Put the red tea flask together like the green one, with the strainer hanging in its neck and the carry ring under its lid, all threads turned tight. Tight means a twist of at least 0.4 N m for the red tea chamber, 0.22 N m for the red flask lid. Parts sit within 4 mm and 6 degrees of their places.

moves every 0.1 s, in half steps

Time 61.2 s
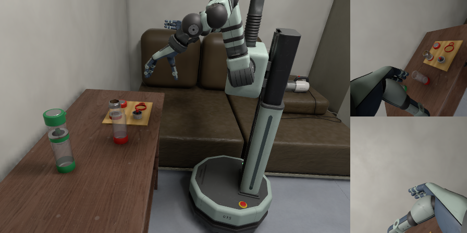C529 R500544581447484417416501554081t513490603i518589604m503590605r489590602e594552659 L492569449500600501597500474081t513510603i518411604m503411605r489410602e547508490

R502498498 L502500500
R502494500 L502494500
R502480500e500482500 L502480498e500482500
R502462500e500464500 L502462498e500464500
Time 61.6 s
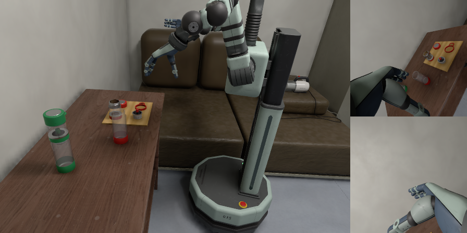C529 R500542582447484417416501554081t513490603i518589604m503590605r489590602e595551659 L492566449500600500597500474081t513510603i518411604m503411605r489410602e548507490

R504450498e498452500 L502450498e500454500
R504450498e500452498 L502450500e500456500
R502452498e498456500 L502454500e500458500
R502466498e496464502 L502466500e496460502
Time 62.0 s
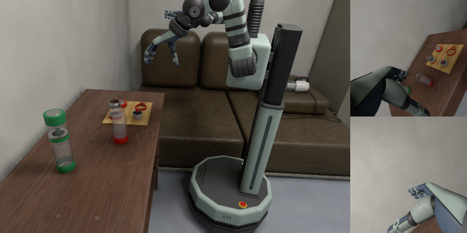C529 R500531581447484417416501554081t513490603i518589604m503590605r489590602e595541659 L492556448500600500597500474081t513510603i518411604m503411605r489410602e548497490

R502484500e496478502 L502482500e494474502
R502496500
L502500498
hold
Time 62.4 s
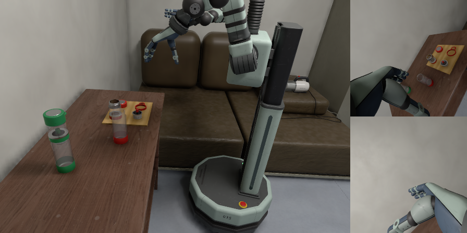C529 R500531581447484417416501554081t513490603i518589604m503590605r489590602e594538659 L492555449500600500597500474081t513510603i518411604m503411605r489410602e547494491

hold
hold
B501505504
B503513510
B505524519
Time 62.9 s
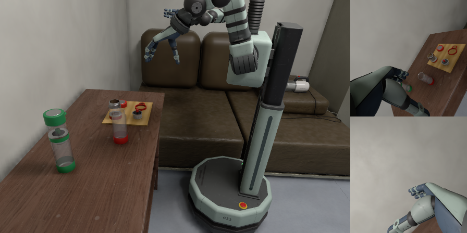C529 R499531578449484416415501552081t513490603i518589604m503590605r489590602e592538657 L493554445500600500597500476081t513510603i518411604m503411605r489410602e547494488

B506534527
B507544534
B509552539
B510558544
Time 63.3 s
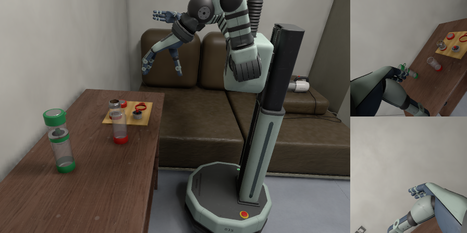C529 R486531547458484411410501543081t513490603i518589604m503590605r489590602e573538639 L494555414500600500599500486081t513510603i518411604m503411605r489410602e544494466

B510562549
B510566552
B511568552
B511568552
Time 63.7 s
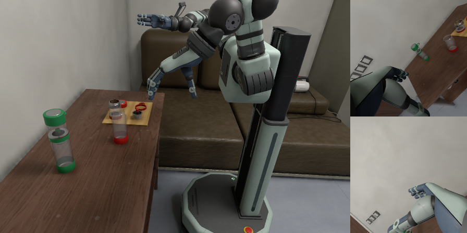C529 R474531503472484405404501529081t513490603i518589604m503590605r489590602e547538608 L503555373500600500600500501081t513510603i518411604m503411605r489410602e544494433

B511566551
B510562548
B509556544
B508549539
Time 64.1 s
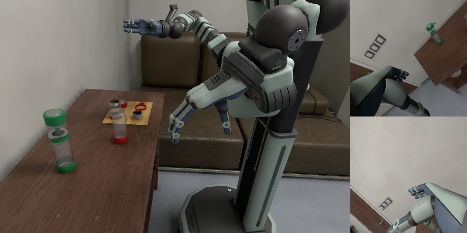C529 R470531461485485402401501515081t513490603i518589604m503590605r489590602e527538574 L516555336500600501599500515081t513510603i518411604m503411605r489410602e549494401

B507541533
B506533526
B505523518
B503512509
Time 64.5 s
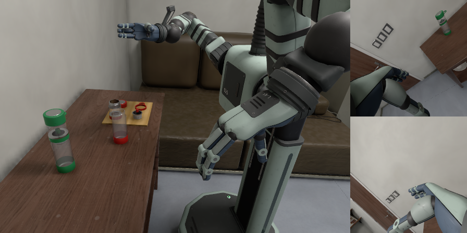C529 R470530440492485402400501508081t513490603i518589604m503590605r489590602e518538555 L524555319500600501598500522081t513510603i518411604m503411605r489410602e553494383

hold
hold
hold
hold
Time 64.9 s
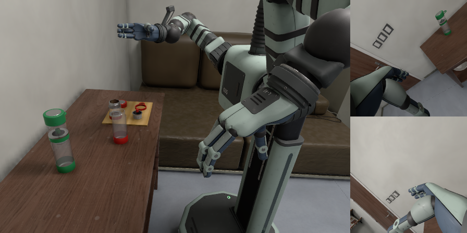C529 R470531442492484402400501508081t513490603i518589604m503590605r489590602e517538554 L524555320500600500598500522081t513510603i518411604m503411605r489410602e554494382

hold
hold
hold
hold
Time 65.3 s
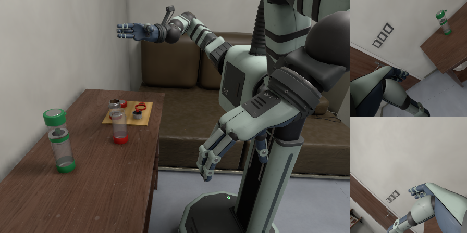C529 R470531441492484402400501508081t513490603i518589604m503590605r489590602e517538553 L524555319500600500598500522081t513510603i518411604m503411605r489410602e553494382

R499514514512502511500t500502501i500498501m500498500r500498500
R493532528525506523500t500505501i500495501m500495500r500495500
R478554543538506536500t500508501i500492501m500492500r500492500
R463568556550506544500t500510500i500490500m500490500r500490500
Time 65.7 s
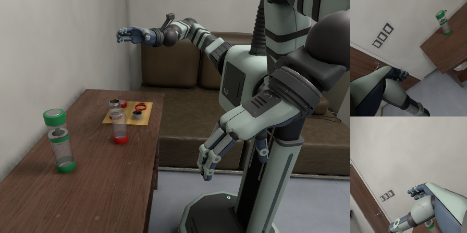C529 R466540447490503401402480510074t513496604i518582606m503583605r490583602e520545557 L524555319500600501598500522081t513510603i518411604m503411605r489410602e554494382

R461578566558504551500t500511500i500490500m500489500r500489500
R471582571564498553500t500511500i500490500m500489500r500489500
R489586572568494555500t500511500i500490500m500488500r500489500
R507590570570488555500t500511500i500489500m500488500r500489500
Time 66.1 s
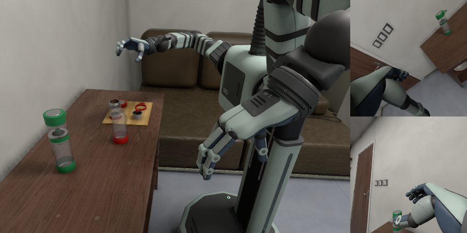C529 R460559463483542411418444490048t513509604i518569605m503570605r490570602e529560564 L524555319500600500598500522081t513510603i518411604m503411605r489410602e554494382

R519592567572482553500t500504500i500498500m500499500r500495500
R523592563574478549500t501517498i500491499m500496499r500495500
R521594561576472548500t500499500i500498500m500498500r500498500
R517598559578468544500t500501500i500497500m500495500r500497500
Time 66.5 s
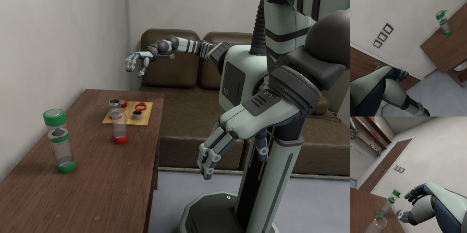C529 R464580477475575439446437444033t513518604i518563605m503565605r490564602e540572567 L524555320500600500598500522081t513510603i518411604m503411605r489410602e554494382

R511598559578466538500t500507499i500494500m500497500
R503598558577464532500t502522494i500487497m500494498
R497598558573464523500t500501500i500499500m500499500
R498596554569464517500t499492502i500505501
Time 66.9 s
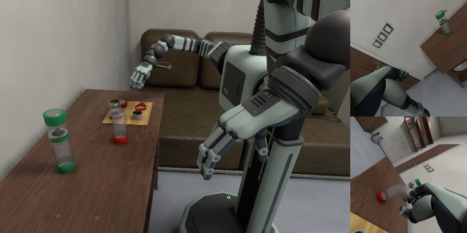C529 R464602491468592477477469408019t514527602i518556604m503561604r490563602e538569567 L524555320500600500598500522081t513510603i518411604m503411605r489410602e553494382

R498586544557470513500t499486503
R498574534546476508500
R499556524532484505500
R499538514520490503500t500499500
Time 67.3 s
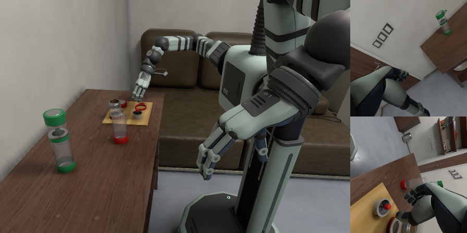C529 R463617499465594499494497400033t513516605i518562606m503562605r490563602e532564565 L524555319500600500598500522081t513510603i518411604m503411605r489410602e553494382

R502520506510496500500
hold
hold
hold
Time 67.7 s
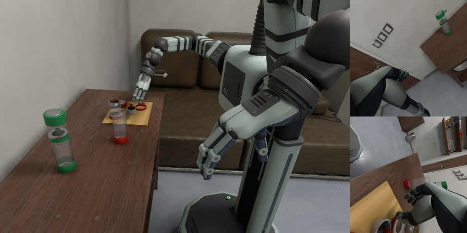C529 R463619499465594502495500400033t513516605i518562606m503562605r490563602e531563565 L524555320500600500598500522081t513510603i518411604m503411605r489410602e553494382

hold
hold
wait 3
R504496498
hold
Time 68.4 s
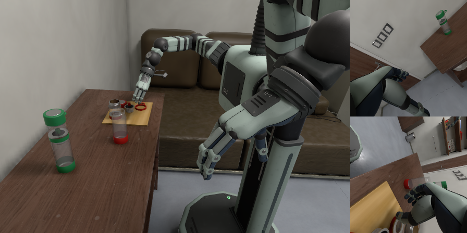C529 R463618499465594502495500400033t513516605i518562606m503562605r490563602e531563565 L524555320500600500598500522081t513510603i518411604m503411605r489410602e553494382

hold
hold
R487498517500504502500
R472498537500508502500
R457500554500514502500
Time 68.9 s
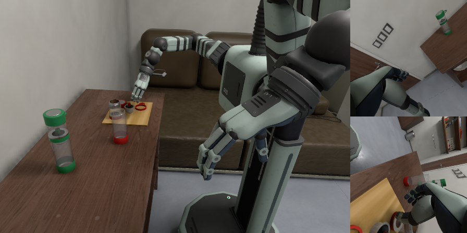C529 R461618503464593503492500400033t513516605i518562606m503562605r490563602e531564565 L524555319500600500598500522081t513510603i518411604m503411605r489410602e553494382

R451500562502516504500
R458500552502514504500
R472500535500510502500
R487500517
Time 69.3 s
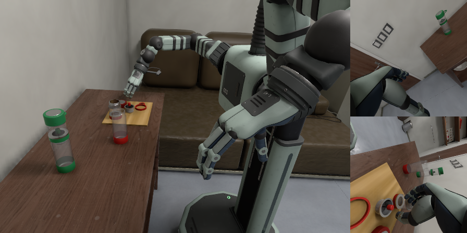C529 R452618513463593506482500402033t513516605i518562606m503562605r490563602e531563565 L524555320500600500598500522081t513510603i518411604m503411605r489410602e553494382

hold
hold
hold
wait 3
R500510498t500504500i500495500m500497500r500496500
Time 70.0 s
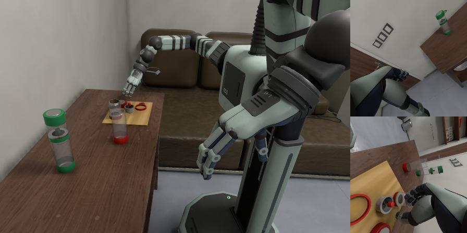C529 R451619514463593507482500402033t513516605i518562606m503562605r490563602e531563565 L524555320500600500598500522081t513510603i518411604m503411605r489410602e554494382

R496524496t500506500i500493500m500495500r500495500
R496534496502500500500r500495500
R496536496t500505500i500493500m500495500r500495500
R498534498t500505500i500493500m500495500r500495500
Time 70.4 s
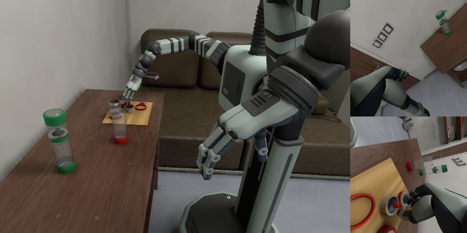C529 R450626513463593507482501402020t513522605i518554606m503556605r490556602e529563564 L524555320500600500598500522081t513510603i518411604m503411605r489410602e553494382

R502530498i500493499m500495500r500495500
R502522498t500504500i500493499m500495500r500495500
R502514500t500505500i500494500m500495500r500495500
R502506500t500505500i500495500m500495500r500494500
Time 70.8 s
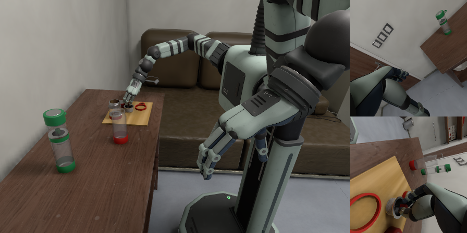C529 R450631514463593507482500402008t513527605i518546606m503550605r490550602e528563564 L524555320500600500598500522081t513510603i518411604m503411605r489410602e554494382

Rt500505500i500495500m500495500r500494500
Rt500503499i500498499m500499499r500493500
Rt500508497i500497498m500499498
Rt501512496i499495497m500497498
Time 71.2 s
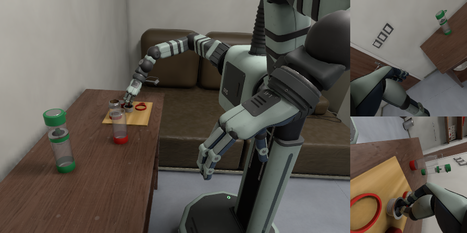C529 R450631513463593507482500402003t513530604i518541605m503550605r490543603e528563564 L524555320500600500598500522081t513510603i518411604m503411605r489410602e553494382

Rt501511496i500498498
Rt500510497i500497498m500493498r500498500
Rt501511497r500497500
Rm501494498
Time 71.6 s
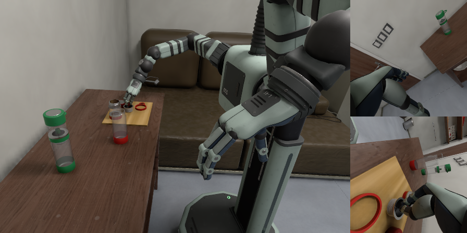C529 R450631513463593507482500402000t513531604i518538604m503549606r490541603e528563564 L524555320500600500598500522081t513510603i518411604m503411605r489410602e553494382

Rt501512496i499497498m501494498r500497500
Rm501493498
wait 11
Rt500506498i500498499m500497498
Rt501500500i500501500m500499500
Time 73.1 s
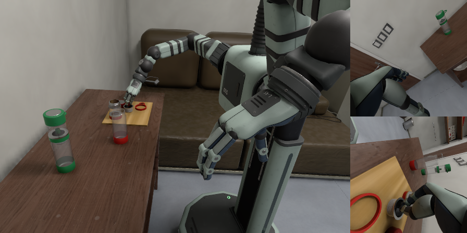C529 R450631513463593507482500402000t513531604i517538604m503549606r490538603e528563564 L524555320500600500598500522081t513510603i518411604m503411605r489410602e553494382

Rt500499500m500501500r500501500
Ri500502501
Rt500500499m500501500r500502500
Ri500503501m500502500r500502500
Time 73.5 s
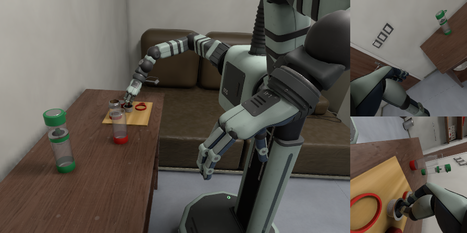C529 R450631513463593507482500402004t513529605i517539605m503550606r490539603e528563564 L524555320500600500598500522081t513510603i518411604m503411605r489410602e553494382

Rt500496500i500507502m500505500r500506500
Rt500492500i500513501m500507499r500510500
Rt500490500i500518501m500509499r500520501
Rt500493500m500505499r500515500
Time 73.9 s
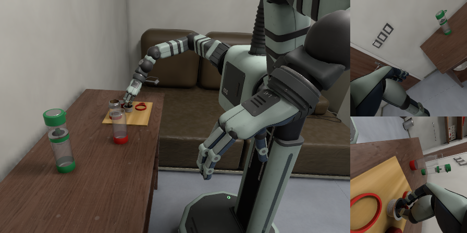C529 R450631513463593507482500402018t513522604i517549606m503557606r489550603e528563564 L524555320500600500598500522081t513510603i518411604m503411605r489410602e554494382

Rt500497500i501509499
hold
hold
Rt500501500
hold
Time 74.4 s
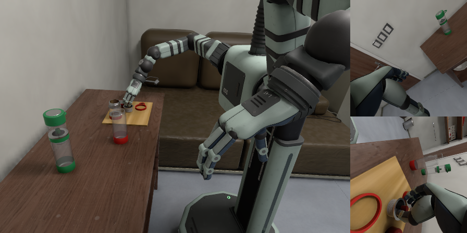C529 R450631513463593507482500402026t513520604i518558605m503559605r490559602e528563564 L524555320500600500598500522081t513510603i518411604m503411605r489410602e554494382

hold
R500498500
R498500502
R496500502
R494500502
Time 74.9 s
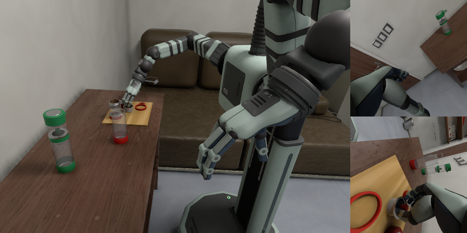C529 R449631514463593507482501402026t513520604i518558605m503559605r490559602e527562563 L524555320500600500598500522081t513510603i518411604m503411605r489410602e554494382

R496500502
R498500502
R500498502
hold
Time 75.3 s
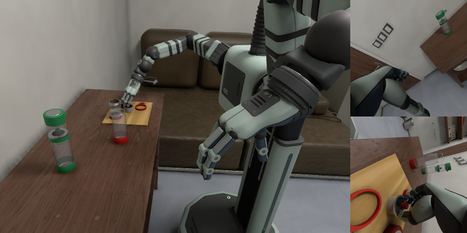C529 R448631514463593507482500402026t513520604i518558605m503559605r490559602e526562563 L524555320500600500598500522081t513510603i518411604m503411605r489410602e554494382

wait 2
R500498500t500503500i500498500m500497500r500496500
R498496500t500504500i500496500m500495500r500494500
hold
Rt500504500i500496500m500495500r500494500
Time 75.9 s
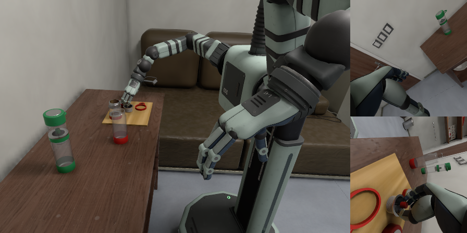C529 R447631514463593507482500402019t513523604i518555605m503555605r490554602e526562563 L524555320500600500598500522081t513510603i518411604m503411605r489410602e554494382

Ri500496500m500495500r500494500
Rt500503500i500496500m500495500r500494500
Rt500503500i500496500m500495500r500494500
Rt500504500i500496500m500495500r500494500
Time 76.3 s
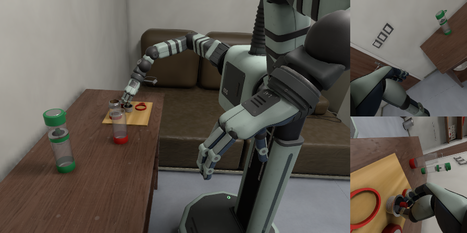C529 R447631515463593507482500402011t513526604i518551605m503550605r489548603e526562563 L524555320500600500598500522081t513510603i518411604m503411605r489410602e554494382

Ri500495500m500495500r500495500
Rt500499500i500501500m500495500
Rt500502500i500499500m500499500
Rt500507498i500497499m501499499
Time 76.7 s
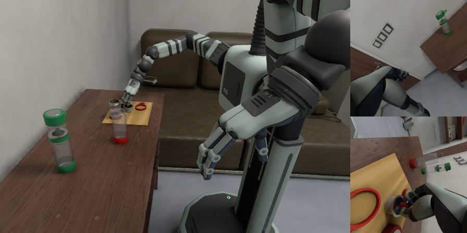C529 R447631514463593507482500402009t513526605i518550606m503545606r489543603e526562563 L524555320500600500598500522081t513510603i518411604m503411605r489410602e554494382

Rt500509498i500495499
Rt500507498i500496499
Rt500507498i499495498m500498499
Rt501508498
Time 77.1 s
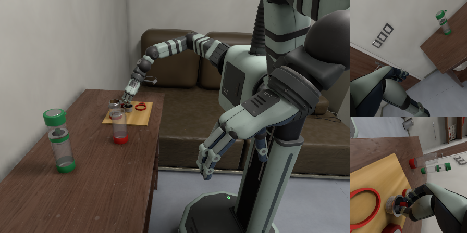C529 R447631515463593507482500402007t513528604i518550606m504547606r489543603e526562563 L524555320500600500598500522081t513510603i518411604m503411605r489410602e553494382

hold
hold
R502478500m500497498 L495510518506498502500
R502454498i500494498 L484524537512498505500
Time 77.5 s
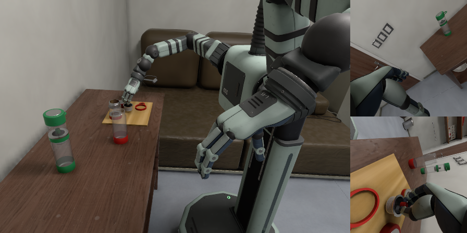C529 R447628515463593507482500402007t513528605i517550605m503546605r489543603e526562563 L523556322499600503597501523081t513510603i518411604m503411605r489410602e553494383

R502420490500498502500t501508497 L471538563518498509500
R503398478500494500500m500498499 L462550580524496511500
R504392450500486498500t501509497 L452556586528494511500e491502526
R504402422500480498500 L444560584530494511500e487504513
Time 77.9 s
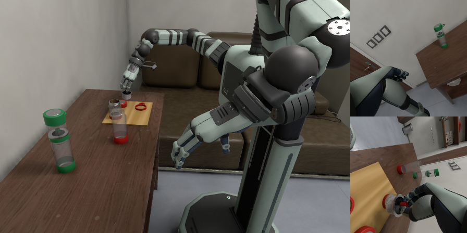C529 R448608507463593504488500401007t513529604i518550605m503546605r489543603e526558562 L513567339491598520596504526081t513510603i518411604m503411605r489410602e550495388

R505418400500476498500t501510497i500493498 L436562579530494511500
R503432390500472498500 L432562577530494511500
R503446384500470500500i499493498e438448451 L428560577530496511500e468516489
R504456380500470500500m501497499e437454443 L430556579530496511500e471516485
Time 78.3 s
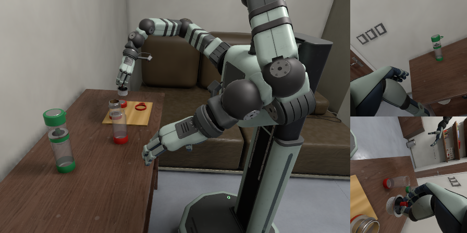C529 R448595484463593497509500400006t513529604i518550606m503546605r489543603e515546554 L497579356482590540595506531081t513510603i518411604m503411605r489410602e544498388

R506472376500468500500i499492497e437458437 L436554583528496511500
R506484380500468502500e439466433 L440554587528494509500
R505496394498472502500 L444554594528496509500e456528494
R502502412498478502500 L449552598526496509500e460528492
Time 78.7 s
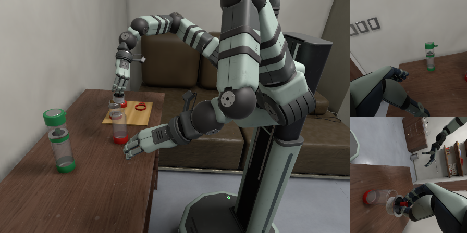C529 R449592459464593489530500404006t513529604i518550605m504546605r489543603e502538541 L483591376475579556594506535081t513510603i518411604m503411605r489410602e535503386

R503502438500484502500 L457548600526496509500
R504500460500490502500 L461550604526496509500
R503500480 L467552607526496509500e448548496
R502500494498498500500 L473552609526496509500
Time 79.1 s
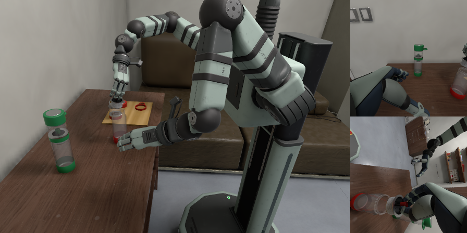C529 R449593452464593487536500407006t513529604i518550605m504546605r489543603e498537534 L474601398468565569592504538081t513510603i518411604m503410605r489410602e525512387

L485552607528496509500
L495554610530498509500
L497556608530498509500e439598475
L495554602528496509500e445606481
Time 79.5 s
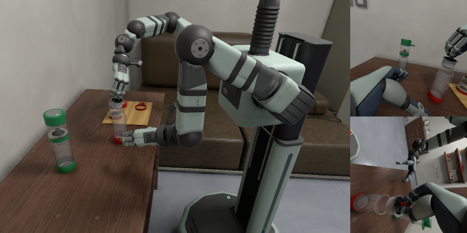C529 R449593452465592486536500407006t513529604i518550605m504546605r489543603e498537534 L471613422463548580591502541081t513510603i518411604m503410605r489410602e513529384

L488546586524496507500
L481538571520498505500
L481526555516500505500
L486518537512500505500
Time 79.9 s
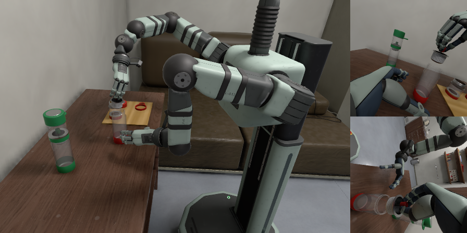C529 R449593452465592486536500407006t513529604i518550605m504546605r489543603e498537534 L467620436461535585591500542081t513510603i518411604m503410605r489410602e506545387

L493508516
L500502504
hold
hold
hold
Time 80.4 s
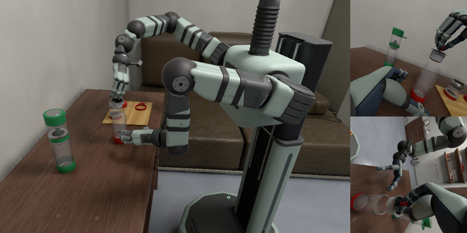C529 R449593452465592486536500407006t513529604i518550605m504546605r489543603e498537534 L466621438460534585591500542081t513510603i518411604m503410605r489410602e505548388

hold
L504498494
L506498494
hold
hold
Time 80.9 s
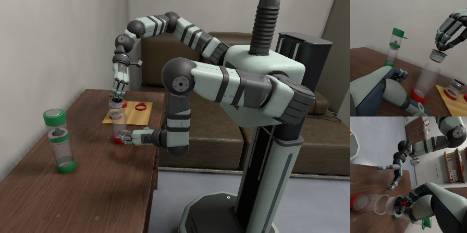C529 R449593452465592486536500407006t513529604i518550605m504546605r489543603e498537534 L466621437460534585591500542081t513510603i518411604m503410605r489410602e505548388

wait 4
R502504500500500496500
R500510504498500490500
R500512506499500488500
R500512504498500490500
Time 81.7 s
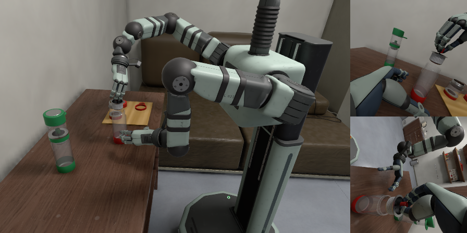C529 R449595453470594485536497407006t513529604i518550605m504546605r489543603e497538534 L466621437460534585591500542081t513510603i518411604m503410605r489410602e505548388

R502512502498500494500
R502514500
R502520500t502510497
R502526498
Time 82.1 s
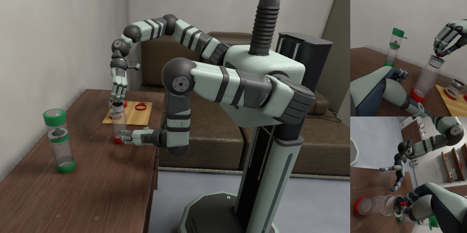C529 R449598453473595485536495407006t513529604i518550605m504546605r489543603e496540534 L466621437460534585591500542081t513510603i518411604m503410605r489410602e505548388

R504526498
R504524498
R502518500
R502512498
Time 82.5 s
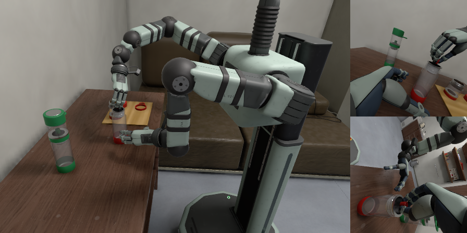C529 R449604453473595485536495407006t514529604i518550605m504546605r489543603e495542534 L466621437460534585591500542081t513510603i518411604m503410605r489410602e505548388

R502504498
hold
hold
R502498498500498500500t501505499i500496499m500499500
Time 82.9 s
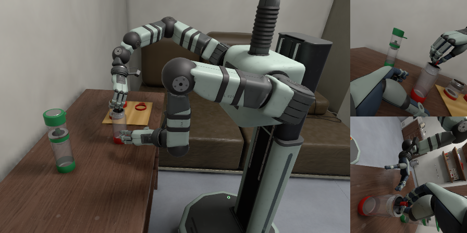C529 R449605453473595485536495407006t514529604i518550605m504546605r489543603e495542534 L466621437460534585591500542081t513510603i518411604m503410605r489410602e505548388

R502498498500494500500t500501500i500499500m500499500
R502498498500492500500t500499500i500501500m500501500r500501500
R502498500500494500500
R502498500500494500500t500499500i500501500m500502500r500502500
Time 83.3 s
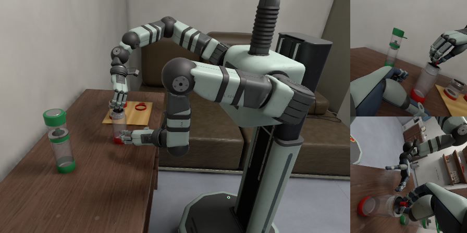C529 R449604453474595483540495408009t514527604i518551606m504547605r489543603e495542533 L466621437460534585591500542081t513510603i518411604m503410605r489410602e505548388

R502496500502494500500t500499500i500501500r500502500
R504478500502498502500t500495500i500505500m500506500r500506500 L494500504506496502500e499522484
R502458506504502504500t500492500i499508500m500511500r500507499 L482502509514494507500e495548474
R492450542507506512500t499489500i499510500m500513500r500516500 L475504513518492509500e495558486
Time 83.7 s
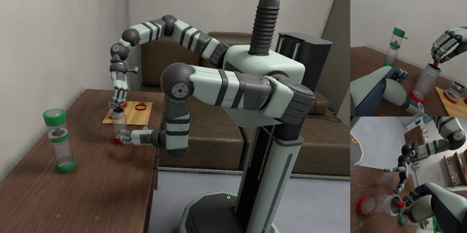C529 R449600454472595484542497409018t514523604i518556606m504552605r489548602e496539533 L464621438458529586590500544081t513510603i518411604m503410605r489410602e505552385

R482460581509506516500t499488500i500511500m500513500r500518500 L473504515520492511500e492556500
R473486611509506512500t499488500i500511500m500512500 L471502521520492511500
R468516621510504502500t500488500i500511500m500512500r500514500 L471502525518492509500
R467544617511502484500t500488500i500511500m500512500r500513500e492510498 L471502525516494507500
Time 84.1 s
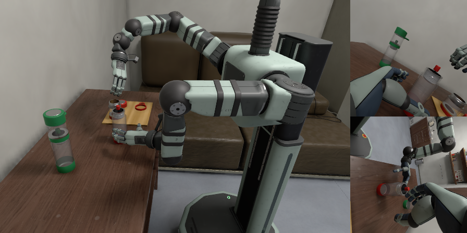C529 R443597475465593492538506408047t513509605i518569606m504568606r489567602e502537540 L457621443452514586587500549081t513510603i518411604m503410605r489410602e504563386

R467560607512502466500t500488500i500511500m500512500r500514500 L473502525514494507500
R470564589510502458500t500488500i500511500m500512500r500513500 L475502525510496504500
R475556571508500460500t500488499i500511499m500511500r500510499 L479502525506498502500
R484540549505500470500t500493499m500508500r500508499e449522426 L485498523504498502500
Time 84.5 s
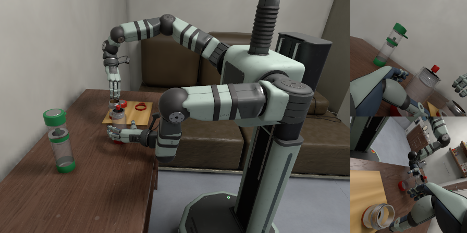C529 R436610495491600498539502408076t512494605i518584606m504583606r489583603e493540529 L451622448449506586586500551081t513510603i518411604m503410605r489410602e504568388

R491524532503500480500e468520448 L491498520
R499510518503500488500 L499496512
hold
hold
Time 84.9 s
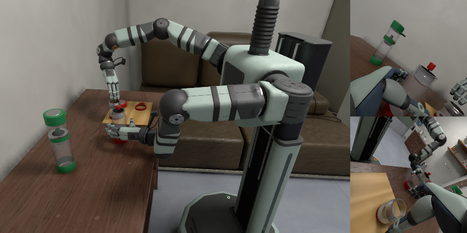C529 R435614500501600500539500408081t513491604i518587605m504587606r489588602e489542522 L450622451448505585586500552081t513510603i518411604m503410605r489410602e504569388

L502498498
hold
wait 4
R504498498
hold
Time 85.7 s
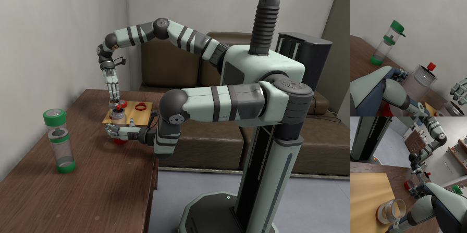C529 R435614500501600500539500408081t513491604i518587605m504587606r489588602e489542522 L449622451448505585586500552081t513510603i518411604m503410605r489410602e504569388

hold
R502512496500500502500t500504500i500499500r500497500 Lt500499501i500502501m500502500r500502500
R502530494t500507501i500496501m500496500r500494500 Lt500496501i500505501m500505500r500505500
R502544494t500507500i500495500r500494500 Lr500505500
R500546494t500506500i500495500r500494500 Lt500494501i500505500m500505500r500505500
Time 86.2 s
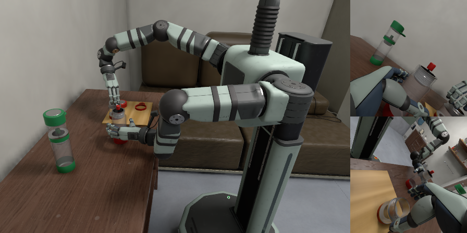C529 R435619499500600500539500408074t513497604i518583606m504584606r489583602e488545523 L449622451448505585586500552080t513507604i518416605m503414605r490414602e504569388

R500544496502500502500t500505500i500496500m500496500r500494500 Lt500493500i500505500m500505500r500505500
R502536496t500506500i500496500r500494500 Lt500494500i500505500m500505500r500505500
R504526498t500506500i500496500m500496499r500494500 Lt500495500i500505500m500505500r500505500
R504516498t500506500i500496500m500496500r500494500 Lt500495500i500505500m500505500r500505500
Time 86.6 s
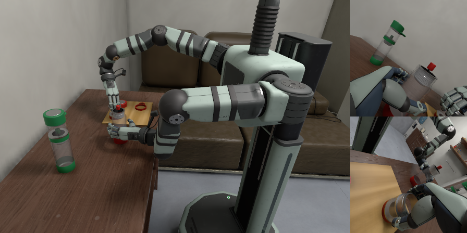C529 R435628499499600501539501408063t513504604i518578606m504580606r489576602e487550522 L449622451448505585586500552067t513500604i518422605m503420605r490420602e504569388

R502508498t500505500i500496500m500495500r500494500 Lt500494500i500505500m500505500r500505500
Rt500501500i500496500m500495500r500494500 Lt500495500i500505500m500505500r500505500
R504498498t500499500i500496500m500495500r500495500 Lt500495500i500505500m500505500r500505500
Ri500501500m500495500r500495500 Lt500495500i500505500m500505500r500505500
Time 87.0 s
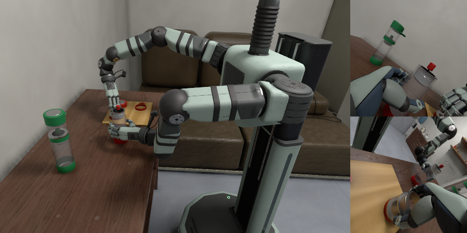C529 R435629499499600501539501408055t513506604i518574605m504575605r489568602e487551522 L449622451448505585586500552056t513495604i518427605m503426605r490426602e504569388

Ri500501500m500495500r500495500 Lt499500500i500499500m500505500r500505500
Rm500498500r500495500 Lt500493500i500504500m500502500r500501500
Rt500517499i500491500m500497499r500502500 Lt501476497i500513499m500505499r500503500
Rt502533494i499482498m500493498r500504500 Lt503461491i500521497m500509498r500505500
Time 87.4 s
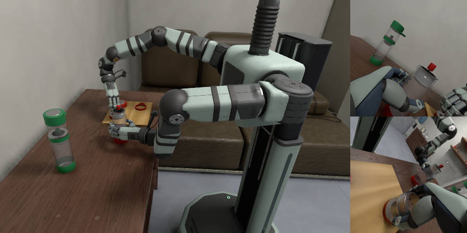C529 R435629499499600501539501408054t513506604i518573606m504572605r489565602e487550522 L449622451448505585586500552053t513494604i518429605m503428605r490428602e504569388

Rt503543488i499476497m500489498 Lt504458488i499523496m500511498r500506500
Rt503540488m500487497r501495500 Lt503458487i499525496m500514498
Rt503540487i499474495m500483497 Lt503458487
Li500526495
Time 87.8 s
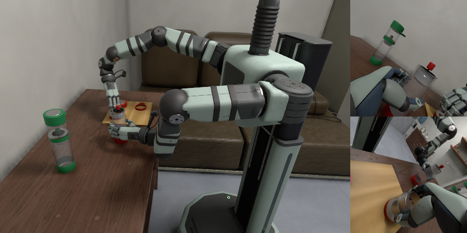C529 R435629499499600501539501408050t513510605i517572606m503573605r490567602e487550522 L449621451448505585586500552051t513492605i517429605m503428605r489428602e504569388

R502494498m501483497r500494499 Lr501506499
R502478498500498500500t503541486
R504456496500496500500
R509424480500480500500
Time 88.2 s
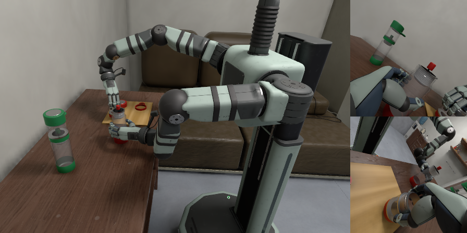C529 R435625499499600501540501408050t514509605i517571605m503572605r489566602e487548522 L449622451448505585586500552051t514492605i518429605m503429605r490429602e504569388

R514398465500462500500
R518386447500444500500e499434432
R523388435500430498500e501440424 L502500496
R525392431502420498500e502452416
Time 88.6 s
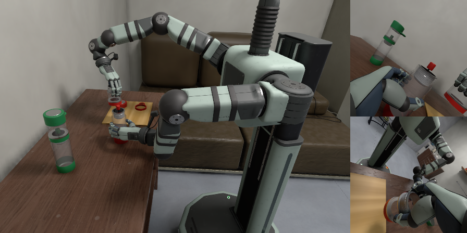C529 R438603489499600500571500430050t514509605i517571605m503572605r489566602e488534510 L449622451448505585586500552051t514492605i518429605m503429605r490429602e504569388

R525398429502416500500e502466414
R528418421500410500500e502480412 L504502498
R530442415500406500500t501541486e500492412
R528468415500404498500e502502410
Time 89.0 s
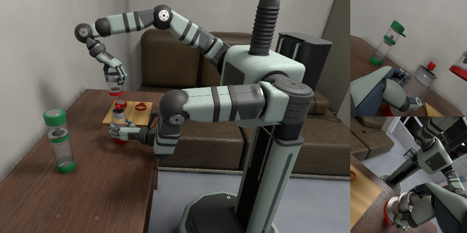C529 R443585472499600501599501488050t514509605i517571605m503572605r489566602e490527492 L449622451448505585586500552051t514492605i518429605m503429605r490429602e504569388

R528490419500408498500
R523506427498418498500 L502502500
R521514441498432500500 Lt501458486i499525495r500506500
R516514459498452500500
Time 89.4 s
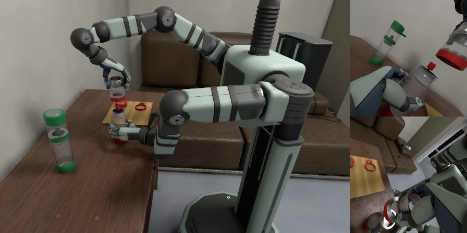C529 R448586457500600501588500547050t513509605i517571605m503572605r489566602e492527476 L449622451448505585586500552050t514492605i518429605m503429605r490429602e504569388

R511510472500470500500
R507504486500486500500
hold
hold
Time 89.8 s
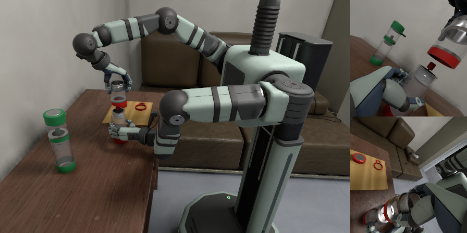C529 R449587453500600501581500559050t513509605i517571605m503572605r489566602e494528472 L449622451448505585586500552050t514492605i518429605m503429605r490429602e504569388

R502498502500500500500
hold
Lt500458486m501513497
hold
hold
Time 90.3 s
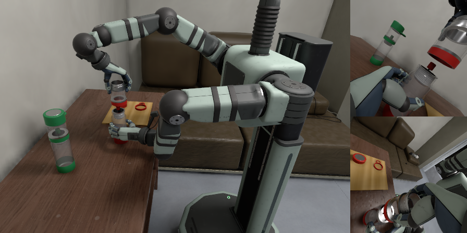C529 R449587453500600501581499559050t513509605i517571605m503572605r489566602e494528472 L449622451448505585586500552050t514492605i518429605m504429605r490429602e504569388

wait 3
R502500502
hold
R502500502
Rt501541486
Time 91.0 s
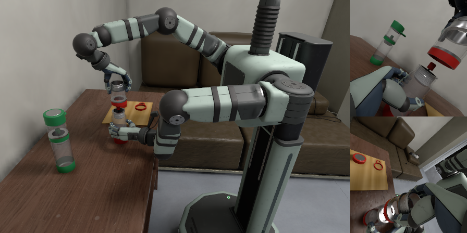C529 R449587454500600501581499559050t513509605i517571605m503572605r489566602e494528472 L449622451448505585586500552050t514492605i518429605m504429605r490429602e504569388

hold
hold
R500504500
R498510498498500500500
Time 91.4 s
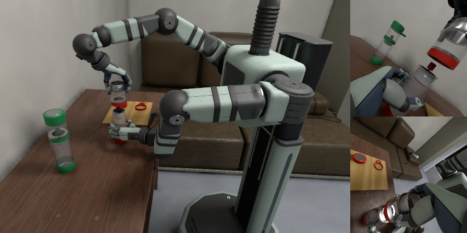C529 R449588453500600501581500559050t512509605i517571605m503572605r489566602e493528472 L449622451448505585586500552050t514492605i518429605m504429605r490429602e504569388

R498514498
R498514498498500502500
R500512498498500502500
R502512500
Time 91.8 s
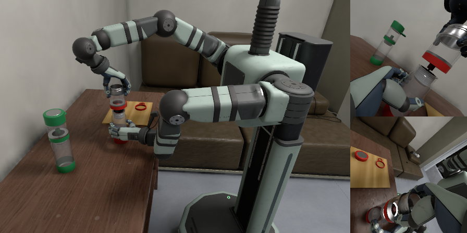C529 R448591453500600499581501559050t512509605i517571605m503572605r489566602e493530472 L449622451448505585586500552050t514492605i518429605m504429605r490429602e504569388

R502516500
R502520500
R502520500
R504518500
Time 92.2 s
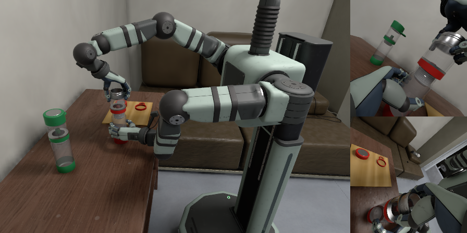C529 R448595453500600499581501559050t512509605i517571605m503572605r489566602e492531471 L449622451448505585586500552050t514492605i518429605m504429605r490429602e504569388

R504512500
R502508500
hold
hold
hold
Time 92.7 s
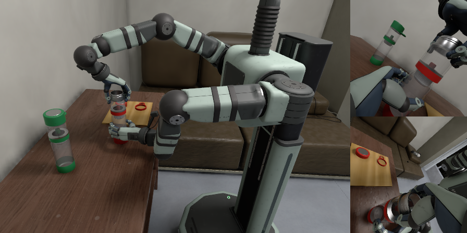C529 R448597453500600499581501559050t511509604i517571605m503572605r489566602e492532471 L449622451448505585586500552051t513492604i518429605m504429605r490429602e504569388

R504500502500526500500t502536490i500480497m501487498r501496500
R504500502500556500500t501531492i500483498m501488498
R506500504500586500500t502528494i500485498m501489498r500497500
R506500502500604500500t502525496i499486499m501490499
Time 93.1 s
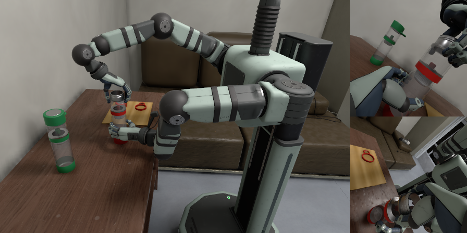C529 R449597453499600499596501527050t510509604i518571605m504572605r489567602e489532477 L449622451448505586586500552051t513492604i518429605m504429605r490429602e504569388

R506500500500614500500t503524496i499487499r500497499
R508500500500614500500t503523496i499488499m500491499
R508500498500614500500t504522497i499489499r500498500
R506500498502614498500t504521497
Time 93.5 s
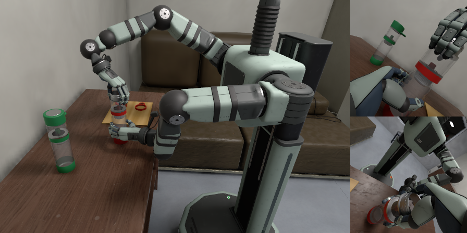C529 R449597453499600500584501446051t510508604i518571605m504572605r489567602e490527497 L449622451448505586586500552051t513492604i518429605m504429605r490428602e504569388

R506500496502614498500m500492499
R506500496500614500500i499490499
R506500494500614500500t503520497
R506500494500614500500e535498574
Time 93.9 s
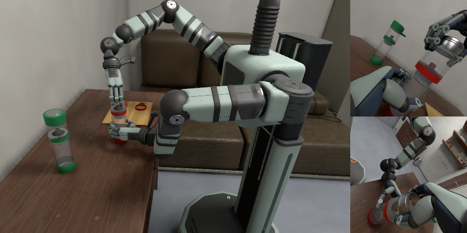C529 R450597453500600501516501401051t511508604i518571605m504572605r489566602e497524518 L449622451449505586586500552051t513492604i518429605m504429605r490428602e504569388

R504500492502614500500t504520497
R504500492502614498500 L502502498500500500500
R502500492502614498500
R502502494502614500500
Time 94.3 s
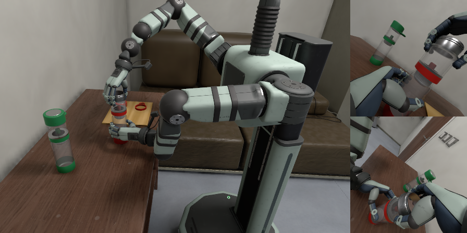C529 R450597452501600501438502422051t511508604i518571605m504572605r489566602e502520524 L450622451449505586586500551051t513492604i518430605m504429605r490429602e504569388

R500502494502616500500e496460420
R500502494502616498500
R498502494502616498500
R498502496502616498500
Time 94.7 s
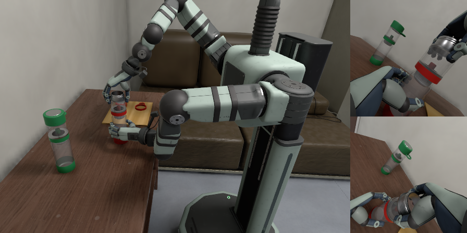C529 R449597452501600500400501493051t512508604i518571605m504572605r489566602e502512504 L449622451449505586586500551051t513492604i518430605m504429605r490429602e504569388

R500502496502616498500
R500504498502616498500e507512350
R500504500502618496500e517522349
R500502500502614498500e517540359
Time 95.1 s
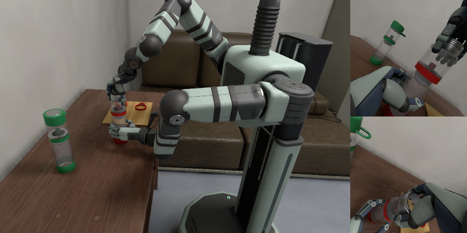C529 R449597452501600499428502570051t513508604i518571605m504572605r489566602e504513475 L449622451449505586586500551050t513492604i518430605m504429605r490429602e504569388

R498502498502596498500e509552386
R500502498500574498500
R500502500500542500500
hold
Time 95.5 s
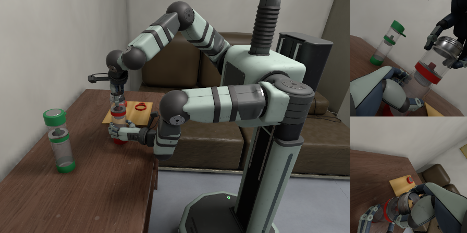C529 R448597452501600499475501597051t513508604i518571605m504572605r489566602e505522458 L449622451449505586586500551050t513492604i518429605m504429605r490429602e504569388

hold
R502498502500500500500
hold
hold
hold
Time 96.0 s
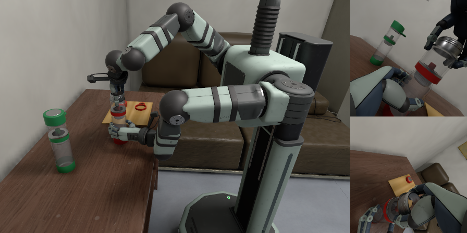C529 R448597452501600500476500597051t513508604i518571605m504572605r489566602e505522457 L449622451449505586586500551050t513492604i518429605m504429605r490429602e504569388

R502500500498496500500t502517499i499491500m500494500
R502502498498494500500t501507500i500496500m500497500r500499500
R502502498498492498500t500499500i501500500m501500500r500501500
R502502498498492498500i500501500m500501500
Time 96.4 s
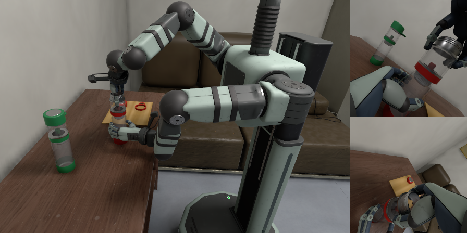C529 R448597452501600499473501596053t514507604i518572605m503573605r489566602e505521458 L449622451448505586586500552050t513492604i518429605m504429605r490428602e504569388

R502502498498492500500t499499500
R502502498498488500500i500501500m500501500r500502500
R502500498500474500500t499498500i500502500m500502500r500503500
R502500500500456500500t500494500i500505500m500506500r500508500e513466529
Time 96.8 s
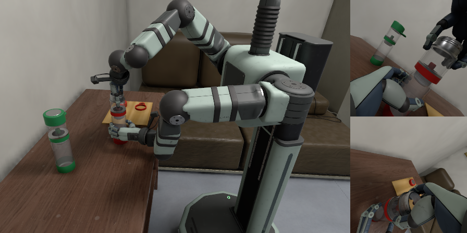C529 R448598451502600499462502593056t513506604i518575605m503575605r489568602e505519461 L449622451448505585586500552050t513492604i518429605m504429605r490429602e504569388

R504498500498426500500t500491500i500509500m500510500r501513500
R506498500498400502500i500507500r501512500
R506498498498388502500i500502500m500503500
R506498498498386502500m500499500
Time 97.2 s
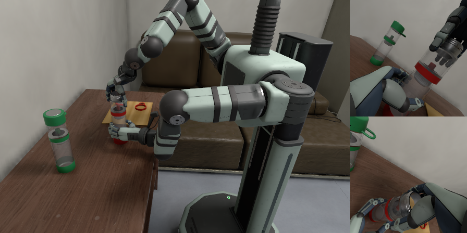C529 R449598451502600500413502550073t513497604i518583605m503584606r489581602e510507476 L449622451448505586586500552050t513492604i518429605m504429605r490428602e504569388

R506498500496386500500m500497500
R508500500496386500500 Lt503458486m499513497r501506499
R506500502498386502500t500501500
R504498502498386502500
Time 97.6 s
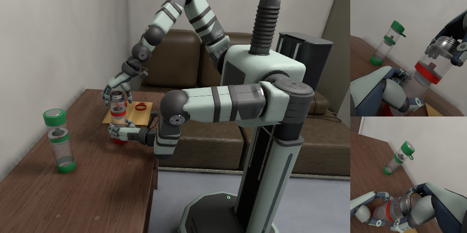C529 R450598451502600500405502470072t513497604i518581605m503581606r489582602e510505500 L449622451448505585586500552050t513492604i518429605m504429605r490428602e504569388

R504498502498386502500
R502498502498384502500
R502498502498384502500
R502498504498384502500
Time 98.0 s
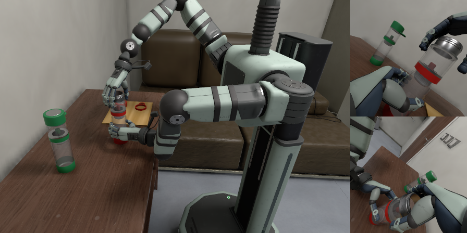C529 R450598452502600501458501409071t513498604i518581605m503581606r489582602e505512515 L449622451448505585586500552050t513492604i518429605m503429605r490429602e504569388

R500498504498386502500
R500498504498386502500
R500500504498386502500
R500500504500386502500
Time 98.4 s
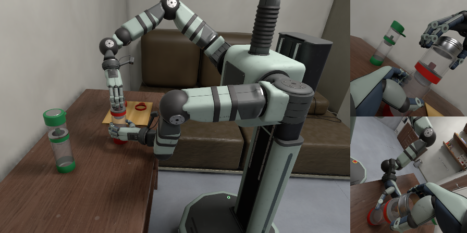C529 R450598453500600500539500408071t513498604i518581605m503581606r489582602e495521508 L449622451448505585586500552050t513492604i518429605m503429605r490429602e504569388

R500500502500386502500
R500498502500386500500
R500498502500386500500
R498500502500386502500e480552419
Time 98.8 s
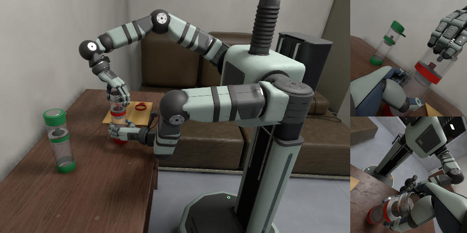C529 R449598453500600499595500468071t513498604i518581605m503581606r489582602e487533493 L449622451448505585586500552050t513492604i518429605m503429605r491429602e504569389

R498500500500386502500
R500498498500390500500e502526422
R500498498500406500500
R500496498500428500500e510504452
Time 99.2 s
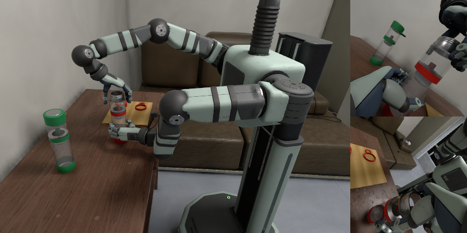C529 R448598453500600498590501544071t513498604i518581605m503581606r489582602e487538477 L449622451448505586586500552050t513492604i518429605m503429605r491429602e504569389

R502500500500460500500
hold
hold
R502498502
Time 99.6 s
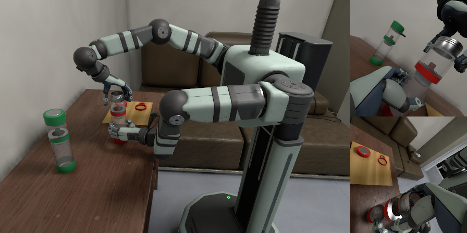C529 R448598453501600498580501559071t513498604i518581605m503581606r489582602e488537474 L449622451448505586586500552050t513492604i518429605m503429605r491429602e504569389

hold
hold
Rt500504500i500496500m500497500r500497500
R504500500502502502500t500506500i500495500m500496500r500496500
Ri500495500m500495500r500496500
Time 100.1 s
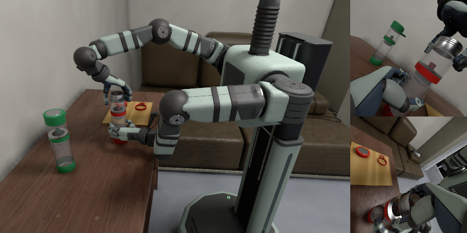C529 R448598453500600499581501558063t513502604i518577605m503578606r489579602e488537474 L449622451448505586586500552050t513492604i518429605m503429605r491429602e504569388

R506498500502502500500t499505500i500495500m500495500r500496500
R506498500500504500500t499505500i500495500m500495500r500495500
R504498500500504500500t500505500i500495500m500495500
R504500500502504500500t500505500i500495500m500495500r500495500
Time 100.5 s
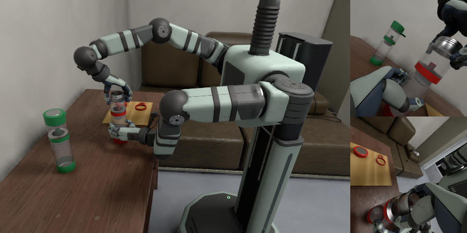C529 R449598453500600499582500557054t513506604i518572605m503573606r490574602e488536474 L449622451448505586586500552050t513492604i518429605m503429605r491429602e504569388

Rt501500500i500499500m500500499r500495500
Rt500507500i500497500m500499499r500494500
R504500500500502500500t501514499i499493500m500497499
Rt501519499i499490500m500495500
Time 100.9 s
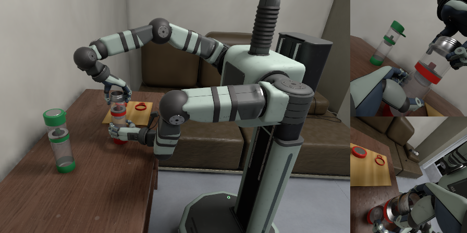C529 R449598453500600500583500555052t513508604i518571605m503573605r490568602e488537474 L449622451448505586586500552050t513492604i518429605m503429605r491429602e504569388

hold
Rt501518498i500489499m500494500r500498500
hold
R502500500500506500500
R504500500500528500500m500494499
R504500500500554500500r500498499
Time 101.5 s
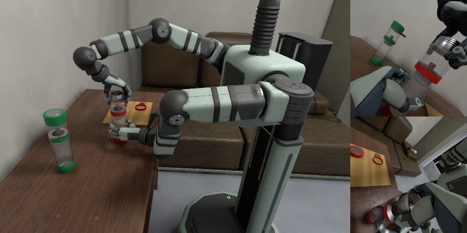C529 R449598453500600500588500548051t512508605i518571605m503572605r490567602e488537475 L449622451449505586586500551050t513492604i518429605m503429605r491429602e504569388

R506500502500582500500
R506500500500604500500
R506500500500612500500
R506498498500612500500
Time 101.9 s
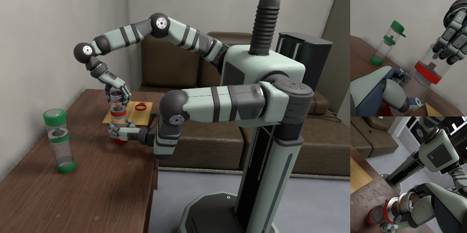C529 R449598453500600500598500481051t512508605i518570605m503572605r489566602e487533488 L449622451449505586586500551050t513492604i518429605m503429605r491429602e504569388

R506498496500614500500 Lt502458487m501513498r499506500
R506498496500612500500
R506498496500612500500
R504498494500612500500
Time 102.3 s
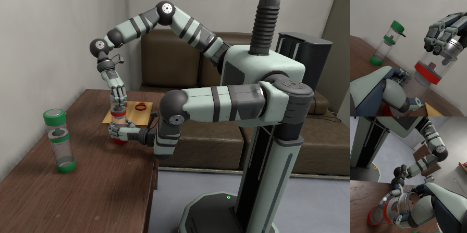C529 R450598453500600501552501415051t512507605i518570605m503572605r489566602e493523507 L449622451449505586586500551051t513492604i518429605m504429605r490428602e504569388

R504500492498614500500e541474574
R502500492500614502500e541476562
R502500494500612500500
R502500494500612500500
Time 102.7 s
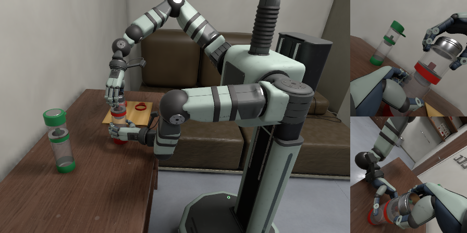C529 R450598452500600501472501404051t511507604i518570605m503572605r489567602e502518520 L449622451449505586586500551051t513492604i518429605m504429605r490428602e504569388

R500500494500614500500t504519498r500499500
R500500494502614500500
R500502496502614500500
R498502496502614500500
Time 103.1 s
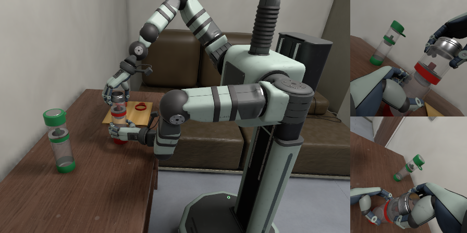C529 R449598452500600500411500455051t512508604i518571605m503572605r489567602e506509510 L449622451449505586586500551051t513492604i518430605m504429605r490428602e504569388

R498502496502614500500
R498502498502614500500
R500502498502616500500e490520371
R498502500502616500500
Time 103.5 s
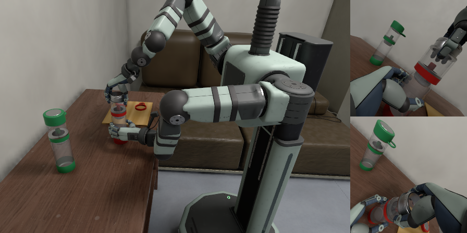C529 R449598452500600500406500535051t513508605i518571605m503572605r489567602e507508484 L449622451449505586586500551051t513492604i518429605m504429605r490428602e504569388

R498502502502616500500
R500502502500612500500e491560391
R502502502500596500500e498558404
R502500502500574500500
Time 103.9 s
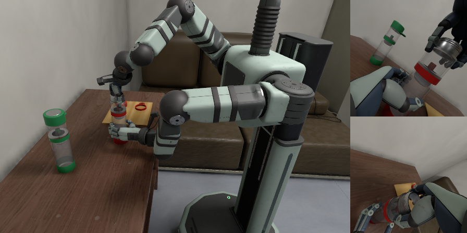C529 R448598452500600500459500591051t513508605i518571605m503572605r489567602e505518462 L449622451449505586586500551051t513492604i518430605m504429605r490429602e504569388

R502500500500542500500
hold
hold
hold
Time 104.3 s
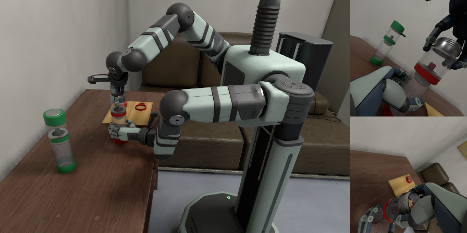C529 R448598452500600500476500597051t513508605i518571605m503572605r489567602e505523457 L449622451449505586586500551050t513492604i518429605m504429605r490428602e504569388

R502500500500496500500t501514499i499492500m500496500
R502500500500494500500t500505500i499497500m500499500e504498496
R502502500500494500500t500499500i500501500m500501500r500501500e506496498
R502502500500492500500
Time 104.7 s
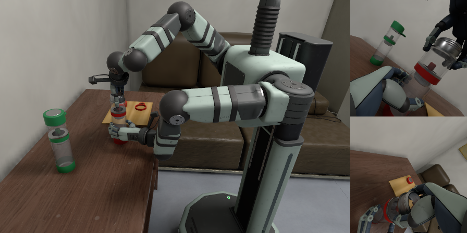C529 R448598452500600500473500596053t514507605i518572605m503573605r489567602e506522457 L449622451449505586586500552050t513492604i518429605m504429605r490428602e504569388

R502500500500492500500t500499500m500501500r500502500
R502500500500488500500t499499500i500501500m500501500r500502500
R502500500500474500500t499497500i500502500m500503500r500504500
R502500500498456500500t499493500i500507500m500506500r500509500
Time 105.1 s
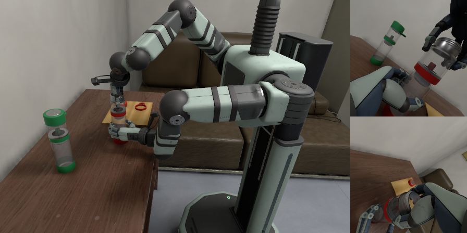C529 R448599452500600501462499593056t513505605i518574605m503575605r489569602e507519460 L449622451448505586586500552050t513492604i518429605m504429605r490429602e504569388

R502498500498430500500t499492500i500509500m500508500r500512500
R504498500500406500500i500506500m500505500
R504498498498394500500
R506500498498390500500
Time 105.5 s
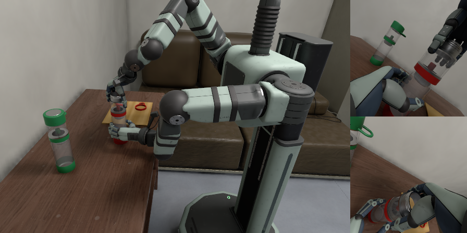C529 R449599451501600500415500553071t512498605i518582605m503581605r489581602e510508474 L449622451448505586586500552050t513492604i518429605m504429605r490428602e504569388

R504500500498392500500i499499500
R504498498498392500500
R504498498498392502500
R504498500498390502500
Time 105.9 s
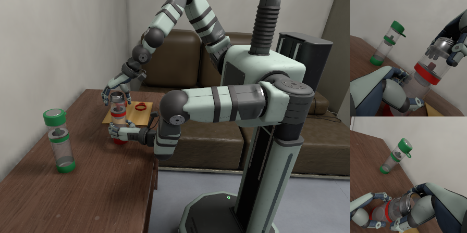C529 R449599451501600500403501477071t512497605i517581605m503581605r489581602e510504497 L449622451448505586586500552050t513492604i518429605m504429605r490429602e504569388

R504498502498390500500
R504498502498390500500
R502498500498390502500
R502498500500390502500 Lm499513497r501506500
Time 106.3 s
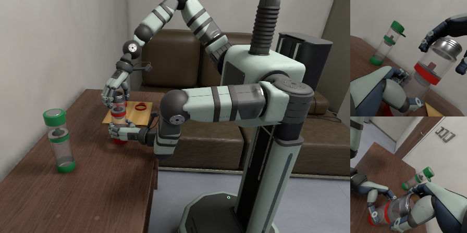C529 R450599452501600500448500415071t512497605i517581605m503581605r489581602e505511514 L449622451448505585586500552050t513492604i518429605m504429605r490429602e504569388

R502498502500392502500
R502498504498392502500
R502500504498390500500
R502500504500390500500
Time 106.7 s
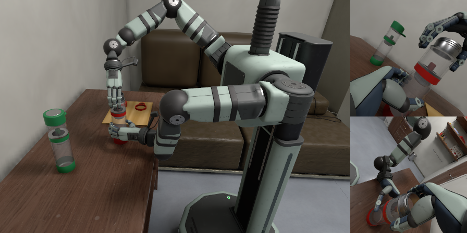C529 R450598452500600499524499403071t512497605i517581605m503581605r489581602e497520510 L449622451448505585586500552050t513492604i518429605m504429605r490429602e504569388

R502500502500392500500
R502500502500392500500
R500500502500392500500
R500498502502396500500
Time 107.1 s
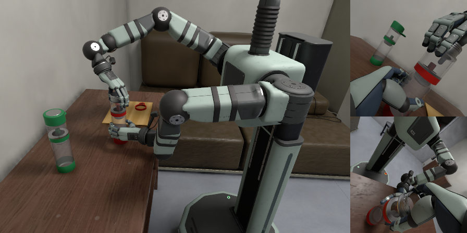C529 R449599453500600499587499450071t512497605i517581605m503581605r489581602e488531496 L449622451448505585586500552050t513492604i518429605m504429605r490429602e504569388

R500498502502410500500e483544433
R502498500500428500500
R502498500500460500500
hold
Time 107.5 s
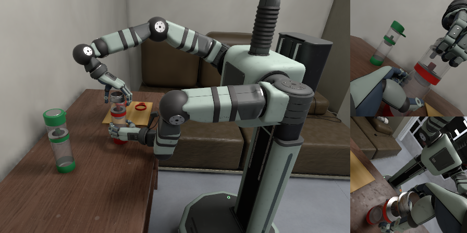C529 R449599452500600500600500500071t512497605i517581605m503581605r489581602e486537486 L449622451448505586586500552050t513492604i518429605m504429605r490429602e504569388

hold
R504498500500500500500
R504498500t500501500i500498500m500498500r500497500
R502498500500502500500t500504500i500495500m500495500r500494500
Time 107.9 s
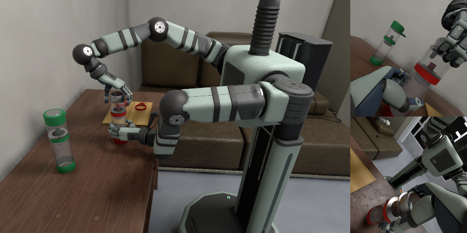C529 R449599453501600500600499501071t512497605i517581605m503581605r489581602e486537485 L449622451448505585586500552050t513492604i518429605m504429605r490429602e504569388

Rt500504500i500495500
R502500500500504500500t500504500i500495500m500495500r500494500
R504500500t500504500i500495500m500495500r500494500
R504498500500502502500t500504500i500495500m500495500r500494500
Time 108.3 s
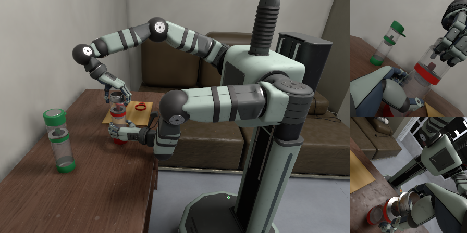C529 R449599453501600500600499499060t513502605i517574605m503575605r489573602e486537486 L449622451448505586586500552050t513492604i518429605m504429605r490429602e504569388

R502498502500502502500t500504500i500495500m500495500r500494500
R502498502500504500500t500504500i501500500m500495500r500495500
Rt500504500m501500500r500495500
R502498500500502500500i500497500m500499500r500499500
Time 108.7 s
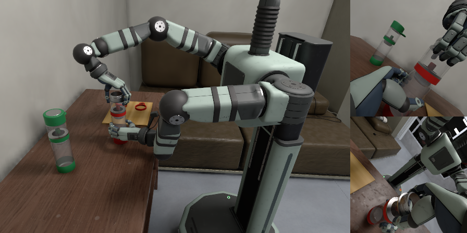C529 R449598453500600500600500497054t512505605i518573605m503572605r489567602e486537486 L449622451448505586586500552050t513492604i518429605m503429605r490429602e504569388

R504498500502502500500t501510500i499492500m500497500
Rt501516499i499489500m500494499r500498500
Rt501517499m500494499
Rt501518498i500489499m500493499
hold
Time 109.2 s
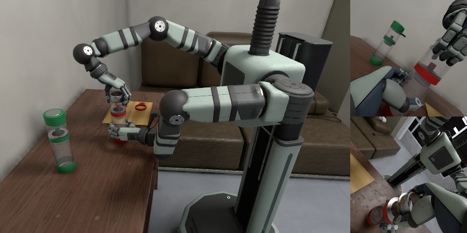C529 R449598453500600501600500496052t513507605i518571605m503572605r489566602e486537486 L449622451448505586586500552050t513492604i518429605m503429605r490429602e504569388

R502500498500506502500
R502500498500528502500
R504498498498554500500
R504500500498584500500
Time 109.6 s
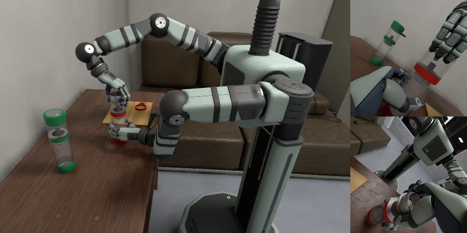C529 R449598453500600500595500469051t512507605i518571605m503571605r489566602e486534490 L449622451448505586586500552050t513492604i518429605m503429605r490429602e504569388

R504500498500604500500
R506498496500614500500
R504498494500614500500
R504498494500614500500
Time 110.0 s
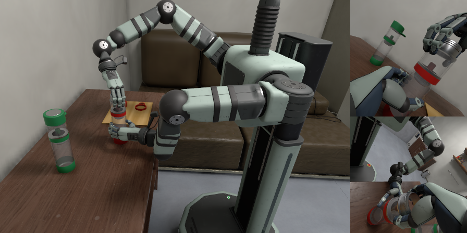C529 R450599453500600500542500409051t512507605i518570605m503571605r489566602e493523505 L449622451448505586586500552050t513492604i518429605m503429605r490429602e504569388

R502500492498614500500
R502500492498614500500e544462548
R502500494500614500500e541466530
R500500494502614500500
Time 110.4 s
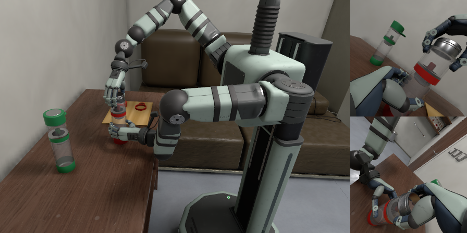C529 R450599452500600500460500408051t511506604i518570605m503571605r489566602e503514515 L449622451449505586586500552050t513492604i518429605m503429605r490429602e504569388

R500500492502616500500t504518498i499491499r501498500
R500500494500616500500
R500502496500612500500
R498502496500594500500
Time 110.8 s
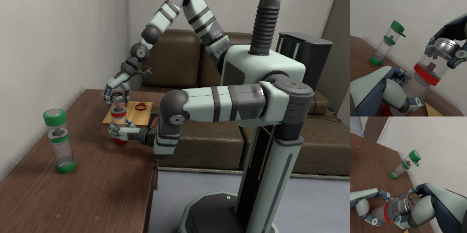C529 R449599452500600499406499465051t513507604i518571605m503571605r490566602e509506504 L449622451449505586586500551050t513492604i518429605m503429605r490429602e504569388

R500500496502574500500
R500500496502544500500
hold
hold
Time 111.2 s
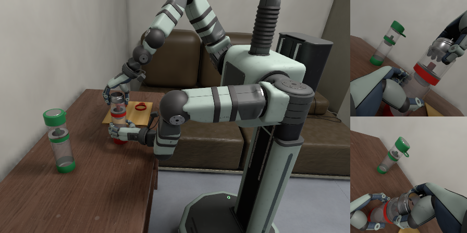C529 R449599451499600500400499491051t513507604i518571605m503571605r490565602e510504493 L449622451449505586586500551050t513492604i518429605m503429605r490429602e504569388

hold
hold
R502500496500512498500t502522497i500488499m500492499r500497500
R502500498500522498500t503535492i500480497m501488498r500496499
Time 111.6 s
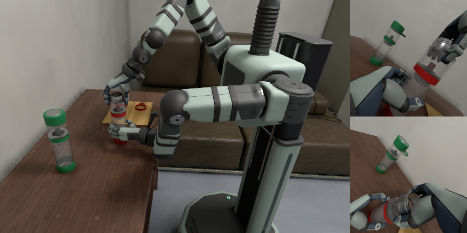C529 R449599451500600500400500496051t513507604i518570605m503571605r489565602e510504491 L449622451449505586586500552050t513492604i518429605m503429605r490429602e504569388

R502502496500528498500t504541489i500477496m501487497r500495499
R502502498500528498500t504542487i499475495m501484497r500494499
R502502498500528500500t505542487i499475495
R502502498500528500500e491510474
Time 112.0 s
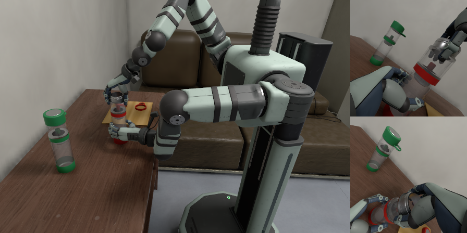C529 R449599451500600500401500516050t512508604i519570605m504571605r489565602e511504485 L449622451449505586586500551050t513492604i518429605m503429605r490429602e504569388

R502502498500528498500
R502502498500528498500
R502502498500528498500
R502502498500530498500
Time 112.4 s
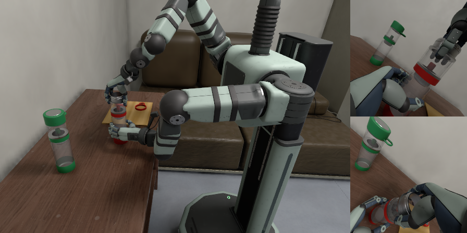C529 R449599451500600500406500535050t510508604i519569605m504571605r489565602e510506480 L449622451449505586586500551050t513492604i518429605m503429605r490428602e504569388

R502502500500530498500t508542487
R502502500500528498500
R502502500500528498500t511542487i497476495
R502502500500528500500
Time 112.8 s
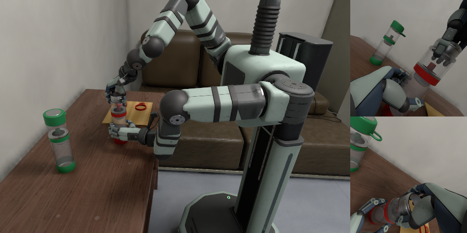C529 R448599451500600500415500553049t508508604i519569605m505571605r489566602e509508475 L450622451449505586586500551050t513492604i518430605m503429605r490428602e504569388

R502502498500520500500t513543486m499483496
hold
hold
Rt515543486r501493499
R502500500500500500500
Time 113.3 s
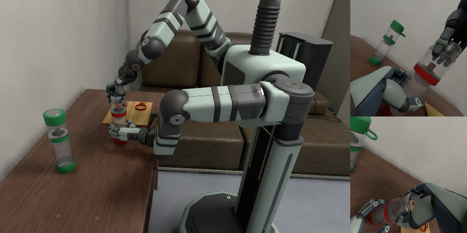C529 R448599451500600500418500557049t508508604i519569605m504571605r489567602e509509473 L450622451450505586586500550050t513492604i518430605m503429605r490428602e504569388

Rt516543486
hold
hold
R502500500500502498500t513537489i498480496m499486497r500494499
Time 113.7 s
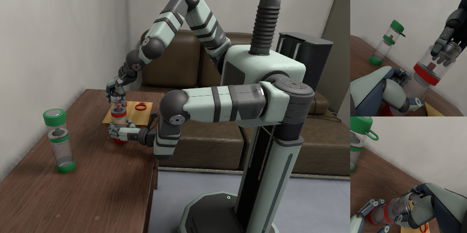C529 R448599451500600500417500555049t510508605i519569605m504571605r489566602e509509473 L450622451450505586587500550050t513492604i518429605m503429605r490428602e504569388

R504502500t506516498i499491499m499494499r500498500
R504502502498500498500t499500500i500501500m501500500r500501500 Lm501513497r499506499
R504502500498496498500t499499500m500501500
R502502500500496500500r500501500
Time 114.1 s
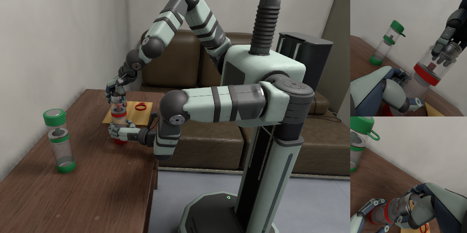C529 R448599451501600500415501553053t510506604i519571605m504573605r489568602e509508474 L450622451450505586586500551050t513492604i518430605m504429605r490429602e504569388

R502500500500496500500t501500500i499500500m499500500
R504500500500494500500t501498500i500502500m500502500r500502500
R504500502500492498500t501495499i500506500m500506500r500506500
R502500502500492498500t502492500i499509500m500510500r501510500
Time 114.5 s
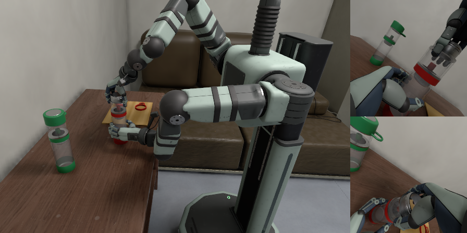C529 R449599451501600500413501549058t510504604i519574605m504576605r489571602e510508475 L449622451449505586586500551050t513492604i518430605m504429605r489429602e504569388

R500496502500494500500t502492500i498512500m500511500r501511500
R500478500500500502500t502492500i499508500m500510500r501511500
R502458504t501492500i500507499m500507500r500510500
R505442522500484508500t501493499i500505499r500509500
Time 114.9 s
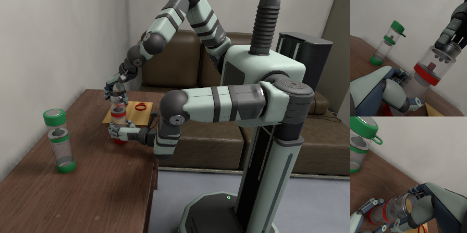C529 R448595451500600500412500548080t512494604i518585605m504588606r490584602e512506476 L449622451449505586586500552050t513492604i518430605m504429605r489429602e504569388

R512440545501458514500
R519462565503434520500
R523488575507420524500
R523502575511420525500
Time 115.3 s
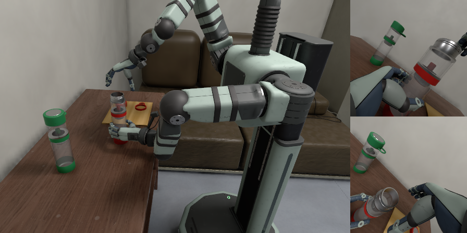C529 R451587463487599500401487508081t513490603i518589604m504590606r490590602e520498499 L449622451448505586586500552050t513492604i518429605m504429605r489429602e504569388

R521502569513424523500
R517504555513436519500
R512506541511452515500
R509506532512460511500
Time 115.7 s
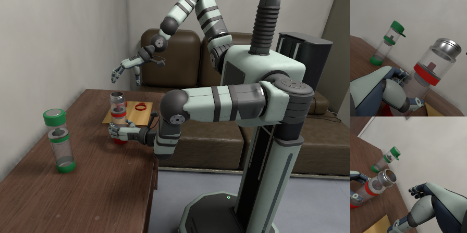C529 R454588476473596499411475462081t513490603i518589604m504590606r490590602e525505530 L449622451448505585586500552050t513492604i518429605m504429605r489429602e504569388

R509504528512462509500e516566597
R509504528512462509500e509606615
R510508537514460507500e506648622
R510514543516454507500e509668605
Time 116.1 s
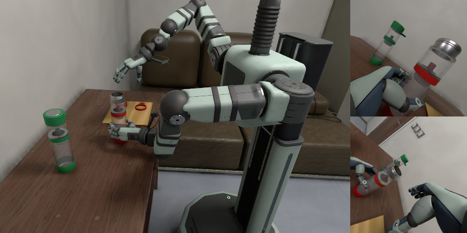C529 R455589483468595499427475437081t513490603i518589604m504590606r490590602e528527553 L449622451448505586586500552050t513492604i518429605m504429605r489429602e504569388

R512518547518448507500e515658573
R514522549522442505500e514626543 Li498525495m500513498r501506500
R515538561526430501500e507590518
R517558575530416493500e496540506
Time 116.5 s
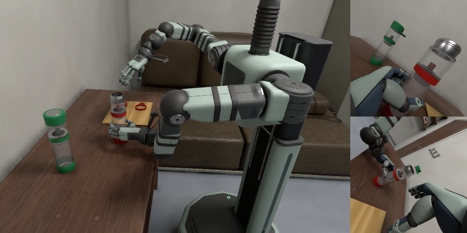C529 R457595494467594499461486409081t513490603i518589604m504590606r490590602e530555564 L449622451448505585586500552051t513492604i517429605m504429605r490428602e504569388

R516576581529408485500e473476487
R516586579525406477500
R517592575521408473500
R515592571515412473500
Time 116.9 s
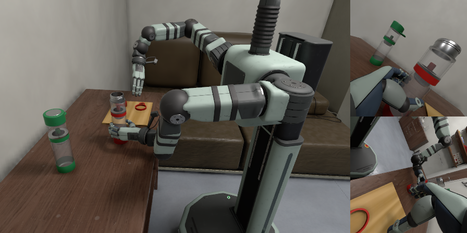C529 R461613511482598499526504403081t513490603i518589604m504590606r490590602e520544557 L449622451448505585586500552050t513492604i517429605m504429605r490428602e504569388

R511584563509422474500e381442388
R510570552505436480500e395462383
R510548541505452486500e426486409
R511528529502468490500e453502440
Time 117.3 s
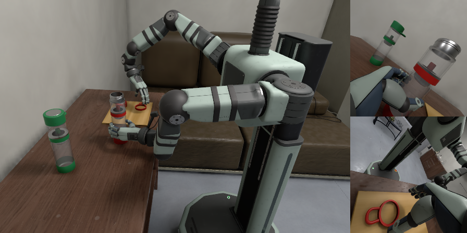C529 R463628523498600500568501427081t513490603i518589604m504590606r490590602e499535535 L449622451448505586586500552050t513492604i517429605m504429605r490429602e504569388

R507514512500484494500e475508471
hold
hold
hold
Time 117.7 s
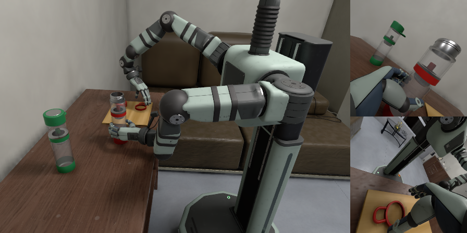C529 R464630525501600500573499432081t513490603i518589604m504590606r490590602e496536531 L449622451448505585586500552050t513492604i517429605m504429605r490429602e504569388

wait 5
R500498498
hold
hold
Rt500503501
R496506500500500502500t500508501i500496501m500496500r500496500
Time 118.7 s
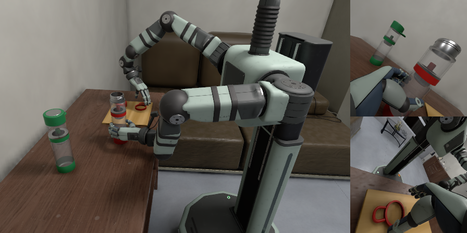C529 R463630525501600500573499432081t513490603i518589604m504590606r490590602e496536531 L449622451448505585586500552050t513492604i517429605m504429605r490429602e504569388

R492514500t500509501i500495501m500495500r500495500
R492524500502500502500i500495501
R496528500t500505500i500494500m500496500r500496500
R498526500t500505500i500495500m500496500r500496500
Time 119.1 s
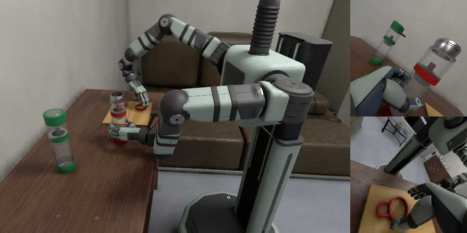C529 R462635525500600500573500432072t513499604i518583605m504585605r490585602e494539531 L449622451448505585586500552050t513492604i517429605m504429605r490429602e504569388

R500522500t500505500i500495500m500496500r500496500
R502516500t500506500i500495500m500496500r500496500e492510494
R502510498t499506500i500495500m500495500r500496500
R502504498t500506500i500495500m500495500r500496500
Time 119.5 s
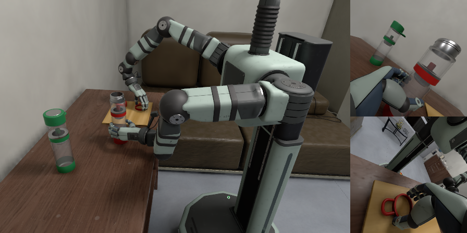C529 R461639525500600501573500432059t513506604i518576605m504579605r490580602e493542530 L449622451448505585586500552050t513492604i517429605m504429605r490429602e504569388

Rt500505500i500495500m500495500r500496500
Rt500499500i500499500m500495500r500496500
Rt500499500m500495500r500496500
Rt500503500i500498500m499500500r500494500
Rt500510500i500495501m499500500
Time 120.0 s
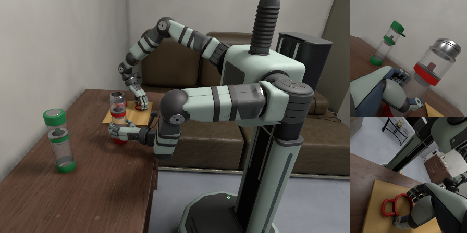C529 R461639525500600500573500432056t513505604i518574605m504574606r490573602e493542530 L449622451448505586586500552050t513492604i517429605m504429605r490429602e504569388

Rt501516499i500492500m500499499
Rt501516499i500491500m500497500
Ri500490500m501495500r500499500
Rm500495500r500498500
hold
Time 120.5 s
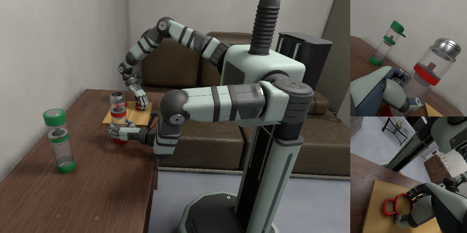C529 R461639525500600500573500432053t513509605i518574606m503575606r490570602e493542530 L449622451448505586586500552050t513492604i517429605m504429605r490429602e504569388

Li500525496r500506499
R502496498
R504480498
R502456494
R499424474e513448483
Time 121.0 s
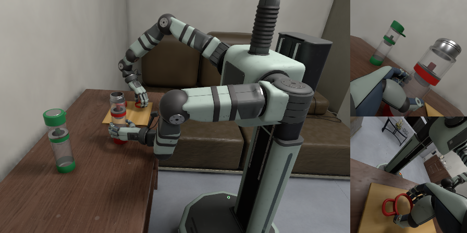C529 R461633524500600500573500432053t513508605i518574606m503575606r490570602e494539530 L449622451448505586586500552051t513492604i518429606m504429605r490429602e504569388

R494402454e517434473
R491392434500502498500
R490394419
R488396415500502500500
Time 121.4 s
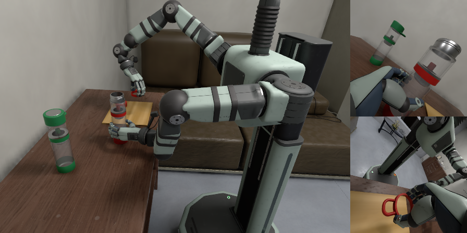C529 R459611509500600500572500431053t513508605i518574606m503575606r490570602e499525525 L449622451448505586586500552051t513492604i518429606m504429605r490428602e504569388

R488398413500502500500
R486402411
R486406405500502500500
R485420397500504500500
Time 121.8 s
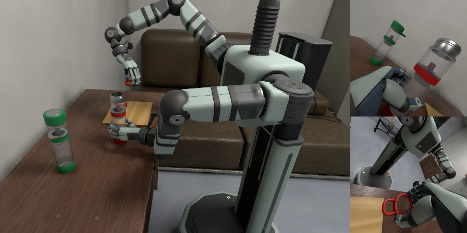C529 R456591490500600501571501430053t513508605i518574606m503575606r490570602e503517521 L449622451448505586586500552051t513492604i518429606m504429605r490428602e504569388

R481436387
R480460379500504500500
R480478377500504500500
R483494389498504500500
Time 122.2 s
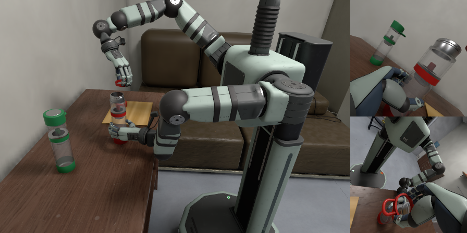C529 R452583465500600501569501428053t513508605i518574606m503575606r490570602e499518512 L449622451448505586586500552051t513492604i518429606m504429605r490428602e504569388

R486502409
R491504434498502500500
R494504456
R499502478
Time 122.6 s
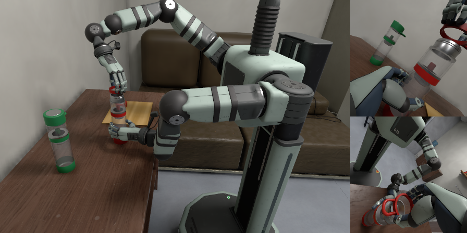C529 R450584452501600500569500427053t513508605i518574606m503575606r490570602e494522504 L449622451448505586586500552051t513492604i518429606m504429605r490428602e504569388

Ri498490499m501495499r500498500
hold
hold
hold
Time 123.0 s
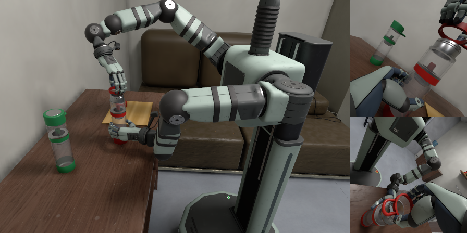C529 R450585452500600500568499427053t513508605i517573605m504574605r490569603e494522504 L449622451448505586586500552051t513492604i518429606m504429605r490428602e504569388

hold
R502500500
hold
hold
R502498500 Li500525495m499513497
Rt500515498i500491500m501496500
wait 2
R502504502500500502500
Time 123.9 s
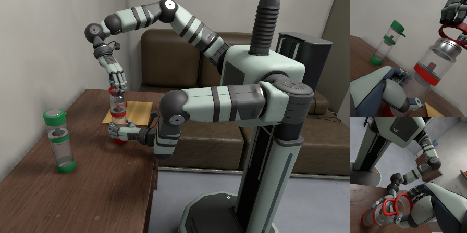C529 R450585452500600500568500427053t513508604i517574605m504575605r490569603e494522504 L449622451448505586586500552050t513492604i519429606m504429605r490428602e504569388

R502508504500500504500
R502508506502500504500
R500508506502500504500
R500510502
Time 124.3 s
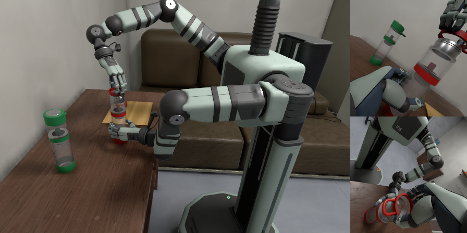C529 R449587453497600500568502427053t513508604i517574605m504575605r490569603e494521504 L449622451448505586586500552050t513492604i519429606m504429605r490428602e504569388

R502514500
R502518500
R502520500
R502522500
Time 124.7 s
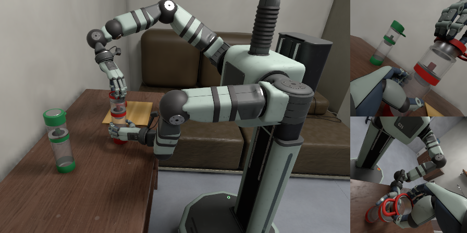C529 R449591453497600500568502427053t513508604i517574605m504575605r490569603e493523504 L449622451448505586586500552050t513492604i519429606m504429605r490428602e504569388

R504520498
R502516498
R502510498
hold
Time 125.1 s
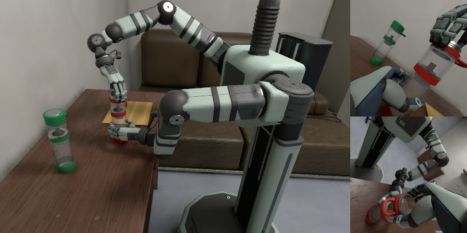C529 R449594453497600500568502427053t513508604i517574605m504575605r490569603e493524504 L449622451448505586586500552050t513492604i519429606m504429605r490429602e504569388

hold
R502500500500498500500t500511499i500493500m500497500
R502500500500494500500t500504500i500498500m500499500r500499500
R502500500500492500500t500499500i500501500m500501500r500501500
R502498500500494502500
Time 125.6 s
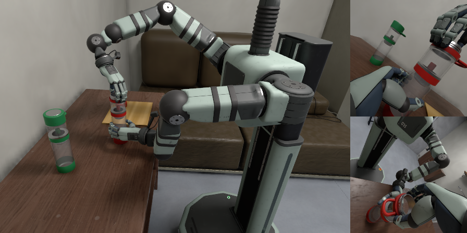C529 R449594453498600500571502429055t513507604i518574605m504575605r490569603e492524503 L449622451448505586586500552050t513492604i519429606m504429605r490429602e504569388

R502498500500494500500t500499500i500501500m500501500r500502500
R502496498500494500500i500501500m500501500
R502482498t500497500i500503500m500503500r500504500
R502462504500502502500t500492500i500506500m500507500r500509500
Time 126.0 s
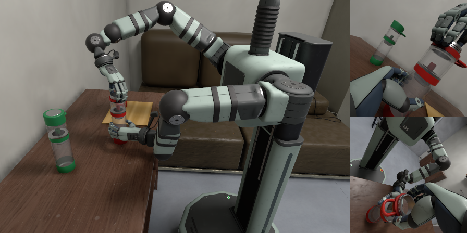C529 R449593453498600500573502432058t513506604i518576605m504577605r489571603e492524503 L449622451448505586586500552050t513492604i519430606m504429605r490429602e504569388

R501444528500510510500t500489500i500508500m500509500r500512500
R497440556499518518500t500488500i500510500m500511500r500513500
R494460588499524528500r500509499
R489490608496526534500i500503500m500503500e560466583
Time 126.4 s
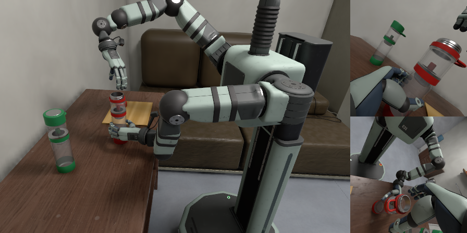C529 R447582465485599500564510424081t512493604i518587605m504589606r489586603e501515512 L449622451448505586586500552050t513492604i519429606m504429605r490429602e504569388

R487508618494528536500m500499500e558484591
R487518618493528532500r500501500
R485532611493524522500
R483548605494520510500
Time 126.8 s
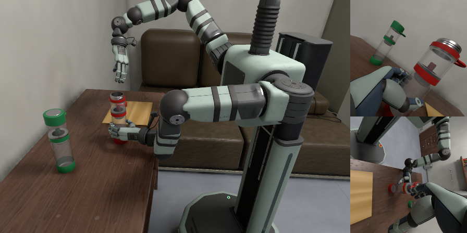C529 R443586490464593500545517412081t513492604i518588605m504588605r489588602e512514530 L449622451448505586586500552050t513492604i519429606m504429605r490428602e504569388

R484564597494520498500
R484576589495518488500
R484584581495516478500
R484592577495514472500
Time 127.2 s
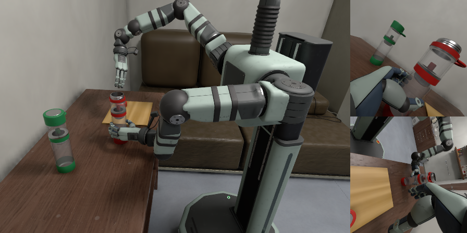C529 R439602509471596500534510407081t513492604i518588605m504588606r489588602e508524537 L449622451448505586586500552050t513492604i519429606m504429605r490428602e504569388

R485592571495514470500
R487588569497514472500
R489576560499512476500
R492564550499510480500
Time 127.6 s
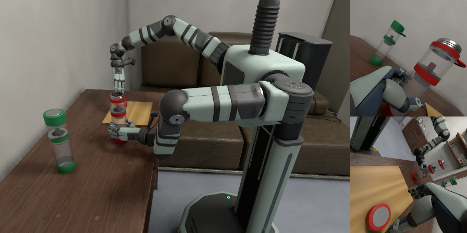C529 R436620524492600499526502404081t513492604i518588605m504588606r489588602e497543537 L449622451448505586586500552050t513492604i519430606m504429605r490429602e504569388

R494546536501508486500
R497532524500506490500
R500514510
hold
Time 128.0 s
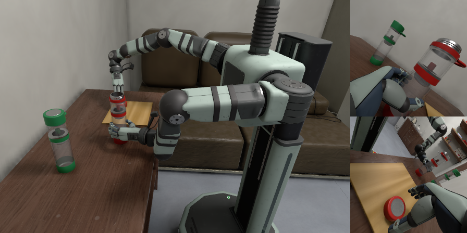C529 R435628530500600499522499403081t513492604i518588605m504588606r489588602e493554535 L449622451448505586586500552050t513492604i519430606m504429605r490429602e504569388

hold
hold
hold
Li497525495
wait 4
R502496496
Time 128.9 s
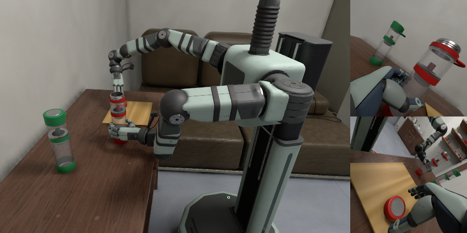C529 R435628530500600499522499403081t513492604i518588605m504588606r489588602e493554535 L449622451448505586586500552050t513492604i517429605m503429605r490429602e504569389

hold
hold
hold
R504508496502500500500t500506501i500497501m500497500r500496500
R504520494t500508501i500495501m500496500r500495500
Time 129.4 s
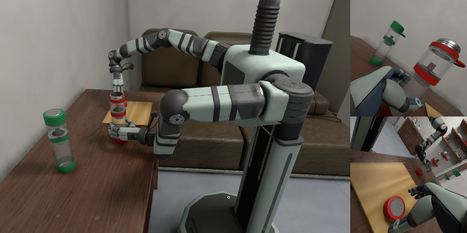C529 R435629529500600500522500403081t513493604i518587605m504587605r489587602e493554535 L449622451448505586586501552050t513492604i517429605m503429605r490429602e504569389

R506528492502500498500m500496500r500495500
R504528494t500504500i500497500m500496500r500495500
R504526494502500500500t500503500i500497500m499496500r500495500
R502522496t500503500m499496500r500495500
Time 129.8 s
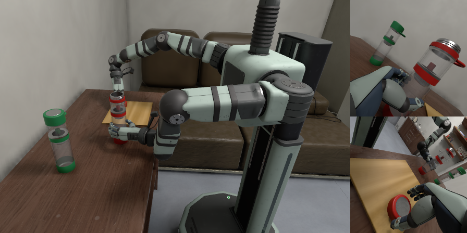C529 R435635528501600501522501403069t513500605i518581606m504582605r489580602e492558534 L449622451448505586586501552050t513492604i517429605m503429605r490429602e504569389

R502516498t500504500i500497500m500495500r500495500
R504510498t500504500m500495500r500495500
R504504498t500504500i500498500m500495500r500495500
Rt500504500i500498500m500495500r500495500
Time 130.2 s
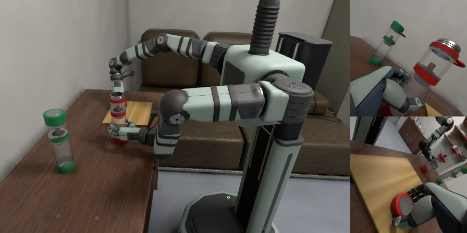C529 R435638528500600501522501403060t513504605i518578606m503576605r490574602e492560534 L449622451448505586586501552050t513492604i517429605m503429605r490429602e504569389

Ri500497500m500495500r500495500
Rt500504500m500495500r500495500
Rt500499500i500498500m500501500r500495500
Ri500498500m500501500r500495500
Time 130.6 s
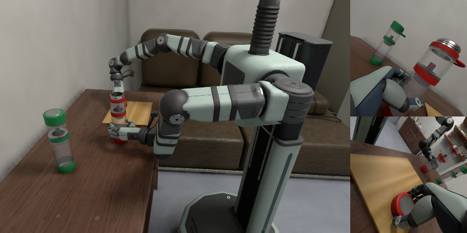C529 R435638528500600501522501403056t513506605i518575606m503574606r490568602e492560534 L449622451448505586586501552050t513492604i517429605m503429605r490429602e504569389

Rr500495500
Ri500498500r500499500
Ri500498500r500501500
Ri500498500
Ri500498500
Rt500507500m500498500r500503500
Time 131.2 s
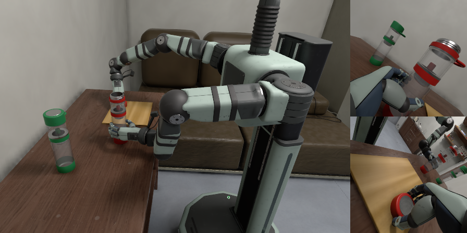C529 R435638528500600501522501403057t513504605i518573606m503575606r489567602e492560534 L449622451448505586586501552050t513492604i517429605m503429605r490429602e504569389

Rt501524498i500490500m500493499
Rt502538492i499481498m500489498
Rt503540489i499477496m500487497r500498500
Rt503539488i499474495m501484497r500494499
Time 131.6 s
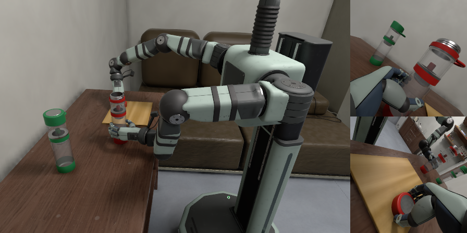C529 R435638528500600501522501403051t513509605i517573606m503574605r489569602e492560534 L449622451448505586586501552050t513492604i517429605m503429605r490429602e504569389

Ri500473495m501483497
R502494498r501494499
R502478496t502540487r501495500
R502458492500496502500 Lt501458487i500525495m501513497r500506500
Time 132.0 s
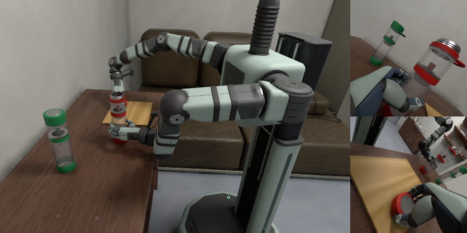C529 R435635528500600501523501403051t514509605i519572605m503573605r489567602e492559534 L449622451448505586586501552050t513492604i517429605m503429605r490429602e504569389

R507430480498486502500
R510408462498472500500
R513400441500458500500
R515402427502446500500
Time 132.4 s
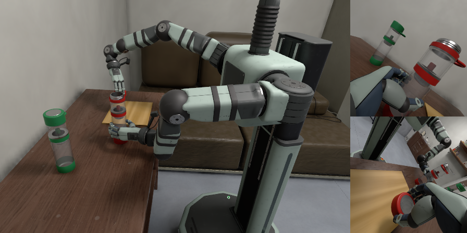C529 R437617519499600501545501411051t513509605i519572605m503573605r489567602e492546531 L449622451448505586586500552050t513492604i517429605m504429605r490429602e504569388

R518404421502442500500
R516404421500440500500
R516406421500440498500e493454430
R518408419500440498500e493456426
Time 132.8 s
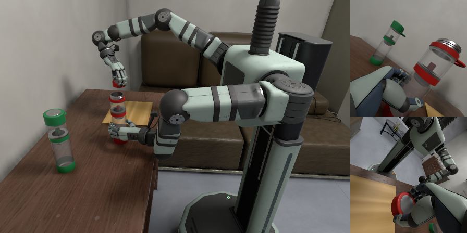C529 R440597503499600501579501438051t513509605i519572605m503573605r489567602e491532518 L449622451448505586586500552050t513492604i517429605m504429605r490429602e504569388

R518414411500436500500
R518424405500430500500
R521438397500422500500
R521454389500416500500
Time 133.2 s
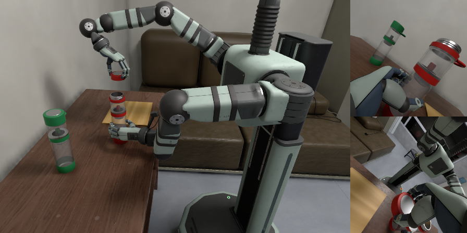C529 R444582482499600501599501487051t513509605i519572605m503573605r489567602e491525501 L449622451448505586586500552050t513492604i517429605m504429605r490429602e504569389

R521474385500414500500
R521490389500418498500
R519500401500428500500
R516504421500440500500e507514424
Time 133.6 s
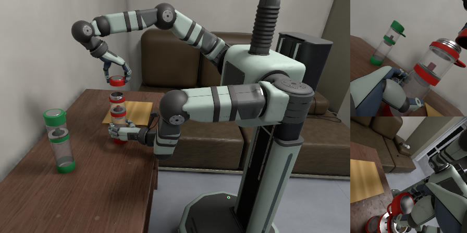C529 R448580460499600500590501543051t513509605i519572605m503573605r489567602e492525481 L449622451449505586586500552050t513492604i517429605m504429605r490429602e504569389

R513504445500456500500
R510504462500472500500
R505502482500486500500
hold
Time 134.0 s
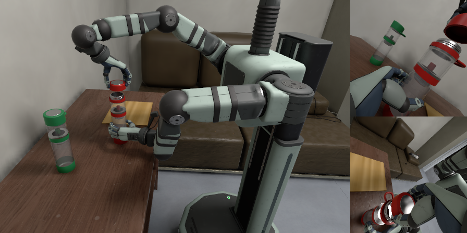C529 R449581453499600501581500559051t513509605i519572605m503573605r489567602e494526473 L449622451449505586586500552050t513492604i517429605m504429605r490428602e504569389

hold
hold
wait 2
R504500502
hold
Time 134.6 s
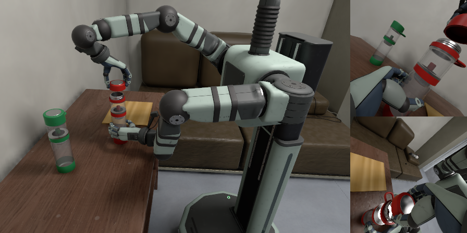C529 R449581453499600501581500559051t513509605i519572605m503573605r489567602e494526473 L449622451449505586586500552050t513492604i517429605m504429605r490428602e504569389

hold
hold
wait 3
R500506500
R498516498498500500500
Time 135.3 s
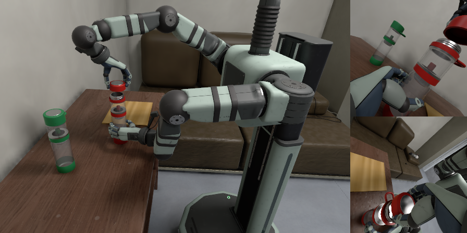C529 R449582453499600501581500559051t513509605i519572605m503573605r489567602e494526473 L449622451449505586586500552050t513492604i517429605m504429605r490428602e504569389

R498520496498500498500
R498518496498500498500
R500518498
R502516500
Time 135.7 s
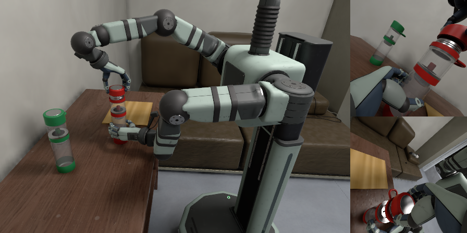C529 R449587452501600499581500559051t513509605i519572605m503573605r489567602e492529473 L449622451449505586586500552050t513492604i517429605m504429605r490428602e504569389

R502514500
R502512500
R502508500
R504506500
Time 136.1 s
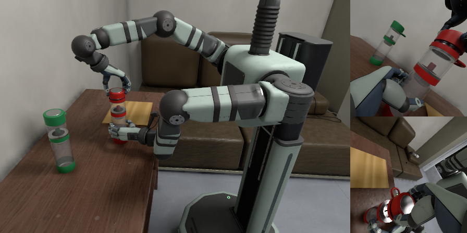C529 R448589452501600499581500559051t513509605i519572605m503573605r489567602e492530472 L449622451448505586586500552050t513492604i517429605m504429605r490428602e504569389

hold
hold
hold
R502500500500526500500t501534491i497480497m501487498r501497499
R504500500498556500500t500529493i497482498m501489498
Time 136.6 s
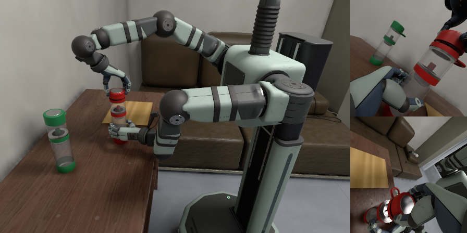C529 R449589452500600500585500553051t513508605i518572605m503573605r490567602e491530473 L449622451449505586586500552050t513492604i517429605m504429605r490428602e504569389

R504502502498584500500t500526495i498484499m501490499
R504500502500600500500t500524496i499486499r501498500
R504500500500610500500t500522497m501491499
R506500498498610500500t500521497m501492499
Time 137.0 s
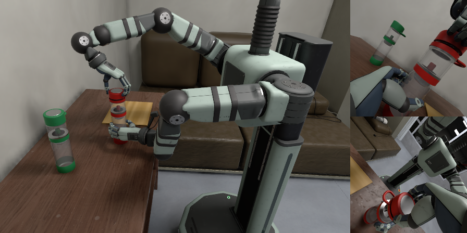C529 R449589453500600499599500487052t513508604i517572605m504573605r490567602e490528486 L449622451449505586586500552050t513492604i517429605m504429605r490428602e504569388

R506500498498610500500t500520497i499487499r500498500
R506500498498610498500i499488499r500499500
R506500498500610498500t500520498m500493499
R504500496500608500500t500519498i499489499e529498605
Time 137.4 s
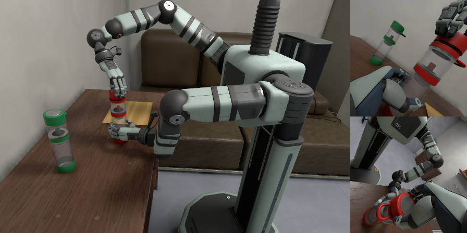C529 R449589453499600499559499419053t512507604i517571605m504572605r490567602e494523508 L449622451449505586586500552050t513492604i517429605m504429605r490428602e504569388

R504500494500608500500
R504500496500610500500t502519498i499490499m501494499
R502500494498610500500
R502500494498610500500
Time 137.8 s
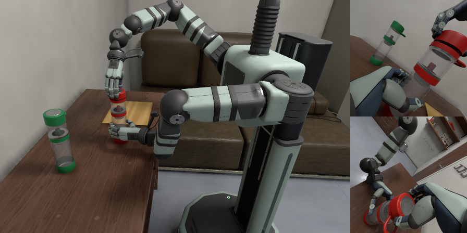C529 R450590452498600499483499401053t511506604i517571605m504572605r490567602e501523526 L449622451449505586586500551050t513492604i517429605m504429605r490428602e504569388

R502500494500610498500
R502502494500610498500e507472474
R500502494500610500500t504519499i499490500
R500502496500612500500
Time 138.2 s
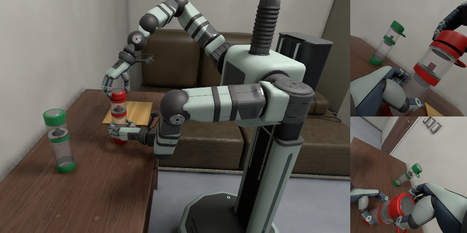C529 R450589452499600500418499443053t511507604i517572605m504573605r490567602e504517523 L449622451449505586586500551050t513492604i517430605m504429605r490428602e504569388

R500502494500612498500
R498502494500610498500
R498504496502612498500
R500504498502612498500e507492342
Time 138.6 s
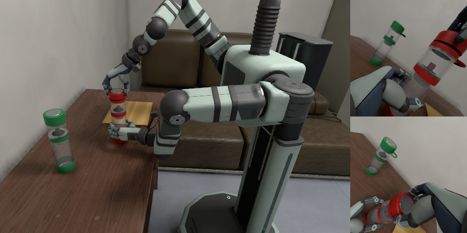C529 R449589452499600500402499520053t513507605i517572605m504573605r490567602e504509497 L449622451449505586586500551050t513492604i517429605m504429605r490428602e504569388

R500504498502612498500e526498335
R500504498500608498500e529516343
R500504498500594500500e520534371
R500502498500574500500
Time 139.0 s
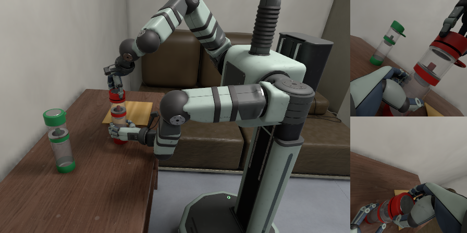C529 R449589452499600500443499582053t514507605i517572605m504573605r490567602e509511468 L449622451449505586586500551050t513492604i517429605m504429605r490428602e504570388

R500502498500542498500e501534442
R500502498500516498500
R502502496
hold
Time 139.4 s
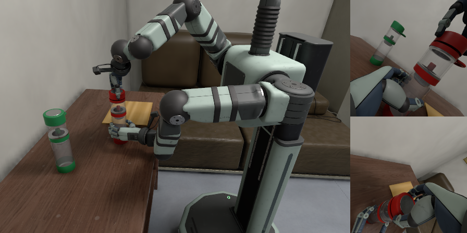C529 R449589452500600501460499591053t514507605i517572605m504573605r490567602e510515461 L449622451449505586586500552050t513492604i517429605m504429605r490428602e504569388

Rt500513499i499491500m500495500r500499500
R502504498500496500500t500504500i500497500m500498500 Lt502458487i500524495m499513498
R502504498500494500500t500499500i500501500m500501500r500501500
R502504496498492498500
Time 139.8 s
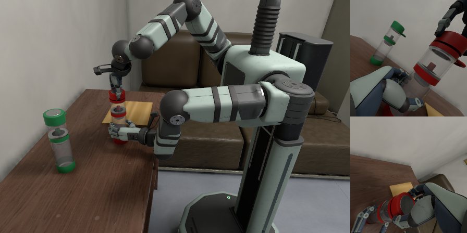C529 R449590452499600501457499590055t514506605i518574605m504574605r490568602e510515461 L449622451448505586586500552051t513492604i518429605m503429605r490428602e504569388

R502504496498490498500t500499500i500501500m500501500r500502500
R502502498500490500500t500499500m500501500
R502500498500488500500t500497500i500502500m500503500r500503500
R502500498500474500500t499493500i500507500m500507500r500508500
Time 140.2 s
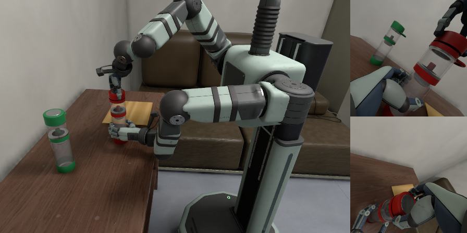C529 R449590451500600501450499586060t514504605i518576605m504577605r490570602e510513462 L449622451448505586586500552051t513492604i518429605m503429605r490428602e504569388

R502500498500456500500t499493500i500508500m500507500r500512500
R502500500500428500500i500505500m500504500
R504498500500404500500i500499500m499500500
R506498500498392500500i500498500m500499500
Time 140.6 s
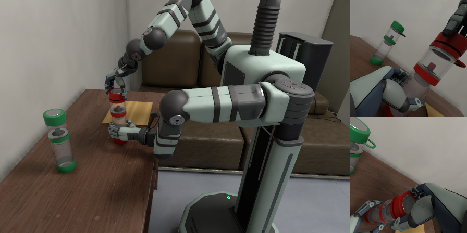C529 R449590451500600502411499545071t513498605i518581606m503582605r490581602e513505475 L449622451449505586586500552050t513492604i518429605m503429605r490428602e504569388

R506498500498390500500m500499500
R504500500498390502500
R504500500498390502500
R504498500500390502500
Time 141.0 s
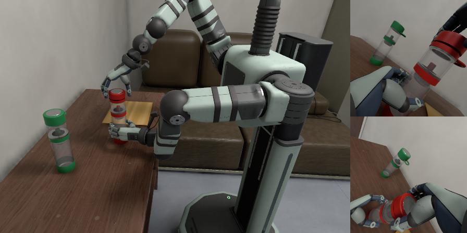C529 R450590451499600500405499468071t513498605i518581605m504581605r490581602e514502499 L449622451448505586586500552051t513492604i518429605m503429605r490428602e504569388

R502498502500390502500
R502498502500390500500
R502498502500388500500
R502498502500388502500
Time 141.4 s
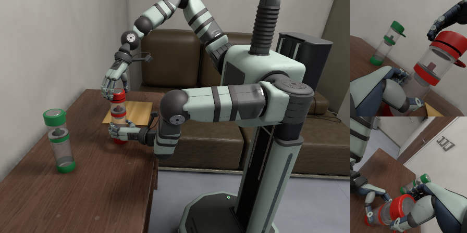C529 R450590452499600500457499410071t513498605i518581605m504581605r490581602e509509516 L449622451448505585586500552051t513492604i518429605m503429605r490428602e504569388

R500498502500388502500
R500498502500390502500
R500500502500390500500
R502500502500390500500
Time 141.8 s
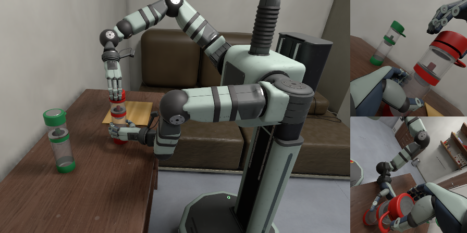C529 R449590452499600499536499407071t513498605i518581605m504581605r490581602e499517512 L449622451448505585586500552051t513492604i518429605m503429605r490428602e504569388

R502500502500390500500
R500498502500390500500
R500500502502392500500
R500500500502392500500e468554418
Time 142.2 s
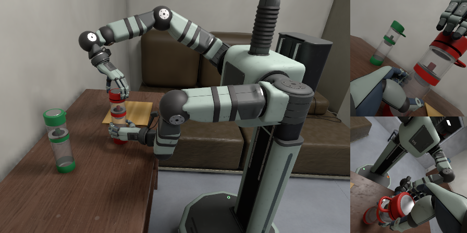C529 R449590452500600499592500461071t513498605i518581605m504581605r490581602e489529497 L449622451448505585586500552051t513492604i518429605m503429605r490428602e504569388

R500498500502390500500
R500498500500390500500e492536416
R500500500500394500500e506518422
R502498498500410500500e513502435
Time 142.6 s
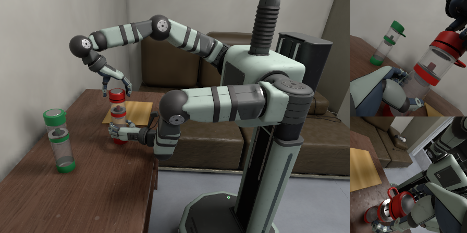C529 R449590452501600499593500537071t513498605i518581605m504581605r490581602e488535480 L449622451448505586586500552051t513492604i518429605m503429605r490428602e504569388

R502498500502430500500
R502498502502460500500
R502500500500486500500
hold
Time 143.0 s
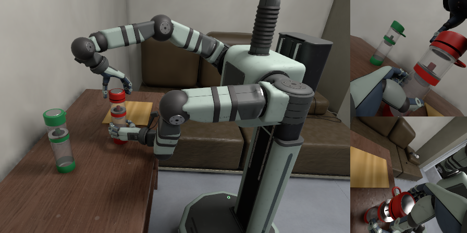C529 R448590452501600500580499559071t513498605i518581605m504581605r490581602e490534474 L449622451448505586586500552050t513492604i518429605m503429605r490428602e504569388

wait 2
R504498502t500501500i500499500m500498500r500498500
R504498502500502502500t500504500i500495500m500495500r500495500
Rm500495500r500495500
R504498502500502502500t499504500i500496500m500495500r500495500
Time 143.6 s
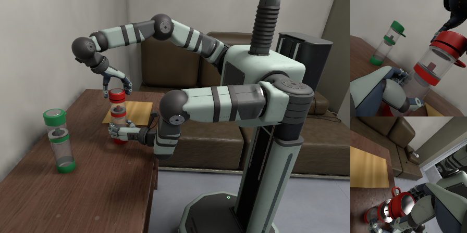C529 R449590452500600499581500558064t513501605i518577605m504577605r490577602e490533474 L449622451448505586586500552050t513492604i518429605m503429605r490428602e504569388

R504496502500504502500t499504500i500496500m500495500r500495500
R504496502500504502500i500495500m500495500r500495500
R504498502500504502500t500503500m500495500r500495500
Rt500503500i500495500m500501500r500495500
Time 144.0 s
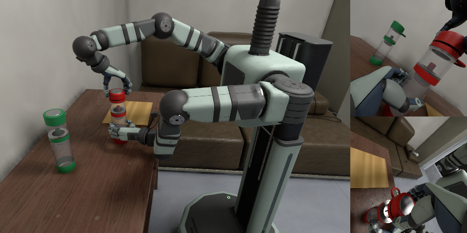C529 R449590452499600499583501556056t512504605i518573605m504573605r490572602e490532475 L449622451448505586586500552050t513492604i518429605m503429605r490428602e504569388

R502498500500502500500i500499500m500499500
R502498500500502500500t501510500i500496500m500497500
R502498500t501516499i500492500m500495499
Rt502517499i500490500m500495499
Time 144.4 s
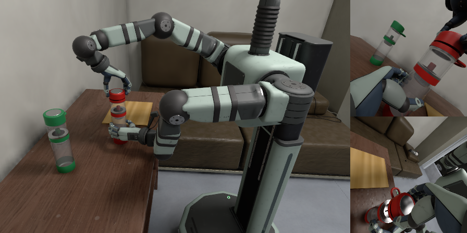C529 R449590452499600499583501555053t512506605i518572606m504573605r490568602e490532475 L449622451448505586586500552051t513492604i518429605m503429605r490428602e504569388

Rt502517498i500489499m500493499r500498500
Ri499488499
R504498500500506500500r500498500
R504498500500528500500m500493499
R504498500500554500500
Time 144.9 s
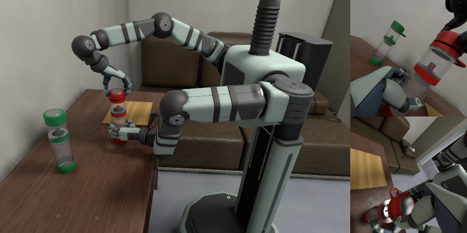C529 R449590452499600500590501544053t512506604i518572605m503572605r490567602e490532476 L449622451449505586586500552050t513492604i518429605m503429605r490428602e504569388

R504498502500582500500
R506498502500600500500
R506498500500606500500
R506496498500608500500
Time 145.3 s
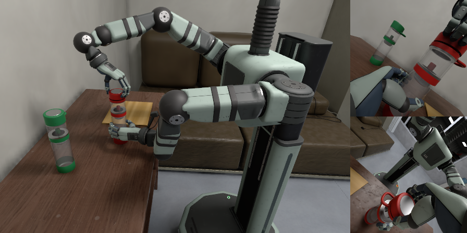C529 R449590453499600500596501473053t513506604i518571605m503572605r490567602e489529488 L449622451449505586586500552051t513492604i518429605m503429605r490428602e504569388

R506496498498608500500
R506496496498608500500
R506496496500608500500
R506496494500608500500e536478590
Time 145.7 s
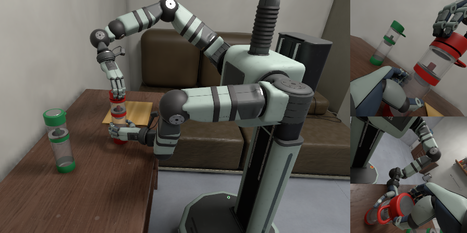C529 R450590452499600501548501412053t512505604i517571605m503571605r490566602e495521507 L449622451449505586586500551051t513492604i518429605m503429605r490428602e504569388

R506496494498608500500
R504498494498608502500
R504498494500608502500t502519499i500491500m500495500
R504498492500608500500r500498500
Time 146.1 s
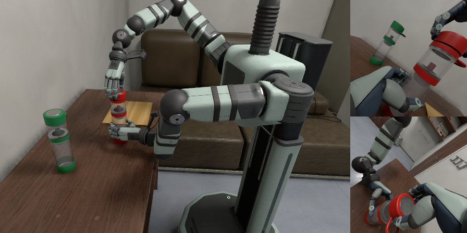C529 R450590452499600501471501404053t511506604i518571605m503572605r490567602e503518522 L449622451449505586586500551050t513492604i518430605m503429605r490428602e504569388

R502498492498608500500
R500498492498610500500
R500500494500610500500
R500500494500608500500e502462406
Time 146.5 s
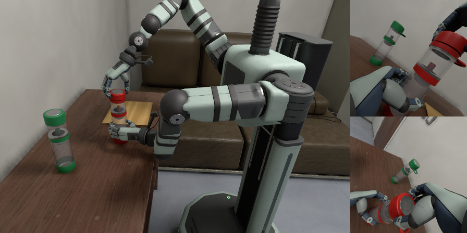C529 R450590452500600500411500454053t511506605i518572606m503572606r489567602e508510517 L449622451449505586586500551050t513492604i518430605m503429605r490428602e504569388

R500500494500610500500
R498500496500610500500t503517499i499489499m501493499
R498500496502610500500
R500500496502610500500 Lt503458487i498525495m501513497
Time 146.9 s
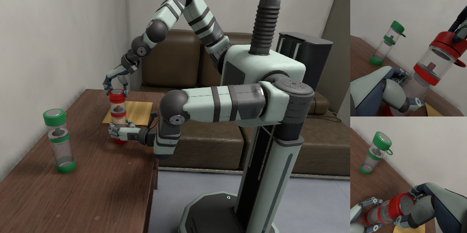C529 R449590452499600500405499531053t512506605i517572606m503572606r489566602e508506492 L449622451449505586586500552050t513492604i518429605m503429605r490428602e504569388

R500500498500612500500
R502502498500608500500e504536368
R502502498500594500500e516538379
R502500498500572500500
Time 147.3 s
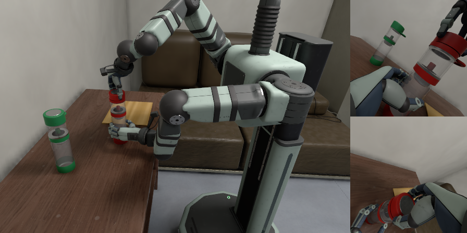C529 R449590452499600500449499586053t513506605i517572605m504572606r489566602e509511467 L449622451449505586586500552050t513492604i517429605m504429605r490429602e504569388

R502500498500542500500
hold
hold
hold
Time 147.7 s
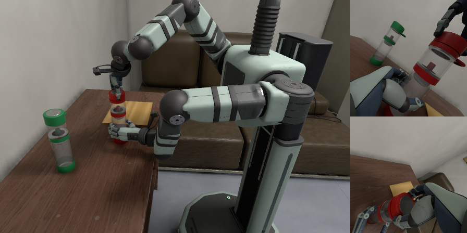C529 R449590452499600501460499592053t513506605i517572605m504572605r489566602e509515461 L449622451448505586586500552050t513492604i517429605m504429605r490429602e504569388

R502500498500496500500t501514499i500492499m500496499 L504502502
R502500498498494500500t500505500i500497500m500498500r500499500
R502500500498492500500t500499500i500501500m500501500r500501500
R502500502500492500500
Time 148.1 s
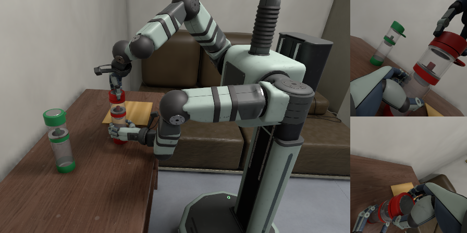C529 R449590451499600500456499590056t514505605i517573605m503573605r489566602e509514462 L449622451448505585586500552050t514492604i517429605m504429605r490429602e504569388

R502500500500492500500t499499500m500501500r500502500
R502500498498488500500t499499500i500501500m500501500e506492504
R502500498498474500500t499497500i500502500m500503500r500503500
R502500500500456500500t500494500i500506500m500508500r500508500
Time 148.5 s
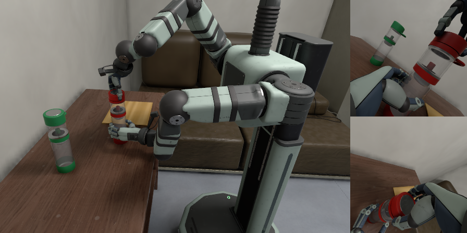C529 R449590451499600500444500583060t513503605i517576605m503576605r489569602e511512464 L449622451448505585586500552050t514492604i517429605m504429605r490429602e504569388

R502500502500428500500t500494500i500507500m501509500r500512500
R504500502500404500500i500505500m500505500r500511500
R506498500498392500500i500501500m500501500
R506498498498390500500m500499500
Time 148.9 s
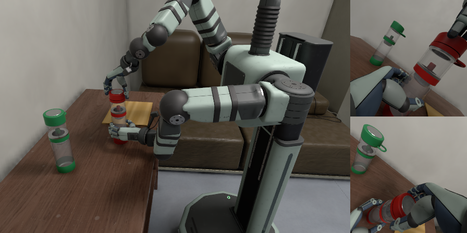C529 R449590451500600500404500527071t513498605i517581605m503582606r489581602e514503481 L449622451448505586586501552050t513492604i517429605m504429605r490429602e504569389

R504498498498392502500m500499500
R504498498500392502500 Lt501458487r501506500
R504498500500390502500m500499500
R504498500500388502500
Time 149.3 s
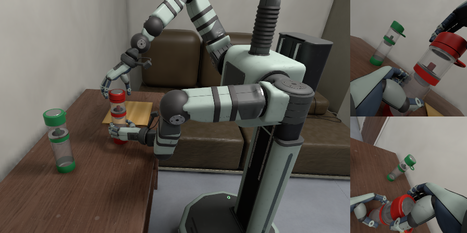C529 R450590451499600500413499451071t513497605i517581605m503581606r489581602e513503505 L449622451448505586586500552050t513492604i517429605m504429605r490428602e504569388

R504500502500388500500
R504498502500388500500
R502498502500390502500
R502498502500390502500
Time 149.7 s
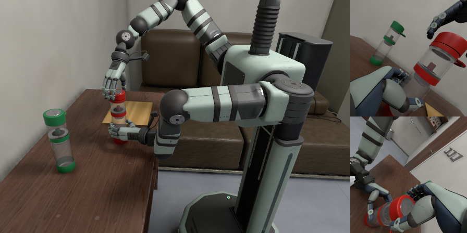C529 R450590452500600500475500403071t513497605i517581605m503581606r489581602e507511517 L449622451448505585586500552050t513492604i517429605m504429605r490428602e504569388

R502500502500390502500
R502500502500388502500
R502500502500390500500
R502498502500390500500
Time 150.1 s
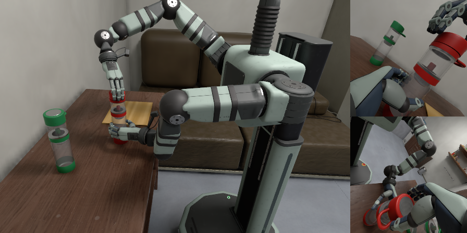C529 R450590452499600499553500415071t513497605i517581605m503581606r489581602e496519508 L449622451448505585586500552050t513492604i517429605m504429605r490428602e504569388

R500498502502390500500
R500500502502394500500
R500500502502408500500
R502498502500428500500e483532445
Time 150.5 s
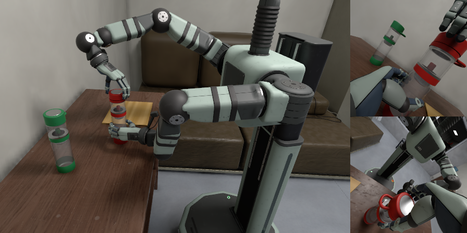C529 R449590452499600499596500472071t513497605i517581605m503581606r489581602e488530494 L449622451448505586586500552050t513492604i517429605m504429605r490429602e504569388

R502498502500460500500
hold
hold
R504498500500500500500
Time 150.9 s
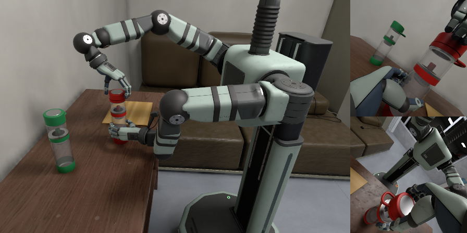C529 R449590452500600499599500483071t513497605i517581605m503581606r489581602e488531490 L449622451448505586586500552050t513492604i517429605m504429605r490428602e504569389

Rt500501500i500498500m500499500r500499500
Rt500504500i500495500m500495500r500495500
R502498500502504500500
R502498502t500504500i500495500m500495500r500495500
R502498502500504502500t500504500i500495500m500495500r500495500
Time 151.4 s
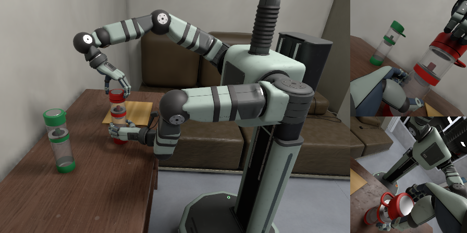C529 R449590453500600500598500482062t513501605i517576605m504576606r489576602e488531490 L449622451448505586586500552050t513492604i517429605m504429605r490428602e504569389

Rt500504500i500495500m500495500r500495500
R502498500500502500500t500504500i500495500m500495500r500495500
R500498500502502500500t500504500i501500500m500499500r500495500
R500498500502504500500i500498500r500496500
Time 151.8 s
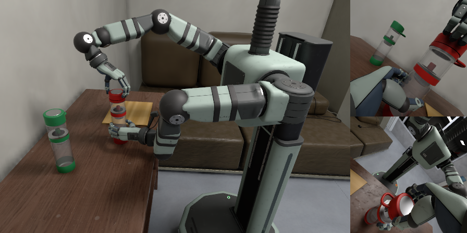C529 R449590453499600500598501480056t513504605i518573605m504573606r489570602e488531490 L449622451448505586586500552050t513492604i517429605m504429605r490428602e504569389

R502498500500504500500t500510500i500494500m500497499
Rt501516499i499489500m500494499
Rt501516499m500493499
Rt502517499i500488499m500492499r500498500
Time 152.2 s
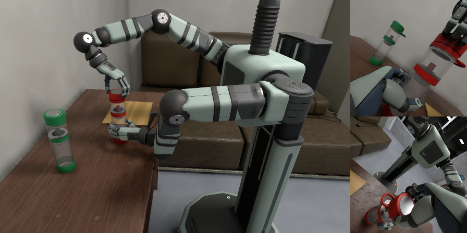C529 R449590453499600500598501478054t513506605i518572605m503573605r489568602e488531491 L449622451448505586586500552050t513492604i517429605m504429605r490428602e504569388

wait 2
Ri499489499
R504498500500506500500
R504500500500528500500
R504500500500556502500
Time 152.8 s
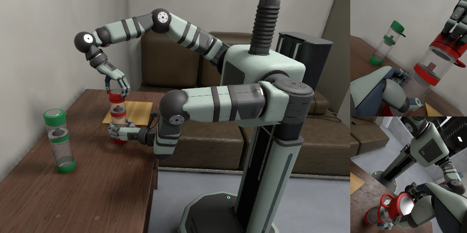C529 R449590453500600500596501470053t513506605i518571605m503572605r489567602e488530492 L449622451449505586586500552050t513492604i517429605m504429605r490428602e504569389

R506498500500586502500
R506498498498606500500 Lt502458487i501524495m500513498r499506499
R504500496498616500500
R504500496498618500500
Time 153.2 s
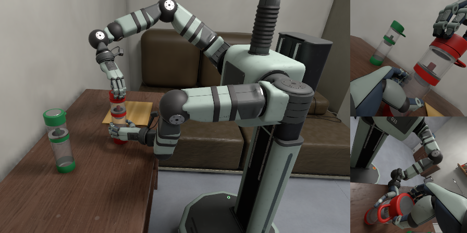C529 R449590453499600500552501415053t513506605i518571605m503572605r489567602e495520507 L449622451449505586586500552050t513492604i519429605m504429605r489428602e504569389

R504498494500618500500
R502500494500618500500e550466550
R502500494500618500500
R502500494500618500500
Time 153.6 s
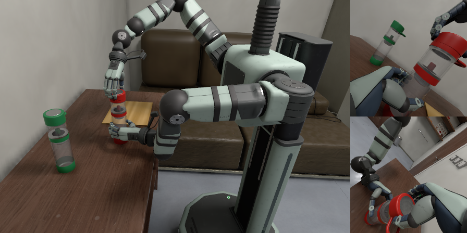C529 R449590452500600501469500405053t513506605i518571605m503572605r489567602e506512518 L449622451449505586586500551051t513492604i519429605m504429605r489428602e504569388

R500500494500618500500m500494499r500498500
R500500494500614500500
R500500496500596502500
R500500496500574502500
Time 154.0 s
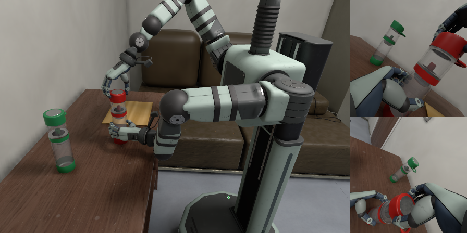C529 R449590452499600500410499456053t513506605i518571605m503572605r489566602e512504508 L449622451449505586586500551050t513492604i519430605m504429605r489428602e504569388

R500500496500542500500
R500500496500516500500
R502500498
hold
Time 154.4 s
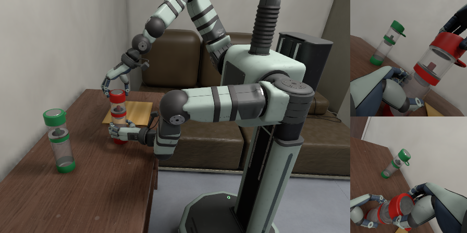C529 R449590452499600500404499474053t513506605i517571605m503572605r489566602e513502502 L449622451449505586586500552050t513492604i519429605m504429605r489428602e504569388

R502500498500500500500t502522497i499487499m501493499r501498499
R502500498500510500500t503535492i499480497m501489498r501496499
R502500498500522500500t504541489i499476496m501487498r501495499
R502500496500528500500t504542488i500474495m500485497
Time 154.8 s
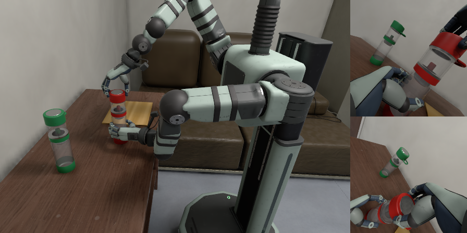C529 R449590452499600500402499481052t513507605i517571605m503572605r489566602e514502499 L449622451449505586586500552050t513492604i519429605m504429605r489428602e504569388

R502500496500528500500
R500502498500528498500i499474495
R500502498500528498500
R502502498500528500500
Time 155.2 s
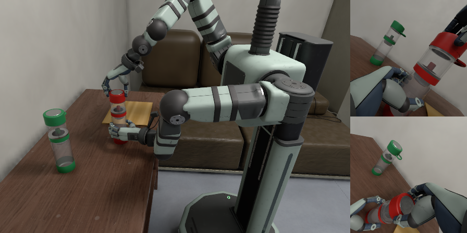C529 R449590451499600500400499501051t513507605i517571605m503572605r489566602e514501492 L449622451449505586586500551051t513492604i519429605m504429605r489428602e504569388

R502502498500528500500 Lt503458487i498525495r501507500
R502502500500528500500
R500502500500528500500
R502502500500528498500
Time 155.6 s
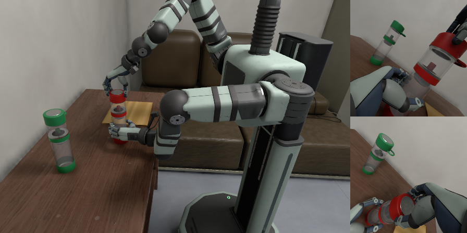C529 R449590451499600500402499520051t509507605i518570605m503572605r489566602e514502486 L450622451449505586586500551051t513492604i518429605m504429605r490428602e504569388

R502502500500526498500t509542487i499475495
R502502500500518500500
Rt512542487r500494499
hold
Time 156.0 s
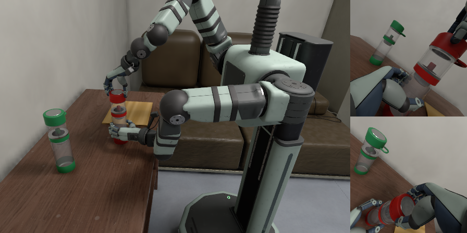C529 R449590451499600500405499531051t508507604i519570605m503572605r490567602e514502482 L450622451449505586586500551051t513492604i518429605m504429606r490428602e504569388

hold
R502500500500500498500t507522497i499487498m500492499r500497500
R502500500500498498500t499500500i500499500m500499500r501500500
R502502500498496498500i500501500m500501500r500501500
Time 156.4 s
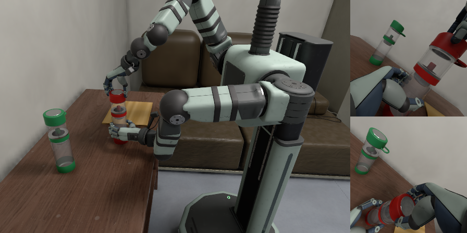C529 R449590451499600500405499530053t507506604i519570605m503572605r490567602e514502483 L450622451450505586586500551051t513492604i518429605m504429606r490428602e504569388

R502500500498496498500t500499500r500501500
R502500500500494498500i500501500m500501500r500501500
R502500500500494500500t501500500r500501500
R504500500500494500500t502496500i500505500m500504500r500505500
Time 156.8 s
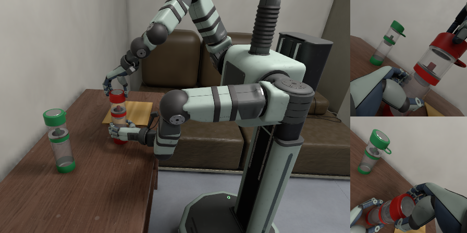C529 R449590451499600500403499526057t507504604i519572605m503574605r489569602e514502484 L449622451449505586586500551051t513492604i518429605m504429606r490429602e504569388

R504500500500492500500t504492500i499509500m500509500r500511500
R502500500500492500500t504491500i498512500m500513500r500513500
R500496500500494500500t503492500i499509500m500512500r500511500
R500482500500500500500t502493500i500508499r500509500
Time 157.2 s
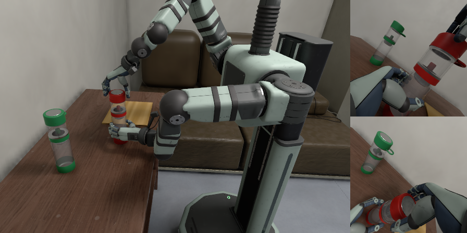C529 R449591451500600500402500521078t511495604i518585605m503587605r489582602e514502486 L449622451449505586586500552051t513492604i518429605m504429606r490429602e504569388

R500464504i500503499
R497444520500492508500t501498500i500501500
R492432544501476514500t501500500m500499500e533480572
R485440573503454522500m500498500
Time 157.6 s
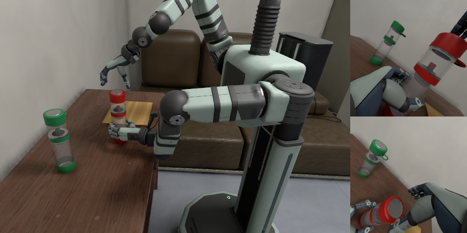C529 R447580455495600500401495514081t512491604i518588605m503590605r489587602e519498493 L449622451449505586586500551051t513492604i518429605m504429606r490429602e504569389

R480460595507438530500
R479472599511432533500
R480476593513434533500
R482478579515442529500e523566643
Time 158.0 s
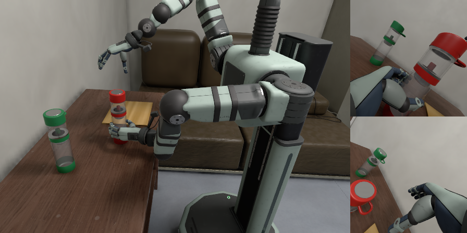C529 R442573475473596499409474468081t513491604i518588605m503588605r489587602e526502526 L449622451448505585586500552051t513492604i518429605m504429606r490429602e504569388

R485482565517450523500e508592633
R490486548515462517500e499592604
R492490534511474513500e497572568
R497492516e499538532
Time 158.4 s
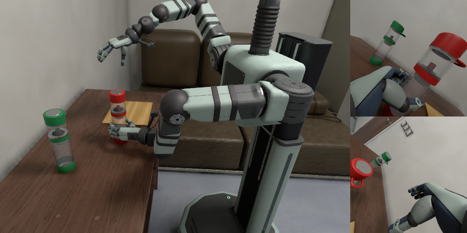C529 R438570487461592498426467441081t513491604i518588605m503588605r489587602e528520548 L449622451448505585586500552051t513492604i518429605m504429606r490429602e504569388

R502498504502496502500e498512508
Re498500500
hold
hold
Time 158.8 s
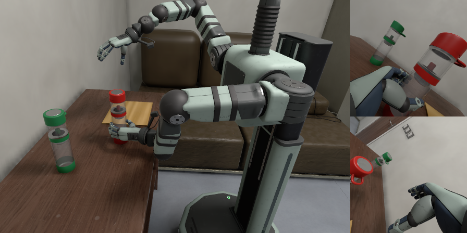C529 R438570488460592498427467440081t513491604i518588605m503588605r489587602e528521549 L449622451448505586586500552051t513492604i518429605m504429606r490429602e504569388

hold
R502498496
hold
R502498496
hold
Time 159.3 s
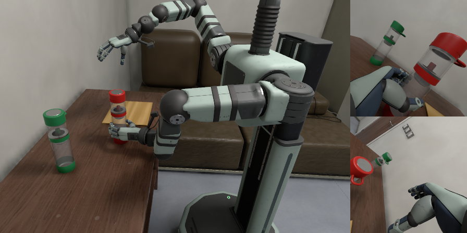C529 R438570487460592498427467440081t513491604i518588605m503588605r489587602e528521549 L449622451448505586586500552051t513492604i518429605m504429606r490429602e504569388

hold
L502502498500504500500t501477497i499513499m500507499r500503500
L502502498500506498500t500501500i500501500m500501500r500501500
L502500498500506498500i500499500m500499500r500499500
L504500500500506500500
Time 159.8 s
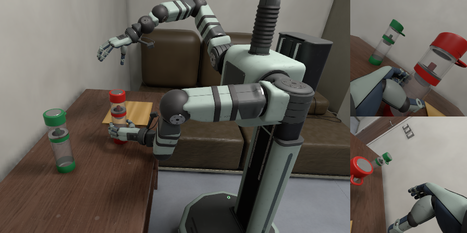C529 R438570487460592498427467440081t513491604i518588605m503588605r489587602e528521549 L449622451451506587587500549054t514495604i518428605m504428606r490428602e504569388

L504500500500506500500t500499500i500499500m500499500r500498500
L502500500502508500500t499500500i500499500m500499500r500498500
L502498498502508500500t500504499i500495500m500495500r500495500
L502498498500506500500t499508499i499491500m500491500r500492500
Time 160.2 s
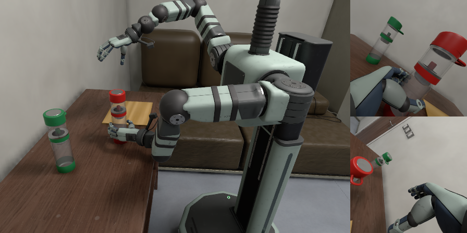C529 R438570487460592498427467440081t513491604i518588605m503588605r489587602e528521549 L449622451455505589590500545057t514496604i518426605m504426606r490425602e504569387

L502498498500506500500t499508500i499489500m499488500r500490500
L502498494500506500500t499508500i500490499m499489499r500489500
L511496478t500507500i500492498m499492499r499491500
L526492459t500507499i500496499
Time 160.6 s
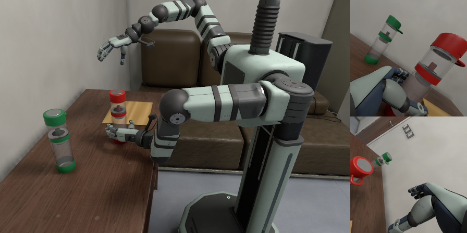C529 R438570487460592498427467440081t513491604i518588605m503588605r489587602e528521549 L450622450459506591591500541080t513506604i518413604m503413605r490412603e504568386

L541484440496498498500m500498500
L553478430490494496500e504478446
L557468431486490493500e510476418
L557462439484488493500e518478417
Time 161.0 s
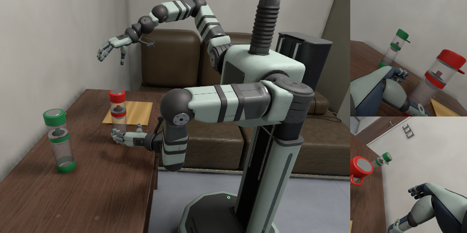C529 R438570487460592498427467440081t513491604i518588605m503588605r489587602e528521549 L460618436455513588589499546081t513510603i518411604m503410605r489410603e505563375

L546466456486490493500e519482433
L533478474490492496500e516498451
L517488487e509504468
Le502502490
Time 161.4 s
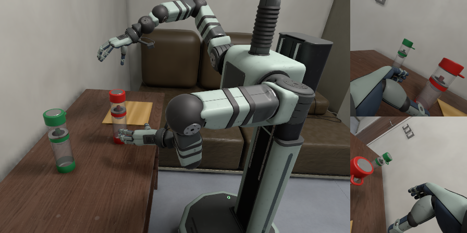C529 R438570487460592498427467440081t513491604i518588605m503588605r489587602e528521549 L467613429450521584586500551081t513510603i518411604m503410605r489410603e508562364

R502496498
hold
L504498498500500500500
L504498498
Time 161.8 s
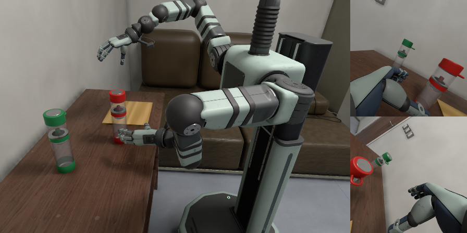C529 R438570487460592498427467440081t513491604i518588605m503588605r489587602e528521549 L467613429450521584586500551081t513510603i518411604m503410605r489410603e508561364

hold
hold
hold
hold
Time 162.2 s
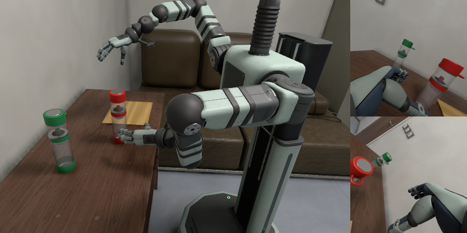C529 R438570487460592498427467440081t513491604i518588605m503588605r489587602e528521549 L467613429450521584586500551081t513510603i518411604m503410605r489410603e508561364

hold
hold
hold
hold
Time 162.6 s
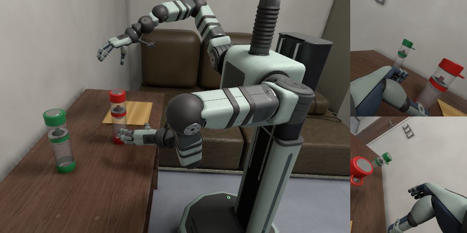C529 R438570487460592498427467440081t513491604i518588605m503588605r489587602e528521549 L467613429450521584586500551081t513510603i518411604m503410605r489410603e508561364

hold
hold
hold
hold
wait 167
done
